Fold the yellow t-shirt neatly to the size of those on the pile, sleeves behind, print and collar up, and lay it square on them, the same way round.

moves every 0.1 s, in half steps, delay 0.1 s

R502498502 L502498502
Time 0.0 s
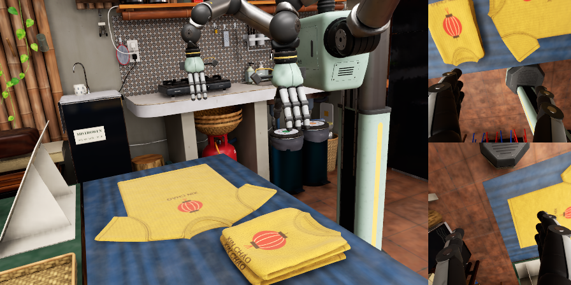C517 R478543575500600499517499402126t500425645i523574647m500574647r477574647e521453636 L545550462500600501482499598126t500576645i523426647m500426647r477426647e614453444

B504503505
B514510519
B527519536
B537527549
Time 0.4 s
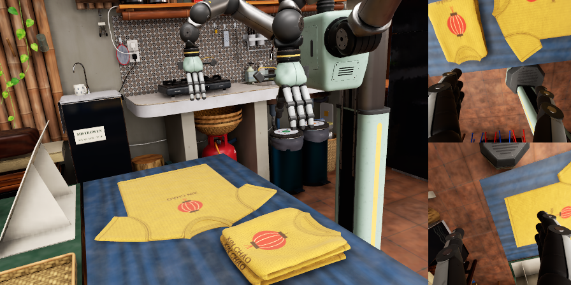C517 R476543568500600499521499402126t500425645i523574647m500574647r477574647e518453631 L547549457499600500479500598126t500576645i523426647m500426647r477426647e614453441

B543532555
B541530553
B534525545
B522516530
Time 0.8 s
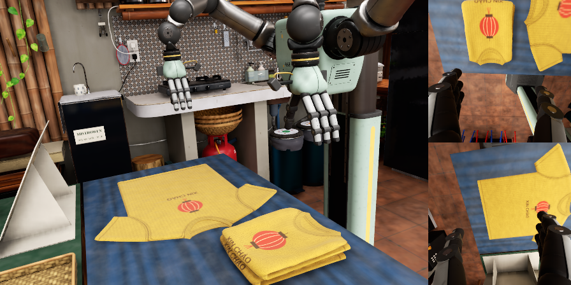C517 R463544525501600500536500407126t500425645i523574647m500574647r477574647e496453598 L550551428500600501463499593126t500576645i523426647m500426647r477426647e621453426

B508507513
hold
hold
hold
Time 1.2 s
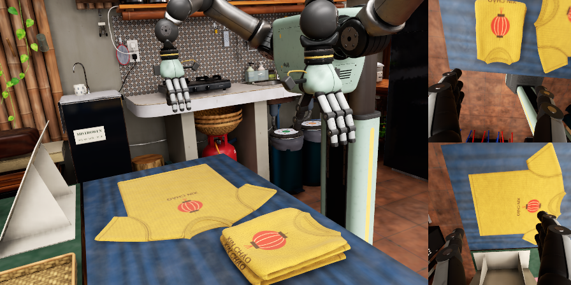C517 R463543518500600500540500408126t500425645i523574647m500574647r477574647e490453587 L554550423499600501460499592126t500576645i523426647m500426647r477426647e626453422

hold
hold
hold
hold
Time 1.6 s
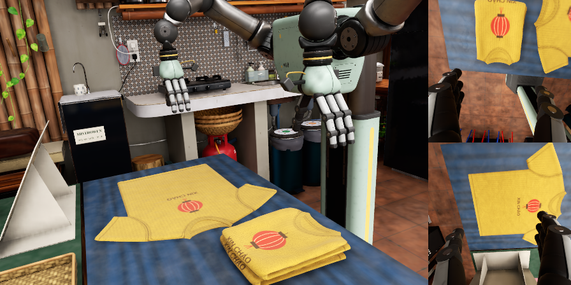C517 R463543517500600500540500408126t500425645i523574647m500574647r477574647e490453586 L554550423500600501460499592126t500576645i523426647m500426647r477426647e625453422

hold
hold
hold
hold
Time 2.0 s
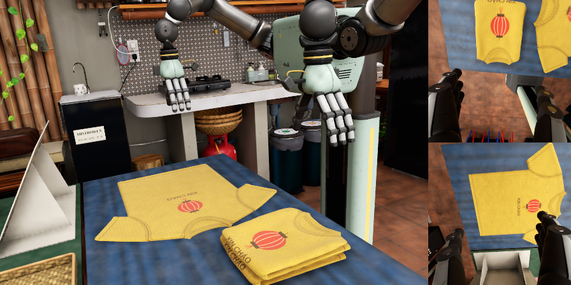C517 R463543518500600499540499408126t500425645i523574647m500574647r477574647e490453587 L554550424500600501460499592126t500576645i523426647m500426647r477426647e625453422

L502500498500496502500
L506500498502490502500
L508500497504486502500
L509502493504484504500
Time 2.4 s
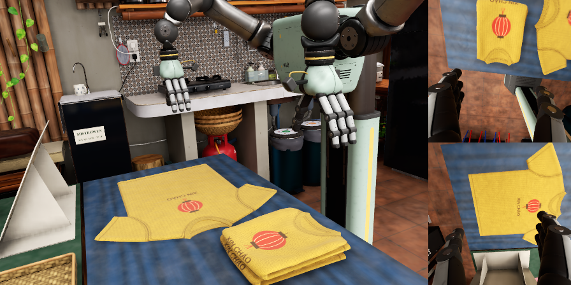C517 R463543518500600500540500408126t500425645i523574647m500574647r477574647e490453586 L554550423499600502456498590126t500576645i523426647m500426647r477426647e626454421

L509506491506480506500
L509508493507476507500e523522494
L509512493509472507500
L508514495509470507500
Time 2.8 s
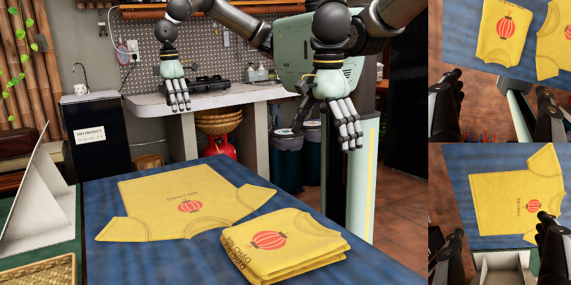C517 R463543518500600500540500408126t500425645i523574647m500574647r477574647e490453587 L556552421494600506444492582126t500576645i523426647m500426647r477426647e632459420

L506518496511466507500
L504522498513466507500
L500526502518464505500e523556484
L495530510520464506500e517562483
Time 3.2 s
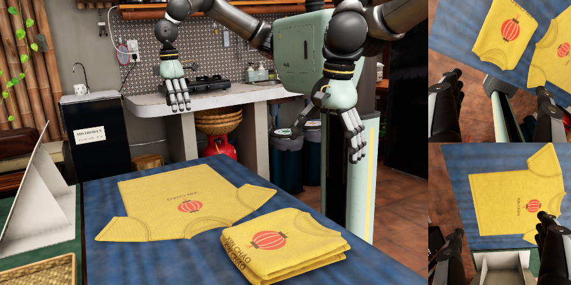C517 R463543518500600500540500408126t500425645i523574647m500574647r477574647e490453587 L556556419487598513426482565126t500576645i523426647m500426647r477426647e639468418

L491534515522464504500e516570481
L484534521522466504500e505572482
L478538528524466502500e497578482
L469538536524468500500e485582481
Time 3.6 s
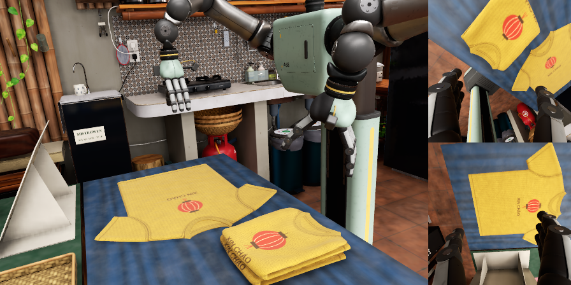C517 R463543518500600500540500408126t500425645i523574647m500574647r477574647e490453587 L553565423477594525412469535126t500576645i523426647m500426647r477426647e642482414

L462536543524472498500e478576480
L458534551524474496500e465574481
L453532556525478492500e455572482
L447528562523480490500e443566481
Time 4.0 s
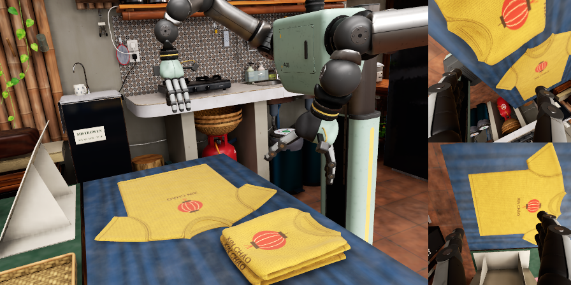C517 R463543518500600500540500408126t500425645i523574647m500574647r477574647e490453587 L544573432473589538406467510126t500576645i523426647m500426647r477426647e639498410

L445526566521482490500e437556485
L444520568517486487500e425548486
L448516568513488485500e423536490
L448512568509490485500e412522491
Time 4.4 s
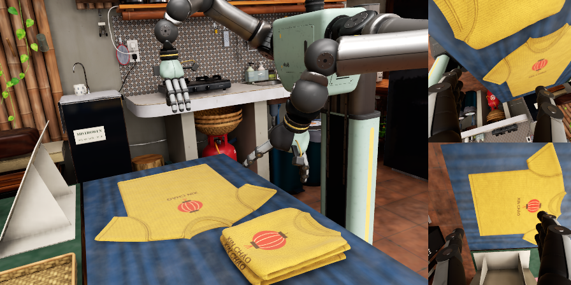C517 R463543518500600500540500408126t500425645i523574647m500574647r477574647e490453587 L532578446476584548403476494126t500576645i523426647m500426647r477426647e625510407

L451510564505492484500e410512495
L455506561499492482500e406502498
L462504553495494482500e409492503
L464502545493494483500e409484507
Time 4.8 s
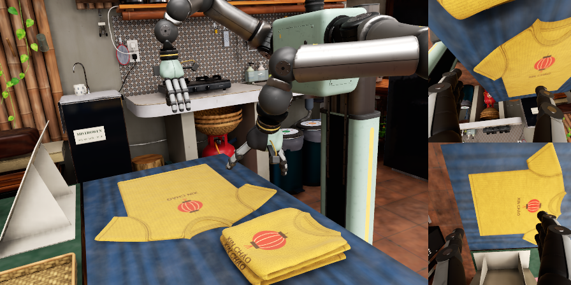C517 R463543518500600500540500408126t500425645i523574647m500574647r477574647e490453587 L521581459485586549401490487126t500576645i523426647m500426647r477426647e606513405

L469502536489492483500e415470509
L474500526485492485500e421464512
L477498516481492486500e428462516
L477496508479492488500e428454516
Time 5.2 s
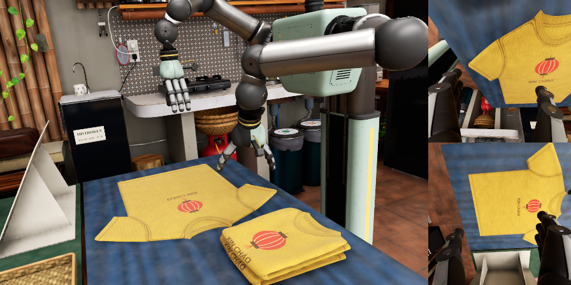C517 R463543518500600500540500408126t500425645i523574647m500574647r477574647e490453587 L515581466493591541402501482126t500576645i523426647m500426647r477426647e589507407

L480494500477490490500e438450519
L482492495477490492500e444450524
L485492489479490492500e452452522
L485490483478488494500e458450525
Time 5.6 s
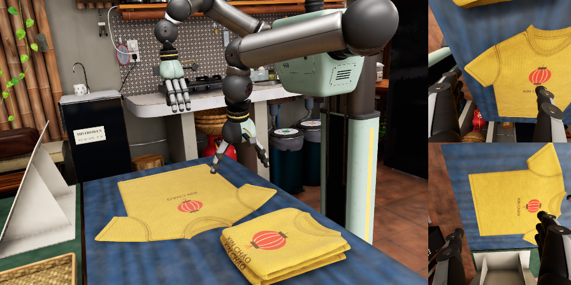C517 R463543518500600500540500408126t500425645i523574647m500574647r477574647e491453587 L510581465498597525403505474126t500576645i523426647m500426647r477426647e576497411

L486490479478488496500e462456525
L488486479480490498500e470462522
L489486481482492499500e474464520
L493488481484492499500e476470520
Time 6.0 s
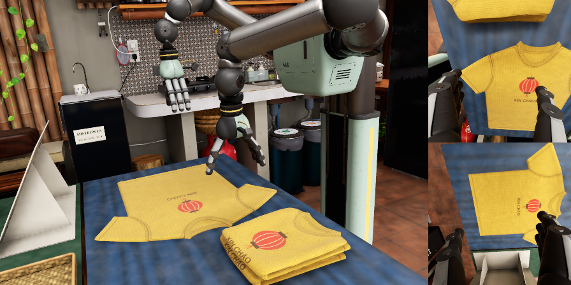C517 R463543518500600500540500408126t500425645i523574647m500574647r477574647e490453587 L507579459500600510406503465126t500576645i523426647m500426647r477426647e569487416

L493488483488494499500e483474517
L495490488490496499500e487480513
L497492492492496501500e489486511
L500494496
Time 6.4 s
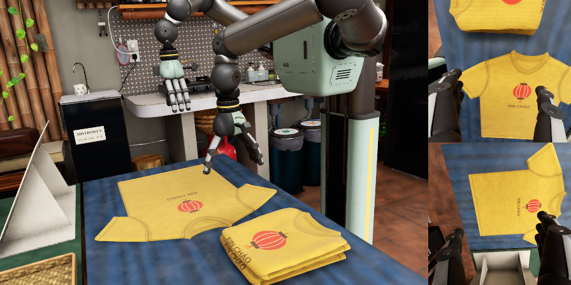C517 R463543518500600500540500408126t500425645i523574647m500574647r477574647e490453587 L506577456500600501408501461126t500576645i523426647m500426647r477426647e565481419

hold
hold
hold
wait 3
L502496504
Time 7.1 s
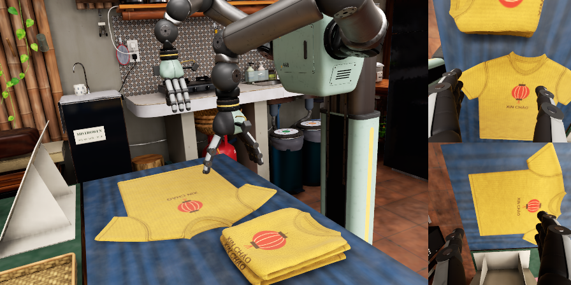C517 R463543518500600500540500408126t500425645i523574647m500574647r477574647e490453587 L506576455500600500408500461126t500576645i523426647m500426647r477426647e565480419

hold
L502498502
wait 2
R502502504500496500500t500504500i500496500m500496500r500496500 L502500502t500496500i500504500m500504500r500504500
R503510508500492500500t500507500i500493500m500493500r500493500 L502502502t500493500i500508500m500508500r500508500
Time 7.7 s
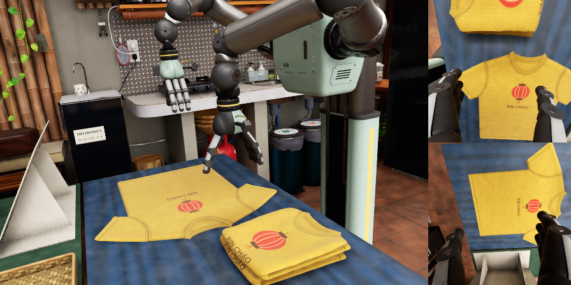C517 R463543518500600500540500408126t500425645i523574647m500574647r477574647e490453587 L506576455500600500408500461126t500576645i523426647m500426647r477426647e565480419

R503516512500488500500t500510500i500490500m500490500r500490500 L502506502t500490500i500510500m500510500r500510500
R501518514500484500500t500510500i500490500m500490500r500490500 L502508502t500489500i500510500m500510500r500510500
R501522516500482500500t500509500i500490500m500490500r500490500 L502508502t500491500i500510500m500510500r500510500
R503526518500480500500t500507500i500489500m500489500r500489500 L502508502t500492500i500511500m500511500r500511500
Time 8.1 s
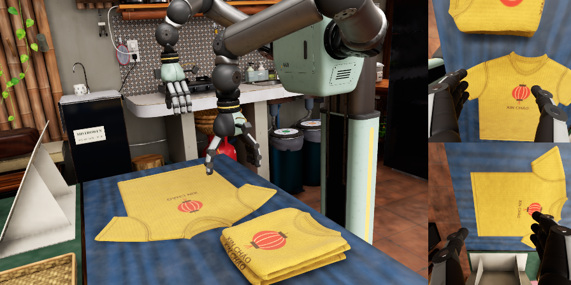C517 R463546520500600500548500412111t500434646i523563647m500563647r477563647e490454588 L506578455500600500408500461112t500566645i523437647m500437647r477437647e565480419

R505526518500478500500t500506499i500489499m500489499r500489499 L502510502t500494500i500511500m500511500r500511500
R504528520500476500500t500506499i500489499m500489499r500489499 L502510502t500494500i500511500m500511500r500511500
R504532522500474500500t500507500i500490500m500490500r500490500 L502512502t500493500i500511500m500511500r500511500
R502534522498472500500t500508499i500489500m500489500r500489500 L502512502t500492499i500511500m500511500r500511500
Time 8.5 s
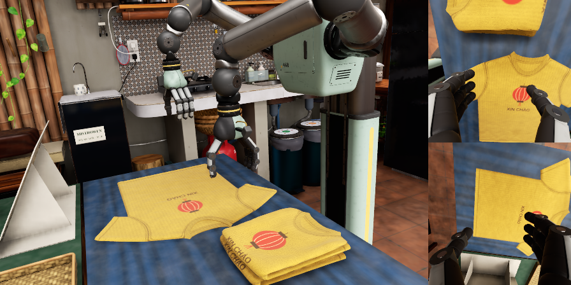C517 R463552523500600500562500421090t500442645i523550646m500550646r477550646e488456591 L506580456500600500408500461091t500558646i523450647m500450647r477450647e564482419

R502536524498470500500t500509499i500489500m500489500r500489500 L502514500t500491499i500511500m500511500r500511500
R502536526500468500500t500510500i500488500m500488500r500488500 L502514500t500491500i500512500m500512500r500512500
R504538526500468500500t500510500i500489500m500489500r500489500e485526511 L502514502t500490500i500511500m500511500r500511500
R504540524500468500500t500510500i500495500m500495500r500495500e483530515 L502516502t500490500i500505500m500505500r500505500
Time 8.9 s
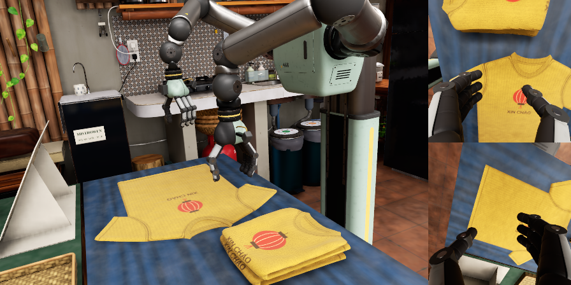C517 R463561528500600500578500437069t500451645i523538646m500538646r477538646e486458594 L506584455500600500408500461069t500549645i523462647m500462647r477462647e564484419

R504540526500468500500t500510500i500496500m500496500r500496500e485528515 L502516502t500490500i500504500m500504500r500504500
R504542526500466500500t500510500e483536517 L502516502t500490500
R504540526500466500500t500501500i500499500m500499500r500499500e485534517 L502516502t500497500i500501500m500501500r500501500
R504540526500466500500t500506499i500495499m500495499r500495499e487530515 L502516502t500494499i500505499m500505499r500505499
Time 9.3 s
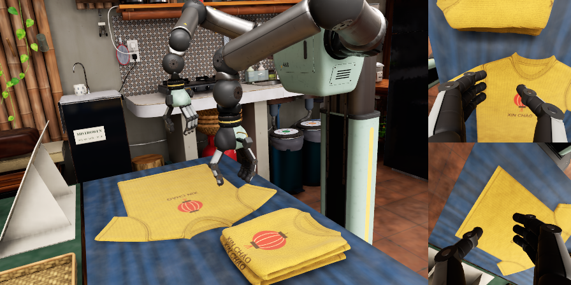C517 R464570533500600500591500459052t500461645i523531646m500531646r477531646e482465599 L506587456500600500408500461052t500539645i523469647m500469647r477469647e563486419

R504542526500466500500t500502500i500499500m500499500r500499500e487534517 L502516502t500498500i500501500m500501500r500501500
R504542526500466500500t500505500e487534517 L502516500t500495500
R504540526500468500500t500502500i500499500m500499500r500499500e489532515 L502514500t500494499i500502500m500502500r500502500
R504538524500468500500t500509498i500496499m500496499r500496499e489536517 L502514500t500489498i500505499m500505499r500505499
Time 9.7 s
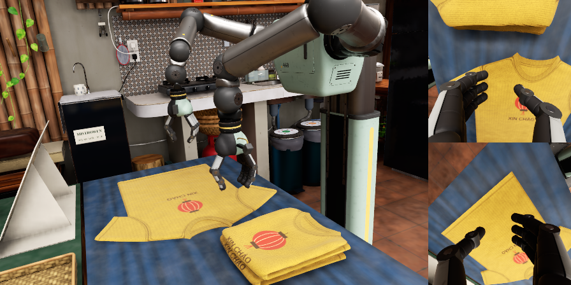C517 R464579539500600500599500483047t500465645i523529646m500529646r477529646e480472603 L506591456500600500408500461046t500535645i523471647m500471647r477471647e562488419

R504538524500468500500t500501500i500501500m500501500r500501500e491534515 L502516502t500499500i500499500m500499500r500499500
R502536524500470500500t500502500i500500501m500500501r500500501 L502514502
R502534522500472500500t500499501i500503501m500503501r500503501e495522512 L502514502
R503530518500474502500e493532515 L502512500
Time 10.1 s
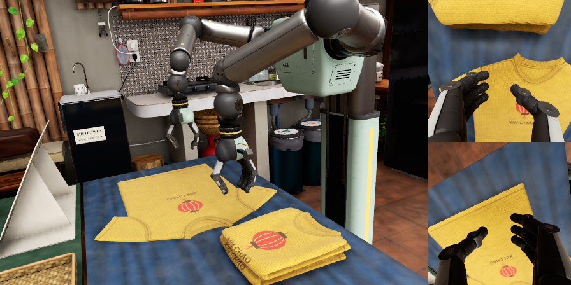C517 R464588544501600500600499507042t500469644i523529646m500529646r477529646e478478607 L506595456500600500408500461040t500530644i523472647m500472647r477472647e561490420

R505530518500476500500i500501500m500501500r500501500e493534515 L502510500t500501500
R505528518500478500500 L502510502
R503524516500478500500 L502510502500500498500
R503520514500482500500e497518508 L502508500
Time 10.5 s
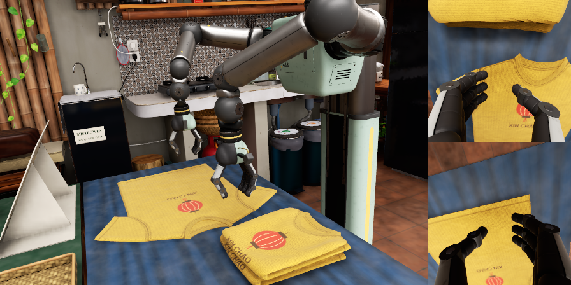C517 R465595548500600500597500526044t500468645i523530647m500530647r477530647e477484610 L506598456500600500408500461044t500532645i523470647m500470647r477470647e561491420

R501518512500484500500e497522514 L502506500
R501516512500486500500e497522510 L502506500
R501510508500490500500e498516504
hold
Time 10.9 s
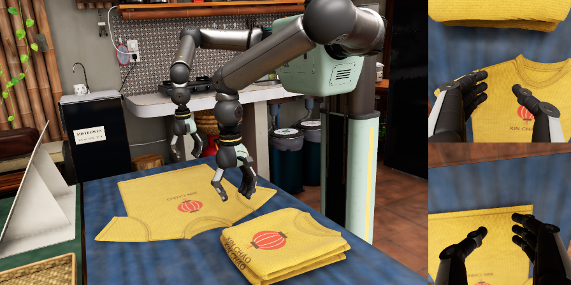C517 R464599550500600500593500537044t500468645i523530647m500530647r477530647e476488612 L506599456501600500408501461044t500532645i523470647m500470647r477470647e560492420

hold
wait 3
R504498500
hold
hold
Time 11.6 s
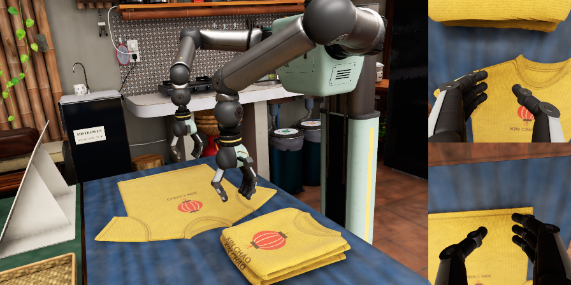C517 R465600551500600500592500540044t500468645i523530647m500530647r477530647e476488612 L506600456501600500408501461044t500532645i523470647m500470647r477470647e560492420

L502500500
R502502500 L502504502
R502508498 L502508502
R502514498 L500514504
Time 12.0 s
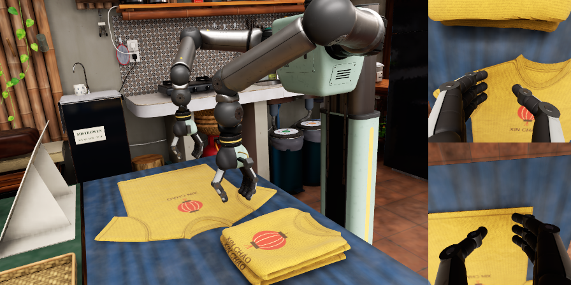C517 R465600551500600500592500539044t500468645i523530647m500530647r477530647e476489612 L506601456501600500408501461044t500532645i523470647m500470647r477470647e560493420

R502516498 L500518504
R504520496 L500520504
R504520496500500498500 L500518504
R502518496 L500518504500498498500
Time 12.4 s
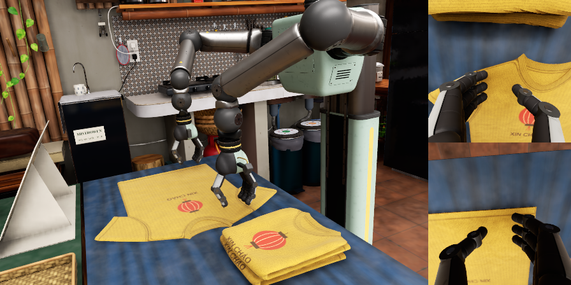C517 R465604550501600500592499539044t500468645i523530647m500530647r477530647e476491611 L505605456501600500408501461044t500532645i523470647m500470647r477470647e558495421

R502518496 L500518504
R502514498 L500514504
R502510500 L500510504
R502504500
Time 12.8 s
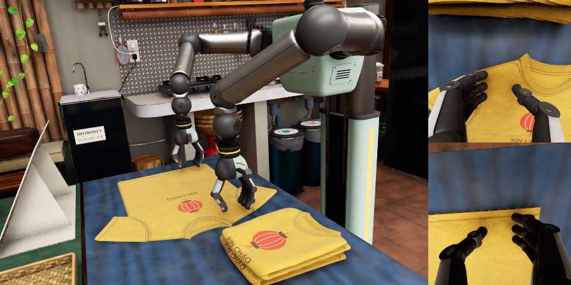C517 R465608549501600501592498540044t500468645i523530647m500530647r477530647e475494609 L505608457502600500408502460044t500532645i523470647m500470647r477470647e557498422

hold
L502498500
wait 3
R502500500 L502500500
R502502500 L502502500
R502504500 L502504502
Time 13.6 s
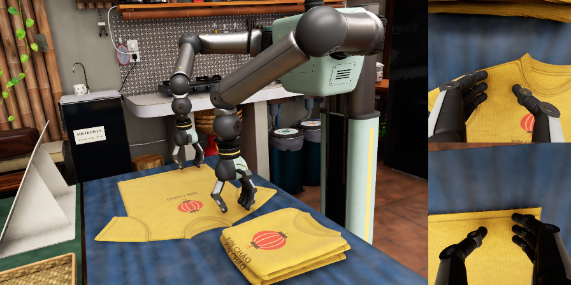C517 R465609549501600501592499539044t500468645i523530647m500530647r477530647e475494609 L505609457502600501408502460044t500532645i523470647m500470647r477470647e556498422

R502504502 L502504502
R502504502 L502504500
R502504500 L502504500
R502504500 L502504500
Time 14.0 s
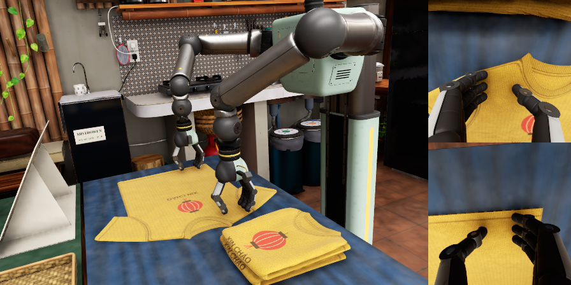C517 R465610549501600501592499539044t500468645i523530647m500530647r477530647e475495609 L505610457502600501408502460044t500532645i523470647m500470647r477470647e556499422

R502504500 L502504500
R502504502 L502504500
R502504502 L502506500
R502504500
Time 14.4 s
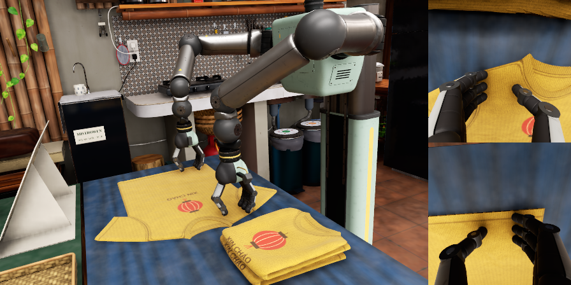C517 R465611549501600501592499539044t500468645i523530647m500530647r477530647e475496608 L505611457502600501408502460044t500532645i523470647m500470647r477470647e556500422

R502506500
R502506500
hold
hold
hold
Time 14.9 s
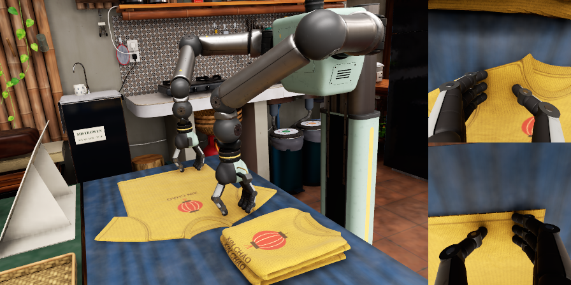C517 R465612549501600500592499539044t500469645i523530647m500530647r477530647e475496608 L505611457502600501408502460044t500532645i523470647m500470647r477470646e556500422

R502504500t500503500i500496500m500496500r500496500 Lt500497500i500504500m500504500r500503500
Rt500505500i500495500m500495500r500495500 Lt500495500i500505500m500505500r500505500
Ri500495500m500495500r500495500 Li500505500
Rt500505500i500495500m500495500r500495500 Lt500495500i500505500m500505500r500505500
Rt500505500i500495500m500495500r500495500 L502504500t500495500i500505500m500505500r500505500
R502502502i500495500m500495500r500495500 Li500505500m500505500
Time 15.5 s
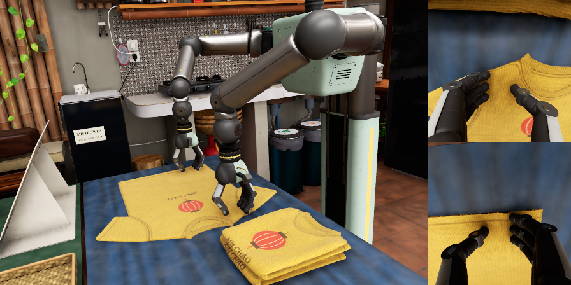C517 R465612549501600500592499539035t500472645i523525647m500525647r477525647e475496608 L505611457502600501408502460036t500528645i523475647m500474647r477474646e556500422

Rt500504500i500495500m500495500r500495500 Lt500495500i500505500m500505500r500504500
R502504502t500504500i500495500m500495500r500495500 Li500505500m500505500r500504500
Rt500505500i500495500m500495500r500495500 Lt500496500i500505500m500504500r500504500
Ri500495500m500495500r500495500 Lt500496500i500505500m500504500r500504500
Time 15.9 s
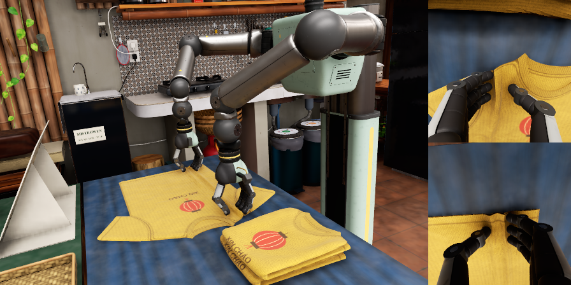C517 R465612549501600500592499539026t500476645i523520647m500520647r477520647e475496608 L505611457501600501408502460026t500524645i523481647m500480646r477478646e556500422

Rt500504500i500495500m500495500r500495500 Lt500496500i500505499m500504500r500504500
Rt500504500i500495500m500495500r500495500 Lt500496500i500506499m500504500r500504500
Rt500504500i500495500m500495500r500495500 Lt500496500i500505500m500504500
Rt500504500i500495500m500495500r500495500 Lt500496500i500504500m500504500r500504500
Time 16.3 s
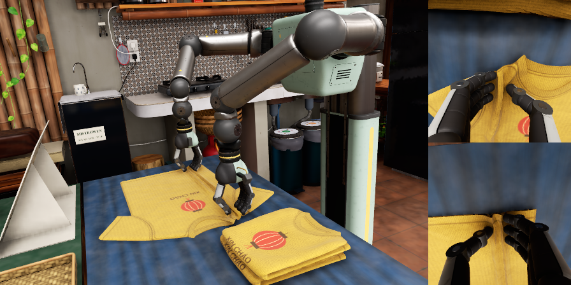C517 R465612549501600500592499539017t500479645i523514647m500514647r477515647e475496608 L505611457501600501408501460018t500520645i523486646m500484646r477483646e556500422

Rt500504500i500495500m500495500r500495500 Lt500496500i500504500m500504500
Rt500504500i500495500m500495500r500495500 Lt500496500i500505500m500504501r500503501
Rt500504500i500495500m500495500r500495500 L504506502t500496500i500505500m500504501r500503501
Rt500504500i500495500m500495500r500495500 Lt500496500i500505500m500504500r500504500
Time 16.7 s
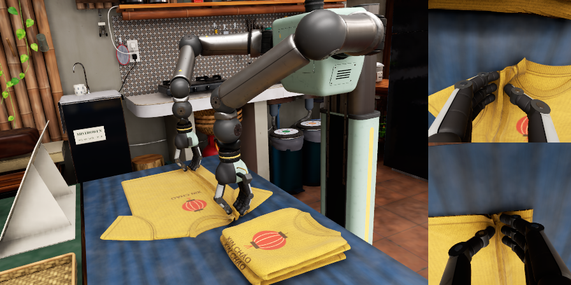C517 R465612549501600500592499539010t500483645i523509647m500510647r477510647e475496608 L505611457501600501408501460012t500517645i523490646m500488646r477486646e556500422

Rt500504500i500495500m500494500r500495500 L502504500t500495500i500505500m500505500r500504500
Rt500505500i500495500m500494500r500495500 Lt500495500i500505500m500505500r500504500
Ri500495500m500494499r500495500 Lt500495500i500506500m500505500r500504501
Rt500505498i500497499m500496498r500497499 L504506500t500499500m500503500r500504501
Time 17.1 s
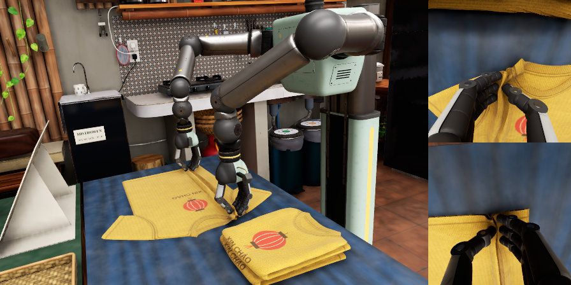C517 R465612549501600500592499539003t500485645i523504647m500506648r477505647e475496608 L505611457501600501408501460004t500514645i523495647m500492647r477490646e556500422

R502504502t500514494i500493497m500490496r500493497 Lm500501499r500505500
Rt500522489i500489494m500486493r500489494 L502506500r500506499
Rt500524488i500489494m500485493r500488494 L502504500r500506499
Lt500495498i500504498m500503499r500502499
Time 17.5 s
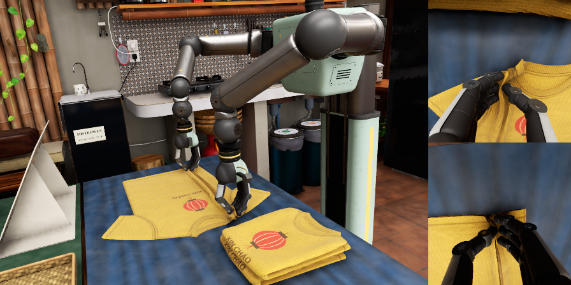C517 R465612549501600500592499539000t500487645i523498645m500505647r477499645e475496608 L505611457501600501408501460004t500514646i523498648m500492647r477495647e556500422

R502504502i500496498r500494497 Lt500486494i500508496m500507497r500505497
Lt500478489i500512494m500512495r500509495
Lt500476487i500512493m500513494r500511494
L504504500t500477488i500511494r500510495
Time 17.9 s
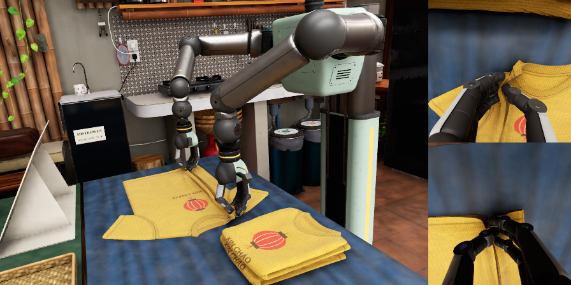C517 R465612549501600500592499539000t500490644i523491641m500507648r477495643e475496608 L505611457501600501408501460003t500512645i523501646m500492647r477497646e556500422

hold
L504504500i500508496
Rm500482492 L504506500
hold
L504504500
hold
hold
L504506500
hold
hold
L504504500
R504504502
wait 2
L504506500
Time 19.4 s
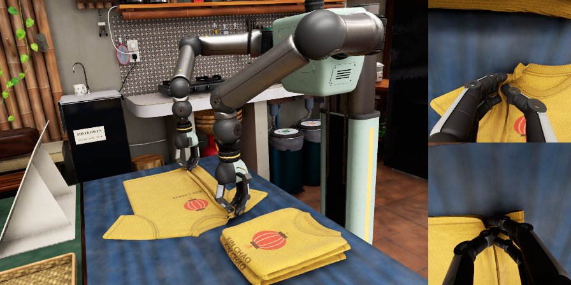C517 R465611549501600500592499539000t500491644i523491641m500508648r477495643e475496608 L504611457501600500408501460002t500512645i523504645m500492646r477499645e556500422

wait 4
R502500502 L504500500
R500494502 L502494498
R498486502 L500486498
R498480500m500480491 L498480498
R496476500i500499500r500495498 L498476498
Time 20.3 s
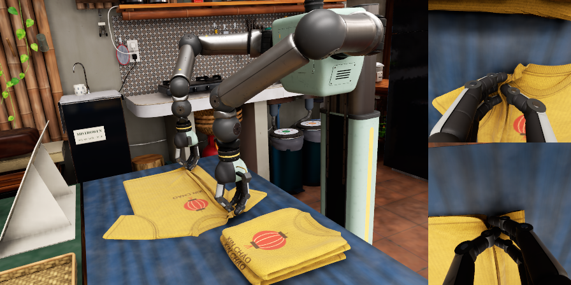C517 R465610549501600500592499540000t500495642i523491641m500509649r477495643e475495608 L504610457502600501408502460002t500510644i523504645m500491647r477500644e556499422

R496472500t500512493 L496474498500502502500
R496472498t500511494i500499500 L496474498
R496474498 L496474498
R494476500500500502500i500499500m500480491 L496474498
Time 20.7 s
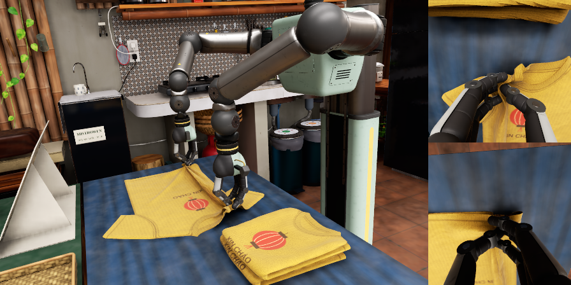C517 R464605549501600500592499540000t500499640i523490641m500508649r477492642e475492609 L503605456501600501408501461002t500510644i523504645m500491647r477501644e557496422

R496480500r500497499 L496478500
R498482500 L498482500
R498486500t500511494 L500486498
R500490500 L500492500498500502500
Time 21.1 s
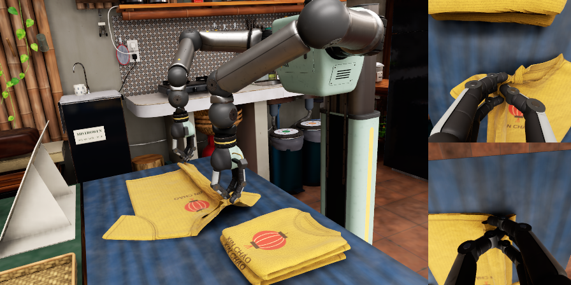C517 R463601548500600500592499540000t500501640i523489641m500508649r477491642e476490610 L502601456501600501408501461001t500509644i523505644m500491647r477503643e557494422

hold
L502500500500500500500r500501500
R502500500t500497502i500511504m500491495r500511504
Rt500493504i500513505m500494496r500513505
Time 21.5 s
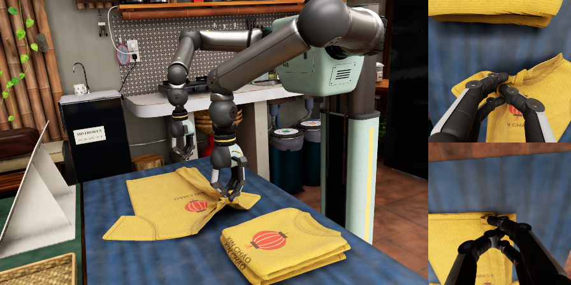C517 R462599548500600500592499540000t500501640i523489641m500508650r477489641e476489610 L502599456500600500408500461001t500508643i523506644m500489647r477506642e557493422

Rt500491505i500513505m500495497r500513505 L502498502
Rt500496502i500506502m500493497r500506502 Lm500517493
Ri500502500r500502500
Rt500498500i500501500m500495498r500501500 L502498500
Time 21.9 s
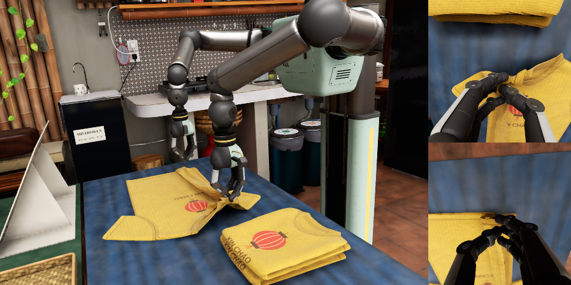C517 R462599548500600500592499540000t500495643i523501646m500509649r477501646e476489610 L502600456500600500408500461001t500508643i523506644m500489647r477506642e557493422

Rt500499500
hold
Rm500496498
hold
R502498498t500497501i500503501m500499499r500503501
R502500496498500502500t500485502i500516502m500512500r500516502 L502500500
R502500494498500504500t500474502i500525501m500528500r500525501 L504502500
R503500492498500504500t500471501i500527500m500523499r500527500 L504504502
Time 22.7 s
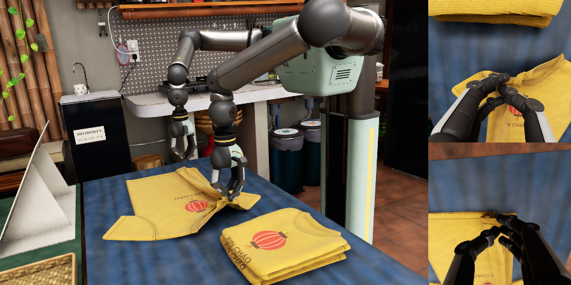C517 R462600547500600500592500540001t500490644i523506647m500509648r477506647e476490610 L502600456500600500408500461000t500506643i523508643m500489648r477506642e558493422

R505502490498500504500t500477499m500522498 L504504502
R505502490498500504500t500486499i500515499m500511498r500515499 L504506502
R503502490498500506500 L504506502
R503504490498500506500t500497500 L504506502
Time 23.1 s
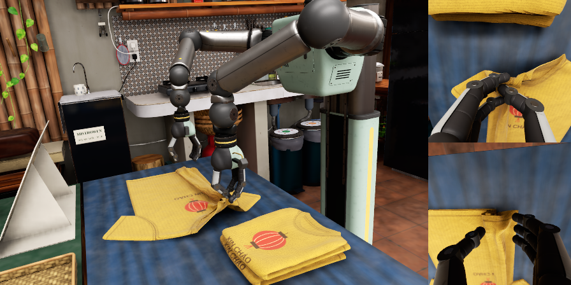C517 R463600545497600498592503539054t500463645i523532647m500535647r477532647e476490609 L502601456500600500408500461000t500506643i523508643m500488648r477506642e557494421

R505506490498500506500 L504506502
R503506492498500506500 L506506502
R502506494498500506500 L506506502
R502506496498500506500 L504508502
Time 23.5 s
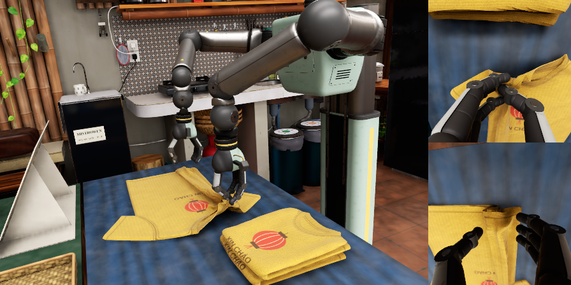C517 R463601543493600497592507539059t500460645i523538646m500538646r477538646e476491608 L503602456500600500408500461000t500506642i523508643m500488648r477506642e557495421

R502508496498500506500 L504508502r500501499
R502510498 L504508502
R502510498498500504500 L504506502
R500508498498500506500 L504506502
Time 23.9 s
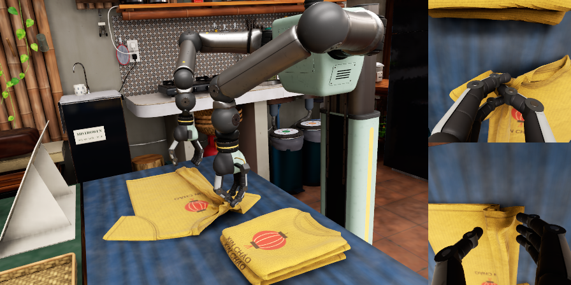C517 R463604542489599495591512539060t500460645i523538646m500538646r477538646e475492608 L504605457501600500408500461000t500505642i523509642m500488648r477506641e557496421

R502510498 L506506502
R502510498500500504500 L506506502
R500510498 L504504500
R500510500498500502500 L502504500500500502500t500486492
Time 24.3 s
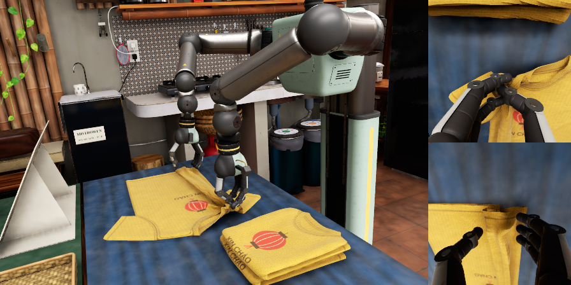C517 R463606542486599494591515539060t500460645i523538646m500538646r477538646e475494608 L504606457500600500408500461000t500504642i523511641m500488648r477506641e557497421

R502508500498500502500e500500498 L504504502
R502506500498500504500 L504502502e496500504
R502504500 L502500500
hold
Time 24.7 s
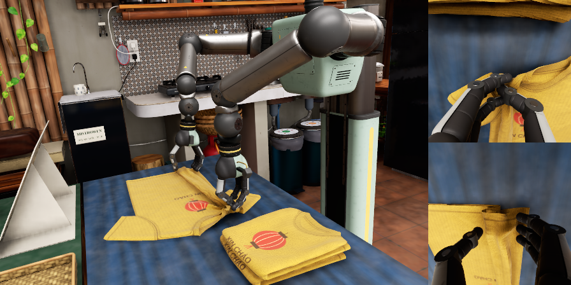C517 R463608541484598493591517539060t500460645i523538646m500538646r477538646e475494607 L505608457500600500408500461000t500504642i523511641m500487648r477506641e557498421

hold
hold
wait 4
R500500500
hold
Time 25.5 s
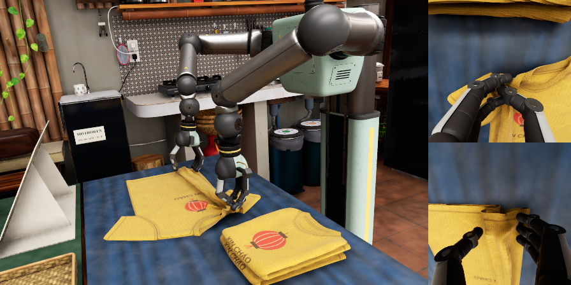C517 R463609541484598493591518539060t500460645i523538646m500538646r477538646e475495607 L504608457500600500408500461000t500504642i523511641m500487648r477506641e557498421

R502502500
hold
R502502502
R500502502
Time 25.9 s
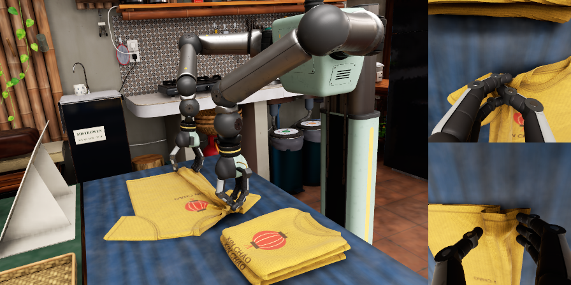C517 R463609541484598493591518539060t500460645i523538646m500538646r477538646e475495607 L504608457500600500408500461000t500504642i523511641m500487648r477506641e557498421

hold
R502500500
R502500500
hold
hold
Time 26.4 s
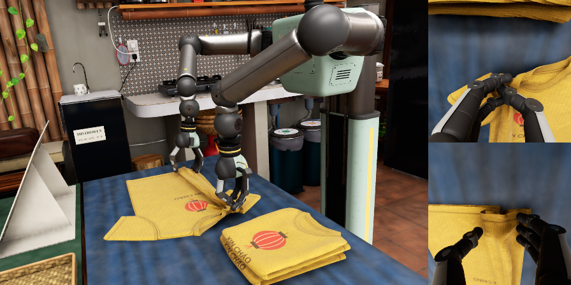C517 R462610541484598493591518539060t500460645i523538646m500538646r477538646e475495607 L504608457500600500408500461000t500504642i523511641m500487648r477506641e557498421

hold
R506500502
R510500505
R513500507
R515502509 L502498502
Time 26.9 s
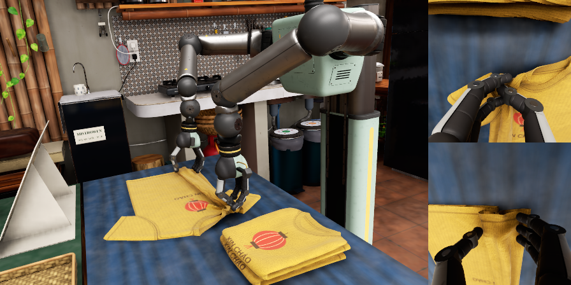C517 R463610542484598493591518539059t500460645i523538646m500538646r477538646e475496607 L504608457500600500408500461000t500504642i523511641m500487648r477506641e557498421

R517502511
R519502514
R521504514
R523504514i500502500m500502500
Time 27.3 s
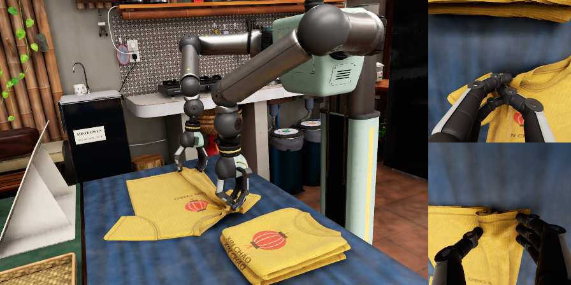C517 R467610544484598492591518539059t500460645i523537646m500537646r477537646e475496609 L504608457500600500408500461000t500504642i523511641m500487648r477506641e557498421

R523504516502500500500i500502501m500502501r500502501
R525504516i500503501m500503501
R525506516r500503501
R525506516i500503501
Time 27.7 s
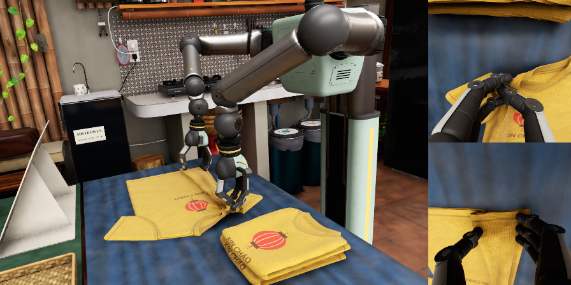C517 R471610546484598493591517539059t500460645i523537646m500537646r477536646e475496611 L504608457500600500408500461000t500504642i523511641m500487648r477506641e557498421

R523506516m500504501r500504501
R523506516i500504501
R521508514r500505500
R519508514
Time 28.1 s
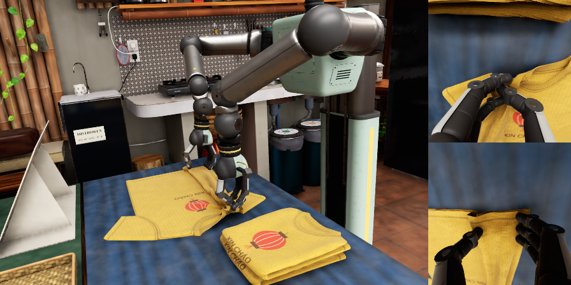C517 R475610548484598493591517539059t500460645i523537647m500537647r477537647e476496613 L504608457500600500408500461000t500504642i523511641m500487648r477506641e557498421

R517506513m500504500
R515506511i500505500m500505500
hold
hold
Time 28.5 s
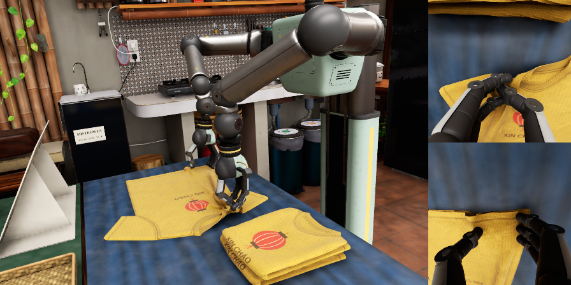C517 R478610550484599493591517539060t500460645i523537647m500538646r477538646e476496614 L504608457500600500408500461000t500504642i523511641m500487648r477506641e557498421

Rr500503501
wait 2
Rm500503501
R502498502500500500500t500502500i500500501m500500501r500500501
R502496502t500501500r500501500
R502494502502500498500t500506500i500497500m500497500r500497500
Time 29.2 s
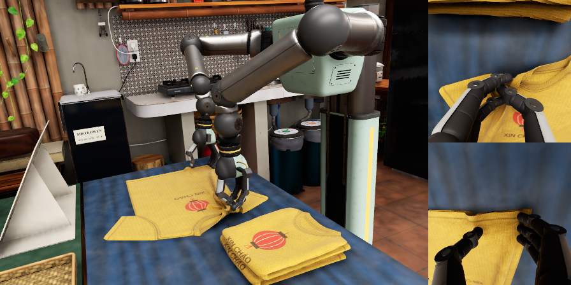C517 R478610550485599493591517539061t500461645i523539647m500539647r477539647e476496614 L504608457500600500408500461000t500504642i523511641m500487648r477506641e557498421

R500488502t500501500i500499499m500499499r500499499
R498482500502498498500t500502500i500496500m500496500r500496500
R496484498502498496500t500506499i500496499m500496499r500496499
R494488496502500494500t500501500i500499500m500499500r500499500
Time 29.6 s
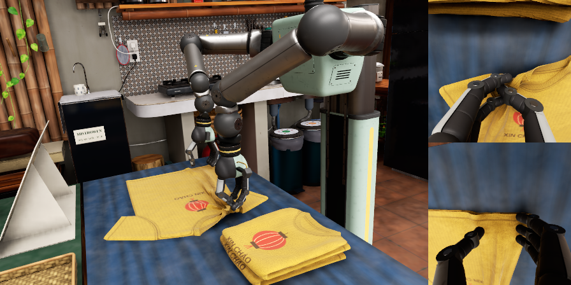C517 R478608551486599495591515539056t500463645i523537647m500537647r477537647e476495614 L504608457500600500408500461000t500504642i523511641m500487648r477506641e557498421

R487494493503500490500i500499500m500499500r500499500
R481498488505500486500
R479502488507500487500
R481502488505500488500t500499500
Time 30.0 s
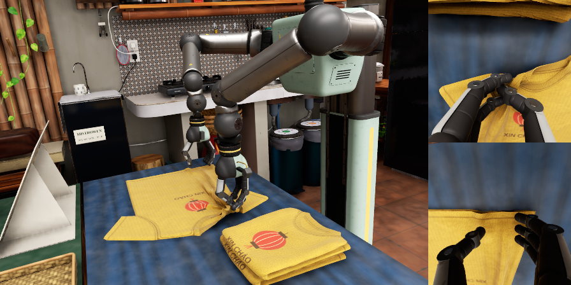C517 R474607548495600498592505540052t500465645i523535647m500535647r477535646e476494612 L504607457500600500408500461000t500504642i523511641m500487648r477506641e557498421

R487504493503500490500
R494506498
R498510500502500498500
R498512500
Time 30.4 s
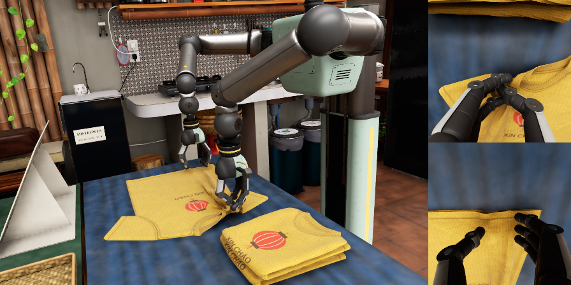C517 R472608547501600500592499540053t500464645i523535647m500535647r477534646e475495608 L504608457500600500408500461000t500504642i523511641m500487648r477506641e557498421

R500512500
R502510500500500498500
R502506500
hold
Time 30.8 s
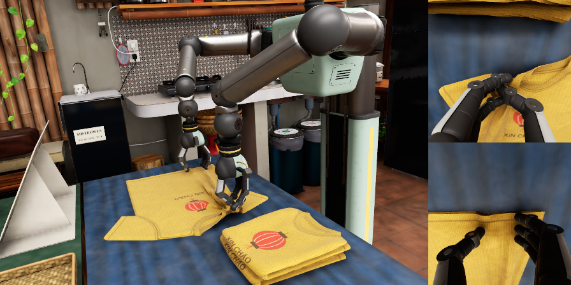C517 R472611547502600501592497540053t500464645i523535647m500535647r477534646e475497607 L504608457500600500408500461000t500504642i523511641m500487648r477506641e557498421

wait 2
R502500502
R502502502
R502504502
R500504500
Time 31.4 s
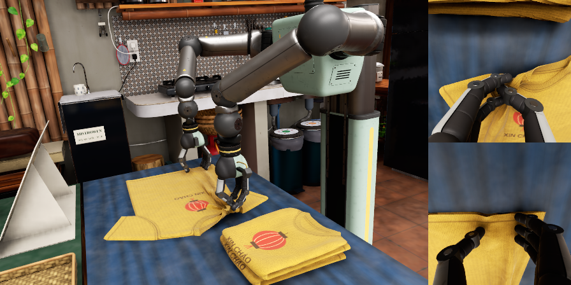C517 R472612547502600501592497540053t500464645i523535647m500535647r477534646e475497607 L504608457500600500408500461000t500504642i523511641m500487648r477506641e557498421

R502504500
R502506500
hold
R502504502t500498501
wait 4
Rt500497501
hold
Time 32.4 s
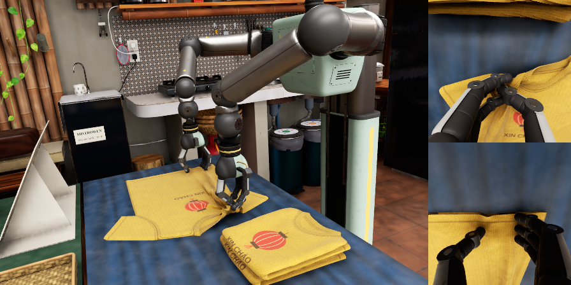C517 R471612547502600501592498540052t500465645i523535647m500535647r477534646e475497607 L505608457500600500408500461000t500504642i523511641m500487648r477506641e557498421

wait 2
Rt500503500i500496500m500496500r500497500
Rt500507500i500493500m500493500r500493500
R502504502t500510500i500490500m500490500r500490500
Rt500512500i500489500m500489500r500488500
Rt500512500i500488500m500488500r500488500
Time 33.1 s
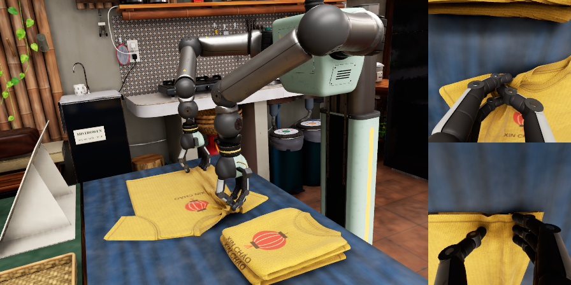C517 R471612547501600501592498540044t500468645i523529647m500529647r477529647e475497607 L504608457500600500408500461000t500504642i523511641m500487648r477506641e557498421

R504504502t500512500i500489500m500489500r500489500
Rt500505498i500497499m500497499r500498499
R504504502t500514495i500493498m500493498r500493498
Rt500521491i500489496m500489496r500489496
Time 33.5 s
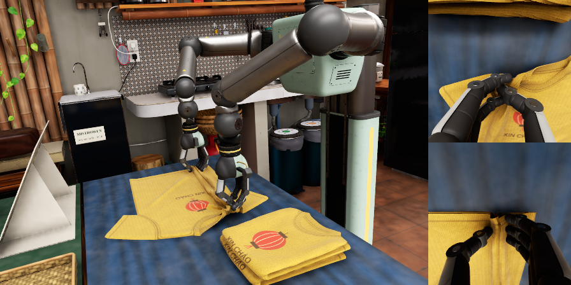C517 R471612547502600501592498540022t500479645i523518647m500518647r477518647e475497607 L505608457500600500408500461000t500504642i523511641m500487648r477506641e557498421

Rt500520492m500489497
R502502502t500513495i500492498r500492498
R502502500t500506499
Rt500502501i500499501m500495500r500499501
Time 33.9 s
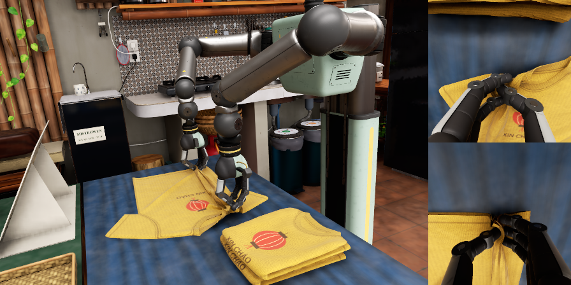C517 R471612547502600501592498540001t500494639i523508643m500512645r477508643e475498606 L504608457500600500408500461000t500504642i523511641m500487648r477506641e557498421

R502504502t500499502i500501502m500496500r500501502
Rt500497502i500502502m500497500r500502502
Rt500497502
Rt500497502i500502501m500498500r500502501
Rt500496502i500503501m500499501
hold
R504504502t500496502r500503502
Rm500500501
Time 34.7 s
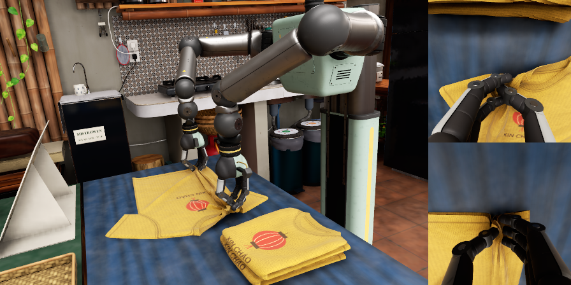C517 R471612547502600501592497540004t500490643i523509645m500511646r477508645e475498606 L505608457500600500408500461000t500504642i523511641m500487648r477506641e557498421

R502504500i500502501
hold
hold
R502504502
hold
Rt500498501
hold
hold
Ri500501501
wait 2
Rt500501500i500500501m500499500r500501500
R502502500t500504499i500498500m500497500r500499500
Rt500505498m500497499
R502504502i500498499m500497499r500498499
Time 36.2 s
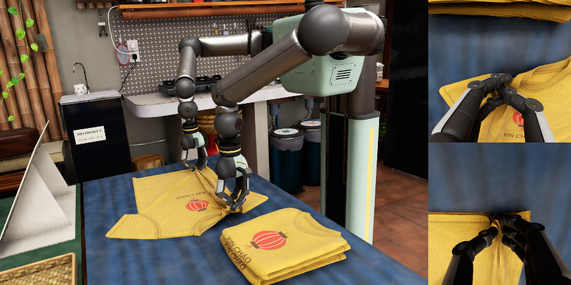C517 R472612547502600501592497540003t500489644i523509646m500510646r477509646e475498606 L504608457500600500408500461000t500504642i523511641m500487648r477506641e557498421

Rt500503499r500499500
Rt500502500
Rm500498500
Rt500501500i500500501
hold
Ri500501501
Rt500499500r500501500
Rt500502499i500499500m500497500r500499500
R502502502t500506497i500498499m500495498r500497499
Rt500508497i500497499r500496499
Rm500495498
hold
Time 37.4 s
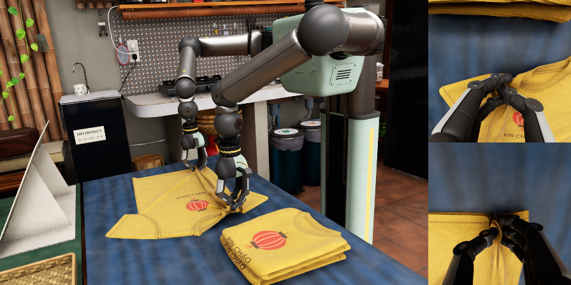C517 R472612547502600501592497540001t500491643i523506645m500510646r477506645e475498606 L504608457500600500408500461000t500504642i523511641m500487648r477506641e557498421

hold
Rt500507497
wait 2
R498496500500500502500 L500494500
R494488500 L496488498
R490480497498500502500m500494498 L494482498500500502500
R488474495498500504500i500499500 L492478497498500504500
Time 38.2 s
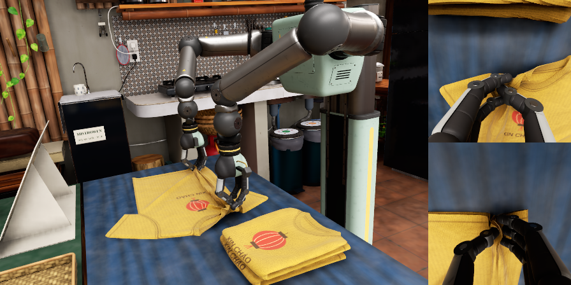C517 R471611547502600501592498540001t500491643i523505645m500510646r477505645e475497607 L504607457500600500408500461000t500504642i523511641m500487648r477506641e557497421

R486470495498500504500m500493498 L492476497
R484468495500502504500t500507497 L492474497498500502500
R480466494500502504500r500499500 L490472495498500504500
R480464494498500506500 L488470495
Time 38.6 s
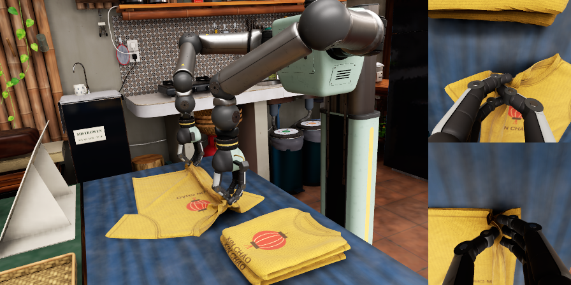C517 R467605546499600500592501540001t500492643i523504645m500510646r477505645e475494608 L502602456498600499408497461000t500504642i523511641m500487648r477506641e558495421

R482464495498500506500i500499500 L488472495500500504500
R482464495498500504500 L490472497
R482466495498500504500 L490472495498500502500
R482466495498500504500r500498499 L490472495498500504500
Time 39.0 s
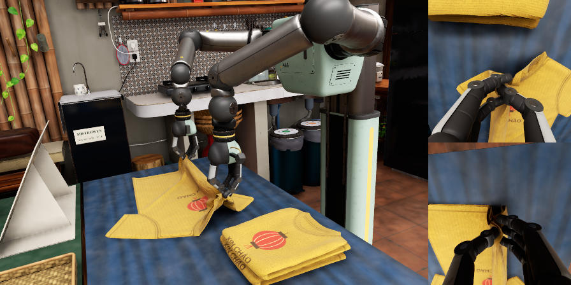C517 R463598544496600498592505539001t500492643i523504645m500511647r477505645e476490609 L499596455495600498408495461000t500504642i523511641m500487648r477506641e559491421

R486470495500500504500 L490474497
R488474497500500504500 L492478497
R490478497498500504500 L494482498498500502500
R492482497 L498486498
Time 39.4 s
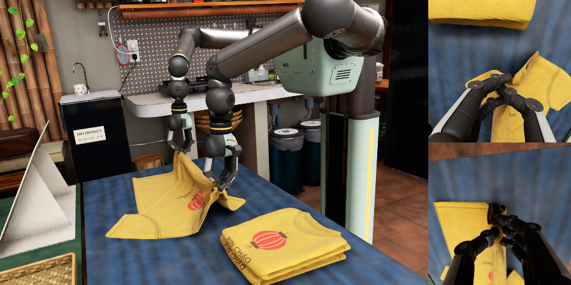C517 R459591543493600497592508539001t500492643i523504645m500511647r477504645e476486609 L497590454493600497408493461000t500504642i523511641m500487648r477506641e559489421

R496490498 L500492500500500502500
hold
R502498500
R502498502
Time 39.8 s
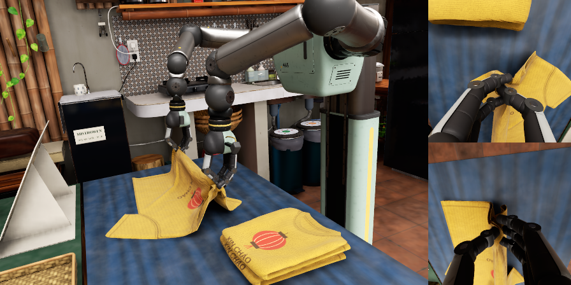C517 R458589542492600496592509539001t500492643i523504645m500511647r477504645e477485610 L496589453492600497408492461000t500504642i523511641m500487648r477506641e560488421

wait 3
R502498502
hold
hold
R502500502
hold
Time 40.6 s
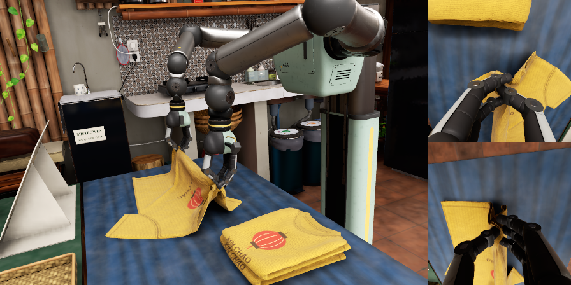C517 R458589542492600496592509539001t500492643i523504645m500511647r477504645e477485610 L496589453492600497408492461000t500504642i523511641m500487648r477506641e560488421

hold
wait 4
R498492500500500502500 L498492500
R494486500e501490490 L494488498
R492484497500500502500e502484494 L492484497498500502500
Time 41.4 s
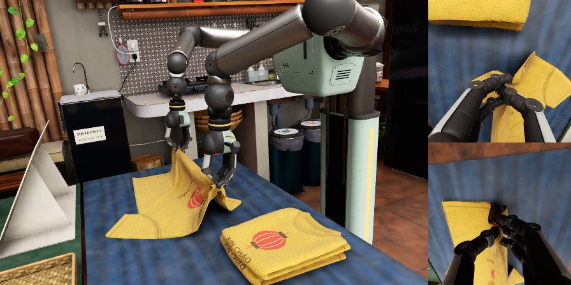C517 R457588542491600496591509539001t500492643i523504645m500511647r477504645e477485610 L496588453492600497408492461000t500504642i523511641m500487648r477506641e560488421

R490482497498500502500e502490496 L490482497498500504500
R488480497498500504500e502492500 L488478495
R486476497e500494494 L486474495500500504500
R484474497500500504500 L484474495498500504500
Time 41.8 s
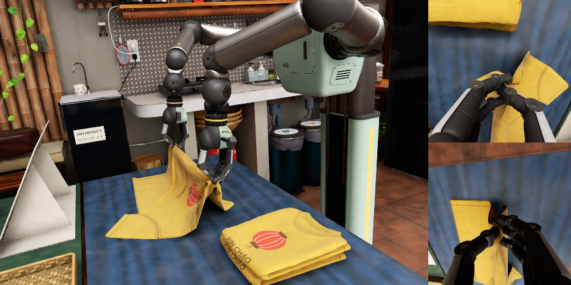C517 R455585542490599495591511539001t500492643i523504645m500511647r477504645e477482610 L493585452491599496409490461000t500504642i523511641m500487648r477506641e560486421

R484472495500500504500 L485474493498498504500
R482470495498500504500 L483472493498500504500
R482470495498500504500 L483470491498500504500
R482470497498500504500 L483470493498500504500
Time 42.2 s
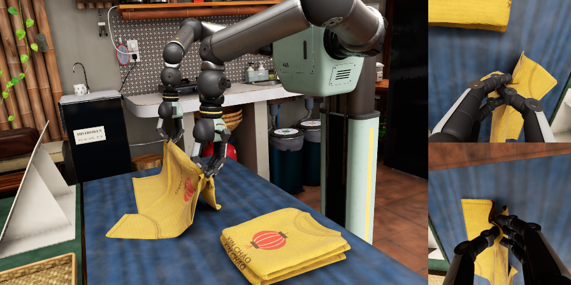C517 R450579540487599494591514539001t500492643i523504645m500511647r477504645e478480610 L489579450488599494409486461000t500504642i523511641m500487648r477506641e560483422

R482470497500500504500 L483470493498500506500e497482508
R480470496500500506500 L483470493
R482470495498500506500t500507497 L485472493500500504500
R484474495 L487474493498500504500
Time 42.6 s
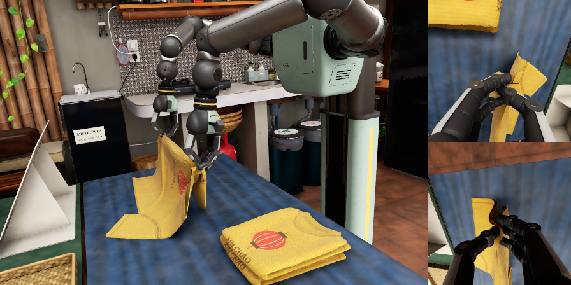C517 R447573539484599494590517539001t500492643i523504645m500511647r477504645e479477610 L485573449485599493409484461000t500504642i523511641m500487648r477506641e559480423

R486476497500500504500 L489476493498500504500
R488478497 L488478495498500504500
R490480497498500502500 L490480495
R492484497498500502500 L490482497500500502500
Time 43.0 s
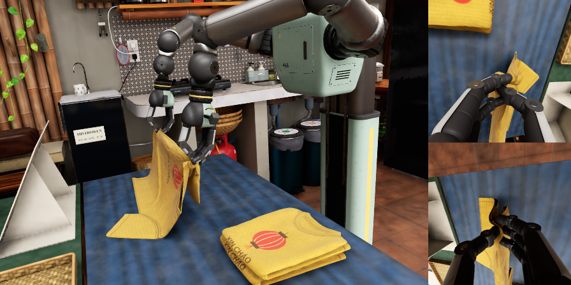C517 R443568538482598493590520539001t500492643i523504645m500511647r477504645e479475609 L482568447482598492410480461000t500504642i523511641m500487648r477506641e560478424

R492486499 L492486497
R496492500500500502500 L498492500500500502500
hold
hold
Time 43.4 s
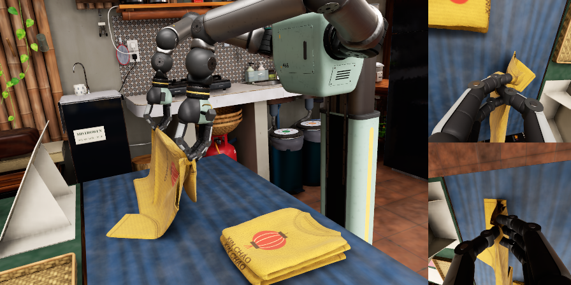C517 R441566537480598492590521539001t500492643i523504645m500511647r477504645e480474609 L480566447481598492410479461000t500504642i523511641m500487648r477506641e559477424

L502498500
hold
hold
hold
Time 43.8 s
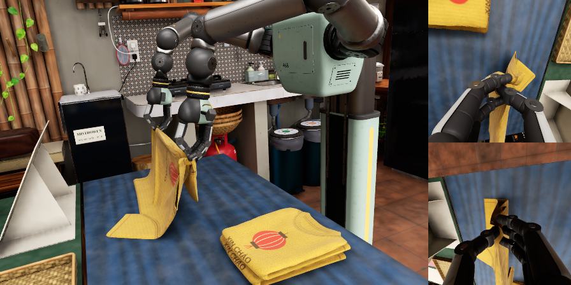C517 R441566537480598492590521539001t500492643i523504645m500511647r477504645e480474609 L480566446481598492410479461000t500504642i523511641m500487648r477506641e559477424

hold
hold
hold
hold
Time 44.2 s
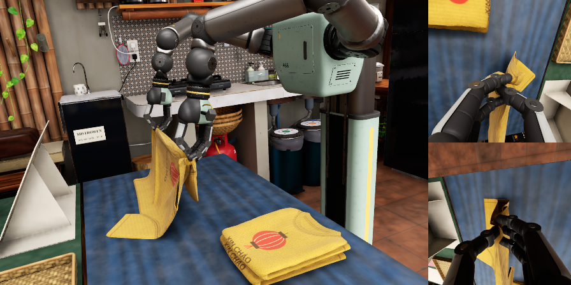C517 R441566537480598492590521539001t500492643i523504645m500511647r477504645e480474609 L480566446481598492410479461000t500504642i523511641m500487648r477506641e559477424

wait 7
R508502505 L508502505
R513506507 L513508507
R517510507 L517510507
R519510510 L519510510
R519512510e500502504 L519512510
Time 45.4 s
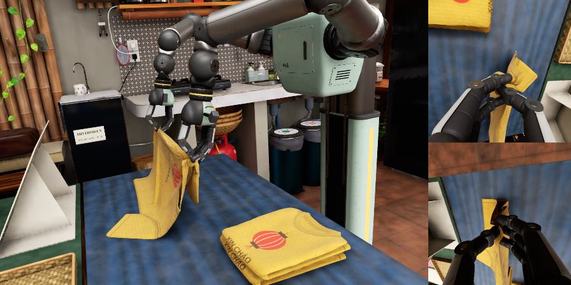C517 R443567538480598492590521539001t500492643i523504645m500511647r477504645e480475611 L482567447481598492410479461000t500504642i523511641m500487648r477506641e560477423

R521514510e500502504 L521514510
R523514510 L521516510500498500500
R523516512 L523516512
R523518512 L523518512
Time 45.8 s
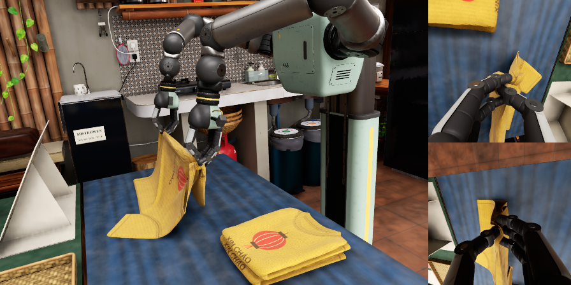C517 R447571540480598492590521539001t500492643i523504645m500511647r477504645e480475613 L486571449481598492410479461000t500504642i523511641m500487648r477506641e562479422

R525520512500500498500 L525520512
R525520510 L527520512
R525520510 L527520512
R527522512 L527522512
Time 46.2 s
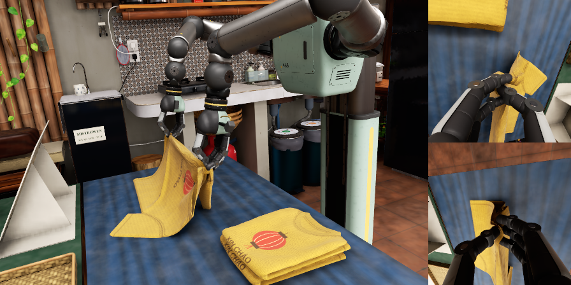C517 R452575542481598492590521539001t500492643i523504645m500511647r477504645e479478615 L491575452481598491410479461000t500504642i523511641m500487648r477506641e563481420

R529524512 L529524512
R529526512 L529526510
R529526512 L529526510e502508496
R529526512 L529526512
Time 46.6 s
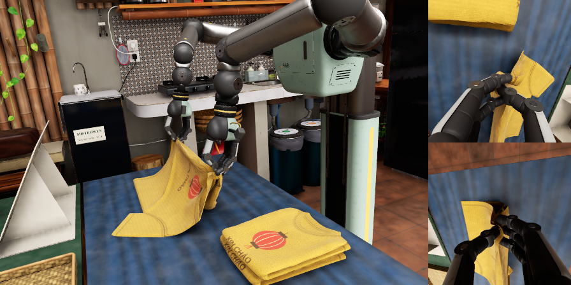C517 R458581545481598492590521539001t500492643i523504645m500511647r477504645e479480617 L497581454481598491410479461000t500504642i523511641m500487648r477506641e564484419

R529526512 L529526512
R529528512 L531528513
R529528512 L529526512
R529528512 L529526512
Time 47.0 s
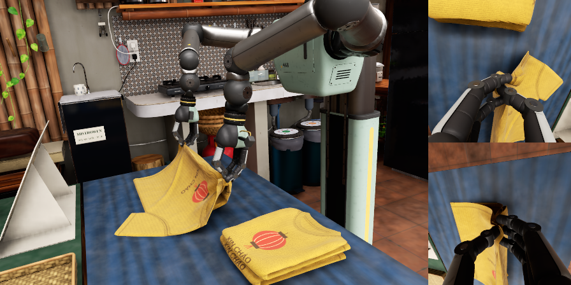C517 R464587547481598492590521539001t500492643i523504645m500511647r477504645e478484619 L503587457481598491410479461000t500504642i523511641m500487648r477506641e565487418

R531528515e498512502 L531528513
R531526515r500499500e498512500 L531528513
R531526513e498512502 L531528513
R529528512500500498500 L529528512502500498500
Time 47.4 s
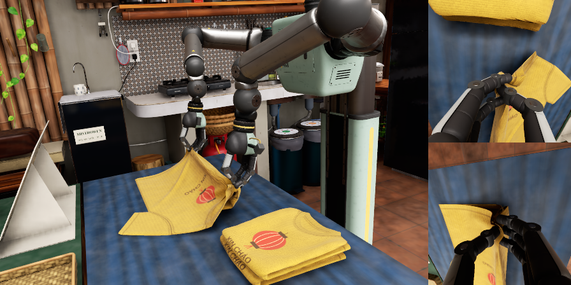C517 R470593550481598492590521539001t500492643i523504645m500511647r477504645e478487619 L509594459481598491410479461000t500504642i523511641m500487648r477506641e566490417

R529530512m500492498 L529528512
R527528512500500498500 L529528512
R527528512500500498500 L527526512500500498500
R529526512i500499499 L527524512
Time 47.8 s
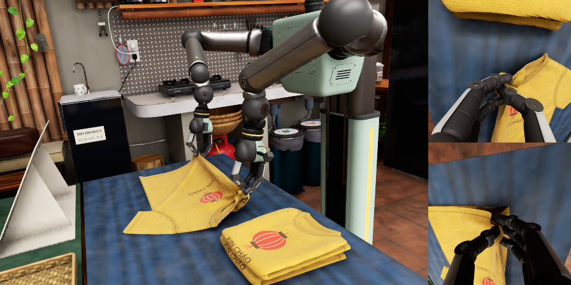C517 R476600552482598492590519539000t500492643i523504645m500510647r477504645e477490620 L515600462482598492410480461000t500504642i523511641m500487648r477506641e566494416

R529522512500500498500 L527522512500500498500
R527516512 L527518512
R525514510502500498500 L527514512502500498500
R525512510 L527510510e498504500
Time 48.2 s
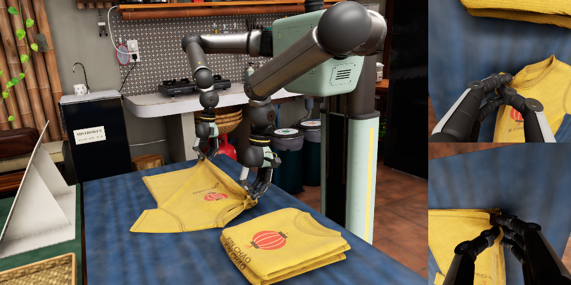C517 R482605555483598493590518539000t500492643i523503644m500510647r477504645e477494620 L520605464484598492410482461000t500504642i523511641m500487648r477506641e566498416

R527510510500500498500 L527510510500500498500
R527506512500500496500 L525508510500500498500
R525504512e500514504 L523504512502500498500
R523504510e500520506 L523504510502500498500
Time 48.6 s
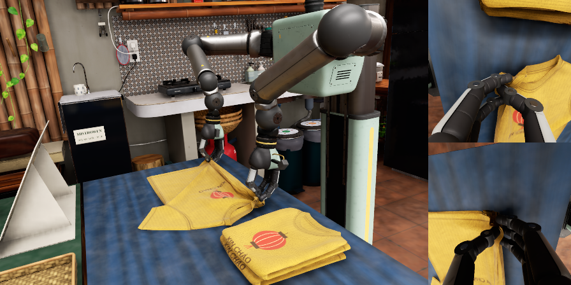C517 R486607557485599493591516539000t500492643i523503644m500510647r477504645e477496620 L525608467485599493410483461000t500504642i523511641m500487648r477506641e566499416

R523504510502500498500e500522506 L523504508500500496500
R519502508 L521502508
R517502507500500498500 L517502507
R512500505 L512500505
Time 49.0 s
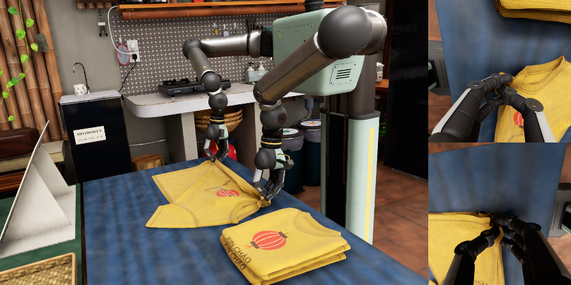C517 R491608559487599495591514539000t500492643i523503644m500510647r477504645e477500622 L530609469487599494409486460000t500504642i523511641m500487648r477506641e566500416

L506498502
hold
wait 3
Rm500492497 L504498502i500499500
R504500502t500500499i500506502m500498498r500505501 Lt500495496i500491503m500511495r500493502
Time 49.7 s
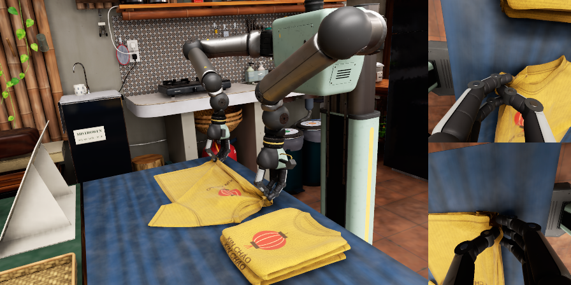C517 R493609560487599494591514539000t500492643i523503644m500510647r477504645e477500622 L531609469487599494409486460000t500504642i523511641m500487648r477506641e566500416

R506500502t500489501i500516503m500508499r500515502 L506500502502500500500t500511502i500475506m500497498r500484504
R508500503t500481501i500520502m500514499r500516501 L506500502t500523503i500470505m500487498r500471505
Rt500480502i500519501m500516500r500516501 L508498501t500525504i500475503m500485499
R506498502t500486501m500511500r500512500 L506498500t500518502i500483501r500483502
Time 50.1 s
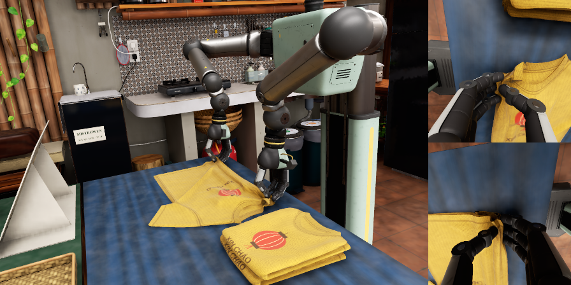C517 R494609560487599494591514539013t500485644i523515646m500516646r477514646e477500622 L532609470487599495409486460008t500511643i523493645m500485647r477492645e567500415

R506498502 L506498502500502500500t500509501i500488501m500494500r500491501
R506498502t500497500 L506498502r500495500
R506500502 L506498502i500496500
R508500503 L506498502
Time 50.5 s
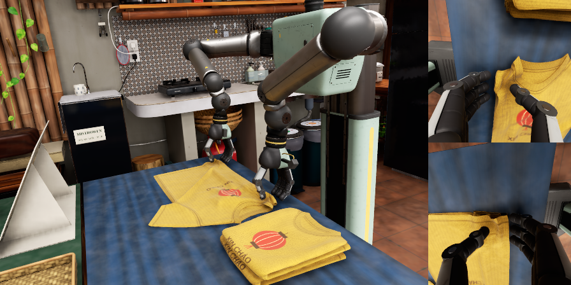C517 R494609560487599494591514539037t500472645i523526647m500527646r477525646e477500622 L533609470487599495409486461037t500528645i523475647m500473647r477475647e567500415

R508496503 L508496503
R508494503 L508494503
R506492502 L506492502
R504490502 L504490502
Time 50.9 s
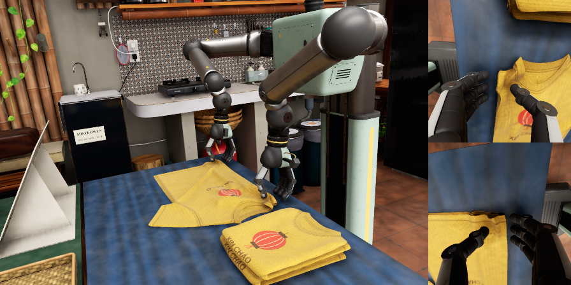C517 R496609561487599494591514539037t500472645i523527647m500527646r477526646e477500622 L534608470487599495409486461037t500528645i523474647m500473647r477474647e567500415

R502486500502500498500 L502486502502500498500
R500482500 L500482502502500496500
R498478500500500498500 L498480500
R498476500500502496500 L498476500500500498500
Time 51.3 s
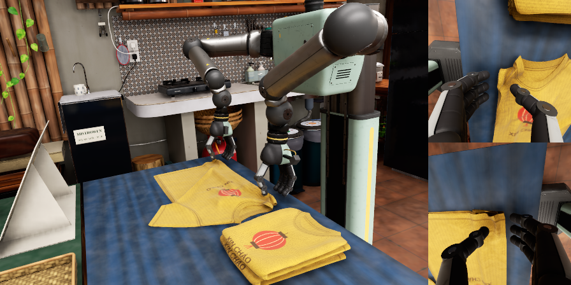C517 R496606561488599495591513539037t500472645i523527647m500527646r477526646e477499622 L535606471488599496409488461037t500528645i523474647m500473647r477474647e568498415

R498474500 L498472500500500498500
R496474498502500498500 L498474500
R498484498 L500484498500500498500
R500494500
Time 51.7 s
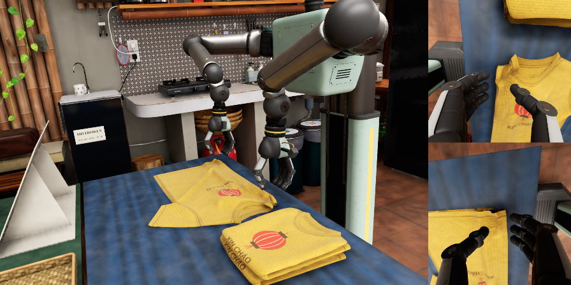C517 R495601561490599496592511539037t500472645i523527647m500527646r477526646e478495623 L534601470490599496409489461037t500528645i523474647m500473647r477474647e569495414

hold
hold
R492498495 L490498497
R481496490500500498500 L479498492502500498500
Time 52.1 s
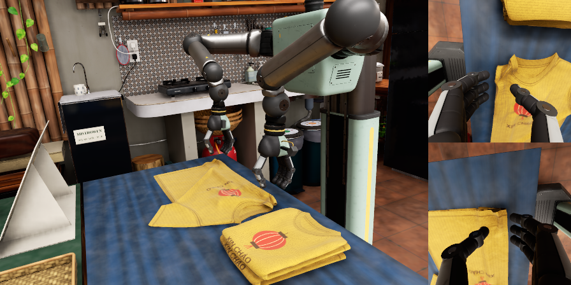C517 R495600561490599496592510539037t500472645i523527647m500527646r477526646e478495623 L534600470491599496409490461037t500528645i523474647m500473647r477474647e569494414

R473496488 L471498488
R469498485500500498500e499490490 L467498483500500498500
R465498483500500498500 L463498483500500498500e487494509
R461496483502500498500 L461498483500500496500e483490511
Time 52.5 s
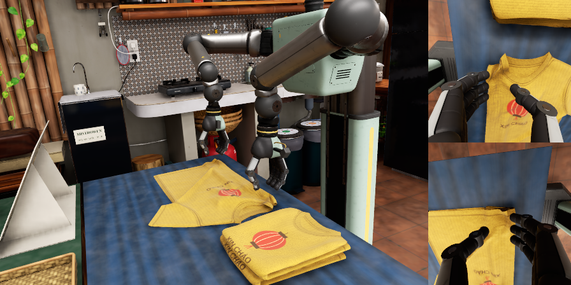C517 R489600558492600496592509539037t500472645i523527647m500527646r477526646e478493622 L528600467492600497408491461037t500528645i523474647m500473647r477473647e569494415

R459496483502500496500 L457496481
R455498480 L454498478500500498500
R454498478500498498500 L454498478502500496500
R454498478500498496500 L454500478
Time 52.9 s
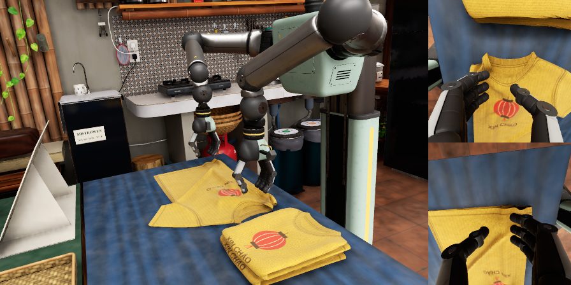C517 R480599554494600498592506539037t500472645i523527647m500527646r477526646e477493619 L518599463494600498408494461037t500528645i523474647m500473647r477473647e566493417

R452498478500500496500 L450500476500500498500
R450500478502500496500 L448500476500500496500
R448502478502500496500 L446502476500500496500
R448506478 L446506476502500496500
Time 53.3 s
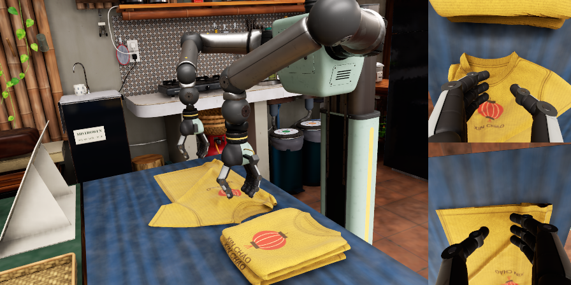C517 R469599549498600499592502540037t500472645i523527647m500527646r477526646e476493614 L507600458498600499408498461037t500528645i523474647m500473647r477473647e561493419

R450510478502500498500 L450510476502500496500e464502527
R453514480502500496500 L456514478500500496500e464506527
R463514483500500496500 L463514483500500496500
R473514488500500498500 L475516488
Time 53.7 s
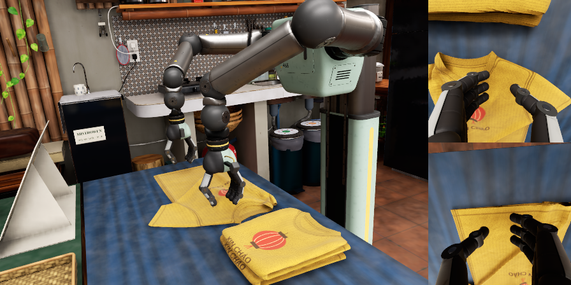C517 R459601544500600500592499540037t500472645i523527647m500527646r477526646e475495606 L497601453501600501408501461037t500528645i523474647m500473647r477473647e554494424

R483518493 L483518493
R488522495500500500500 L488522495
R492522497 L492522495
R496520498 L496520498500500500500
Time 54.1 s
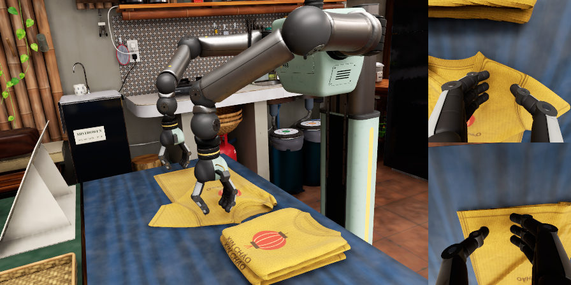C517 R453606542503600501592497540037t500472645i523527647m500527646r477526646e475498601 L491606451503600501408503461037t500528645i523474647m500473647r477473647e550497427

R500512500 L498512500
hold
hold
hold
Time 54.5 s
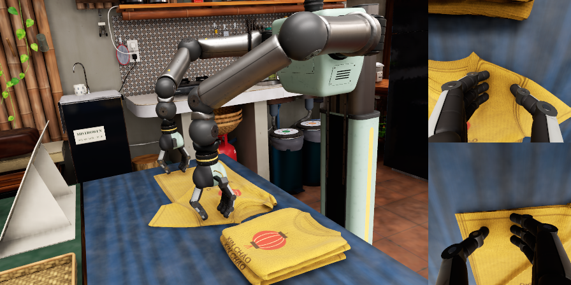C517 R452609541502600501592497540037t500472645i523527647m500527646r477526646e475500600 L490610450503600501408503461037t500528645i523474647m500473647r477473647e549499428

hold
R500498500
R500500500 L504500502
R502504500 L506502502
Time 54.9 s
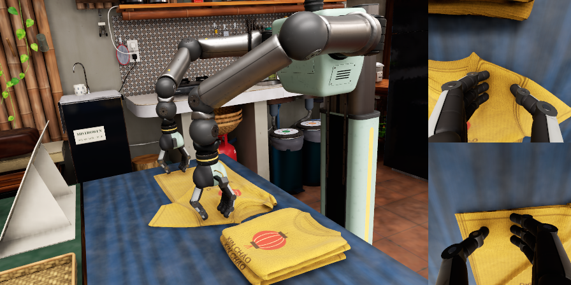C517 R452609541502600501592498540037t500472645i523527647m500527646r477526646e475500600 L490609450503600501408503461037t500528645i523474647m500473647r477473647e549499428

R504506502 L508504503
R504506502 L510504503
R504504502 L508504503
hold
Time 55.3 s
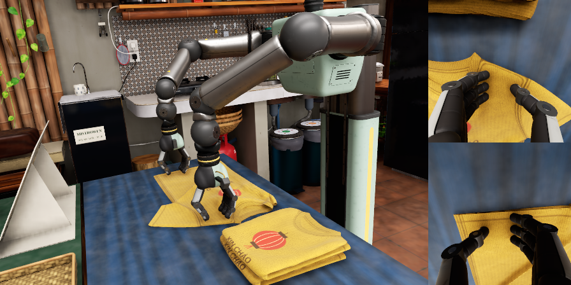C517 R452610541502600501592497540037t500472645i523527647m500527646r477526646e474500600 L491610450503600501408503461037t500528645i523474647m500473647r477473647e549500428

hold
hold
R502500500
R502502500 L502502502
R502504500 L502504502
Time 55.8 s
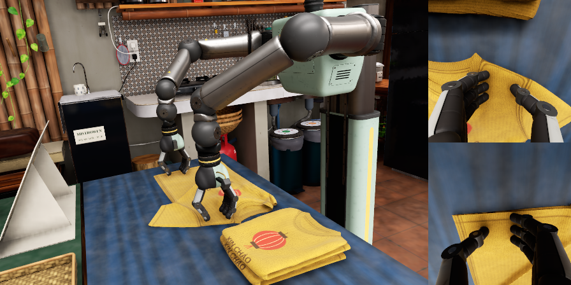C517 R453611541502600501592497540037t500472645i523527647m500527646r477526646e474501600 L492611451503600501408503461038t500528645i523474647m500473647r477474647e550500428

R502504502
R502504502 L504504500
R502506502
hold
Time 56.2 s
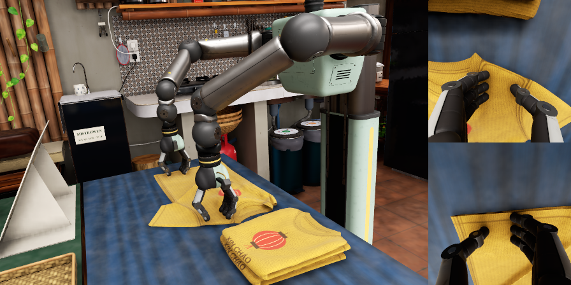C517 R452612541502600501592498540037t500472645i523527647m500527646r477526646e474501600 L492611451502600501408502461037t500528645i523474646m500473647r477474647e549500428

R502504502
L502506502
hold
Rt500500501i500499500
Lm500501500
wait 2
Rt500501500i500498500m500499500r500499500 Lt500499500i500501500m500502500r500502500
Rt500505500i500495500m500496500r500496500 L504504500t500495500i500505500m500505500r500505500
hold
Ri500495500m500496500r500496500 Li500505500m500505500r500505500
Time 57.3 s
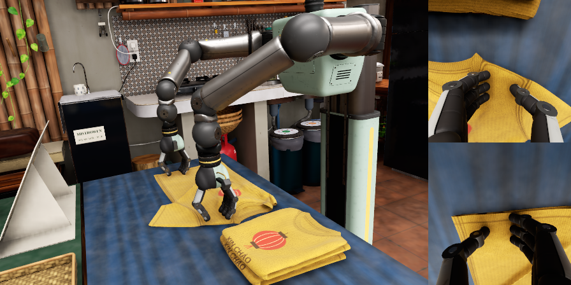C517 R452612541502600500592498540034t500474645i523524647m500525646r477525646e474501600 L491611451502600501408502461033t500527645i523476646m500476647r477476647e550500428

R504504502t500505500i500495500m500496500r500496500 Lt500495500i500505500m500505500r500505500
Rt500505500i500495500m500496500r500496500 Li500505500m500505500r500505500
Ri500495500m500496500r500496500 Lt500496500i500505500m500505500r500505500
Rt500504500i500495500m500496500r500496500 Lt500496500i500505500m500505500r500505500
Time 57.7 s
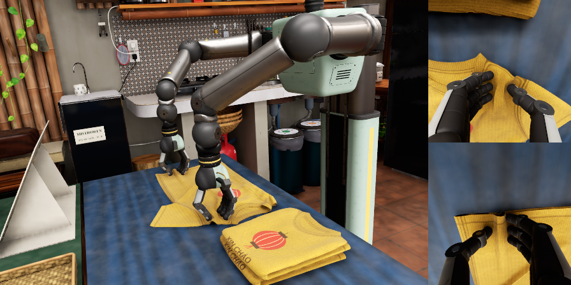C517 R452612541502600500592498540024t500479645i523519647m500520646r477520646e474501600 L491611451502600501408502461023t500522645i523481646m500481647r477481647e550500428

Rt500504500i500495500m500496500r500496500 Lt500496500i500505500m500505500r500505500
Rt500504500i500495500m500496500r500496500 Lt500496500i500505500m500505500r500505500
Rt500504500i500495500m500496500r500496500 Lt500496500i500505500m500505500r500505500
Rt500504500i500495500m500496500r500496500 Lt500496500i500505500m500505500r500505500
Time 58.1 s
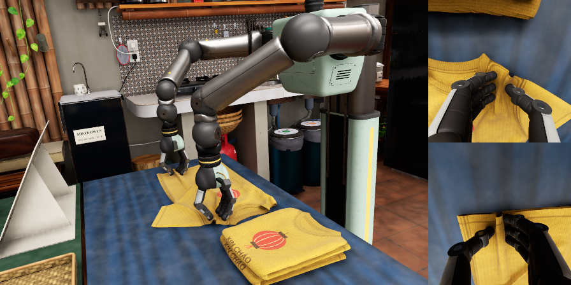C517 R452612541502600501592498540016t500482644i523514647m500516646r477516646e474501600 L492611451502600501408503461014t500518644i523487646m500486647r477486647e550500428

Rt500504500i500495500m500496500r500496500 Lt500496500i500505500m500505500r500505500
Rt500504500i500495500m500496500r500495500 L502506500t500496501i500505500m500505500r500505500
R502506502t500504500i500495500m500496500 Lt500496501i500505500m500506500r500505500
Rt500504500i500495500m500496500r500495500 Lt500496500i500505500m500506500r500505500
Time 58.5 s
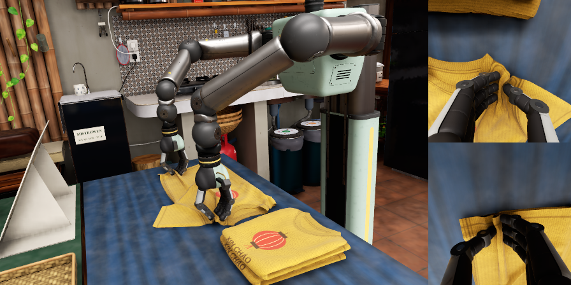C517 R453612541502600501592498540008t500486644i523509647m500512646r477511646e474501600 L491611451502600501408503461006t500515645i523492647m500491647r477491647e549500428

R502504502t500504500i500495500m500496500r500495500 L504504502t500495500i500505500m500506500r500506500
Rt500504500i500495500m500495500r500495500 Lt500499500i500505500m500506500r500506500
Rt500504500i500494500m500495500r500495500 L502506500i500501500m500502499r500501500
Rt500504500m500494500r500495500 Lt500493497i500503498m500505497r500503498
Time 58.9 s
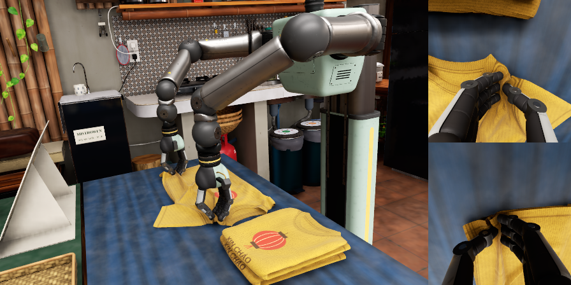C517 R453612541502600501592498540003t500489645i523505647m500509647r477507647e474501600 L492611451502600501408502461001t500514646i523497647m500495648r477496647e549500428

Rt500499500m500494500r500495500 L502506500t500488495i500505497m500507496r500505497
Rt500501499i500498499m500497499r500499499 Lt500486494i500506497m500509496r500507497
Rt500507497i500496498m500495497r500497498
R500504502t500512495i500494497m500493496r500496497 Lr500504498
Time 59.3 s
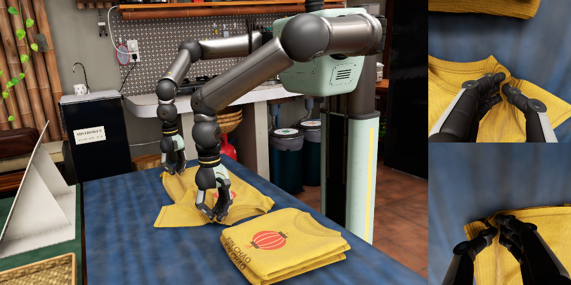C517 R453612541502600501592498540002t500488645i523501647m500507648r477503647e475501600 L491611451502600501408503461000t500512645i523501645m500494647r477499645e549500428

Rt500514494i500493497m500491496r500495497 L504504500500498500500
hold
Rr500497499 L504504500500500500500
R502504502i500498499
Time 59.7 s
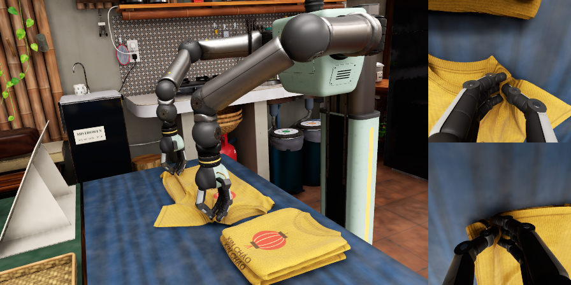C517 R452612541502600501592498540000t500491645i523497645m500509647r477500644e474501600 L491611451502600501408502460000t500512645i523502644m500494647r477500645e550500427

hold
hold
L504506500
hold
R502506502
hold
R502504502m500490497
hold
hold
hold
hold
L504504500
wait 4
R506498504 L506498502
R510490505500502502500 L508492503
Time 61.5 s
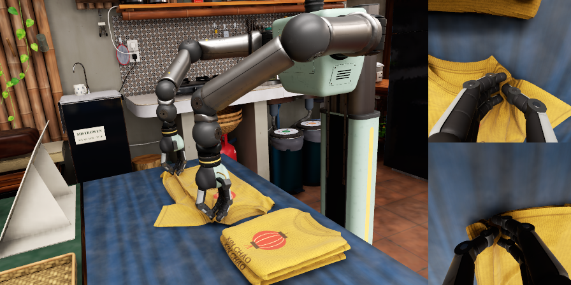C517 R452612541502600501592498540000t500491644i523496644m500509647r477499644e474501600 L491611451502600501408502460000t500512645i523502644m500494647r477500645e550500427

R512480505 L510484505498500502500
R512474505500500504500 L512476505i500501500
R514474505 L514474505500500502500
R515472507 L514474505500500502500
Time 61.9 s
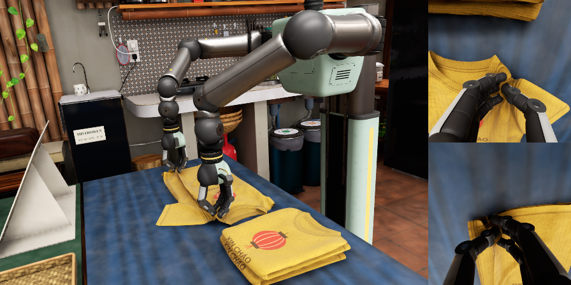C517 R454608542501600500592499539000t500492644i523496644m500510648r477499644e475499602 L493608451501600500408501460000t500512645i523503644m500494647r477501645e551499426

R517472507 L515476507
R519472508 L517474509
R519472508 L519472510
R521472510 L521472510
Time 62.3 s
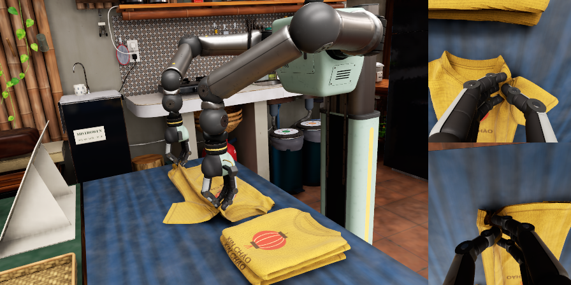C517 R458603543500600500592500539000t500492644i523495644m500510648r477499644e475496606 L496603453500600500408500460000t500512645i523503644m500493647r477501645e554495424

R523474510 L521474510
R521474510 L521474510
R521476510 L523476510
R523480510 L523478510
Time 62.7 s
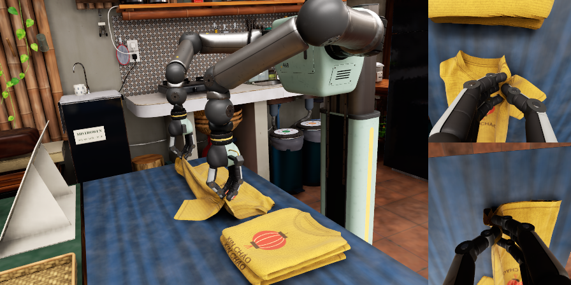C517 R462597545500600500592500539000t500492644i523495644m500510648r477499644e475493610 L500597455500600500408500461000t500511645i523503644m500493647r477501645e557492422

R521482508 L521482510
R519484508 L519484510
R517488507 L517486507
R515490507 L516488505
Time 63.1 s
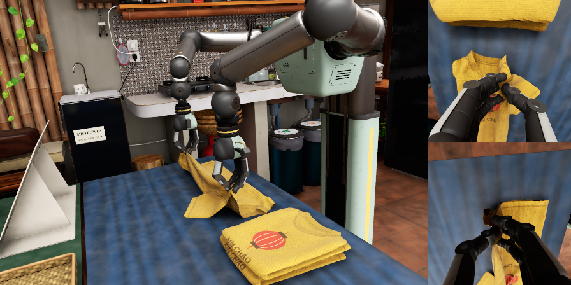C517 R466593547500600500592500539000t500492644i523495644m500510648r477499644e476491613 L505593457500600500408500461000t500511645i523503644m500493647r477501645e560490420

R510494505
L504496502
hold
hold
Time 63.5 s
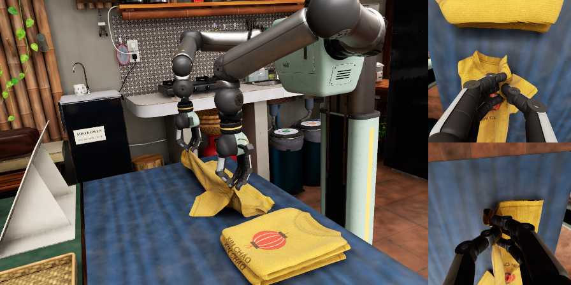C517 R468592548500600500592500539000t500492644i523495644m500510648r477499644e476490614 L507592457500600500408500461000t500511645i523503644m500493647r477501645e561490419

hold
hold
hold
R508490503 L508492503
R514484505 L514484505
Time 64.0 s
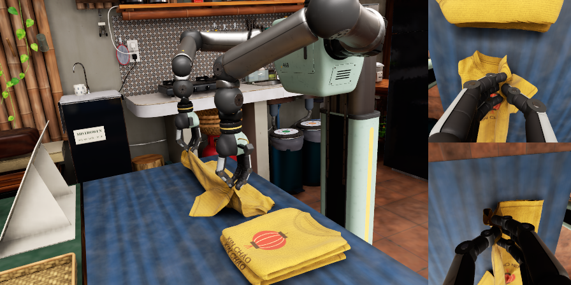C517 R468592548500600501592500539000t500492644i523495644m500510648r477499644e476490614 L507592457501600500408501461000t500511645i523503644m500493647r477501645e561490419

R517478507 L517478507
R519476510 L519476510
R521474510e505482508 L521474510e510484495
R523472510e505478508 L523472510e512480497
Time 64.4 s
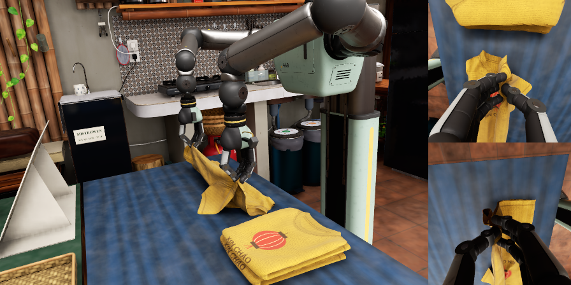C517 R472587549500600500592500539000t500492644i523495644m500510648r477499644e477488616 L510587459500600500408500461000t500511645i523503644m500493647r477501645e564488418

R525470510e507472509 L525472510
R527470512e509464507 L527470512
R529470512e509470509 L529470514e512476497
R531470513e507482513 L531470515e514462501
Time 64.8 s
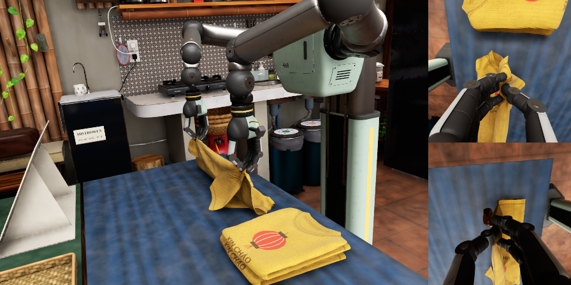C517 R477581552500600500592500540000t500492644i523495644m500510648r477499644e479482619 L516581461500600500408500461000t500511645i523503644m500493647r477501645e567484417

R535472515500502500500e507486515 L533470515e518468497
R535472515e509484515 L535472515e516482495
R535472515e511476511 L535472515e519488493
R533474513e513466509 L533474513502500500500e518488495
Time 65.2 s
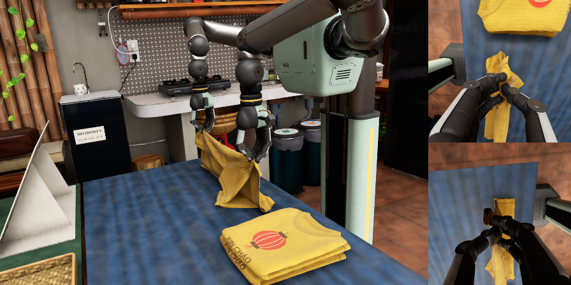C517 R484575555500600500592500539000t500492644i523495644m500510648r477499644e481478622 L523575464500600500408500461000t500511645i523503644m500493647r477501645e571477417

R533476513e511472509 L533476513
R533478515e509484511 L533478515
R533480515e507490513 L531480515e512480503
R531482515e507492511 L529482514e511470507
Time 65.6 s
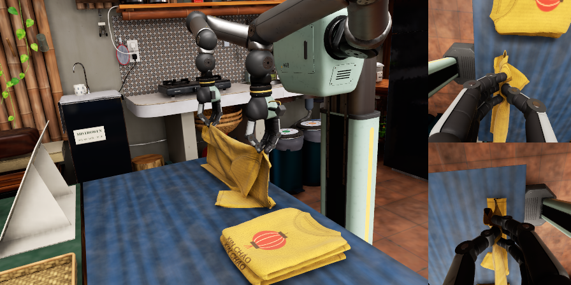C517 R491570557500600500592500539000t500492644i523495644m500510648r477499644e484472625 L530570467500600500408500461000t500511645i523503644m500493647r477501645e575475416

R529484514e505492508 L527484512e512476505
R527486512 L525486512
R523488508 L523488508
R519490508 L519490508
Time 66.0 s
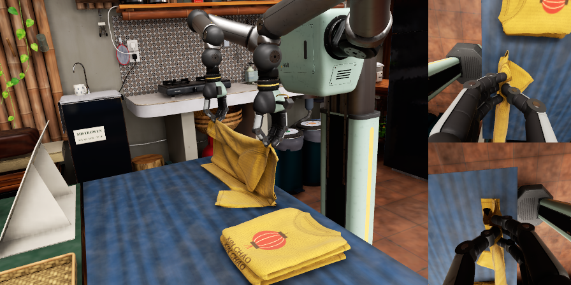C517 R497567560500600500592500539000t500492644i523495644m500510648r477499644e485470627 L535567470500600500408500461000t500511645i523503644m500493647r477501645e578470417

R514494505 L512494505
hold
hold
hold
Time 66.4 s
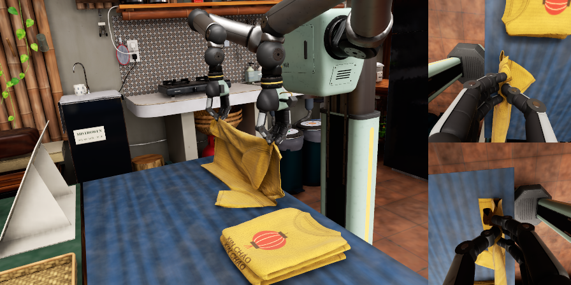C517 R499566561500600500592500539000t500492644i523495644m500510648r477499644e486469628 L537566470500600500408500461000t500511645i523503644m500493647r477501645e580469416

hold
hold
R502498500
hold
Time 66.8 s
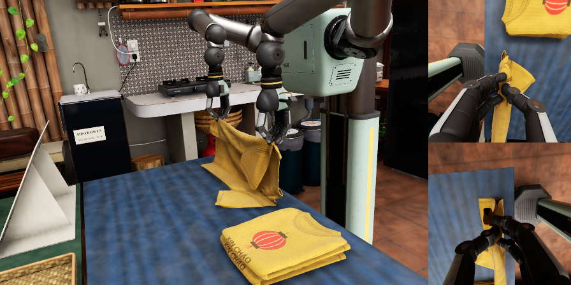C517 R499566561500600500592500539000t500492644i523495644m500510648r477499644e486469628 L537566470500600500408500461000t500511645i523503644m500493647r477501645e579469416

hold
R502498500
hold
hold
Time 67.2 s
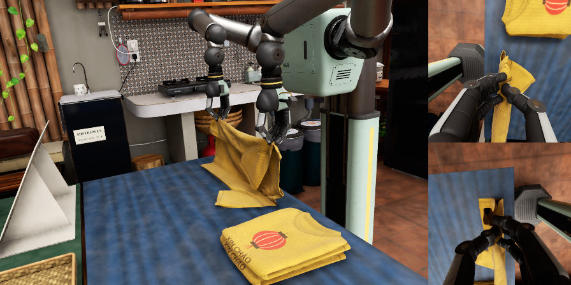C517 R499566561500600500592500539000t500492644i523495644m500510648r477499644e486469628 L537566470500600500408500461000t500511645i523503644m500493647r477501645e579469416

hold
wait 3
R504506502500500496500 L504504502500500496500
R504512502503500492500 L508510505503500492500
R504514502505498490500 L508512505505500492500
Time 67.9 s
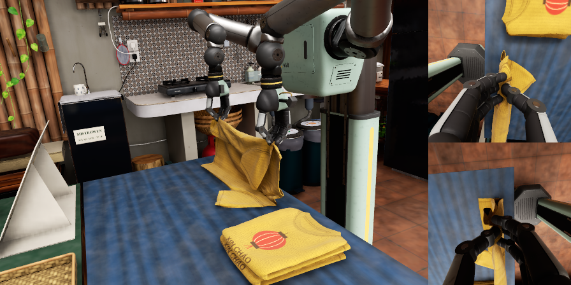C517 R499567561501600500592499539000t500492644i523495644m500510648r477499644e485470628 L537567470501600500408501461000t500511645i523503644m500493647r477501645e579470416

R504514502505498490500 L504512502505500490500
R504512500503500490500 L504512500505500490500
R502510500503500488500 L504512500505500490500
R498510500505500490500 L498510500503500490500
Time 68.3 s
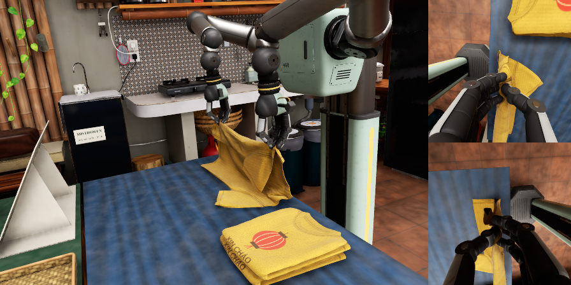C517 R499570561508600504591491539000t500492644i523495644m500510648r477499644e484472626 L538570471509600504408510461000t500511645i523503644m500493648r477501645e577472416

R492510499505500492500 L494508498503500492500
R486508495502500494500 L487508493502500494500
R481506492500500494500 L481508490502498494500
R477506490502500496500 L479506490
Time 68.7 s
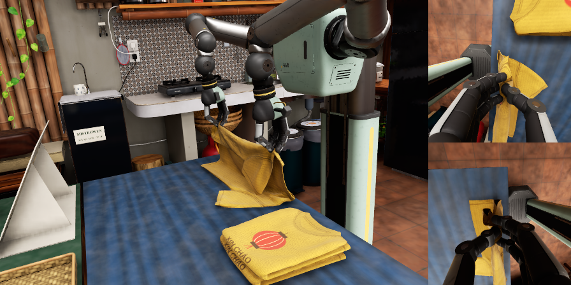C517 R498572560515599506591484539000t500492644i523495644m500510648r477499644e482474624 L536572470515599507409516461000t500511645i523503644m500493648r477501645e574473417

R477506490502500496500 L477506490500500496500
R477504488e496498480 L475504490
R473504490 L475504490
R473504490500500500500 L475504490500500500500e483496511
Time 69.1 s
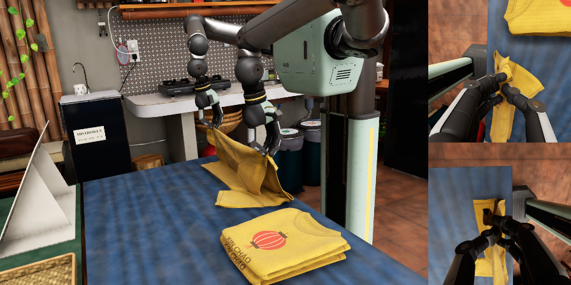C517 R492574558518598508590480539000t500493644i523495644m500510648r477499644e481475620 L531574468518598508410520461000t500511645i523503644m500493648r477501645e570474418

R475504490 L475504488
R475506490 L475506488500500500500
R475510490500500500500 L477510490
R477514490 L477514490
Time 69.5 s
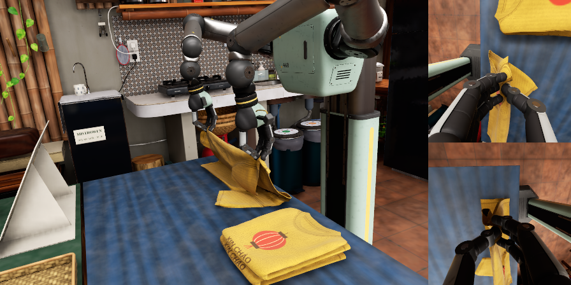C517 R486575555519598508590480539000t500493644i523495644m500510648r477499644e480475617 L525575465518598508410520461000t500511645i523503644m500493648r477501645e567474420

R479518490 L479518490500500500500
R479522490 L481520490
R479522490 L481522492
R479522492 L479524492
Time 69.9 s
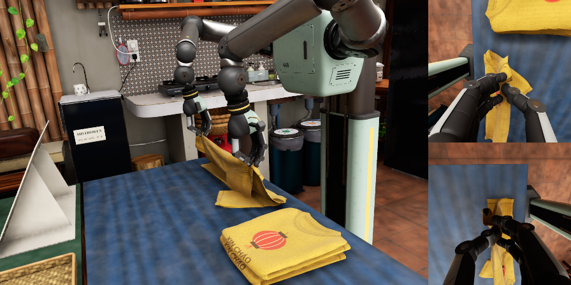C517 R481579553519598508590479539000t500493644i523495644m500510648r477499644e479477613 L520579463519598508410521461000t500511645i523503644m500493648r477501645e563477422

R479522492 L479524490
R481522490 L481522490
R481522490 L481520492
R481522492 L481522492
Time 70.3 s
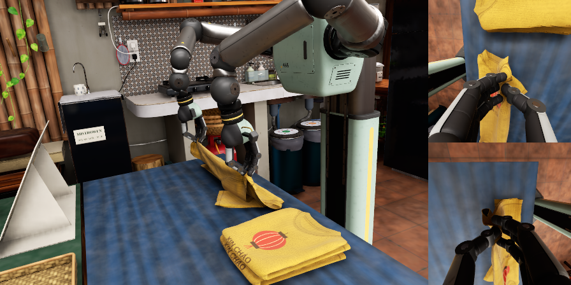C517 R476584551519598508590479539000t500493644i523495644m500510648r477499644e478481609 L515584461519598508410521461000t500511645i523503644m500493648r477501645e559480423

R481522492 L481524490
R481522492 L483522491
R481522492 L483522493
R483524493e496512474 L483522493
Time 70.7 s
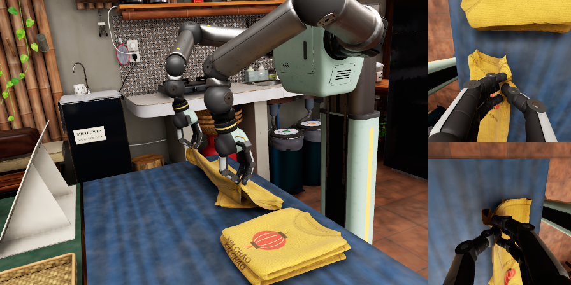C517 R472589549519598508590479539000t500493644i523495644m500510648r477499644e477484605 L511589459519598508410521461000t500511645i523503644m500493648r477501645e556483425

R483522493 L483522493
R483520493 L483522493
R485522493 L484522495
R485522493 L486520495
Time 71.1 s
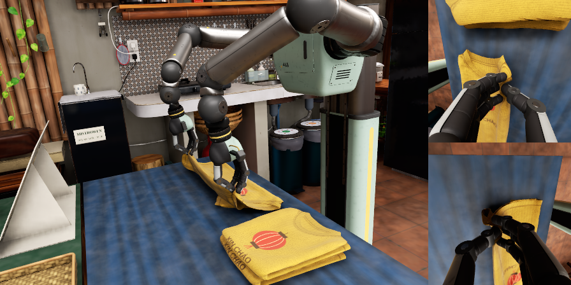C517 R467594547519598508590479539000t500493644i523495644m500510648r477499644e476486601 L506594457519598509410521461000t500511645i523503644m500493648r477501645e552486427

R484520495 L485520493
R486520495 L485520493
R486520495 L486520495
R486518495 L488518495e487524509
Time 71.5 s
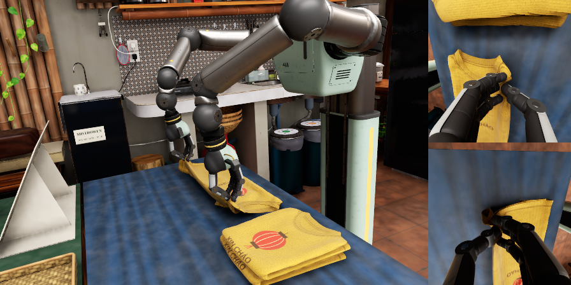C517 R463600545519598508590479539000t500493644i523495644m500510648r477499644e475490597 L502600456519598509410521461000t500511645i523503644m500493648r477501645e549490429

R488518495 L488518495e487528509
R490516495 L488516495e487524511
R490514495 L492514495
R490512495e499524486 L492512497498500500500
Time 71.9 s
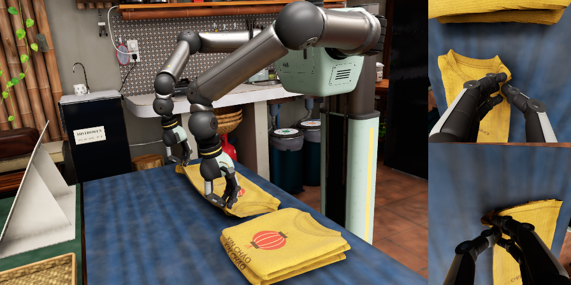C517 R460604544519598508590479539000t500493644i523495644m500510648r477499644e475493594 L499604454519598509410521461000t500511645i523503644m500493648r477501645e547494430

R492510495e499528490 L492510497
R492510497e499522490 L492510497
R494508500e501510486 L494510496m500511496
R494506498 L494508498
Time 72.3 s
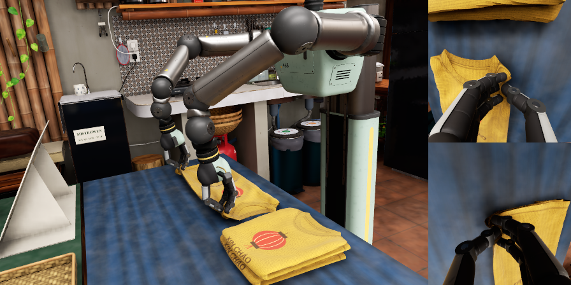C517 R458607543519598508590479539000t500493644i523495644m500510648r477499644e475497593 L497607453519598508410521461000t500511645i523503644m500493648r477501645e545496432

R496506498 L496506498
hold
R500500500
L500498502
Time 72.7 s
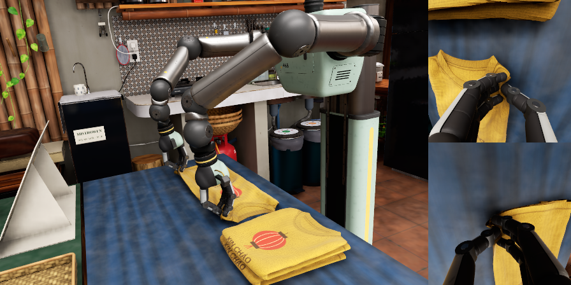C517 R456609542519598508590479539000t500493644i523495644m500510648r477499644e475498591 L496609453519598508410521461000t500511645i523503644m500493648r477501645e544497433

hold
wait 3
Rt500509496m500489496 L502498500m500511496
R500498500t500500499i500509502m500498498r500508502 L500498498t500497498i500491502m500501498r500493502
R498498500t500483501i500526503m500513499r500524503 L498498498t500514500i500474503m500487499r500477503
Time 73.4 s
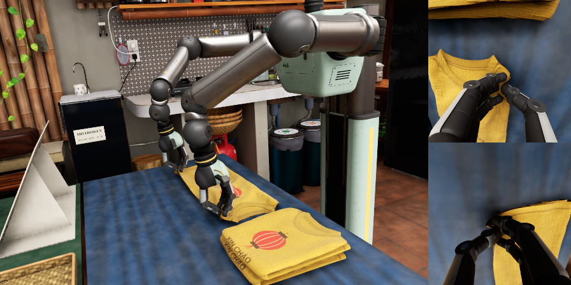C517 R456609542519598508590479539000t500493644i523495644m500510648r477499644e475498591 L496609453519598508410521461000t500511645i523503644m500493648r477501645e544497433

Rt500477501i500537502m500523498r500528502 Lt500523500i500469502m500473499r500472502
R498498500t500473501r500529501 L500498500500502500500t500526501r500471501
R498498500t500480500i500519500m500517499r500519500 L498498500t500518500i500483500m500481499
R498498500t500488500i500510500m500508500 L496498500i500488500r500489499
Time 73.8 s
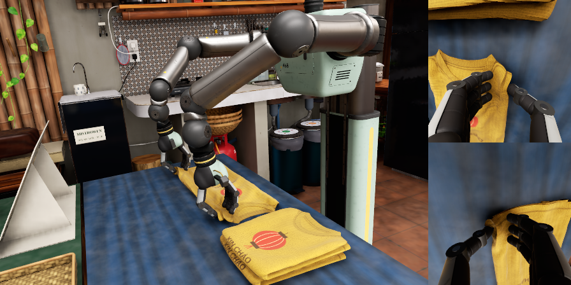C517 R455609542519598508590479539035t500475645i523526647m500527647r477524647e475498590 L495609452519598508410521461037t500527645i523476647m500473647r477476647e544498434

R498498500m500504500 L498498500
R498498500 L498498498m500499500
R498498500i500501500r500501500 L496498498r500499500
R496496498 L496496498
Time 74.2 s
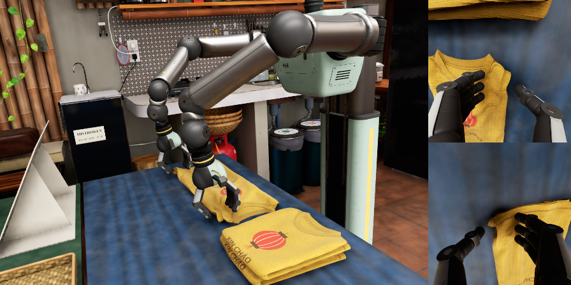C517 R455609542519598508590479539054t500464645i523535647m500535647r477535647e475498590 L494609452519598508410521462055t500537645i523466647m500464646r477465646e543498434

R496494498 L496494500
R496490500 L496490500
R498488500500500502500 L498488500500500502500
R502482500498500506500 L500482500500500506500
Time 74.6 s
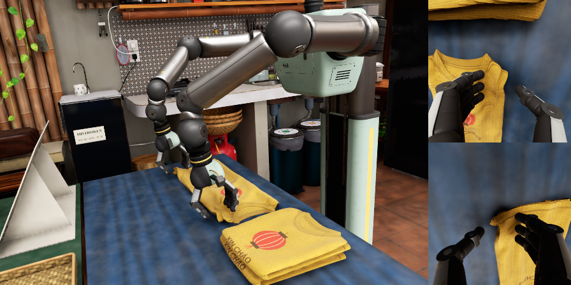C517 R453608541519598508590479539054t500463645i523535647m500535647r477535647e475498589 L493608452519598508410521462055t500537645i523465647m500465646r477465647e542497435

R506478500497500508500 L504478502497500508500
R506472500497500508500 L504472502495500508500
R508468501497500508500 L504470504497500508500
R508466503495500508500 L504466504497500508500
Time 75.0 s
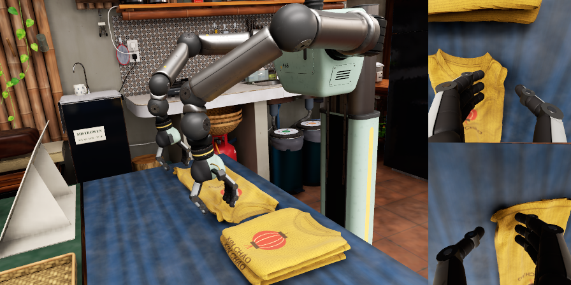C517 R454604541515599507591484539054t500463645i523535647m500535647r477535647e475494593 L493604452515599507409516461055t500537645i523465647m500465646r477465647e545494432

R510468501495500508500 L504466504497500508500
R508480501 L504478502
hold
L502500500
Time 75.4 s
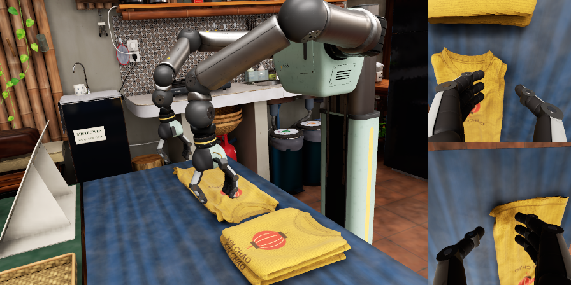C517 R455597541509600504591490539055t500463645i523535647m500535647r477535647e475490598 L493597452509599504408510461055t500537645i523465647m500465646r477465647e549490429

hold
R502498502
hold
hold
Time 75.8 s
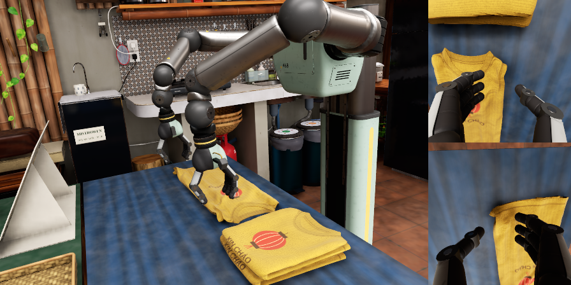C517 R455598541510599504591490539055t500463645i523535647m500535647r477535647e475490598 L493597452510599505408511461055t500537645i523465647m500465646r477465647e549490429

R502498502
R502498502
hold
R502498502
hold
R508498501500502500500 L500498504500502500500
R516498495500508500500 L497498510500508500500
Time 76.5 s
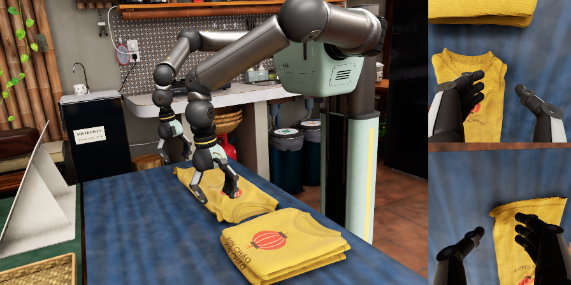C517 R455597541510599504591490539055t500463645i523535647m500535647r477535647e475490598 L493597452510599505408511461055t500537645i523465647m500465646r477465647e549490429

R523498494500514502500 L497498516500514500500
R527498492500518502500 L496498520500518502500
R531498490500518500500 L494498522500518502500
R535498491500520500500 L494498522500520502500
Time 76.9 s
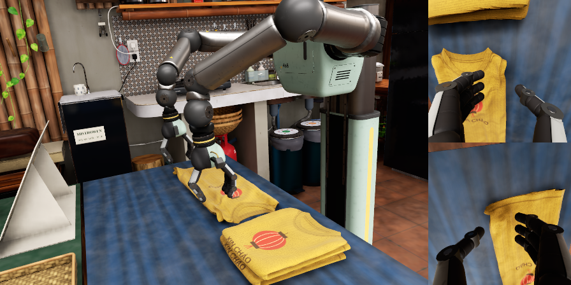C517 R459597540509600503595491531055t500463645i523535647m500535647r477535647e475491599 L492597455510599504405510470055t500537645i523465647m500465646r477465647e547490431

R535498489500522502500 L492498523500522502500
R537498487502524502500 L492496525500524502500
R539498485500526502500 L492496527500526500500
R539498485500526502500 L492498527500526500500
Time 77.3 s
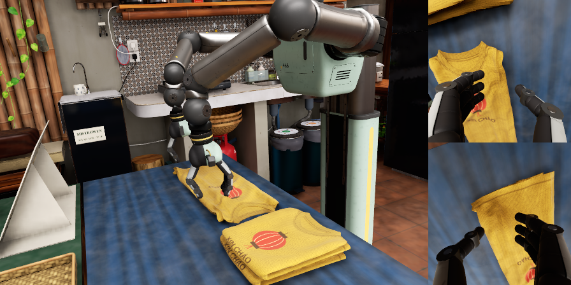C517 R466597537509600502599491515055t500463645i523535647m500535647r477535647e475492600 L490597460509600502401509486055t500537645i523465647m500465646r477465647e544489434

R541500485500528500500 L492498529500526502500
R544500481500528500500 L491498531500528502500
R544498479500528502500 L491498531500530502500e480492528
R544498479500530502500 L491498533500532502500e480490530
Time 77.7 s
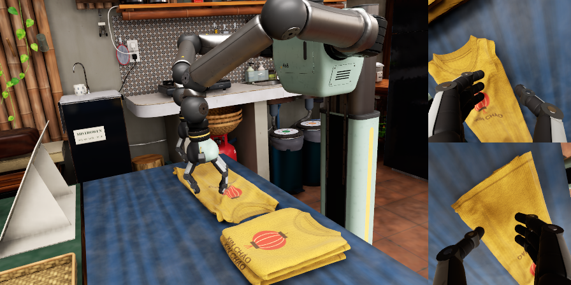C517 R475597534508600500599492494055t500463645i523535647m500535647r477535647e475495600 L487597466508600500401508506055t500537645i523465647m500465646r477465647e541488439

R544498479500532502500 L491498535500532502500
R546498480500532502500 L491498533500530502500
R544498477500532502500e500504478 L491498533500530502500
R542500477500532502500 L491498533500532502500
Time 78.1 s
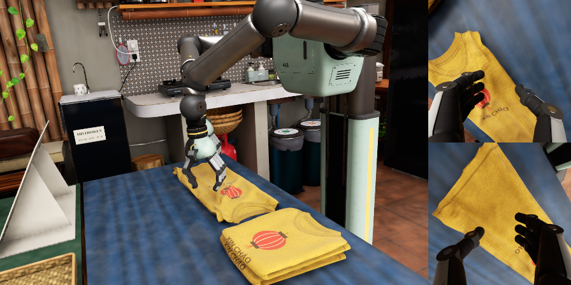C517 R484597529506600499595494471055t500463645i523535647m500535647r477535647e475497597 L485597473507600498405507530055t500537645i523465647m500465646r477465647e537486445

R542500477502532502500 L491498533500532502500
R542500477502532500500 L491498531500530502500
R540498475500532502500 L491500533502532502500
R538500477500532502500 L493502532502532500500
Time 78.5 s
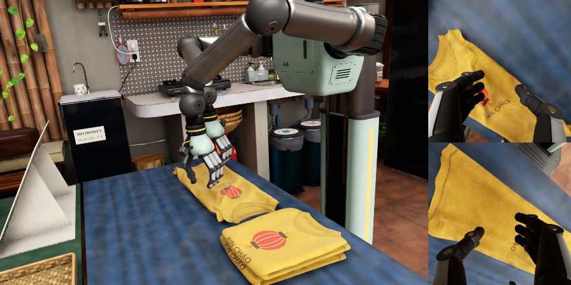C517 R493597524505600498586495448055t500463645i523535647m500535647r477535647e475498591 L483597481505600497414506551055t500537645i523465647m500465646r477465647e533484451

R538504477500532502500e505504464 L493504532500532500500e493502517
R536506475500530500500e507492458 L494506530500530502500e488516519
R532508474502530500500e507494458 L496508530502530500500e489520517
R530510478502528502500e509506461 L494510526502528500500
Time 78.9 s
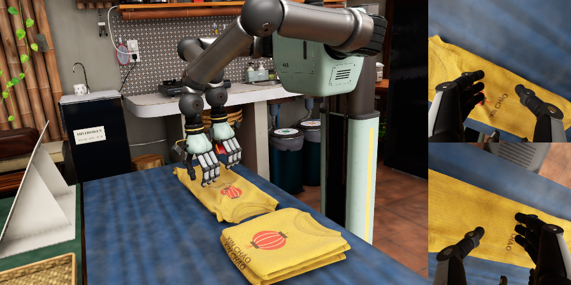C517 R501598518503600497571496430055t500463645i523535647m500535647r477535647e476499583 L481598487503600496429505571055t500537645i523465647m500465646r477465647e531485455

R530512480500526502500 L494510526500526502500
R528512480500526500500 L496512526500526502500
R524510480500524500500 L496510524502524500500
R524510482500520502500 L496510520502520500500
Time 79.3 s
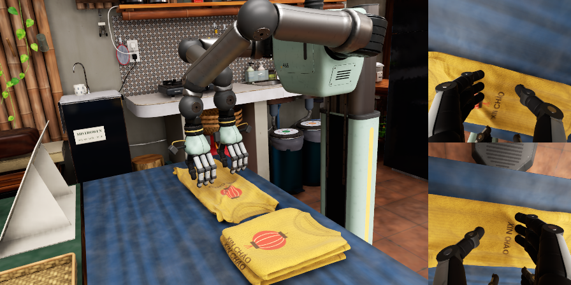C517 R507601514502600498555497416055t500463645i523535647m500535647r477535647e478501576 L479601493502600497445504584055t500537645i523465647m500465646r477465647e529487459

R519510483502518502500 L497510518500518500500
R517508485502518500500 L499510518500518500500
R513506491500512500500 L499504514500512502500
R508502497
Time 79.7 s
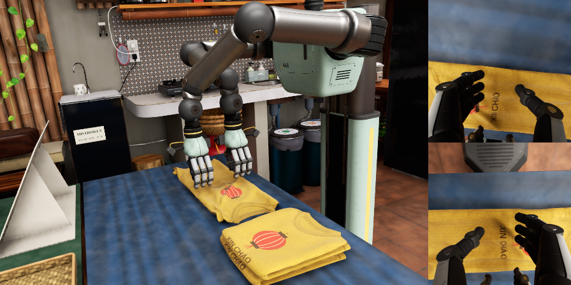C517 R511603510501600498542498409055t500463645i523535647m500535647r477535647e480504570 L478603497502600497458503591055t500537645i523465647m500465646r477465647e527488463

hold
R502498500 L502498500500500500500
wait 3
R500500500
hold
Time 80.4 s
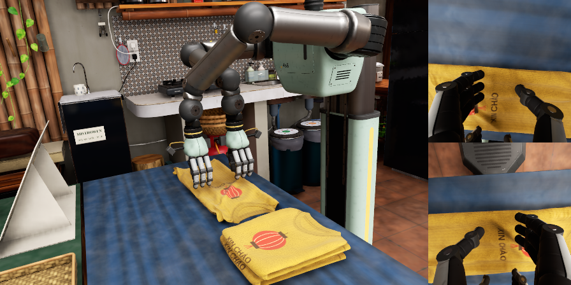C517 R512604509501600498540498408055t500463645i523535647m500535647r477535647e480505570 L478604498501600497460503592055t500537645i523465647m500465646r477465647e527488464

hold
hold
R500502500500502500500 L502504500
R500506502 L504508498e498518496
R498512504 L506512498e499526492
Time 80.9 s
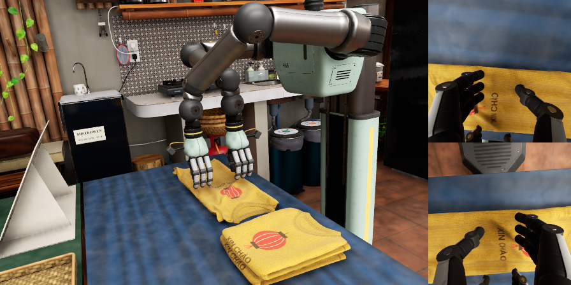C517 R511604509501600498540498408055t500463645i523535647m500535647r477535647e480505570 L478604498501600497460503592055t500537645i523465647m500465646r477465647e527488464

R498514506 L506514500502502500500e501524488
R498514506 L506516500
R498512506 L504514498
R498510504 L504510498
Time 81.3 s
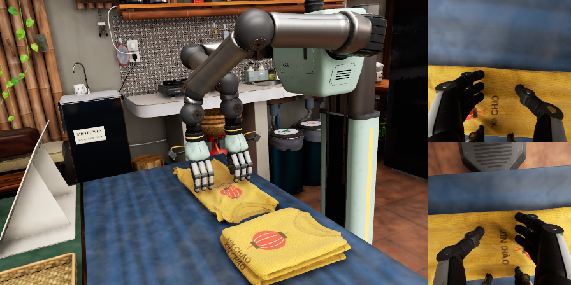C517 R510607510501600498539498408055t500463645i523535647m500535647r477535647e480507571 L479607498501600498461502592055t500537645i523465647m500465646r477465647e527493462

R500508504 L504508500
R500504502
L502500500
hold
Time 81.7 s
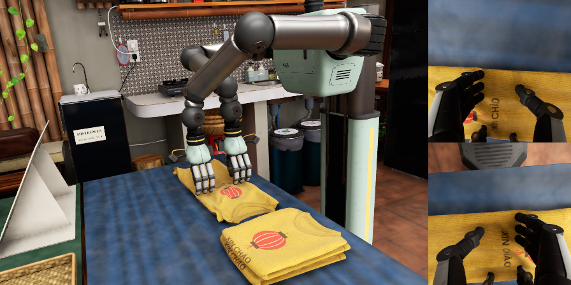C517 R510609511501600498539498408055t500463645i523535647m500535647r477535647e480508571 L479610497501600498461502592055t500537645i523465647m500465646r477465647e527494462

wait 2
R502500500 L502500500
R502502500 L502502500
R502504500 L502504500
R502504502 L502504500
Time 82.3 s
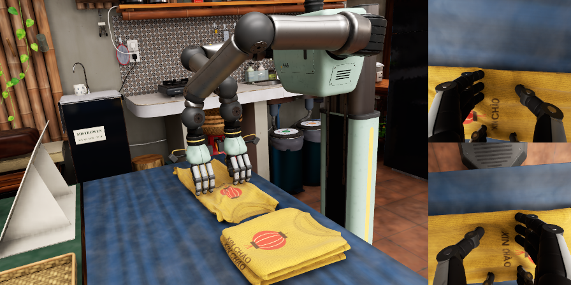C517 R510610510501600498539498408055t500463645i523535647m500535647r477535647e480508571 L479610497501600498461502592055t500537645i523465647m500465646r477465647e527494462

R502504502 L502504500
R502504500 L502506500
R502506500
R502506500
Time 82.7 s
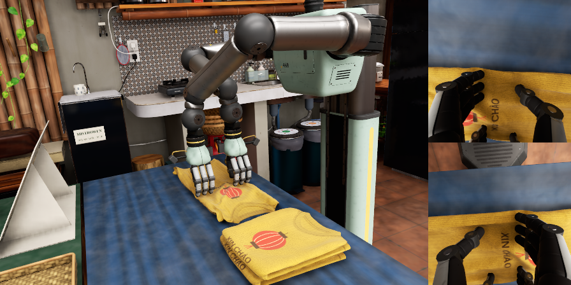C517 R510611510501600498539498408055t500463645i523535647m500535647r477535647e480509571 L479611497501600498461502592055t500537645i523465647m500465646r477465647e527495462

R502506500 L502504500
L502506500t500501501
R502504502r500501500
hold
Rm500501500
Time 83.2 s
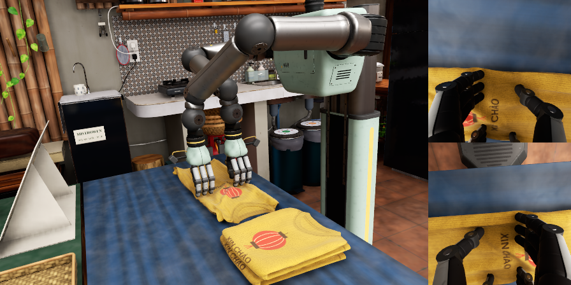C517 R510611510501600498539498408055t500463645i523535647m500535646r477535646e480509571 L479611497501600498461502592054t500537645i523464647m500465646r477465647e527495462

L504504500
Rr500501500
hold
Lm500500501
Rr500502501 Lt500502501
hold
Rt500502500i500498500m500499501r500499501 Lt500499500i500502500m500502500r500502500
Rt500505500i500494500m500495500r500495500 Lt500495500i500505500m500505500r500505500
Rt500509500i500491500m500492500r500492500 Lt500491500i500509500m500509500r500509500
R502506502500500500500t500512500i500489500m500489500r500489500 Lt500488500i500511500m500511500r500511500
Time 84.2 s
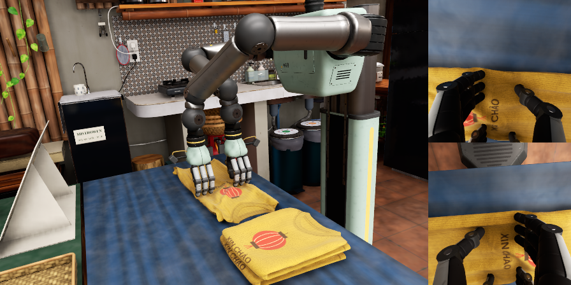C517 R510611510501600498539498408053t500464645i523534647m500534647r477534647e480509571 L479611497500600498461502592053t500536645i523466647m500466647r477466647e527495461

Rt500512500i500488500m500488500r500488500 Lt500488500i500512500m500512500r500512500
R502504502t500512500i500488500m500488500r500488500 L504506498t500487500i500512500m500513500r500512500
Rt500512500i500494500m500488500r500488500 Li500507500m500504500r500508500
Rt500505500i500494500m500495500r500495500 Lt500493498i500504499m500504499r500503499
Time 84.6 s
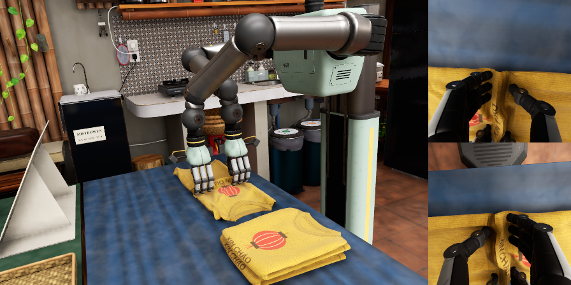C517 R510611510501600497539497408028t500476645i523519647m500521647r477521647e480509571 L479611498500600498461502592027t500524645i523480647m500480647r477480647e527495461

Rt500506500m500495500r500495500 Lt500487496i500507498m500508498r500506498
Rt500504499i500497499m500498499r500498499 Lt500484494i500509497m500510497r500508497
Rt500509497i500495498m500495498r500495498 Lt500487495
Rt500514494i500492497m500492497r500492497 L502504500t500491497i500505499m500506498r500506499
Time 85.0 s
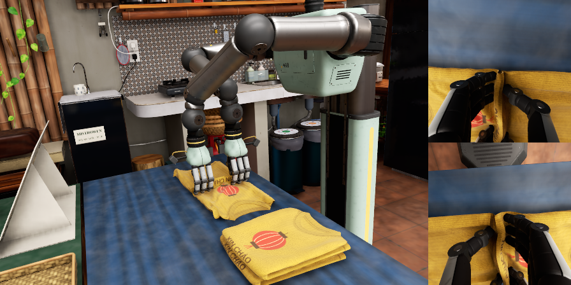C517 R510611510501600497540497408018t500481645i523515647m500517646r477516646e480509571 L479611497501600498461502592008t500512642i523488645m500487645r477486645e527495462

Rt500512495i500494498m500493498r500493498 Lt500494498
Rt500508497 L502504500t500495499m500505499r500503500
R502504502t500504499r500498500 Lt500496499
Rt500502500i500499500m500496500 Lt500497499m500504500r500501500
Rt500501500m500497500r500499500 Lt500498500i500501500
Rt500501500i500500501 L502506500t500499500m500503500
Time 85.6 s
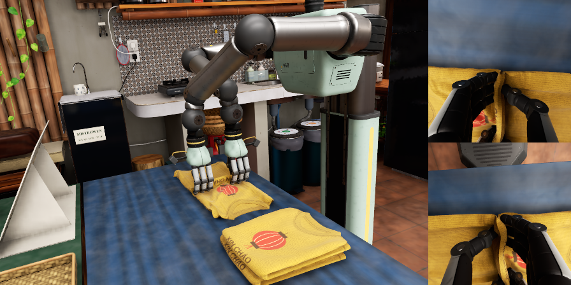C517 R510612510501600497540497408007t500489642i523510645m500514646r477511645e480510571 L479611497501600498461502592007t500511642i523489645m500487646r477488645e527495462

R502506502t500500501r500500501 Li500500501r500500501
Rt500499501i500501501m500498500 Lt500500501m500502500
Rt500499501 Lt500501501
Rt500498501r500501501 L502506502t500501501r500499501
Ri500501500m500499500 Lt500502501m500501500
R502504504t500498501 L502504500i500499500
Rr500502501 Lt500503501
Rt500498502m500500501
R502506502
Rt500498501i500501500
R502504502 Lt500502501
L502506500r500498501
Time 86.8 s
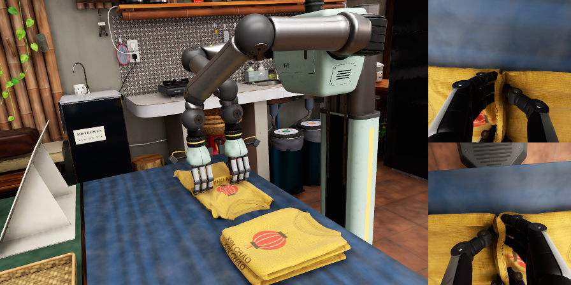C517 R510611510501600497539497408010t500487644i523512646m500514646r477511646e480510571 L479611497501600498461502592009t500513643i523488646m500487646r477488646e527495462

Rm500499500
R502506502
hold
Lm500500501
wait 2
R502504502t500502500i500498500m500498500r500499500 Lt500499500i500501500m500502500r500500501
Rt500506498i500496499m500495499r500497499 L502504500t500495498i500503499m500504498r500502499
Rt500511496i500494498m500493498r500495498 Lt500490496i500506498m500507497r500505498
Rt500511495i500494498m500493497r500494498 Lt500490496r500505498
R502502504m500493498
hold
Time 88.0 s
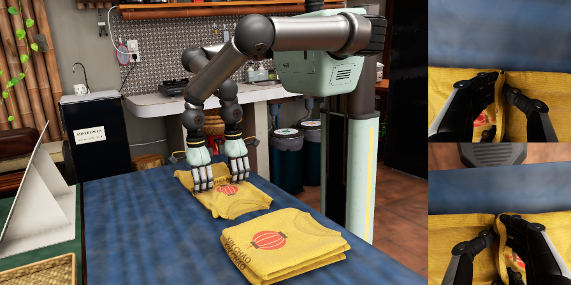C517 R510611510501600497540497408006t500489643i523508645m500513646r477510645e480510571 L479611497501600498461502592006t500512643i523490645m500488646r477489645e527495462

R502504502t500508497 Lm500507498
R502504502
Rt500507497r500497499
hold
Rt500507497
hold
Rt500506498
Ri500499500
R502500502 L504500500
R502492502 L504492500502500500500
R502484500502500500500 L504484500
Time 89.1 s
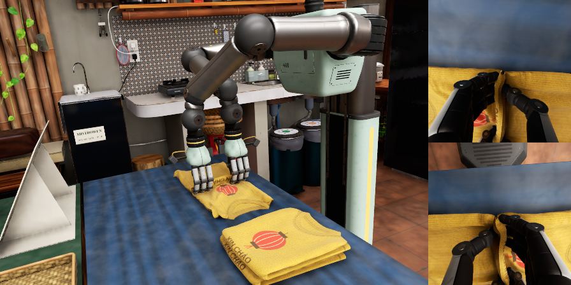C517 R510611510501600497540497408006t500490643i523508645m500513646r477509645e480510571 L479611497501600498461502592006t500511643i523491645m500488646r477490645e527495462

R502478498504500502500m500494498 L504478498502498500500i500504499
R504474496t500505498r500498500e503476486 L504474496502498502500t500491497
R504470496e503462482 L502470496502500502500
R504470496502502500500e503458486 L502468494502500500500r500504499
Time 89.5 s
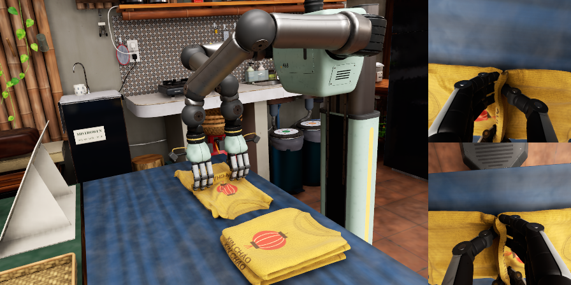C517 R510607510500600499540499408005t500490643i523508645m500513647r477509645e480506569 L479607497500600499460501592006t500511643i523491645m500487646r477490645e528492459

R504468494t500504498 L504468494t500491496
R505466492t500504499i500499500 L507468493
R505464490m500495499e505472492 L505464490t500492497
R507464491t500504499e507458489 L507462489r500503499
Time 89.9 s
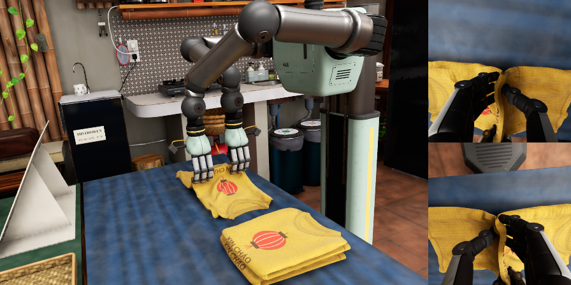C517 R511600508500600500539500408006t500489643i523507645m500513647r477509646e481499568 L480600495500600500460500592006t500511643i523491645m500487646r477490645e530488456

R507462489e511454485 L507462489t500493497i500503499
R507464487t500503499 L507462487m500507498
R509466487r500499500 L509466485
R509464485t500502499e509476489 L507464485
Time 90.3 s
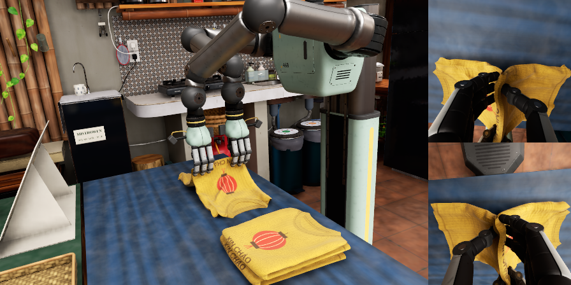C517 R512593506500600500539500408006t500489644i523508645m500513647r477509646e483490565 L481592492500600500460500592006t500511643i523491646m500487646r477490645e533482453

R509466483i500500501m500496499e515460483 L509466485t500494497
R509468483r500499500e518460481 L509466485t500494498i500502499
R507470485t500502500 L509470483r500502499
R507472485 L507472485
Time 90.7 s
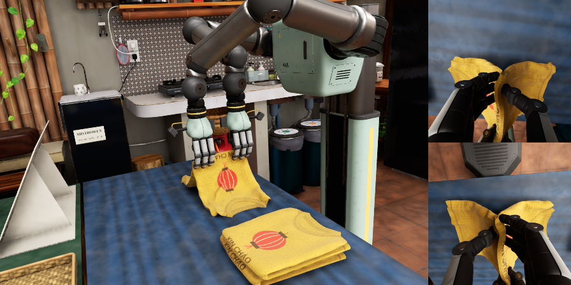C517 R514586502500600500539500408007t500488644i523508646m500513647r477509646e486483562 L483585489500600500460500592006t500511644i523491646m500487647r477490645e536477450

R509476487t500501500 L507476487
R507478487 L507478487m500506498
R507480489 L507480489
R507484493t500501500m500497499 L507486493
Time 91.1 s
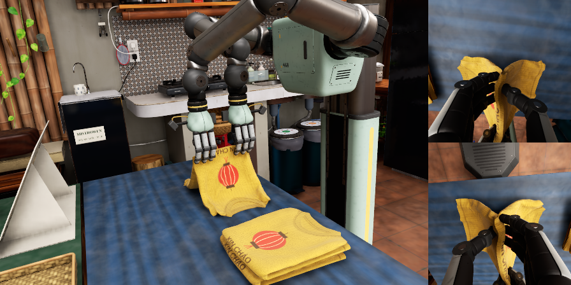C517 R515580498500600500539500408007t500488645i523508647m500513647r477509647e487480560 L484580485500600500460500592006t500512644i523491646m500488647r477490646e539474447

Rr500500499 L504492496t500495498
Ri500501500
Rr500501500
hold
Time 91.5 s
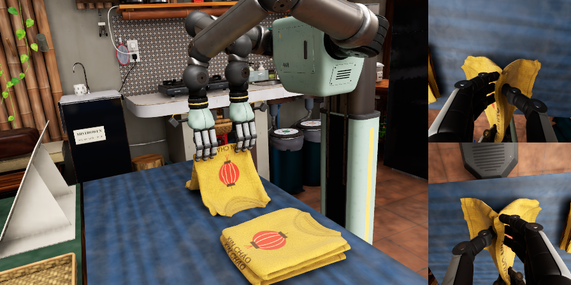C517 R516578497500600500539500408008t500487645i523508647m500513647r477509646e488479559 L485578484500600500460500592006t500512644i523491646m500487647r477490645e540472446

Rr500500501
hold
Rt500501500r500499500
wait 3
Ri500499500
Rt500504498i500498499m500496499r500498499 Lt500492497i500503499m500508498r500504499
Rt500509496i500496498m500493498r500496498 Lt500489495i500505498m500509497r500505498
Rt500513494i500493497m500491497r500493497
Rt500514494m500491497
Rm500491496
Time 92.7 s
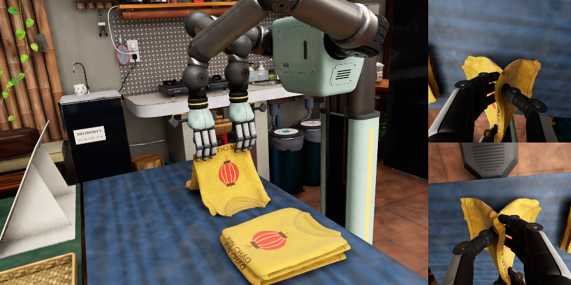C517 R516578497500600500539500408005t500489644i523506645m500512647r477507645e488479559 L485578484500600500460500592006t500511644i523492645m500488647r477491645e540472446

hold
Ri500497499m500490496r500495498
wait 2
R502488498 L502490500
R504480494500500502500 L502480500500502502500
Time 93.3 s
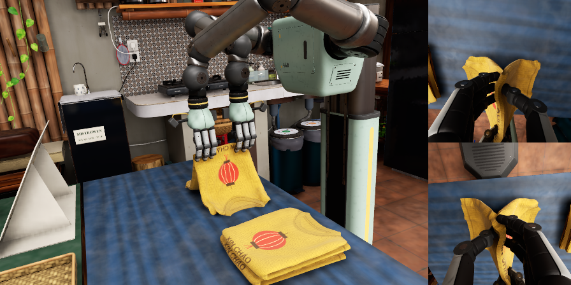C517 R516578497500600500539500408005t500490644i523504645m500513647r477506645e488479559 L485578484500600500460500592006t500511644i523492645m500488647r477491645e540472446

R507476493 L504474498
R506474494 L504474496
R502474496e510478497 L504476494
R502476496e514468497 L504474494
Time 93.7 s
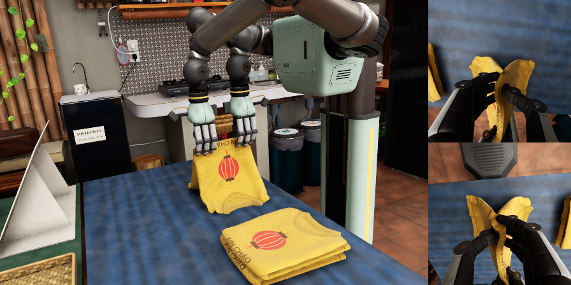C517 R517573496500600500539500408005t500490644i523503645m500513647r477506645e489476558 L485573483499600500461500592006t500511644i523492645m500488647r477491645e542470445

R504474496e514470497 L504472496
R504472496e512474499 L504474496
R504472496e510480497 L504474496
R504472496e508484499 L504472496
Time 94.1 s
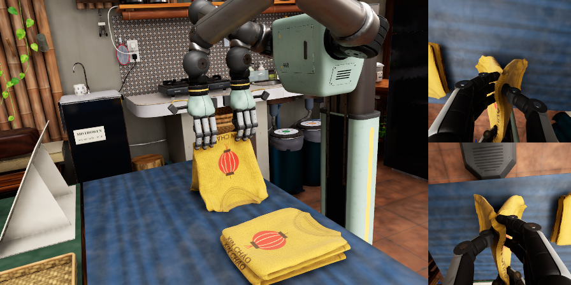C517 R517568494499600500539500408005t500490644i523503645m500513647r477506645e492470558 L486567481499600500461500592006t500511644i523492645m500488647r477491645e544467444

R504474494 L504472494
R504472496 L502472494
R504472496 L502472496500498500500
R502472496 L504472496
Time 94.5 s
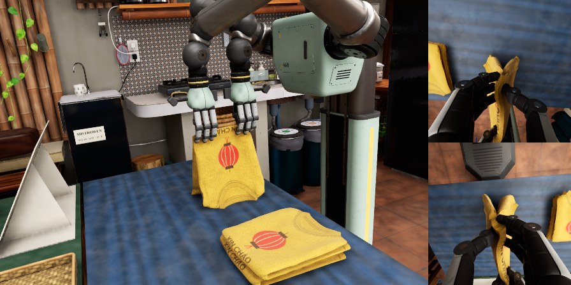C517 R518562493500600500539500408005t500490644i523503645m500513647r477506645e494466558 L486562480499600500461499592006t500511644i523492645m500488647r477491645e547463443

R502472498502498500500e512480499 L504472496
R502472498e516472501 L504470496
R504470500500496500500e518468503 L504470496500496498500
R504470502500494500500e515470507 L506470496500494500500
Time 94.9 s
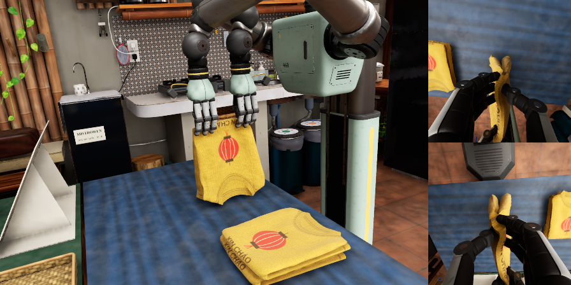C517 R518556492500600500540501408005t500490644i523503645m500513647r477506645e497461558 L487556479499600500460499592006t500511644i523492645m500488647r477491645e549460443

R502470504500492500500 L506470494500492500500
R504470504500490500500 L509470493500490500500
R502472506500488500500 L509472493498486500500
R501474508500486500500 L511474493498484500500
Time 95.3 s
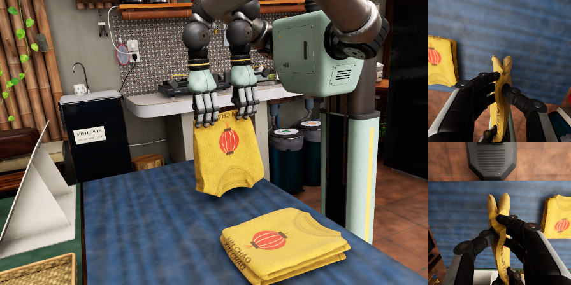C517 R518550492500600500547501412005t500490644i523503645m500513647r477506645e499456560 L488549477499600500454499589006t500511644i523492645m500488647r477491645e552458442

R501476508500484500500 L512476495500484500500
R501480508500482500500 L513478493500484500500
R501484510500482500500 L513484493500482500500
R501486512500482500500 L512486495500482500500e510492495
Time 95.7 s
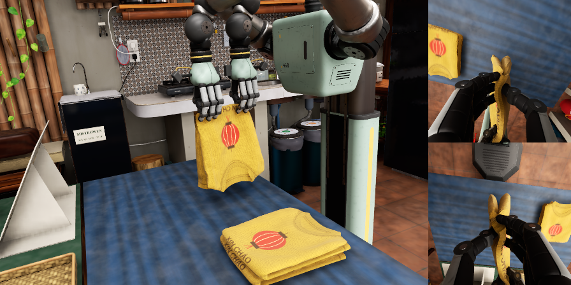C517 R518546494499600500557501418005t500490644i523503644m500513647r477506645e500453563 L491545475500600500443500582006t500511644i523492645m500488647r477491645e555456441

R501488512500480500500 L517488493500480500500e514484499
R501488514500476500500 L519488493500476500500e518482499
R501488516500474500500 L521488494500474500500e516488495
R499488516500474500500 L523490494500472500500
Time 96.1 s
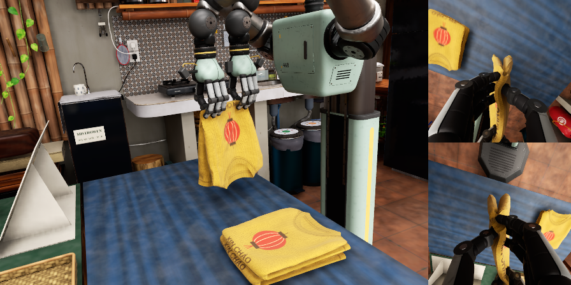C517 R518543496499600500570501428005t500490644i523503644m500513647r477506645e501450565 L494543473500600500430500572006t500511644i523492645m500488647r477491645e559453440

R497490516500472498500 L525490494500472500500
R497492516500470498500 L525492494500470500500
R497492516500470500500 L526492496500470500500r500504499
R497492516500470500500e507486513 L528492498500470500500e519492491
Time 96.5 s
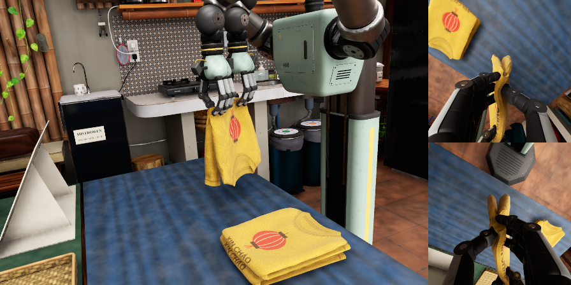C517 R517541499500600500584500445004t500491644i523503644m500513647r477506645e500448569 L499541471499600500416499555006t500511643i523493645m500488647r477491645e563452436

R497494516500468500500 L528492498500468500500e522482498
R497494514500468500500 L528494498500468500500e520488496
R495496512500472500500 L528496500500470500500
R493498511500472500500e494504506 L526496500500472500500
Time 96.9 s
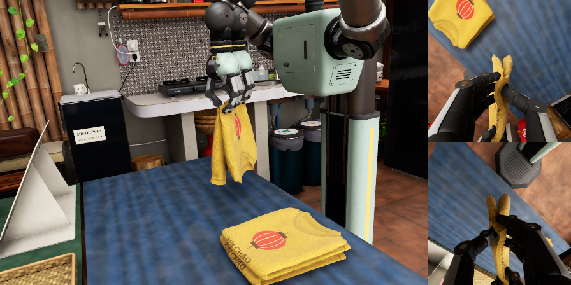C517 R516540501500600500594500466004t500491644i523503644m500513647r477506645e502445572 L505540470499600500406499534005t500511643i523493645m500488647r477492645e568450434

R495498510500472500500e494506506 L524496500500474500500
R495498508500474500500 L524498502500474498500
R495498508500476500500 L526498504500474498500
R495496508500476500500 L526498504500476500500
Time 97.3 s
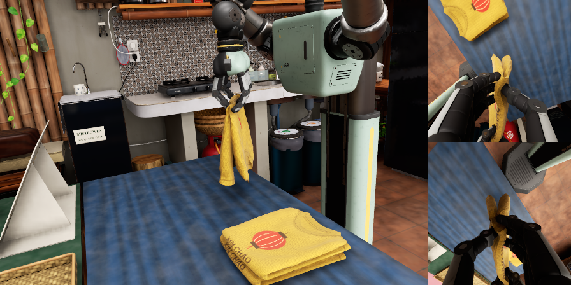C517 R515540503500600500599500484004t500491644i523503644m500513647r477506645e501445573 L509540470500600500401500517005t500511643i523493645m500488647r477492645e571451431

R496498506500476500500 L522498504500478502500
R496498504500476500500 L522498504500478500500e512492499
R496498504500478500500 L522498506500476500500e516482505
R496498506500478500500 L522498506500478500500e514488503
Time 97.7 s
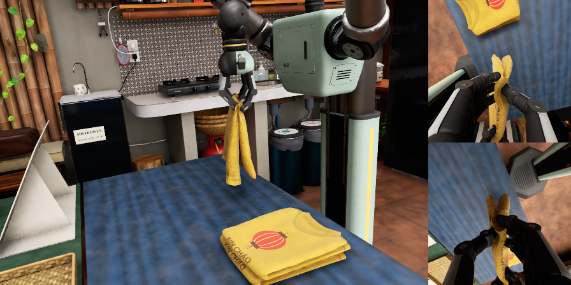C517 R513540503500600500600500504004t500491644i523503644m500513647r477506645e501444574 L515540470500600500400500497005t500510643i523493645m500487647r477492645e575451430

R496498506500478500500 L522498506500478500500
R498498504500480500500 L519498508500480500500
R498500502500482500500 L517498507500480500500
R496500502500482500500 L518498505500480500500
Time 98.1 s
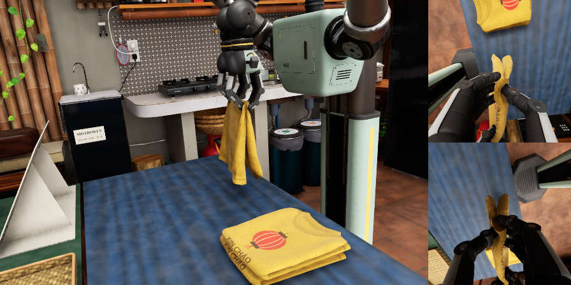C517 R512540504500600500598500520004t500491644i523503644m500513647r477506645e502444575 L519540471499600500402499481005t500510643i523493645m500487647r477492645e578449429

R496498502500482500500 L518498505500482500500
R498498502500482500500 L517498507500484500500
R498498502500484500500 L517498509500484500500
R498498500498484500500 L515498507500484500500
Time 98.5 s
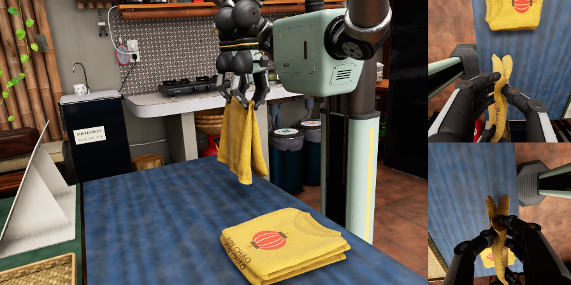C517 R511540503500600501594500533004t500491644i523503644m500513647r477506645e502443575 L522540472499600500405499468005t500510643i523493645m500487647r477492645e580450428

R498498500498484500500 L513498507500484500500
R498498502500486500500 L511498507500486498500
L507498507
L504498504500498500500
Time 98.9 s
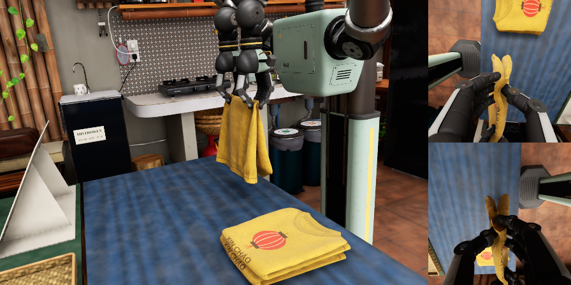C517 R511540503500600500590500543004t500491644i523503644m500513647r477506645e503443575 L525540473500600500409500458005t500510643i523493645m500487647r477492645e581451427

hold
hold
hold
hold
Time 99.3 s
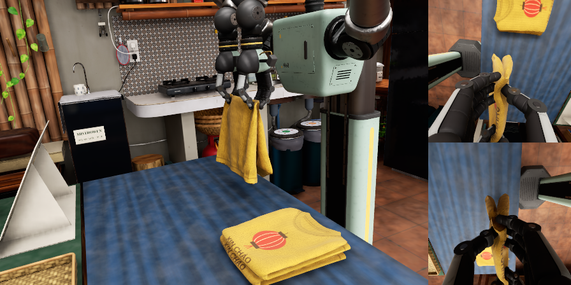C517 R511540503500600500590500543004t500491644i523503644m500513647r477506645e503443574 L525540473500600500409500458005t500510643i523493645m500487647r477492645e581451427

R502498504
hold
hold
hold
hold
hold
hold
hold
hold
hold
hold
hold
hold
hold
R500498504
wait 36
B500501500
B500507500
B500517500
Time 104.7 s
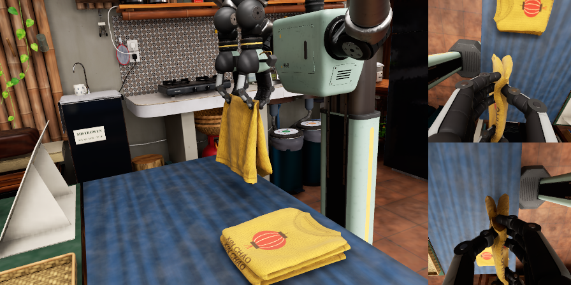C517 R511540503500600500590500543004t500491644i523503644m500513647r477506645e503443575 L525540473500600500409500458005t500510643i523493645m500487647r477492645e581451427

B500528500
B500538500
B500546500
B500552500
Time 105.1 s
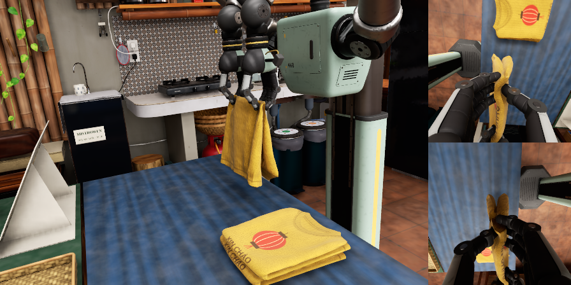C517 R515540494500600500590500543004t500491644i523503644m500513647r477506645e507443565 L529540464500600500409500458005t500510643i523493645m500487647r477492645e585451417

B500557499
B500561499
B500562500
B500563500
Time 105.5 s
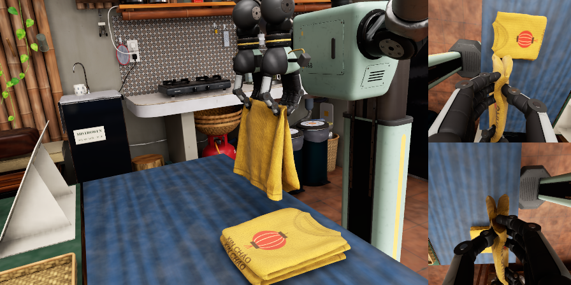C517 R525540471500600500591500542004t500491644i523503644m500513647r477506645e517443542 L539540441500600500409500458005t500510643i523493645m500487647r477492645e595451394

B500563500
B500560500
B500555500
B500549499
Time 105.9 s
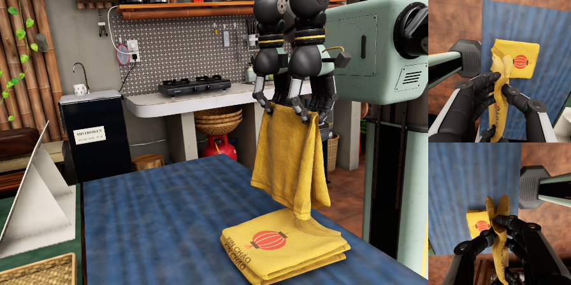C517 R536540445500600501591500542004t500491644i523503644m500513647r477506645e528443517 L550540415500600500409500458005t500510643i523493645m500487647r477492645e606451369

B500541499
B500533500
B500524500
B500515500
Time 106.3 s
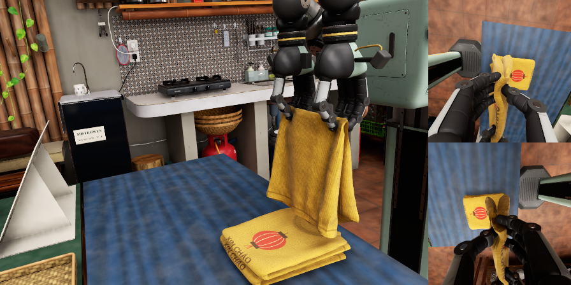C517 R543540428500600501591500542004t500491644i523503644m500513647r477506645e535443501 L557540398500600500409500458005t500510643i523493645m500487647r477492645e612450352

hold
hold
hold
hold
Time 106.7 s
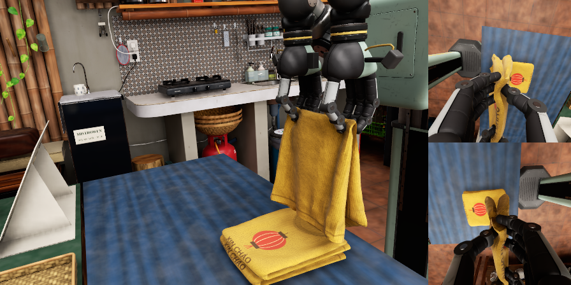C517 R544540425500600501591500542004t500491644i523503644m500513647r477506645e536443497 L559540395500600500409500458005t500510643i523493645m500487647r477492645e614450349

hold
hold
hold
hold
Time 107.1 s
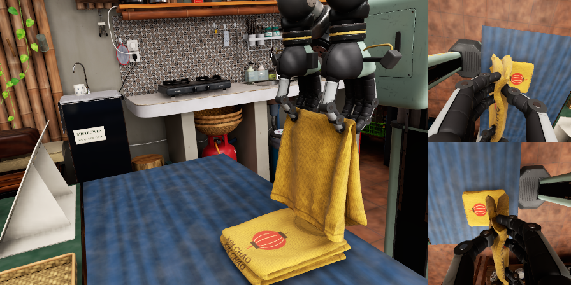C517 R544540425500600501591500542004t500491644i523503644m500513647r477506645e537443497 L558540395500600500409500458005t500510643i523493645m500487647r477492645e614451349

hold
hold
hold
hold
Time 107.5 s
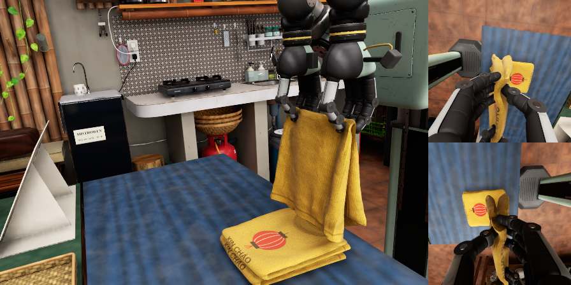C517 R544540425500600500591500542004t500491644i523503644m500513647r477506645e537443497 L558540395500600500409500458005t500510643i523493645m500487647r477492645e614451348

hold
hold
hold
hold
hold
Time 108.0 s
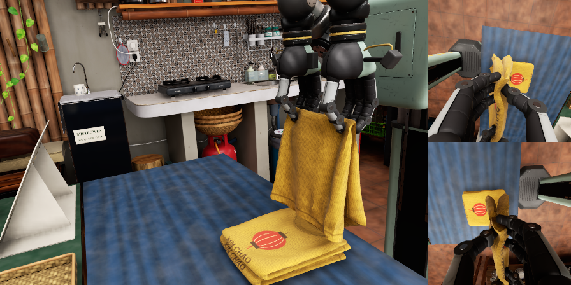C517 R544540425500600500591500542004t500491644i523503644m500513647r477506645e537443497 L558540395500600500409500458005t500510643i523493645m500487647r477492645e614451348

hold
R506498506500500498500 L506498506500498498500
R507498511500498496500 L507498509500498496500
R509500513500498496500 L509498513500500496500
R513500515502500494500 L511500517502500494500
R515500517503500492500 L515500517505500492500
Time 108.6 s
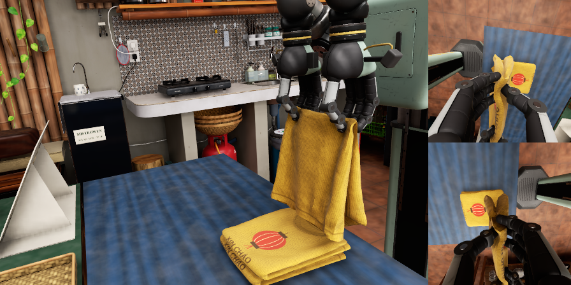C517 R545540426502600501590498543004t500491644i523503644m500513647r477506645e536443498 L559540396502600501410502457005t500510643i523493645m500487647r477492645e614450349

R515500519503500492500 L517500517505498492500
R517500519505500492500 L517500519503498492500
R518502522505500492500 L518502522503500492500
R518502524505500490500 L518502524505500490500
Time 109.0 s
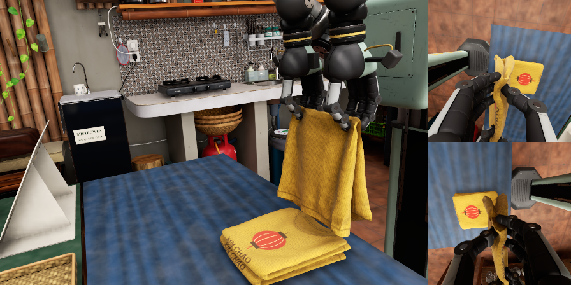C517 R548540430508600504590491543004t500491644i523503644m500513647r477506645e534444500 L563540400508600504410508457005t500510643i523493645m500487647r477492645e612451349

R518502524505500490500 L518502524505500490500
R518504522505500490500 L518504522505500490500
R518506522505500490500 L520506520505500490500
R518506520505500490500 L518506520505500490500m500510496
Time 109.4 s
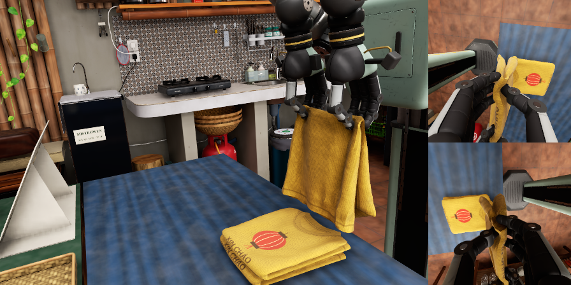C517 R552541434515599507589484542004t500491644i523503644m500513648r477506645e532445502 L566541405515599507411516457005t500510643i523493645m500487647r477492645e610452350

R518506520503500490500 L518506520505500490500
R517506517503500490500 L517506519505500490500
R515508517505500490500 L517508517505500490500
R515512517505500492500 L515510515503500492500
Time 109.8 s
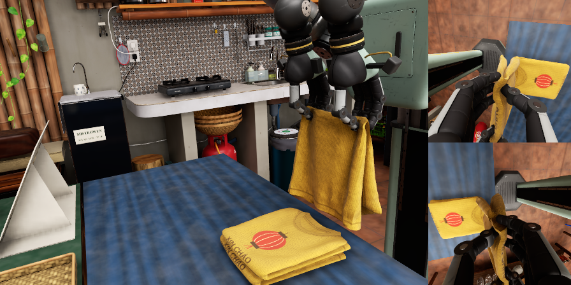C517 R556543438522597510588476542004t500491644i523503644m500513648r477506645e529448504 L570543408522597510412524458005t500510643i523493645m500487647r477492645e607453350

R515512515503500492500 L515512513503500492500e488504503
R513510513503498492500 L513512513502498494500e490504503
R511510511502500494500 L511510513502498494500
R509510509502500496500 L509508511502500494500
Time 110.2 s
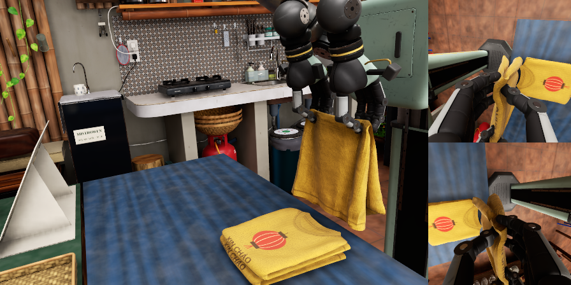C517 R559546441528595513586470541004t500491644i523503644m500513648r477506645e527451504 L573546411527595513414530459005t500510643i523493645m500487647r477492645e605455350

R507508509502500496500 L507508509502500496500
R507506509 L507508507502500498500
R506506506500500498500 L508506505502500498500
R504502504500500498500
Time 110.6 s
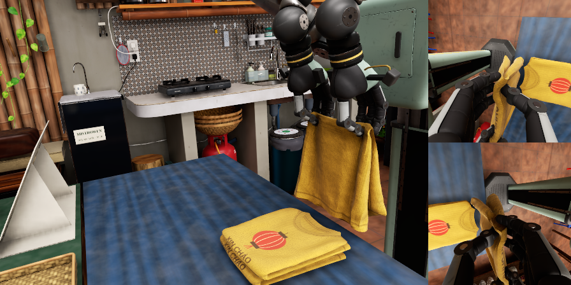C517 R560548442530594514585467541004t500491644i523503644m500513648r477506645e526453504 L574548413530594514415533459005t500510643i523493645m500487647r477492645e604456350

hold
R502498502
hold
hold
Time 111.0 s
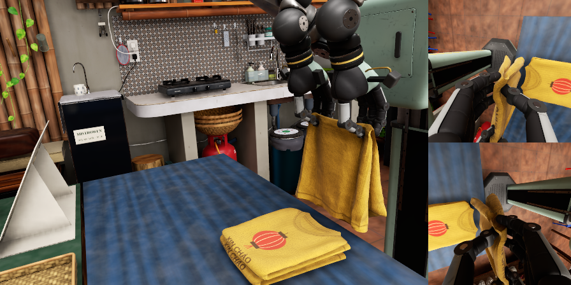C517 R561548443531594515585466540004t500491644i523503644m500513648r477506645e525453504 L575548413531594515415534459005t500510643i523493645m500487647r477492645e604457349

hold
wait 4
R506504502 L506504502
R510510503 L508508503
R510514501 L510512501498500498500
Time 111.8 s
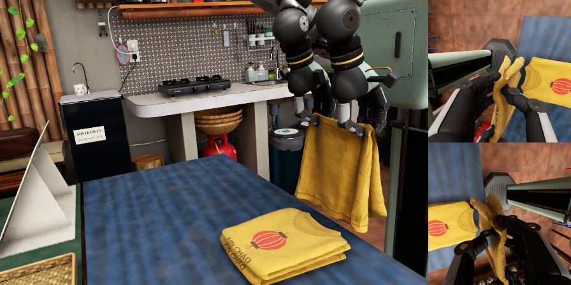C517 R561549443531594515585466540004t500491644i523503644m500513648r477506645e525453504 L575549413531594515415534459005t500510643i523493645m500487647r477492645e604457349

R508514501e501502490 L510514501
R506514500e501502492 L508514501
R506514500 L506514500
R506514500 L506514498
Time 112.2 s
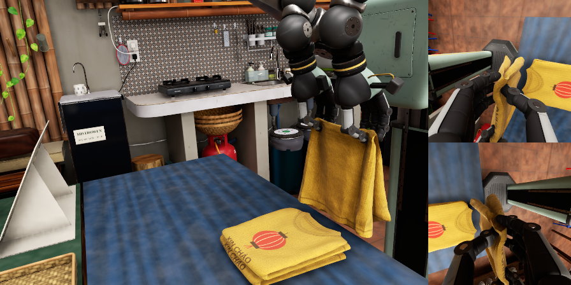C517 R563552443531594515585466540004t500491644i523503644m500513648r477506645e525454502 L577552413532594514416535459005t500510643i523493645m500487647r477492645e602458349

R504516500 L504514498
R502518498 L502516498
R498518498 L498518498
R494514496 L494516496
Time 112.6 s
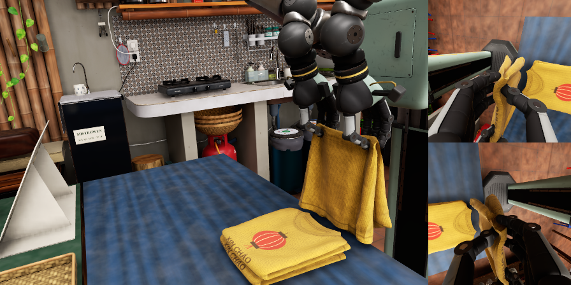C517 R563555442531594515585466540004t500491644i523503644m500513648r477506645e524457500 L577555412531594514415535459005t500510643i523493645m500487647r477492645e602461348

R490512495 L490512495
R486508495 L488506495500500502500
R484502495498498502500 L484502495
R481498492 L481500492498500502500
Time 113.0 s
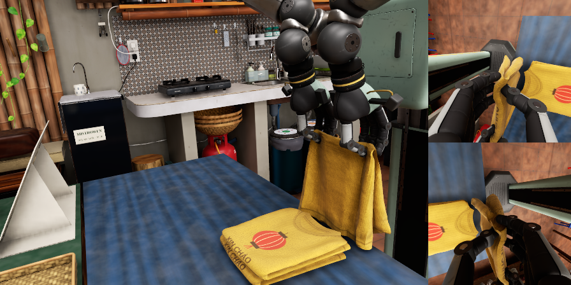C517 R561559440531594515585466540004t500491644i523503644m500513648r477506645e523458499 L575558411531594514415534459005t500510643i523493645m500487647r477492645e600462348

R477498492500500504500 L477500490498500504500
R475500492500502504500 L475500490
R473500490498500504500 L473498490498500504500e493492509
R473498490498500504500 L473498490498500504500e491490513
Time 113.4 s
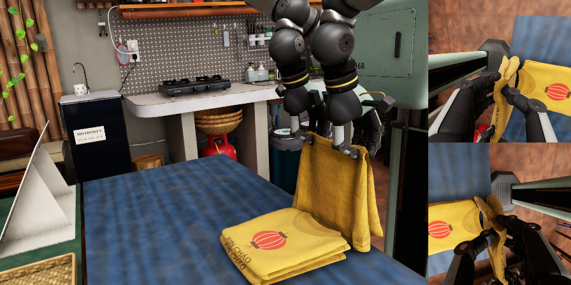C517 R556559438529595514585467541004t500491644i523503644m500513648r477506645e524458497 L571559409529595514415532459005t500510643i523493645m500487647r477492645e599462349

R473498492498500504500 L473498490498500504500
R475500490498500504500 L475500490498500504500
R477500490498500504500 L477500490
R479500492 L479502492498500502500
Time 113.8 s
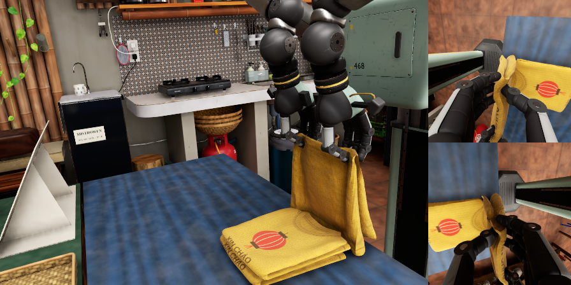C517 R549559435527596513586470541004t500491644i523503644m500513648r477506645e525457496 L564559405527596512414530459005t500510643i523493645m500487647r477492645e597461351

R478502494500500502500 L481502492
R480504494500500502500 L481502492500500504500
R483504493498500502500 L483504493
R483504493498500504500 L485506493498498502500
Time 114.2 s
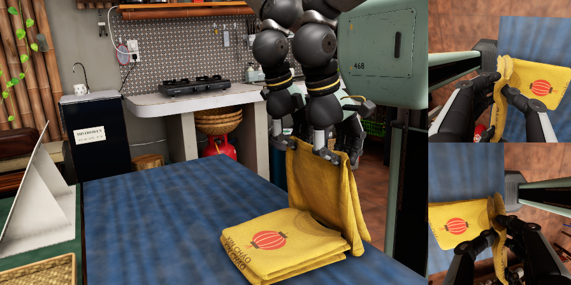C517 R545560434525596512587472541004t500491644i523503644m500513648r477506645e525458495 L559559403526596512414529459005t500510643i523493645m500487647r477492645e596461352

R484506495 L484506495
R486506497 L484504497498500502500
R486504497 L486504495
R488504497498500502500 L488504495500500502500
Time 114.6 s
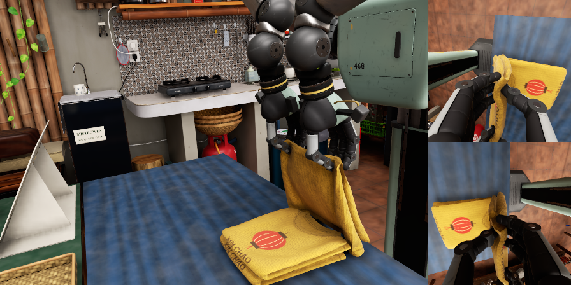C517 R541561431524596512587473542004t500491644i523503644m500513648r477506645e525459493 L555561402524596511413527458005t500510643i523493645m500487647r477492645e594462353

R490504497 L490504497500500502500
R494500500
hold
L502498502
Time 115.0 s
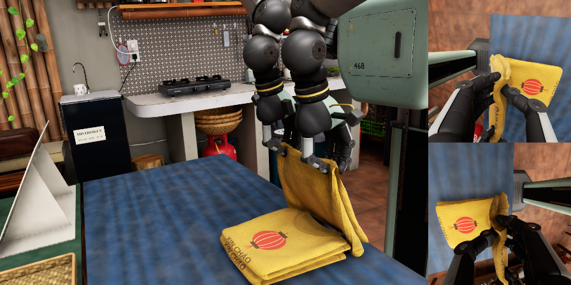C517 R538562430523597511587474542004t500491644i523503644m500513648r477506645e525459493 L553562400524597511413526458005t500510643i523493645m500487647r477492645e593462353

hold
hold
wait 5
Le497488512
Le498474520
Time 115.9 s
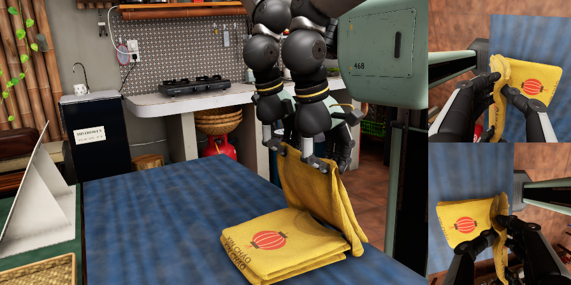C517 R538562430523597511587474542004t500491644i523503644m500513648r477506645e525459493 L553562400523597511413526458005t500510643i523493645m500487647r477492645e593462353

Le500470522
R498500502 L498500500e499478518
R494504498 L494502498e495488514
R490506495500498502500 L488504495500498502500e493496509
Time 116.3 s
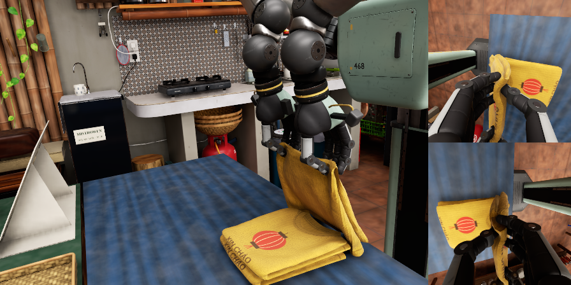C517 R538562430523597511587474542004t500491644i523503644m500513648r477506645e525459493 L552562400524597511413526458005t500510643i523493645m500487647r477492645e593457357

R486506495 L487506493
R487506493500500502500 L487508493500500502500
R486508495 L486508495498500502500
R484510495498500504500 L484510495498500502500
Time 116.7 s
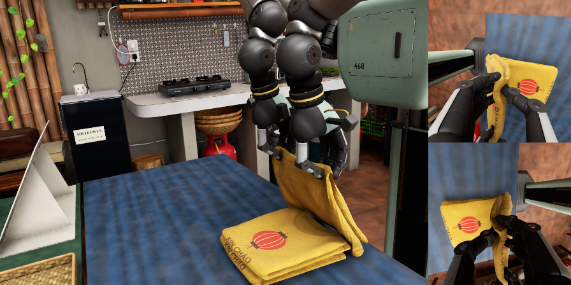C517 R535564428522597511587475542004t500491644i523503644m500513648r477506645e526460490 L549564399522597511413525458005t500510643i523493645m500487647r477492645e592457358

R482512495e503504486 L485510493498500502500
R483512493 L485512493
R483512493500500502500 L483514491500500504500
R483516493 L481516490
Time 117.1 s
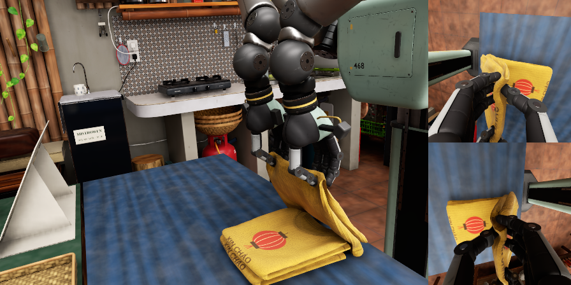C517 R531567427521597510587477543004t500491644i523503644m500513648r477506645e526461488 L545567397521597510413524458005t500510643i523493645m500487647r477492645e589458359

R481516492498500502500 L481514492
R481516492 L480516494
R480518494 L480518494498500502500
R481520492500500502500 L481520492
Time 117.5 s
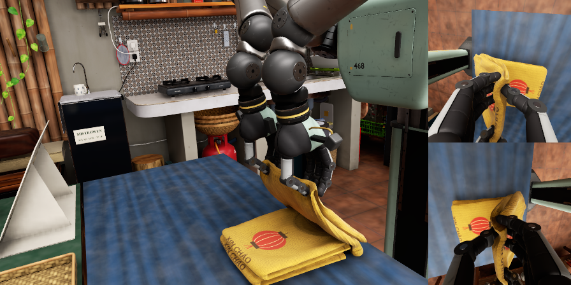C517 R526571424520597510588478543004t500491644i523503644m500513648r477506645e526464485 L540571395520597510412522458005t500510643i523493645m500487647r477492645e587461360

R481520492 L483520491
R481520492 L481520490
R480522494498500502500 L481522492
R480522494 L480522494498500502500
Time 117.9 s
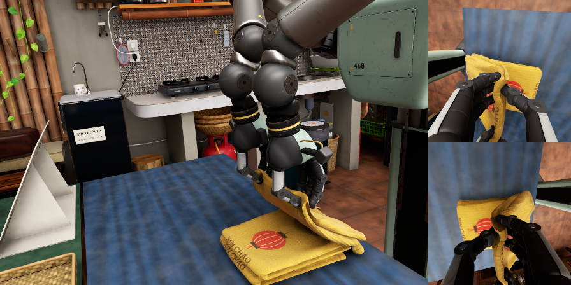C517 R522576422519598510588478543004t500491644i523503644m500513648r477506645e526468482 L536576392520598509412522458005t500510643i523493645m500487647r477492645e583464361

R480522494 L480522494
R480520494 L483522493500500502500
R482522495500500502500 L483522493500500502500
R485524493e497532486 L483524493
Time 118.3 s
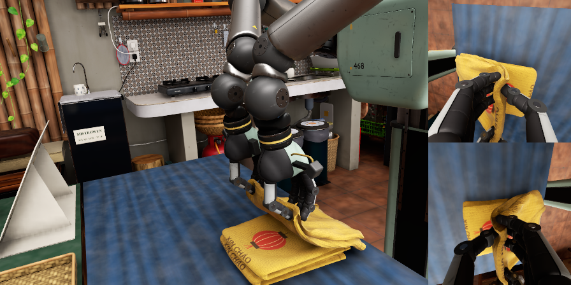C517 R517581421519598509588479543004t500491644i523503644m500513648r477506645e525472479 L531581390519598509412521458005t500510643i523493645m500487647r477492645e579468363

R483522493498500502500e495536488 L483522493
R482522495e495534490 L484520495500500502500
R484520495e495536490 L484520495
R484520495500500502500e497536488 L486520495498500502500
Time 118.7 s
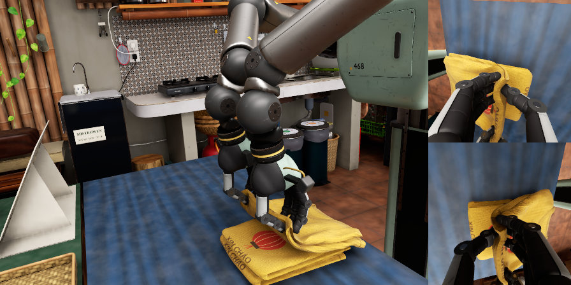C517 R513586419518598509588480543004t500491644i523503644m500513648r477506645e525478477 L528586389518598509412521458005t500510643i523493645m500487647r477492645e576472364

R486520497e499534488 L486520495498500502500
R486518497500500502500e501530488 L484518495
R486516495498500504500e503528486 L486518495
R486514495e503528486 L488514495500500502500
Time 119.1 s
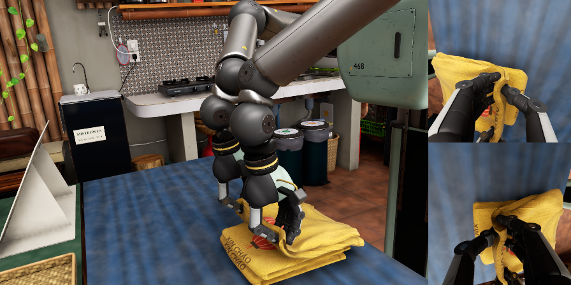C517 R509591417517598509588481543004t500491644i523503644m500513648r477506645e524485475 L523591387518598508412519458005t500510643i523493645m500487647r477492645e574476366

R488514497e505528484 L488514497
R488514497e505526486 L488514497498500502500e487510515
R488512497e505526488 L490512497498500502500e487508517
R490510497498500502500 L490508495e489504517
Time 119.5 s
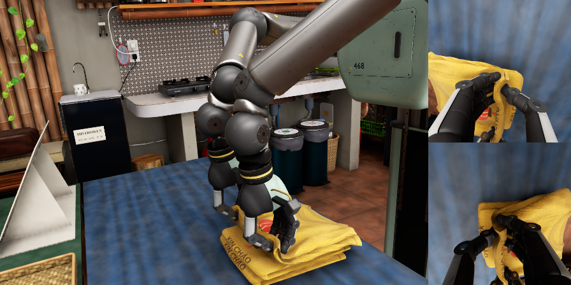C517 R506595416516598508589482543004t500491644i523503644m500513648r477506645e524490473 L521595386517598508411518458005t500510643i523493645m500487647r477492645e571479368

R492510497 L492510497e489506515
R494506500500500502500 L494506500500500502500e491506511
L498502500
hold
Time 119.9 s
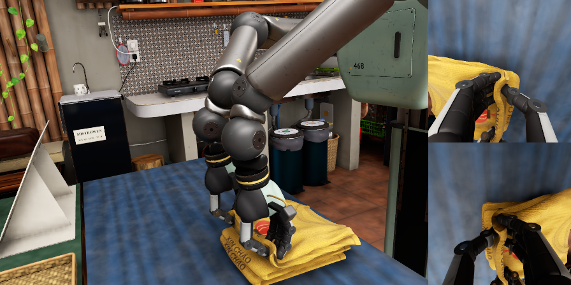C517 R504597415516598508589483543004t500491644i523503644m500513648r477506645e525493471 L519597385516598507411518458005t500510643i523493645m500487647r477492645e570479370

hold
R502498504 L502496502
R506492504 L508490505
R511486507 L511486507e505500492
R513482509 L513482507e507500489
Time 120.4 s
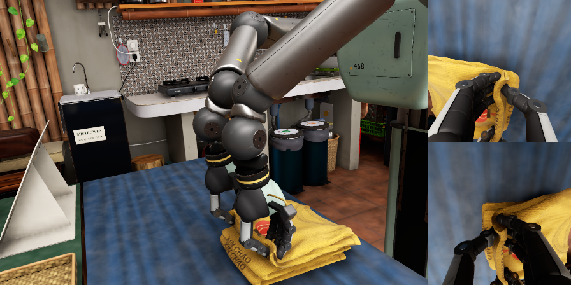C517 R505596415516598508589483543004t500491644i523503644m500513648r477506645e525492472 L519596385516598507411517458005t500510643i523493645m500487647r477492645e570478370

R515480509 L516480505e507500489
R517478509500500498500 L515478507500500498500e507498491
R517478511 L519478510e509498489
R517476511 L519476510500498498500e511500485
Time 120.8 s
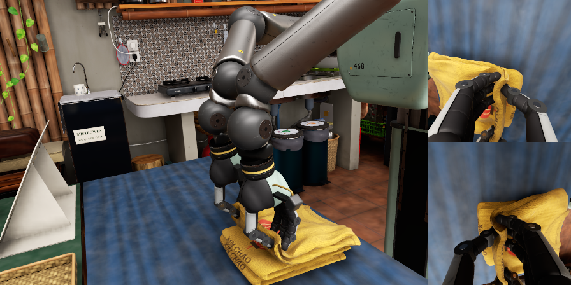C517 R508592416516598508589482543004t500491644i523503644m500513648r477506645e523489475 L522592386516598508411518458005t500510643i523493645m500487647r477492645e573477367

R519474510500500498500 L519474510e511502483
R521474512 L521472510500500498500e512506481
R523472512 L523472512e512508481
R523472512502500498500 L523472512500500498500e514504481
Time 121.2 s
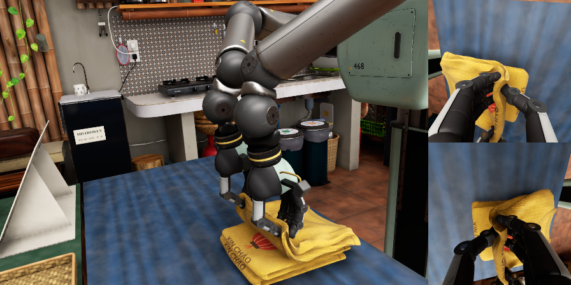C517 R511587418517598508588481543004t500491644i523503644m500513648r477506645e522485478 L526587388517598508412519457005t500510643i523493645m500487647r477492645e576476362

R523472514 L523470512e511498487
R525470514500500498500 L525470512502500498500e511492491
R527468514500500498500 L527470514e513484493
R527468514 L527468514500500498500e510484497
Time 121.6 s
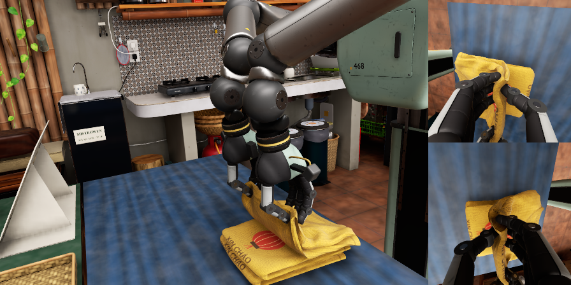C517 R516581420518598509588480543004t500491644i523503644m500513648r477506645e521480482 L531581390518598509412520457005t500510643i523493645m500487647r477492645e580475358

R529468514502500496500 L527466514500500496500e512484495
R529468516 L529466514e512484495
R529466516500502496500 L529466516502498496500e515484493
R531466517 L531466517e517484493
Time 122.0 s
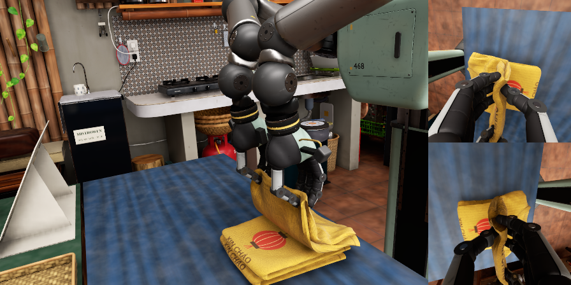C517 R522574423520598510588478543004t500491644i523503644m500513648r477506645e521476485 L537574393519598509412522458005t500510643i523493645m500487647r477492645e584471356

R533466517500500496500 L533466517502500498500
R533466517498500496500 L533466517502500498500
R531466517498500496500e500478520 L531466517502500496500
R531468519498500496500e505470516 L531468517502500496500e514476501
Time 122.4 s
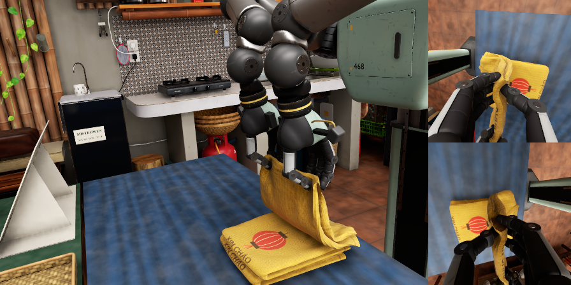C517 R529567426522597509588477542004t500491644i523503644m500513648r477506645e520472491 L543567396521597511413523457005t500510643i523493645m500487647r477492645e589467354

R533468519498500496500e505472518 L533468517502500496500e518474499
R533472519498502494500 L533470517
R533472517 L533472519502500496500
R531474517498500494500 L531474517504500496500
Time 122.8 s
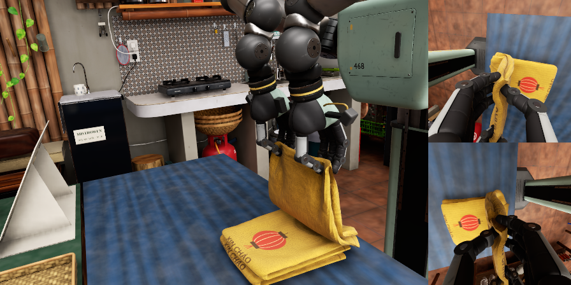C517 R536561430525597507587474542004t500491644i523503644m500513648r477506645e520467496 L550560400523597512413526458005t500510643i523493645m500487647r477492645e593463353

R531476517498500494500 L531476517
R533476519496502494500 L531476517502498498500
R533478519496502494500 L533478517502498496500
R531480519494502494500 L533478519504500496500
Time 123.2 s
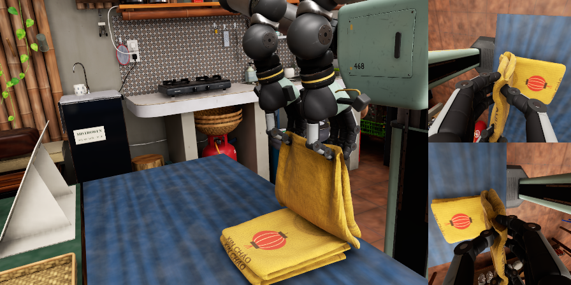C517 R542555433529596506586472542004t500491644i523503644m500513648r477506645e519465502 L557555403524596514414528458005t500510643i523493645m500487647r477492645e597461351

R529482518494502494500 L529480518504500496500
R529484518494502494500 L527484516504498498500
R529486516494504494500 L529486516504498498500
R527488516494504494500 L529488516
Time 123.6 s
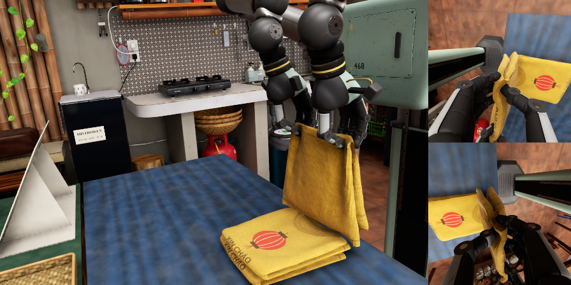C517 R549552437533594502586469541004t500491644i523503644m500513648r477506645e517466509 L563551406526595517415531458005t500510643i523493645m500487647r477492645e601460349

R525490516494502494500 L525490514502500498500
R525492514494502494500 L523492514504500498500e510496495
R523494514494502496500 L523494514
R521494512494502496500e492518523 L523494512502498498500
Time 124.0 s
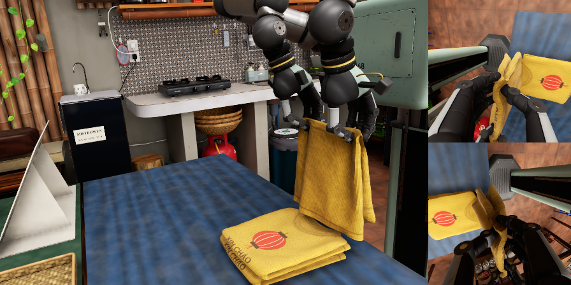C517 R554550440537593497585467541004t500491644i523503644m500513648r477506645e515468515 L568549409527594519415533459005t500510643i523493645m500487647r477492645e604460347

R521494512494502496500 L521494510502498498500
R519496512494502496500 L519496510502500500500
R517496511494502496500 L517496511502500500500
R515498509 L517498509502498500500
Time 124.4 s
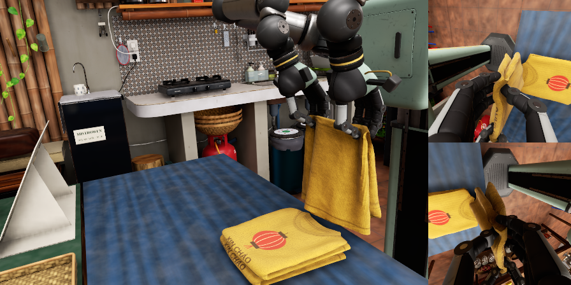C517 R558549442540591492585466541004t500491644i523503644m500513648r477506645e514472521 L573548412527594521415534459005t500510643i523493645m500487647r477492645e606461345

R515498509496502498500 L515498507502498500500
L510498505502500500500
hold
hold
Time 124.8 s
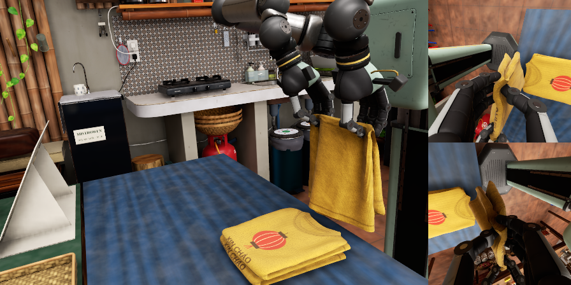C517 R561549443541590489585466540004t500492644i523503644m500513648r477506645e513473524 L575548413527594522415534459005t500510643i523493645m500487647r477492645e608461344

hold
hold
hold
hold
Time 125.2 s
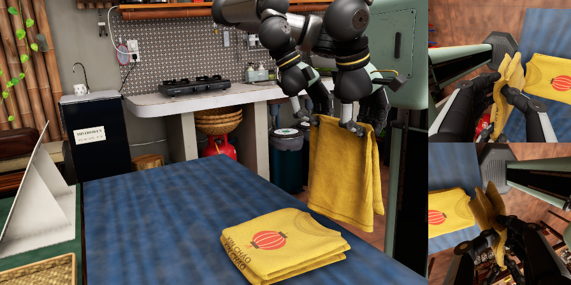C517 R561549443541590489585466540004t500492644i523503644m500513648r477506645e513473524 L575548413527594523415534459005t500510643i523493645m500487647r477492645e608461344

hold
hold
hold
hold
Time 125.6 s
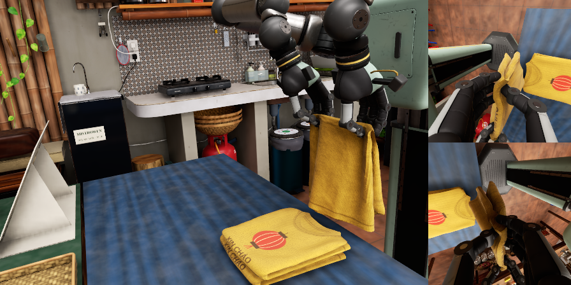C517 R561549443541590490585466541004t500492644i523503644m500513648r477506645e513473524 L575548413527594523415534459005t500510643i523493645m500487647r477492645e608461344

hold
hold
R512502503 L512502503
R522506504 L522506504
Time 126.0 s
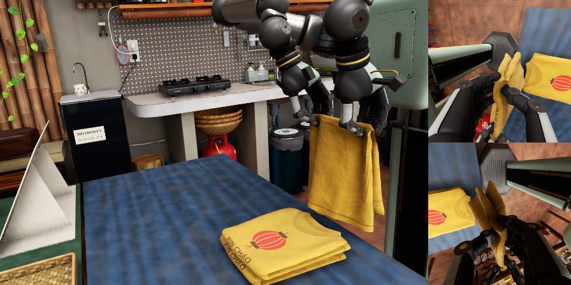C517 R561549443541590490585466541004t500492644i523503644m500513648r477506645e513473524 L575548413527594523415534459005t500510643i523493645m500487647r477492645e608461344

R524508502 L524510502
R522508502 L522510502
R518510501 L520510502
R514512501 L516512501
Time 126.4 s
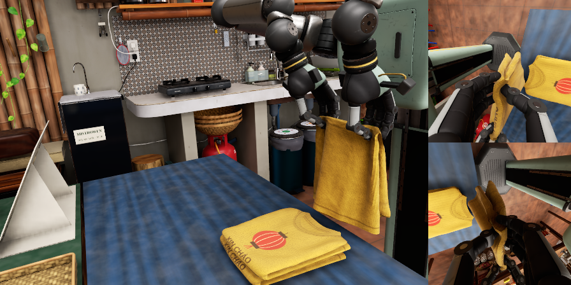C517 R565550443541591490585466540004t500492644i523503644m500513648r477506645e513475522 L579550413527594522415534459005t500510643i523493645m500487647r477492645e610463342

R512512499 L510512499
R508514499 L506514496
R502516498 L502516496
R498520496 L498520496
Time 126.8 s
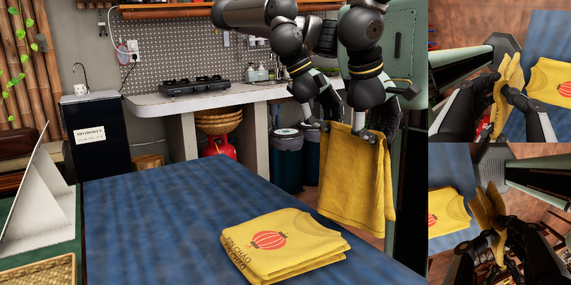C517 R567554443541590490585466541004t500492644i523503644m500513648r477506645e512476521 L582553413527594522415534459005t500510643i523493645m500487647r477492645e610465341

R494520496 L494520494
R490518495 L491518493
R487512493 L489510493e492500503
R485504493 L487504493500502502500e494496506
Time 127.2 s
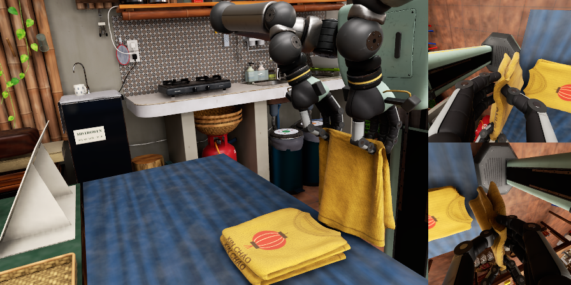C517 R566558441541590490585466540004t500492644i523503644m500513648r477506645e511479519 L580558411527594523416534459005t500510643i523493645m500487647r477492645e609467341

R483500493 L483502493
R479500492498500502500 L479500492500500502500
R473500490 L473500490498498502500
R469498487498500504500 L471500488498500504500
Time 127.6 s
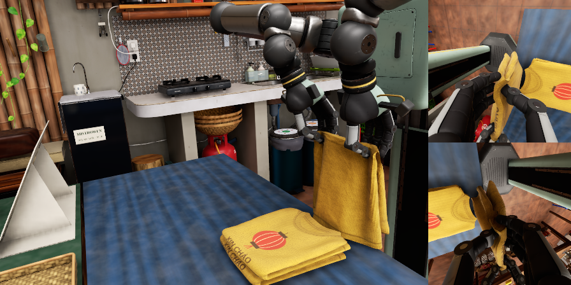C517 R562559439541591489585466541004t500492644i523503644m500513648r477506645e511479518 L576559409526594523415534460005t500510643i523493645m500487647r477492645e607467341

R469498487498500504500 L469500487498500504500
R467498487498500504500 L467498485498500504500
R465500487498500504500 L465498485498500504500
R465500487498500504500e505488490 L467500487498500504500
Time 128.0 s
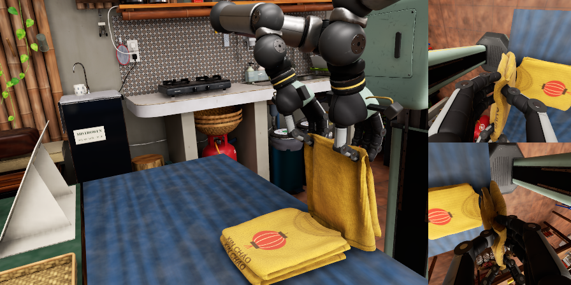C517 R554559436539591488586469541004t500492644i523503644m500513648r477506645e512479517 L569559406524595521414531459005t500510643i523493645m500487647r477492645e605467343

R469500487498500504500 L469502489498500504500
R471502488498500504500 L469502487498500504500e485494511
R471506490498500504500 L471504488498500504500e485494511
R471508490 L471506490
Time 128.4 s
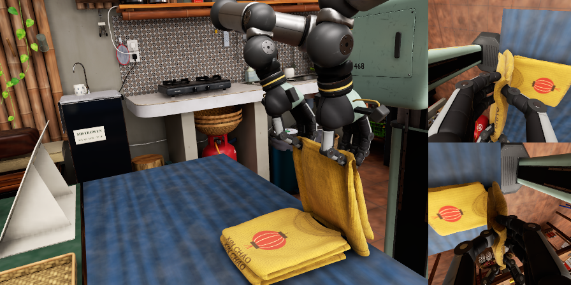C517 R547560433537592487586471542004t500491644i523503644m500513648r477506645e512477516 L561559403522595520413528459005t500510643i523493645m500487647r477492645e602466345

R471510490500500504500 L471510490498500504500
R471510490 L471510488
R473510488498500504500 L473512488500500504500
R475512490 L475512490
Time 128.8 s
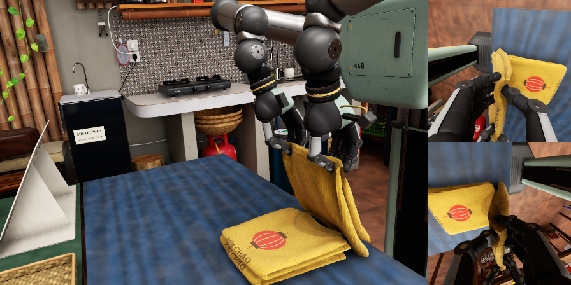C517 R540562430535593487587473542004t500491644i523503644m500513648r477506645e512477513 L554561400520596519413526459005t500510643i523493645m500487647r477492645e599466346

R475514490498500504500 L475514490498500504500
R473516490 L475514490
R473516490498502504500 L475516490498500504500
R475518492498500504500 L475518490
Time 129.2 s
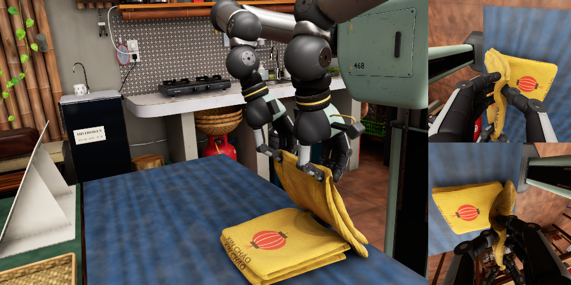C517 R534565427533593486587476542004t500491644i523503644m500513648r477506645e512478511 L548565397518597518412524459005t500510643i523493645m500487647r477492645e596468347

R477518492498500504500 L475520492498500504500
R477518490 L477520492
R477520492498500502500 L479520492
R479522492498500504500 L479520492500498504500
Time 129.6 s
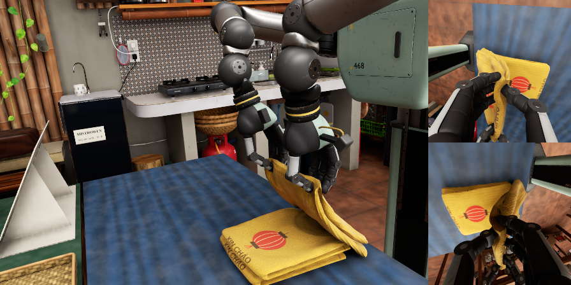C517 R528570425531594484588478542004t500491644i523503644m500513648r477506645e512481508 L543569395516597517412522458005t500510643i523493645m500487647r477492645e592470349

R479520492 L479520492498498504500e483508511
R479520492 L481522492e481508513
R480522494500500502500 L480522494
R480524494498500504500 L481522492500500504500
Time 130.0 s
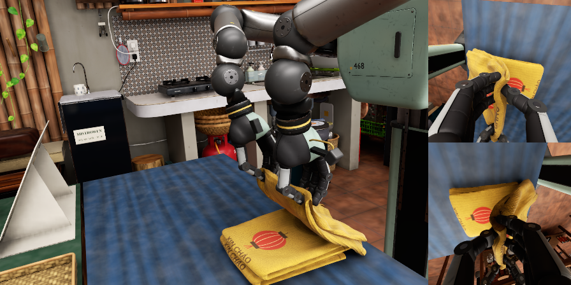C517 R523575423530594484588479543004t500491644i523503644m500513648r477506645e512483506 L537574393515598517412520458005t500510643i523493645m500487647r477492645e589472351

R481522492 L481522492
R481520492 L483522493498500502500
R482520495500500502500 L482520495
R482522497 L482520495
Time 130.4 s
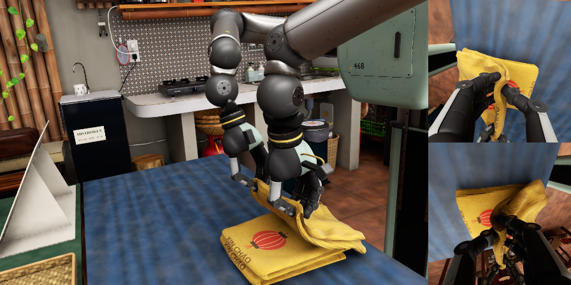C517 R519579421529594483588481543004t500491644i523503644m500513648r477506645e512486503 L533579391513598516411519458005t500510643i523493645m500487647r477492645e586476352

R484522495 L484522495498500502500
R484520495500500502500 L484522495
R484520495 L484520495
R484520495500500502500 L484520495498500500500
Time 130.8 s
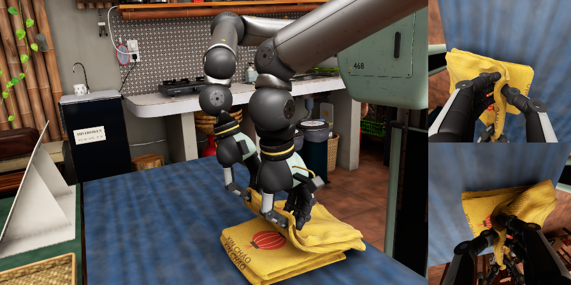C517 R514585419528595483588482543004t500491644i523503644m500513648r477506645e512489500 L529585389513598515411518457005t500510643i523493645m500487647r477492645e582479354

R486520495500500502500 L484520495
R486518495500500502500 L486518495498500502500
R484518495 L486516495e485524509
R486516495500500502500 L486516495e488528505
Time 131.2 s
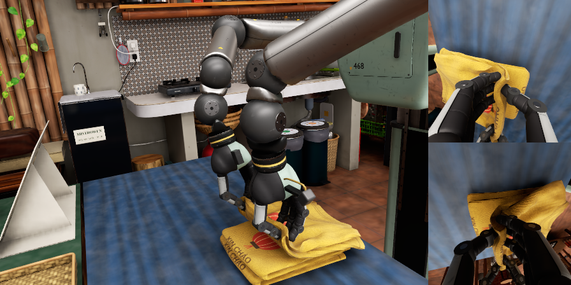C517 R511589418527595484589482543004t500491644i523503644m500513648r477506645e513492497 L525589388513598514411518457005t500510643i523493645m500487647r477492645e579482356

R486514495 L486516495e487524507
R486512495500500504500 L486514495498500502500
R486514497 L486514495
R488512497502500502500 L486512497
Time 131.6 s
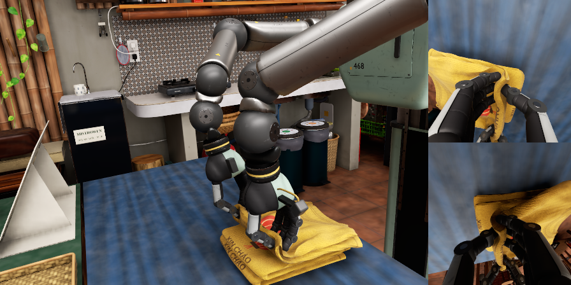C517 R507594416526595484589483543004t500491644i523503644m500513648r477506645e513494494 L522593386512598513411517457005t500510643i523493645m500487647r477492645e577486357

R486512495 L488512497500500502500
R488510495500500502500 L488510495
R494506500 L494506498
R498500502500500502500
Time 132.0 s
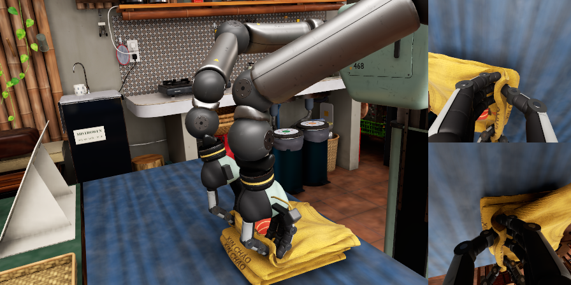C517 R504597415525596485589484543004t500491644i523503644m500513648r477506645e515496490 L518596385511598513411516457005t500510643i523493645m500487647r477492645e575489359

hold
hold
hold
R500498502502500502500 L500498500498500502500
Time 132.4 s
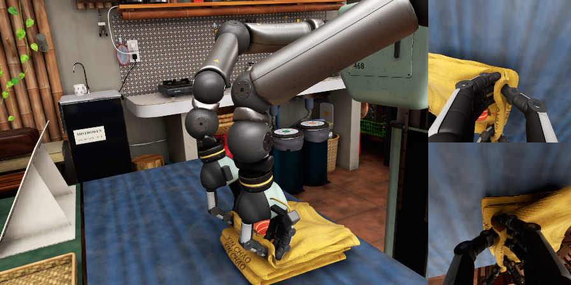C517 R504597415524596485589484543004t500491644i523503644m500513648r477506645e515496490 L518597385511599513411516457005t500510643i523493645m500487647r477492645e575489359

R500498502504500502500
R500498500506498502500 L500498500498500500500
R500500500508498505500 L500500500496500498500
R498500500510498505500 L498500500496500498500
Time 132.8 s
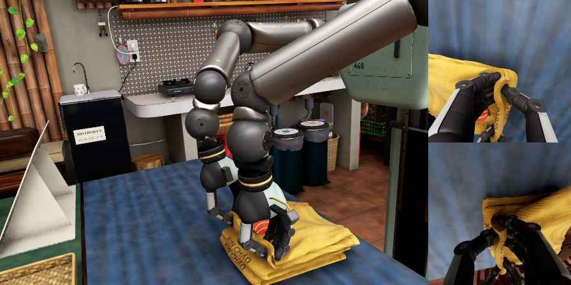C517 R504597415523597488589484543004t500491644i523503644m500513648r477506645e516495487 L518597385511599512411515457005t500510643i523493645m500487647r477492645e575489359

R498500500512498505500 L498500500496500498500
R498500500511500507500 L498500498496500500500
R500500500509500507500 L498500500496500500500
R500500502510498505500 L500500500496500498500
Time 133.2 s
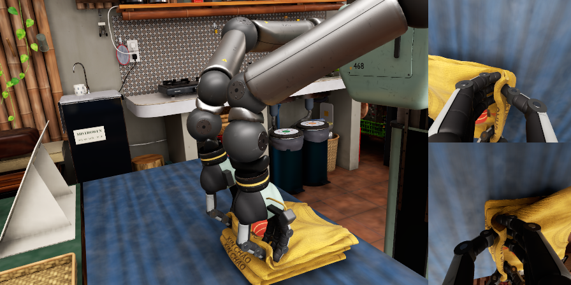C517 R503597414519598496589484543004t500491644i523503644m500513648r477506645e519495481 L517597384512599509411515457005t500510643i523493645m500487647r477492645e573489362

R498498502510498505500 L500500500496502498500e489510513
R498500500508498505500 Le494516506
L500500500498500500500
R502498502502500502500
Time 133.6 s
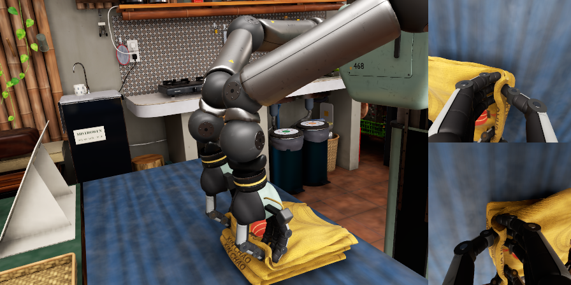C517 R502598414516599503589485543004t500491644i523503644m500513648r477506645e523495475 L517597384514599507411515457005t500510643i523493645m500487647r477492645e572490363

hold
hold
hold
hold
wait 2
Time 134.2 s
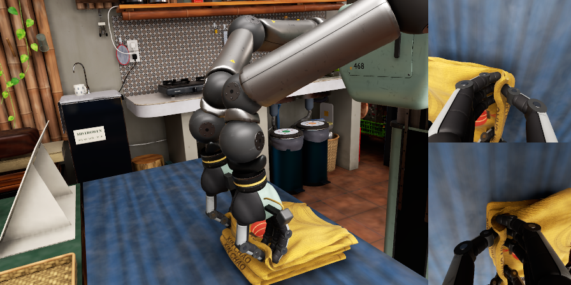C517 R502598414515599503589485543004t500491644i523503644m500513648r477506645e523495474 L517597384514599507411515457005t500510643i523493645m500487647r477492645e572490363

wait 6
R500500502500500498500t500508496i500501500m500491497r500498499 Lt500493497i500501500m500507497r500502499
Rt500494500i500513502m500503499r500510501 L500498500t500506500i500489502m500496499r500490501
R500498502t500477502i500524503m500518500r500525502 L498498500t500523502i500475502m500481500r500483502
R500498502t500475501i500530502m500518499r500529501 L498498500t500529502i500471501r500477501
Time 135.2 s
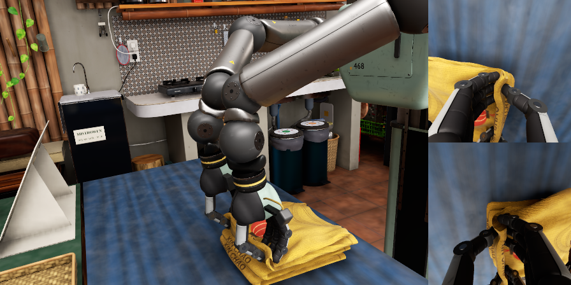C517 R502598414516599503589484543008t500489644i523509645m500515647r477511646e523495473 L516597384514599507411515457009t500512643i523488646m500485647r477488646e571490363

R498498502t500472500i500521501m500518499 Lt500526501m500481500r500482500
R498498500t500483499i500516499m500513499r500513499 L498496500t500515500m500487499r500484499
R498498500t500491500 L498496500r500490500
R498498502 L496496500m500496500r500494500
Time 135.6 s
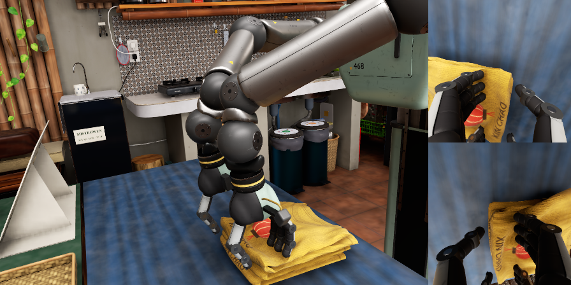C517 R501598414516599503589484543052t500464645i523533647m500533647r477536647e524495473 L516597383514599507411515457054t500537645i523464647m500466647r477468647e571491364

R498496502t500499500i500502500 L496498500
R496496502 L496498500
R494496500 L496496498
R494494500 L494492496
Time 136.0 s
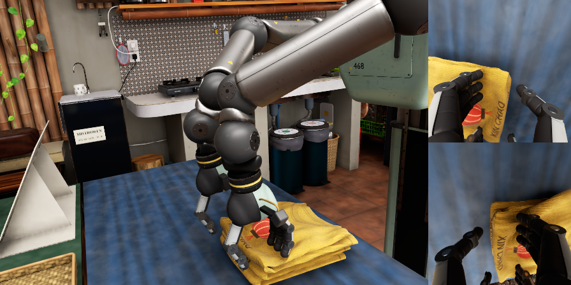C517 R500597413516599503589484543059t500461645i523538646m500537646r477538646e524496472 L514597383514599507411515457060t500540645i523462647m500462647r477462647e570491365

R494492500500500502500 L492490495498500502500
R494490502 L494488498
R496486502500500504500 L498486500498500502500
R498484504498500504500 L500484500
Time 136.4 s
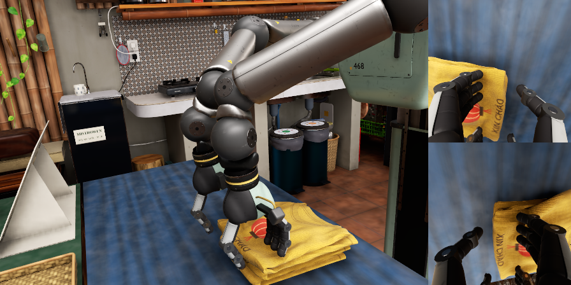C517 R498596413516599503589484543059t500460645i523538646m500538646r477538646e525495471 L513596381513599506411514457060t500540645i523462647m500462647r477462647e570490365

R500480504498500504500 L502482500500500504500
R502478506 L504478500498500504500
R502476506498500504500 L504474500498500504500
R502474506498500504500 L504472500498500504500
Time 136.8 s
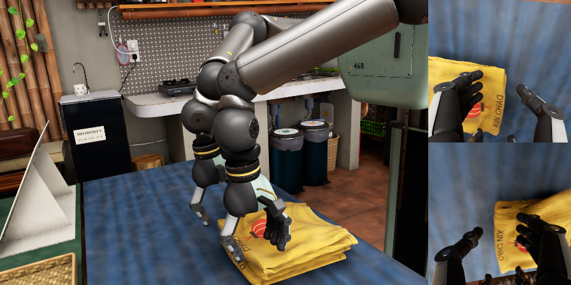C517 R497592413513599502589487543060t500460645i523538646m500538646r477538646e524492473 L513591381510599505410511457060t500540645i523462647m500462647r477462647e572487364

R502470506498500504500 L504472500498500504500
R501470508 L502470500498500504500
R502468506498500504500 L502468498500500504500
R502470506498500504500 L504470498500500504500
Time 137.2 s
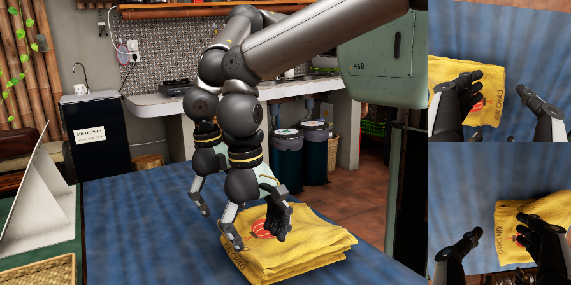C517 R497586414510599501590491543060t500460645i523538646m500538646r477538646e522487476 L513585381507600503410508457060t500540645i523462647m500462647r477462647e574483362

R502482506 L504480500
R502492502
hold
hold
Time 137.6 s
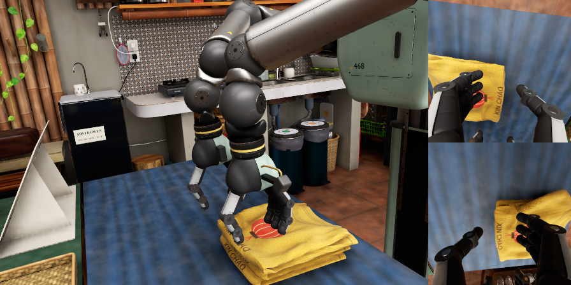C517 R497583414509600500590492543060t500460645i523538646m500538646r477538646e522484479 L513582380506600503410507457060t500540645i523462647m500462647r477462647e576481360

R509496509500492502500t500498500i500502500m500502500r500501500 L504498502
R517494513498484504500t500495500i500505500m500506500r500505500e491498517 L508498505
R521492516496480506500t500491500i500509500m500509500r500508500 L509498507
R523494516496478504500t500489500i500511500m500511500r500511500 L507498509
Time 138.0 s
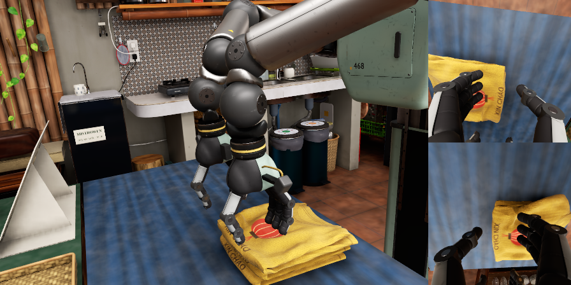C517 R499582415507600499586495550065t500458645i523541646m500541646r477541646e521483481 L514582380506600503410507457060t500540645i523462647m500462647r477462647e576481360

R523494516496476504500t500488500i500512500m500511500r500512500 L507498507498500502500
R523494516496476506500t500487500i500512500m500512500r500512500 L509498507
R527494518496474506500t500487500i500512500m500512500r500512500 L509500507
R527494518496472506500t500488500i500510500m500511500r500510500 L511500507
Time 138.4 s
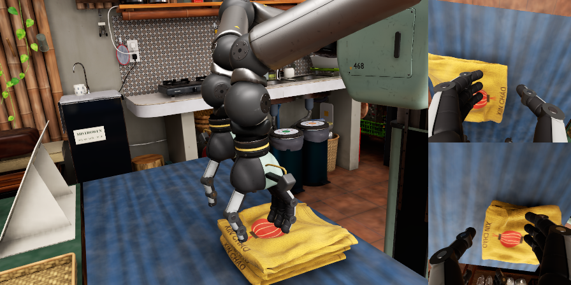C517 R504581418503600497576500565092t500445645i523555647m500554647r477554647e519480487 L515582382505600502410506457060t500540645i523462647m500462647r477462647e577481359

R527494518496470506500t500491500m500507500r500507500 L511500507
R529496518496470506500 L511500509
R531496519494470506500 L511500509
R530496520494468506500t500499500 L511502509500500502500
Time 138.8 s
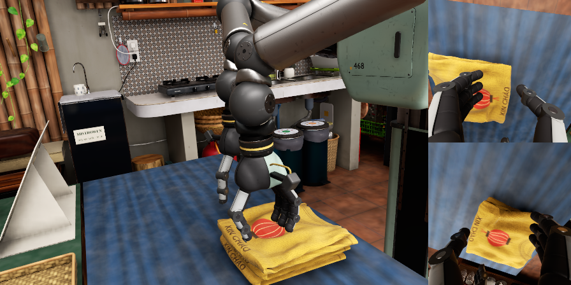C517 R509580421500600494562505579109t500436645i523562647m500563647r477562647e517476493 L517583383505600502410506457060t500540645i523462647m500462647r477462647e578481358

R530498520496466506500 L511502509
R530500520496466506500 L511502507
R531498519494466506500e500482524 L511504507
R532498521492466505500t500501500e498488528 L511504509500502502500
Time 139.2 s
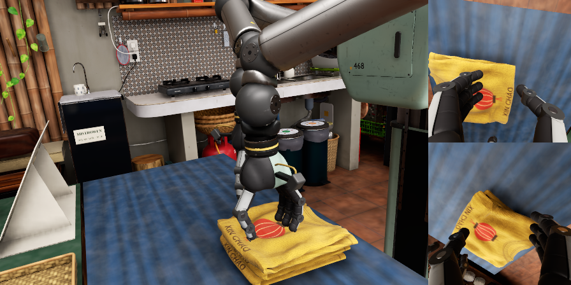C517 R516580426497599489537512592111t500435645i523562647m500563647r477563647e516473499 L520584384505600502410505457060t500540645i523462647m500462647r477462647e579481357

R534500523492466503500e495492532 L509504509
R538502523490466499500 L507502507498500502500
R540506523490466499500 L507504507
R540508525490468499500 L507506507
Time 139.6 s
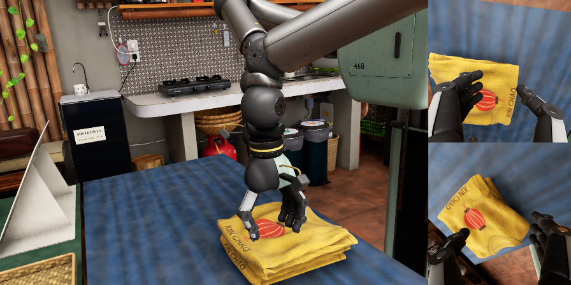C517 R523581430499598481512519598110t500436645i523562647m500563647r477563647e516471506 L521585385503600501410503457060t500540645i523462647m500462647r477462647e580481356

R538508523490468499500 L506506506
R536508521490466499500 L506506504
R531510519490468499500 L506510504500500502500
R527512516492468497500 L506512504
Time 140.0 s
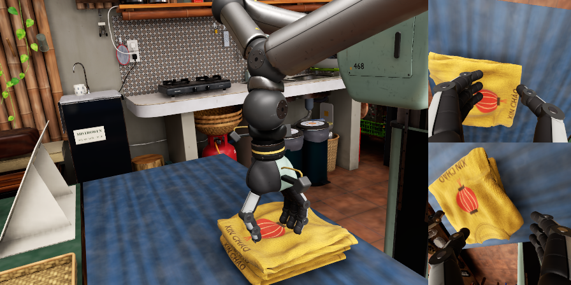C517 R531583435504597474487526596110t500436645i523562647m500563647r477563647e514472514 L522587387503600501410503457060t500540645i523462647m500462647r477462647e580482356

R519512512492468497500 L506512504
R511512507490472499500 L506514504
R506514506492480499500 L504516502
R504516504496490500500 L504514502
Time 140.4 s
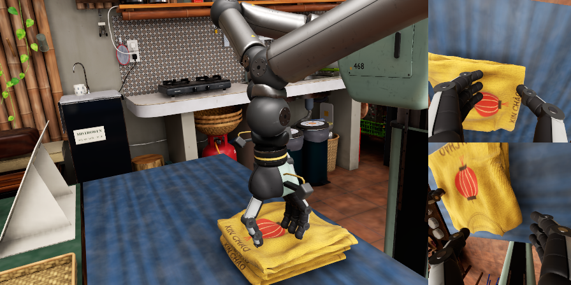C517 R534586437511595470467532589110t500436645i523562647m500563647r477563647e512475519 L523590387503600501410503457060t500540645i523462647m500462647r477462647e580484355

R502518500498494500500 L504514502500500502500
R502518500498496500500 L504514502
R502520500498496498500e496512494 L504514502
R500522502498496498500e496516494 L504512502
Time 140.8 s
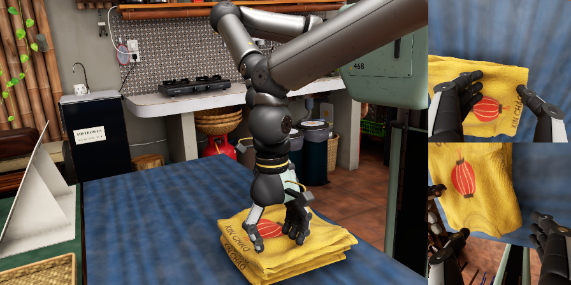C517 R535589437513594469463534587110t500436645i523562647m500563647r477563647e511479520 L523593388502600501410502457060t500540645i523462647m500462647r477462647e579486355

R500522500498496500500e494522498 L504512502
R502520500498496500500e494530502 L502512502
R502520500e494532502 L502510502
R502518502498498500500e493530507 L502506502
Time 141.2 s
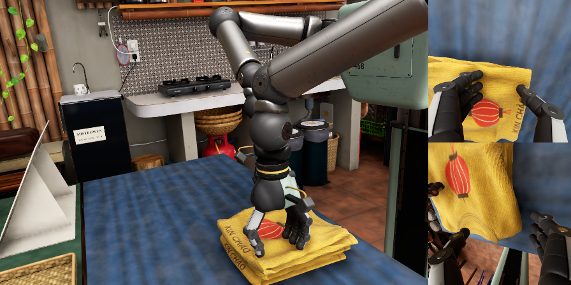C517 R534595437515594468460535585110t500436645i523562647m500563647r477563647e510483519 L523597388502600501410502457060t500540645i523462647m500462647r477462647e579488355

R502508502500498500500e496518504 L502502500
R502502502 L502500500
hold
hold
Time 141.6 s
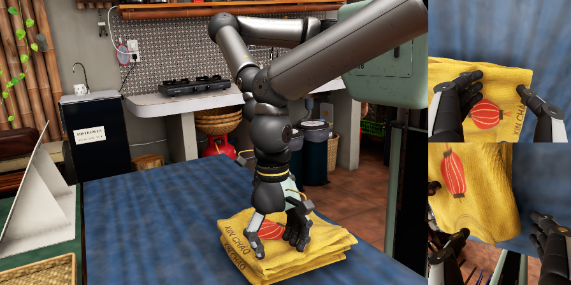C517 R534597437516594468460535584110t500436645i523562647m500563647r477563647e510487520 L523597388502600501410502457060t500540645i523462647m500462647r477462647e578489355

hold
hold
R502498498
hold
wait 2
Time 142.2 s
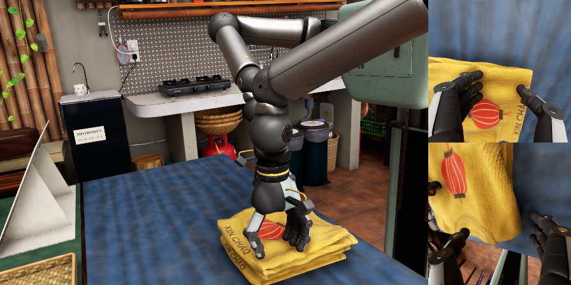C517 R535597436515594468460535584110t500436645i523562647m500563647r477563647e510487520 L523597388502600501410502457060t500540645i523462647m500462647r477462647e578489355

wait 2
L502500500
L502502500
hold
L502500502
L502500502
hold
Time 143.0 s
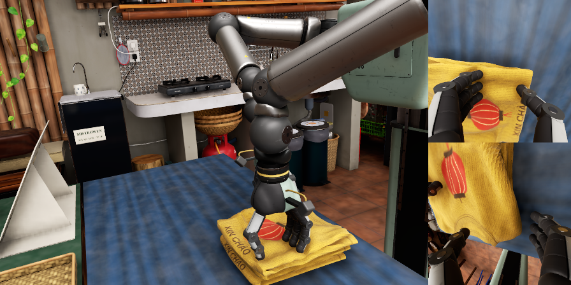C517 R535597436515594468460535584110t500436645i523562647m500563647r477563647e510487520 L523598388502600501410502457060t500540645i523462647m500462647r477462647e578489355

L502500500
L502502500
hold
hold
L502500502
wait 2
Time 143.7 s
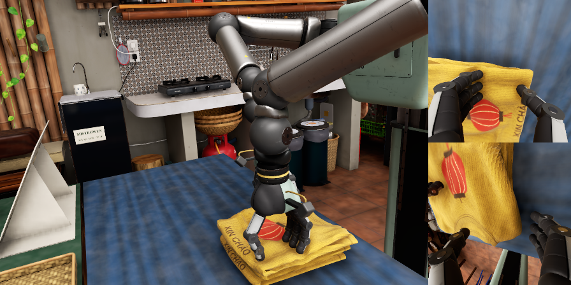C517 R535597436515594468460535584110t500436645i523562647m500563647r477563647e510487520 L523598388502600501410502457061t500540645i523462647m500462647r477462647e578489355

hold
L502500500
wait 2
Lt500499500
R502498498
R502498496
R501498492 L502500500
R501498490
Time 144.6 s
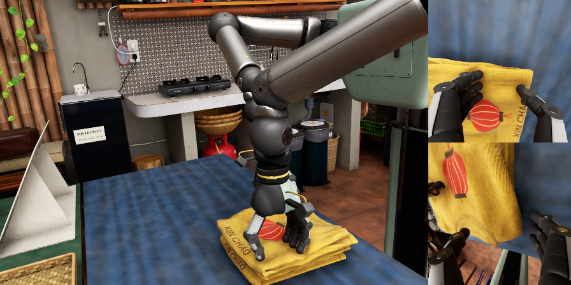C517 R535597436515594468460535584110t500436645i523562647m500563647r477563647e510487519 L523598388502600501410502457060t500540645i523462647m500462647r477462647e578489355

R503500488498500500500
R503500488
R503498490
R503498490
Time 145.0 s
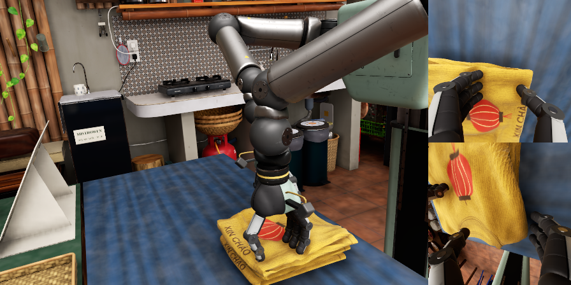C517 R535597433516593467460536584110t500436645i523562647m500563647r477563647e510487517 L523599388502600501410502457060t500540645i523462647m500462647r477462646e578489355

R503500490
R503500490 Lr500501500
R505498490
R505498490
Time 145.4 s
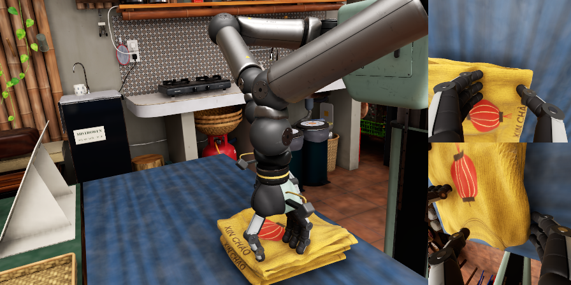C517 R535597431516593468460536584110t500436645i523562647m500563647r477563647e510488515 L523599388502600501410502457060t500540645i523462647m500462647r477462646e578489355

R505498490
R505498490
R505498488
R505498488
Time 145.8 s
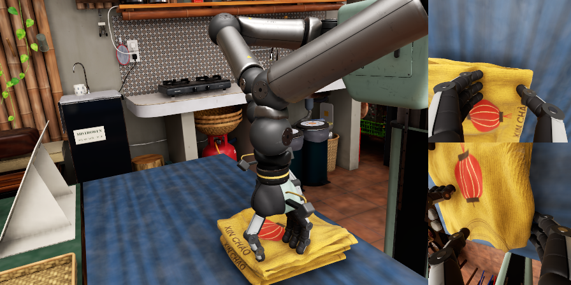C517 R536597428516593467460536584110t500436645i523562647m500563647r477563647e510488513 L523599388502600501410502457060t500540645i523462647m500462647r477462647e578489355

R505498490
R505498492 Lr500500501
R507498491 L502500502
R507498491
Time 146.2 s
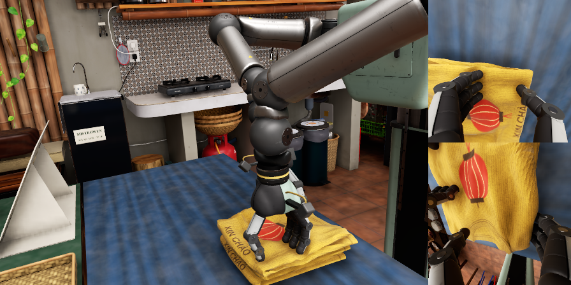C517 R536597426516593468460536584110t500436645i523563647m500563647r477563647e510488511 L523599388502600501410502457060t500540645i523462647m500462647r477462647e578489355

R507498491m500499500
R507498489 L502500500t500500501
R507498489r500497501 Lt500501500r500500499
R507498489m500497501 Lt500501500
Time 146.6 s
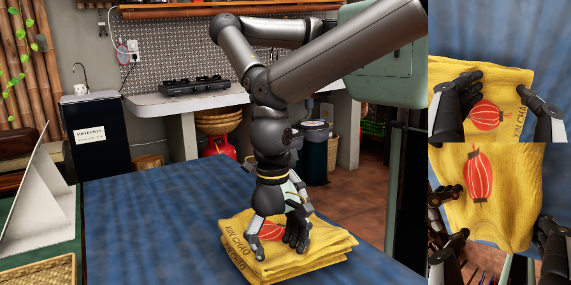C517 R538596424516593468460536584112t500436645i523563647m500565646r477565646e510488508 L523599388502600501410502457060t500540645i523462647m500462647r477462647e578489355

R500500502m500496501r500496501 Lt500500499
Rr500495501 Lt500499500
Lt500499500
Rm500498500
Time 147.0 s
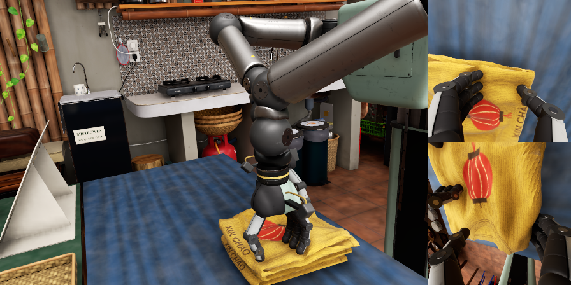C517 R538596424516593468460536584109t500436645i523563647m500563647r477563647e510488508 L523599388502600501410502457061t500540645i523462647m500462647r477462646e578490355

Lt500499500
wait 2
Lm500500499
hold
R500498504
R499498510m500500501 Lr500499500
R497498514 Lm500500501r500499501
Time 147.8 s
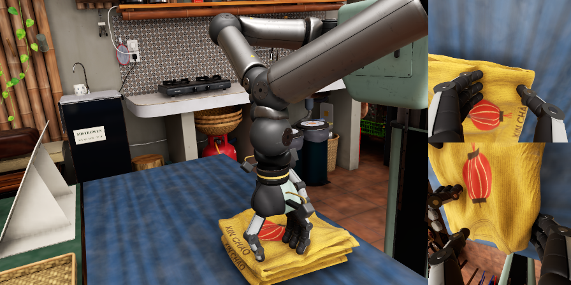C517 R537596424516593468460536584108t500436645i523563647m500562647r477562647e510488509 L523599388502600501410502457060t500540645i523462647m500462646r477462646e578490355

R495498516m500501500r500501500 L502500502
R495498518
R495498518
R495498518r500501500 Lt500498500r500499500
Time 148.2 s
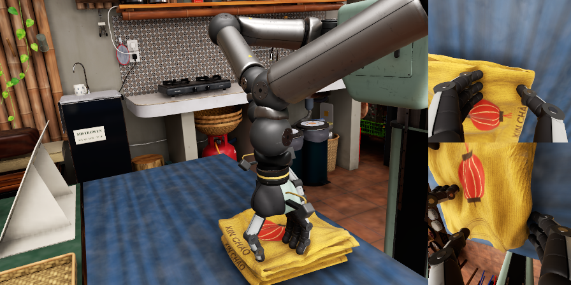C517 R536596428516593467460536584109t500436645i523563647m500562647r477562647e510488512 L523599388502600501410502457060t500540645i523462647m500462647r477462647e578490355

R495498518
R495498518
R495498516 Lt500499500
R497498512
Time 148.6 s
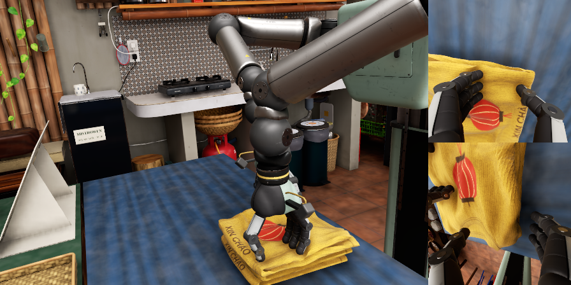C517 R534596431516593467460536584109t500436645i523563647m500563647r477562647e510488516 L523599388502600501410502457059t500539645i523462647m500462647r477462647e578490355

R499498510
L502500500r500499499
Lm500499499
hold
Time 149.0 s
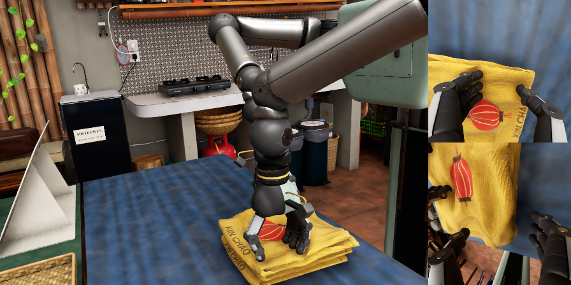C517 R534596433516593467460536584109t500436645i523563647m500563647r477562647e510488518 L523599388502600501410502457059t500539645i523462647m500462646r477462646e578490355

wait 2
Lr500500501
Lt500500499m500500501
Lt500501500
R502496502t500497500i500503500m500503500r500503500 L502496502t500503500i500497500m500498501r500498500
R500486504502506502500t500494500i500506500m500506500r500506500 L502486502t500507500i500494500m500493500r500493500
R500476504504510502500t500491500i500509500m500509500r500508500 L502476500t500512500i500491500m500489500r500489500
R502470504504512502500t500495501i500508500m500509500r500509500 L502470500t500513500i500489500m500488500r500487500
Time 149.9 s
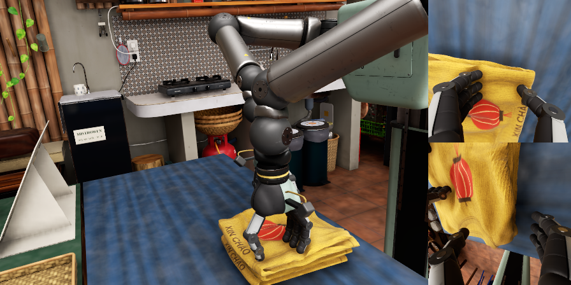C517 R534595433515594468461535585114t500433645i523566647m500565647r477565647e510487518 L523598388502600501410502457064t500541645i523460647m500460647r477460647e578489355

R502470506506514502500t500496501 L502470500t500512500i500488500m500489500r500489500
R500472506506514502500t500496500i500502500m500502500 L502472502t500511500i500488500m500490500r500490500
R500472504506514502500 L502472502t500511500i500488500m500489500r500490500
R500474506506514502500t500498499 L500472500t500511500i500488500m500489500r500489500
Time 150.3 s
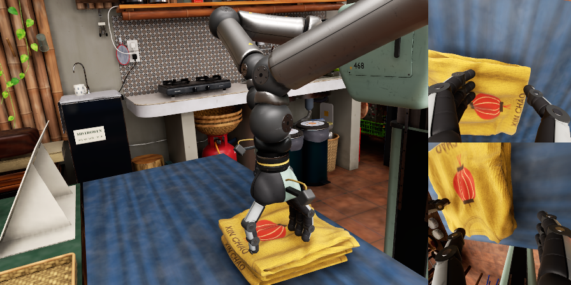C517 R533589434510595470469532590126t500426646i523574647m500574647r477575647e511482518 L523592388502600501410502457091t500555645i523447647m500446647r477446647e580486355

R500474506506514502500 L500472500t500513500i500489500m500489500r500488500
R500474504506518500500 L502474500t500512500i500488500m500489500r500490500
R500476504506522498500e507478491 L504476500498500502500t500509501i500493501m500490500r500493500
R498478504506526498500 L506476500t500504501i500494500r500494500
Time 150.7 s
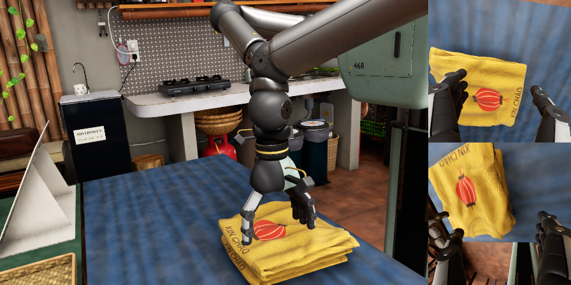C517 R533583435506596473480527594126t500425645i523574647m500574647r477575647e512478517 L523586388502600501410502457118t500568645i523432647m500432647r477432647e581483354

R498478504506528498500 L506474502t500504500
R498476504506530496500 L506474500t500503499
R496476504504530496500 L508476501
R496478504506530498500 L510476499
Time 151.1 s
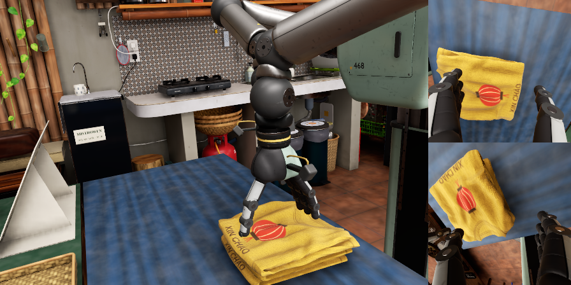C517 R532579436503597476498524597126t500424645i523574647m500574647r477575647e513474516 L524582388501600500410501457126t500574646i523427647m500426647r477426647e582480354

R496478504506530498500 L510476499
R494478502506530496500 L510476499
R492480503506530496500 L512476499
R492478503506530498500 L514476499
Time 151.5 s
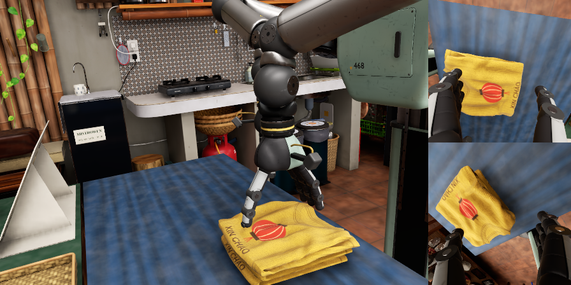C517 R530574436500598481523519595126t500424645i523574647m500574647r477575647e514471515 L526576387501600500410501457126t500575645i523426647m500426647r477426647e585477352

R492480503506528498500 L514478499
R492480503506530496500 L516478497
R490482501506530496500e507488491 L516480497e510486495
R488482501506528498500 L518482497e512486495
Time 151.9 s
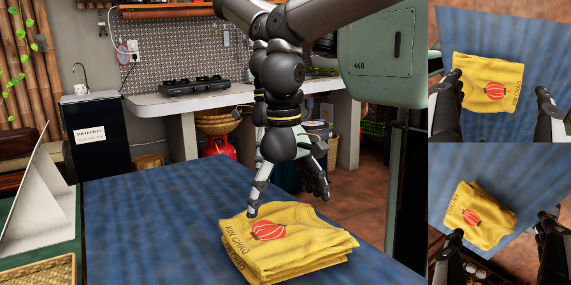C517 R528570437498599486545514588126t500424645i523574647m500574647r477575647e515469514 L529571387501600500410501457126t500575645i523426647m500426647r477426647e588474351

R490484501506528498500 L518482497e515488493
R490486501504528498500 L518482497
R488486501504528498500 L518482497500500502500
R488486501506528498500 L518484499
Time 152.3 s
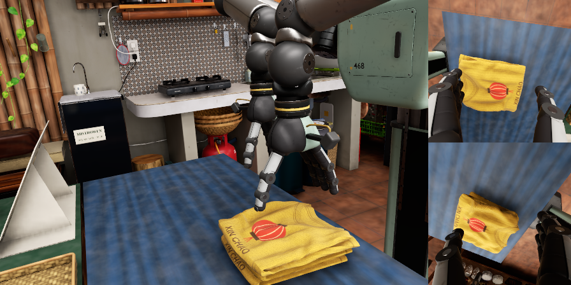C517 R526567437497599490563509577126t500424645i523574647m500574647r477575647e516467512 L532568386501600500410501457126t500575645i523426647m500426647r477426647e591471349

R488488501506526496500 L520486498
R488488501504526496500 L520488498
R488490501504526498500 L520488498
R488492499506524498500 L520488500
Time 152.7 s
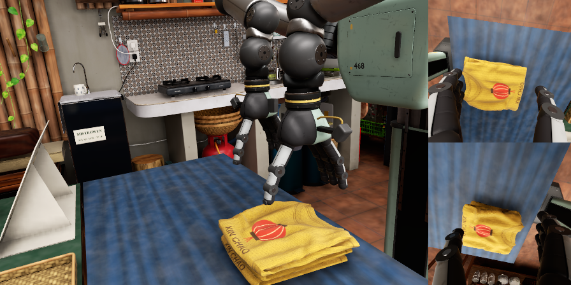C517 R523564437498600494576505565126t500424645i523574647m500574647r477575647e517467510 L536565385500600500410500457126t500575645i523426647m500426647r477426647e595470347

R490492499506524498500 L520490498
R488494499504522498500 L520492496e512490497
R490496501502520498500 L516492497e510486501
R496496502 L510494501
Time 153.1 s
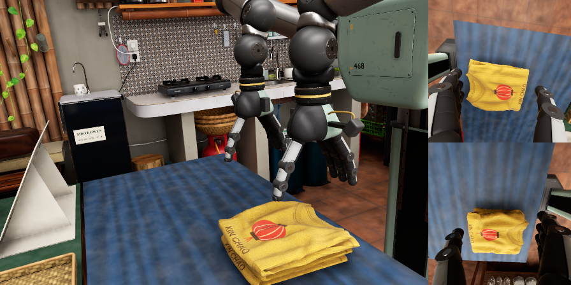C517 R520563436499600499588501547126t500424645i523574647m500574647r477575647e517467507 L540563384500600500410500457126t500575645i523426647m500426647r477426647e599469345

hold
hold
R502500502
hold
R502500504
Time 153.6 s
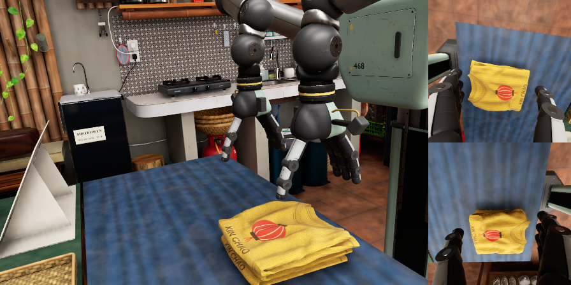C517 R519563436500600499590500543126t500424645i523574647m500574647r477575647e517467507 L542563384500600500410500457126t500575645i523426647m500426647r477426647e600467345

R502500504
R502500504
hold
hold
L506500504500508502500t500499500m500501500r500501500
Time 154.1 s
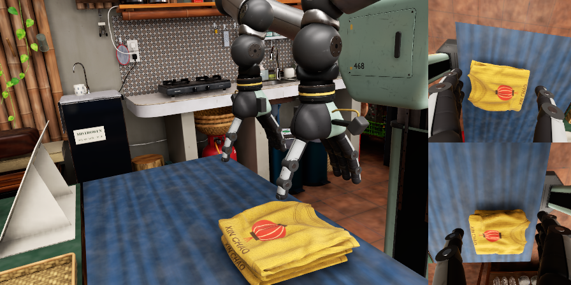C517 R519563437500600499590500544126t500424645i523574647m500574647r477575647e517467507 L542563384500600500410500457126t500575645i523426647m500426647r477426647e600468345

L509500509500518504500t500496500i500504500m500504500r500504500
L511500509500522506500t500492500i500507500m500508500r500508500
L511502509502524506500t500495500i500510500m500509500r500509500
L511504509502526506500t500496499i500503499m500503499r500503499
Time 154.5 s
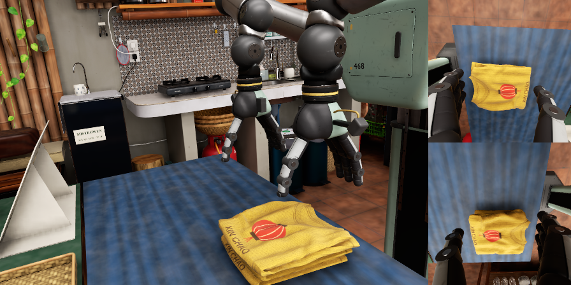C517 R519563437500600499590500544126t500424645i523574647m500574647r477575647e517467507 L542563385498600500406498465126t500573645i523429647m500429647r477429647e602468344

L511504511500526506500i500503499m500503499r500503499
L513506511500528506500t500497499
L513506511502528506500t500499500i500501500m500499500r500499500
L513508511502530506500t500496502i500503501m500502501r500502501
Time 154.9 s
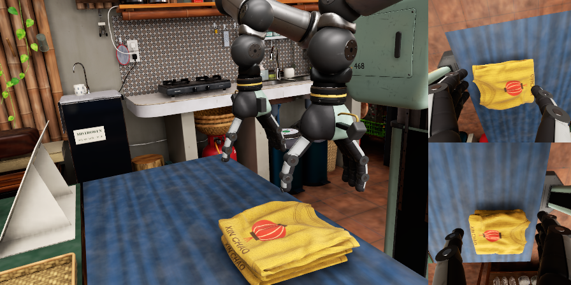C517 R519563437500600499590500544126t500424645i523574647m500574647r477575647e517467507 L545564387493600501401493486113t500567645i523436646m500436647r477436647e604469342

L513510511502530506500t500499500i500501500m500501500r500501500e511502493
L513510511502530506500t500498501i500501500m500501500r500501500
L511510511502530506500t500495501i500503500m500502500r500502500
L513514511502532506500t500500499i500499500m500500499r500500499
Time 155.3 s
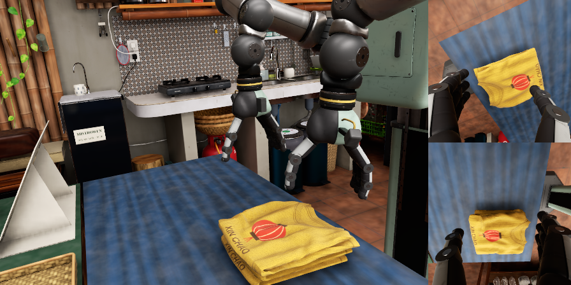C517 R519563437500600499590500544126t500424645i523574647m500574647r477575647e517467507 L547567389488599504401488509110t500565645i523438647m500437647r477437647e608469340

L513514513501534508500
L513514511501534508500t500502499m500499500r500499500
L511514513499534508500
L511516513499532508500
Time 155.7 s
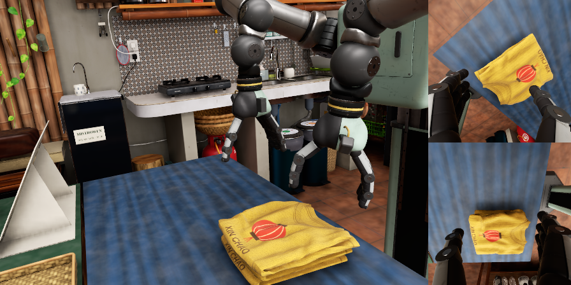C517 R519563437500600499590500544126t500424645i523574647m500574647r477575647e517467507 L549570391485598509407483533109t500564645i523437647m500438646r477438646e611473337

L513516513501534508500
L513516511502534506500
L511516511502532506500e511512491
L511520513504530506500e511516491
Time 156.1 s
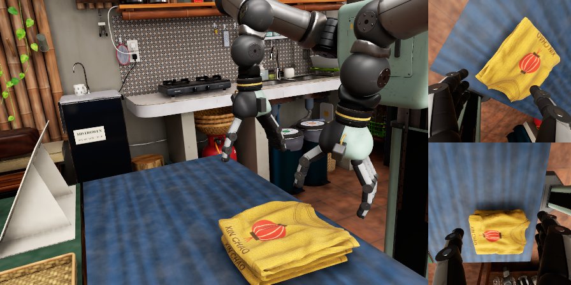C517 R519563437500600499590500544126t500424645i523574647m500574647r477575647e517467507 L552574393482597513420478556110t500565645i523437647m500437647r477437647e614476335

L511522515506528506500e511520491
L511524513506528504500e507520493
L511526513506528504500e505524492
L509528513506526504500e505534490
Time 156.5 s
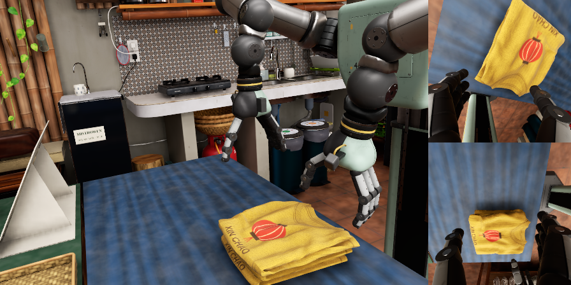C517 R519563437500600499590500544126t500424645i523574647m500574647r477575647e517467507 L554579396481596520436472571110t500565645i523437647m500437647r477437647e616480333

L507528511506526504500e505540490
L507526509506526504500e504536494
L506524504504522502500
L504522502502514502500
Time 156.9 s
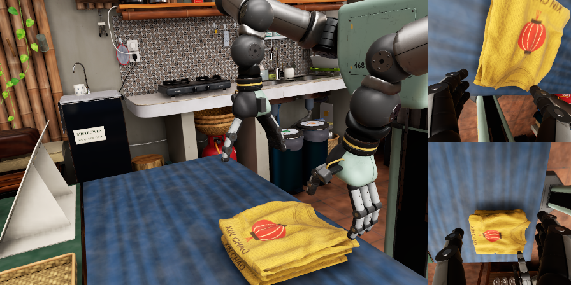C517 R519563437500600499590500544126t500424645i523574647m500574647r477575647e517467507 L555585398483594528452467581110t500565645i523437647m500437647r477437647e617487331

L502520504502506502500
L502520502502502500500
L500520502500502500500
L500518502500502500500
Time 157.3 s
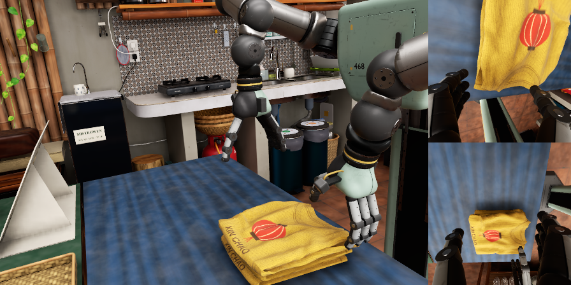C517 R519563437500600499590500544126t500424645i523574647m500574647r477575647e517467507 L555590398484594531458465584110t500565645i523437647m500437647r477437647e617490331

L502516502500502500500
L502516502502502502500
L502514502
L502508500e500514500
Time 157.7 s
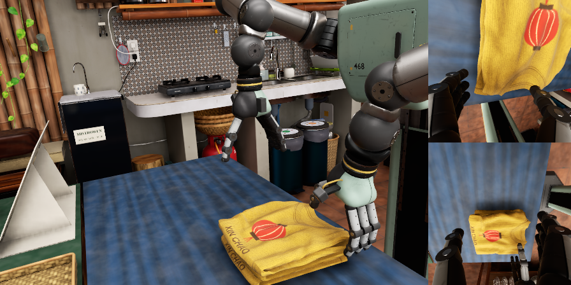C517 R519563437500600499590500544126t500424645i523574647m500574647r477575647e517467507 L555594398485594532460465585110t500565645i523437647m500437647r477437647e616493331

Le500512500
hold
hold
L500498504
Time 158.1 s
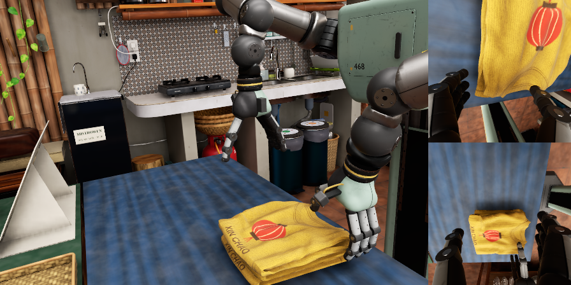C517 R519563437500600499590500544126t500424645i523574647m500574647r477575647e517467507 L555596398484593532460464584110t500565645i523437647m500437647r477437647e617495330

L500498506
L497498510
L497498512
L497498512
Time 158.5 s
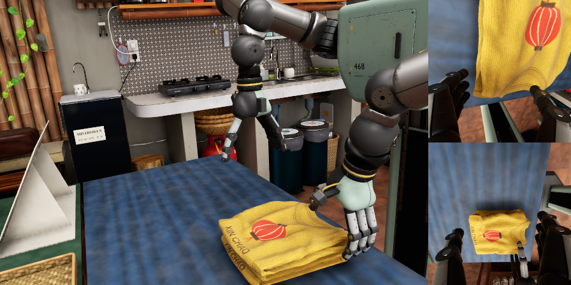C517 R519563437500600499590500544126t500424645i523574647m500574647r477575647e517467507 L555596398484593532460464584110t500565645i523437647m500437647r477437647e616495331

L497498512500502500500
L497498512
L497498514
L497498514
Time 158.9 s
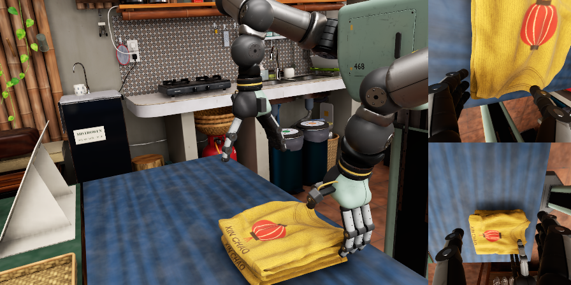C517 R519563437500600499590500544126t500424645i523574647m500574647r477575647e517467507 L554596401485593532461464585110t500565645i523437647m500437647r477437647e614495331

L497498512
L497498512
L497498512
L497498514
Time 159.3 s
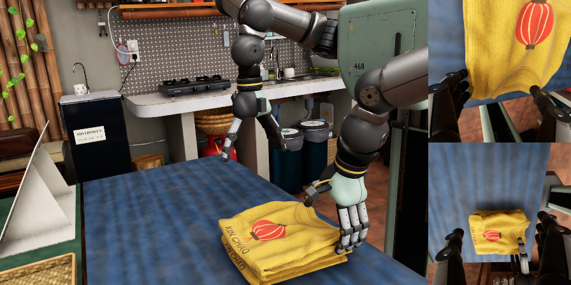C517 R519563437500600499590500544126t500424645i523574647m500574647r477575647e517467507 L553596403485593532461464585110t500565645i523437647m500437647r477437647e611495332

L497498514
L497498512
L497498510
L497498510
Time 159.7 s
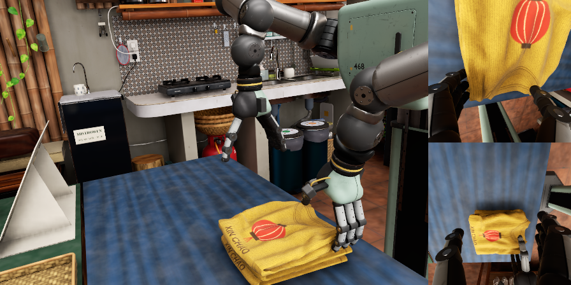C517 R519563437500600499590500544126t500424645i523574647m500574647r477575647e517467507 L552596405485593532461464585110t500565645i523437647m500437647r477437647e609495333

L499498510
L500498506
hold
hold
L504500494t500501500i500499500m500499500r500499500
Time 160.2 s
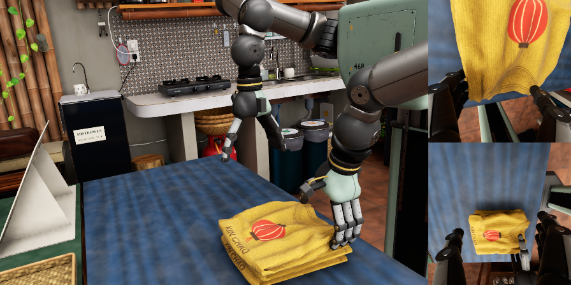C517 R519563437500600499590500544126t500424645i523574647m500574647r477575647e517467507 L552596407485593532461464585110t500565645i523437647m500437647r477437647e608495334

R502496504 L507498487t500505500i500495500m500495500r500495500
L509498485t500506501i500492500m500492500r500492500
R502496504 L509498485t500506501i500491500m500491500r500491500
R502494506 L509496485
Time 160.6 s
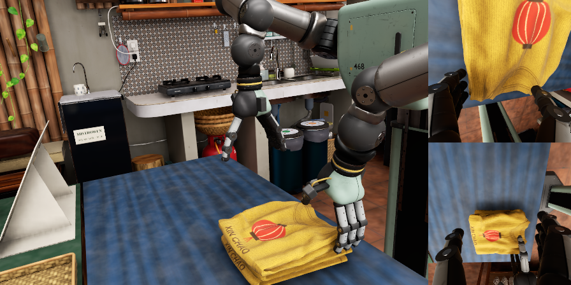C517 R519562437500600499590500544126t500424645i523574647m500574647r477575647e517467508 L553596404485593532461464585119t500569645i523432647m500432647r477432647e610495333

R502492506 L507496485t500505500
R502494506 L507496487
R502494506 L509496487
R504492506502500500500 L509490489498494498500
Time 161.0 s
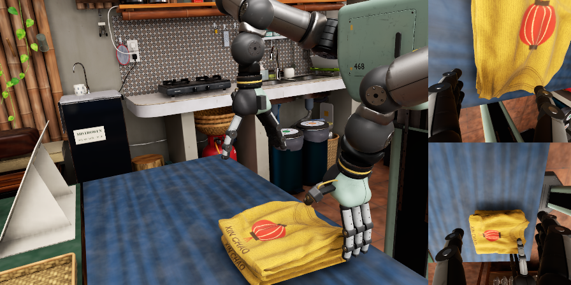C517 R519561438500600499590500544126t500424645i523574647m500574647r477575647e517467508 L554595400484593532461464585126t500575645i523426647m500426647r477426647e615495331

R503490508 L507484489496486496500e504484500
R503490508e506484500 L505474490494484498500
R501492508e508480503 L507464493494484498500
R501492508e508482503 L506456494496482498500
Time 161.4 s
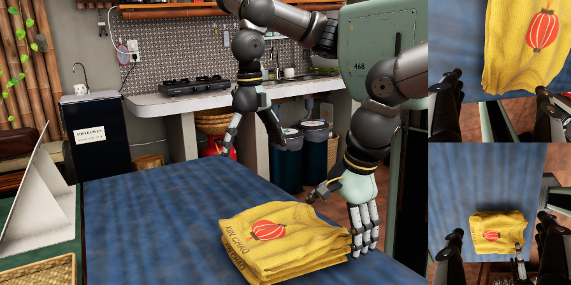C517 R519560439500600500590500544126t500424645i523574647m500574647r477575647e518465509 L556592397484594529454467582126t500576645i523426647m500426647r477426647e617492331

R501490508e508482505 L505454492496482498500
R503488508 L505454492494482496500
R503488508 L505454492494482496500
R501490510 L503460492496480496500
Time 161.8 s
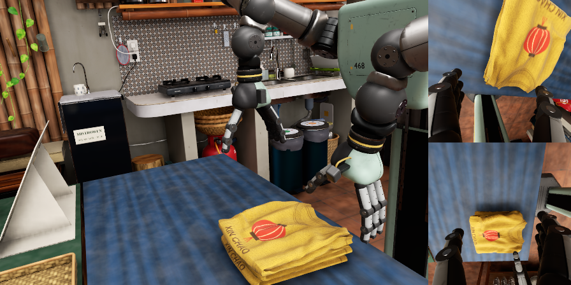C517 R520558440500600500590500544126t500424645i523574647m500574647r477575647e519461510 L557582395482596524442470576126t500576645i523426647m500426647r477426647e620487331

R501490510 L503464490496476494500
R503488510 L503468490496472494500
R503488510 L501468490498470494500
R503488510 L501466490498470494500
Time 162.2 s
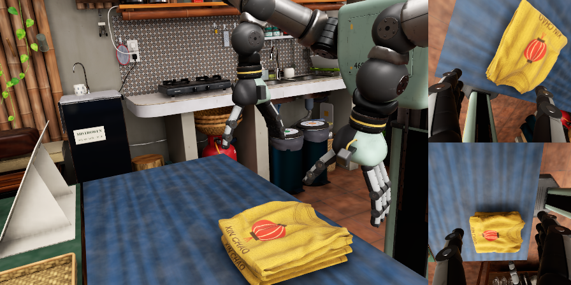C517 R520556441500600500590500544126t500424645i523574647m500574647r477575647e520460512 L557575393482597519430474567126t500576645i523426647m500426647r477426647e621482331

R501488508 L499466490496470494500
R501488508 L499470492499472492500
R503488510 L497470490498472494500
R503488510 L499470488498470494500
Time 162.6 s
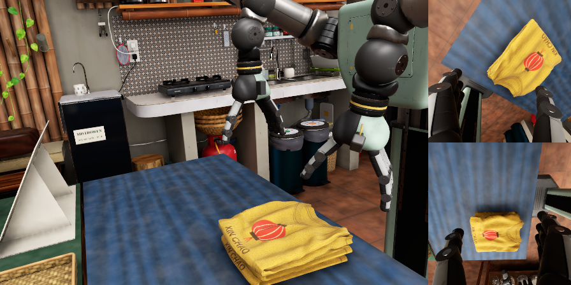C517 R520554443500600500590500544126t500424645i523574647m500574647r477575647e520458514 L557568390484598513414479547126t500576645i523426647m500426647r477426647e621479332

R503488510 L499470490498470494500e493478509
R503488508 L497472490496472494500e489474511
R501490508500502500500 L497472490497472492500
R501490508 L495474490498472494500
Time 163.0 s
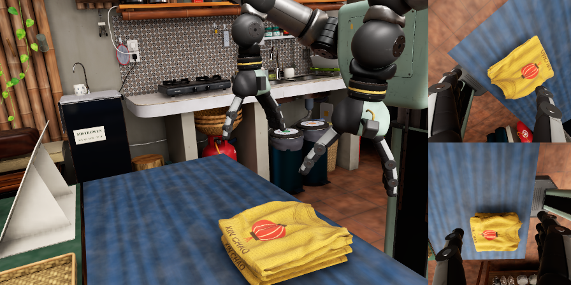C517 R520552444500600500590500544126t500424645i523574647m500574647r477575647e521457516 L557562387486599509406483529126t500576645i523426647m500426647r477426647e620474334

R501490508 L495474490498472494500
R503490508 L497476490498474494500e491474513
R503490508 L495476490498474494500e490464519
R503492508 L493476489498474494500e491470515
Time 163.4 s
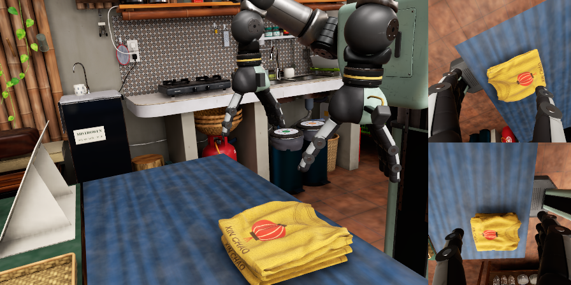C517 R520549446500600500590500543126t500424645i523574647m500574647r477575647e521456517 L556557384490599505401489506126t500576645i523426647m500426647r477426647e619470336

R501492508 L493478489498474494500e489480513
R501492508 L495480490496474494500e489478515
R502492506 L495482490496474494500e491472517
R502492506e506490500 L493480491498476496500e491476515
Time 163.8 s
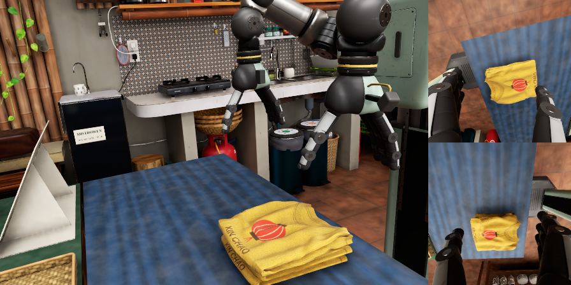C517 R520548447500600500590500543126t500424645i523574647m500574647r477575647e522456519 L554552381494600502401494487126t500576645i523426647m500426647r477426647e618464339

R502494506e508484499 L493482491498478496500
R504496504e510484497 L495484492498478496500
R504494502e510488497 L493486491498478496500e489484515
R502496504e506494498 L493486491498478494500e488474521
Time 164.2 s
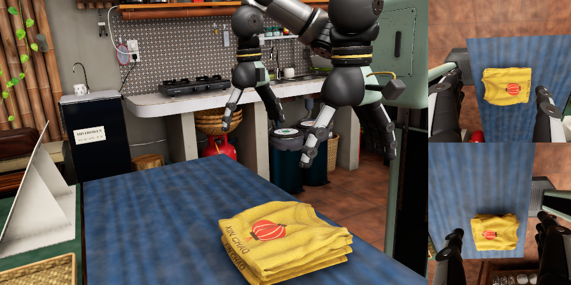C517 R521547448500600500590500543126t500424645i523574647m500574647r477575647e523452519 L552548379497600501405497469126t500576645i523426647m500426647r477426647e616460341

R502496504 L493488491498480496500e489478517
L496492498498488498500
L500496500
L502498500500500500500
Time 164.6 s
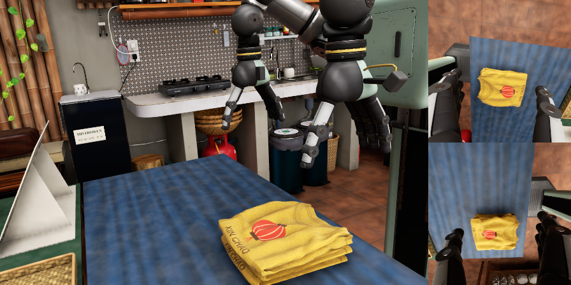C517 R521546448500600500590500543126t500424645i523574647m500574647r477575647e524451519 L551546377500600500410500457126t500576645i523426647m500426647r477426647e615456344

hold
hold
hold
hold
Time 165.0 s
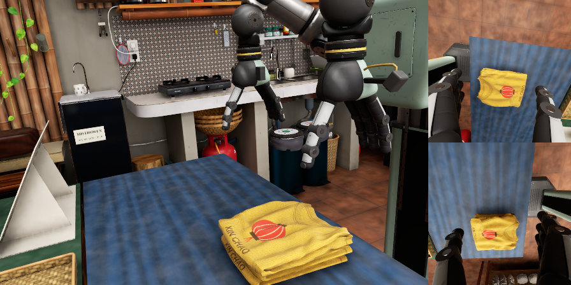C517 R521546448500600500590500543126t500424645i523574647m500574647r477575647e524451519 L551546377500600500410500457126t500576645i523426647m500426647r477426647e615456344

hold
hold
hold
hold
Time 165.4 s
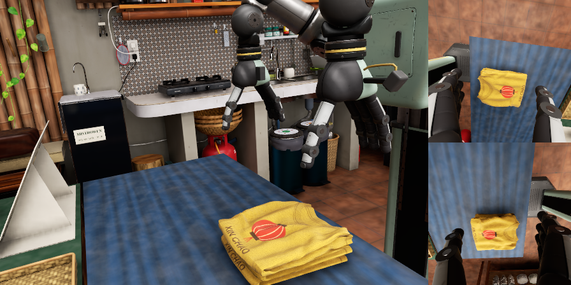C517 R521546448500600500590500543126t500424645i523574647m500574647r477575647e524451519 L551546377500600500410500457126t500576645i523426647m500426647r477426647e615456344

hold
hold
hold
hold
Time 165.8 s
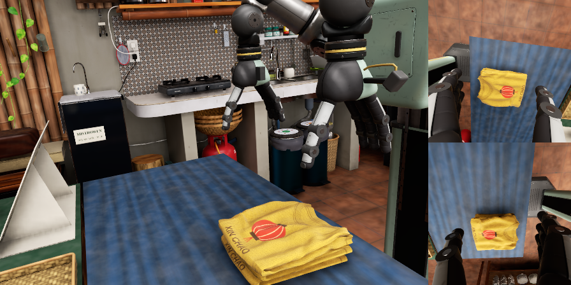C517 R521546448500600500590500543126t500424645i523574647m500574647r477575647e524451519 L551546377500600500410500457126t500576645i523426647m500426647r477426647e615456344

done
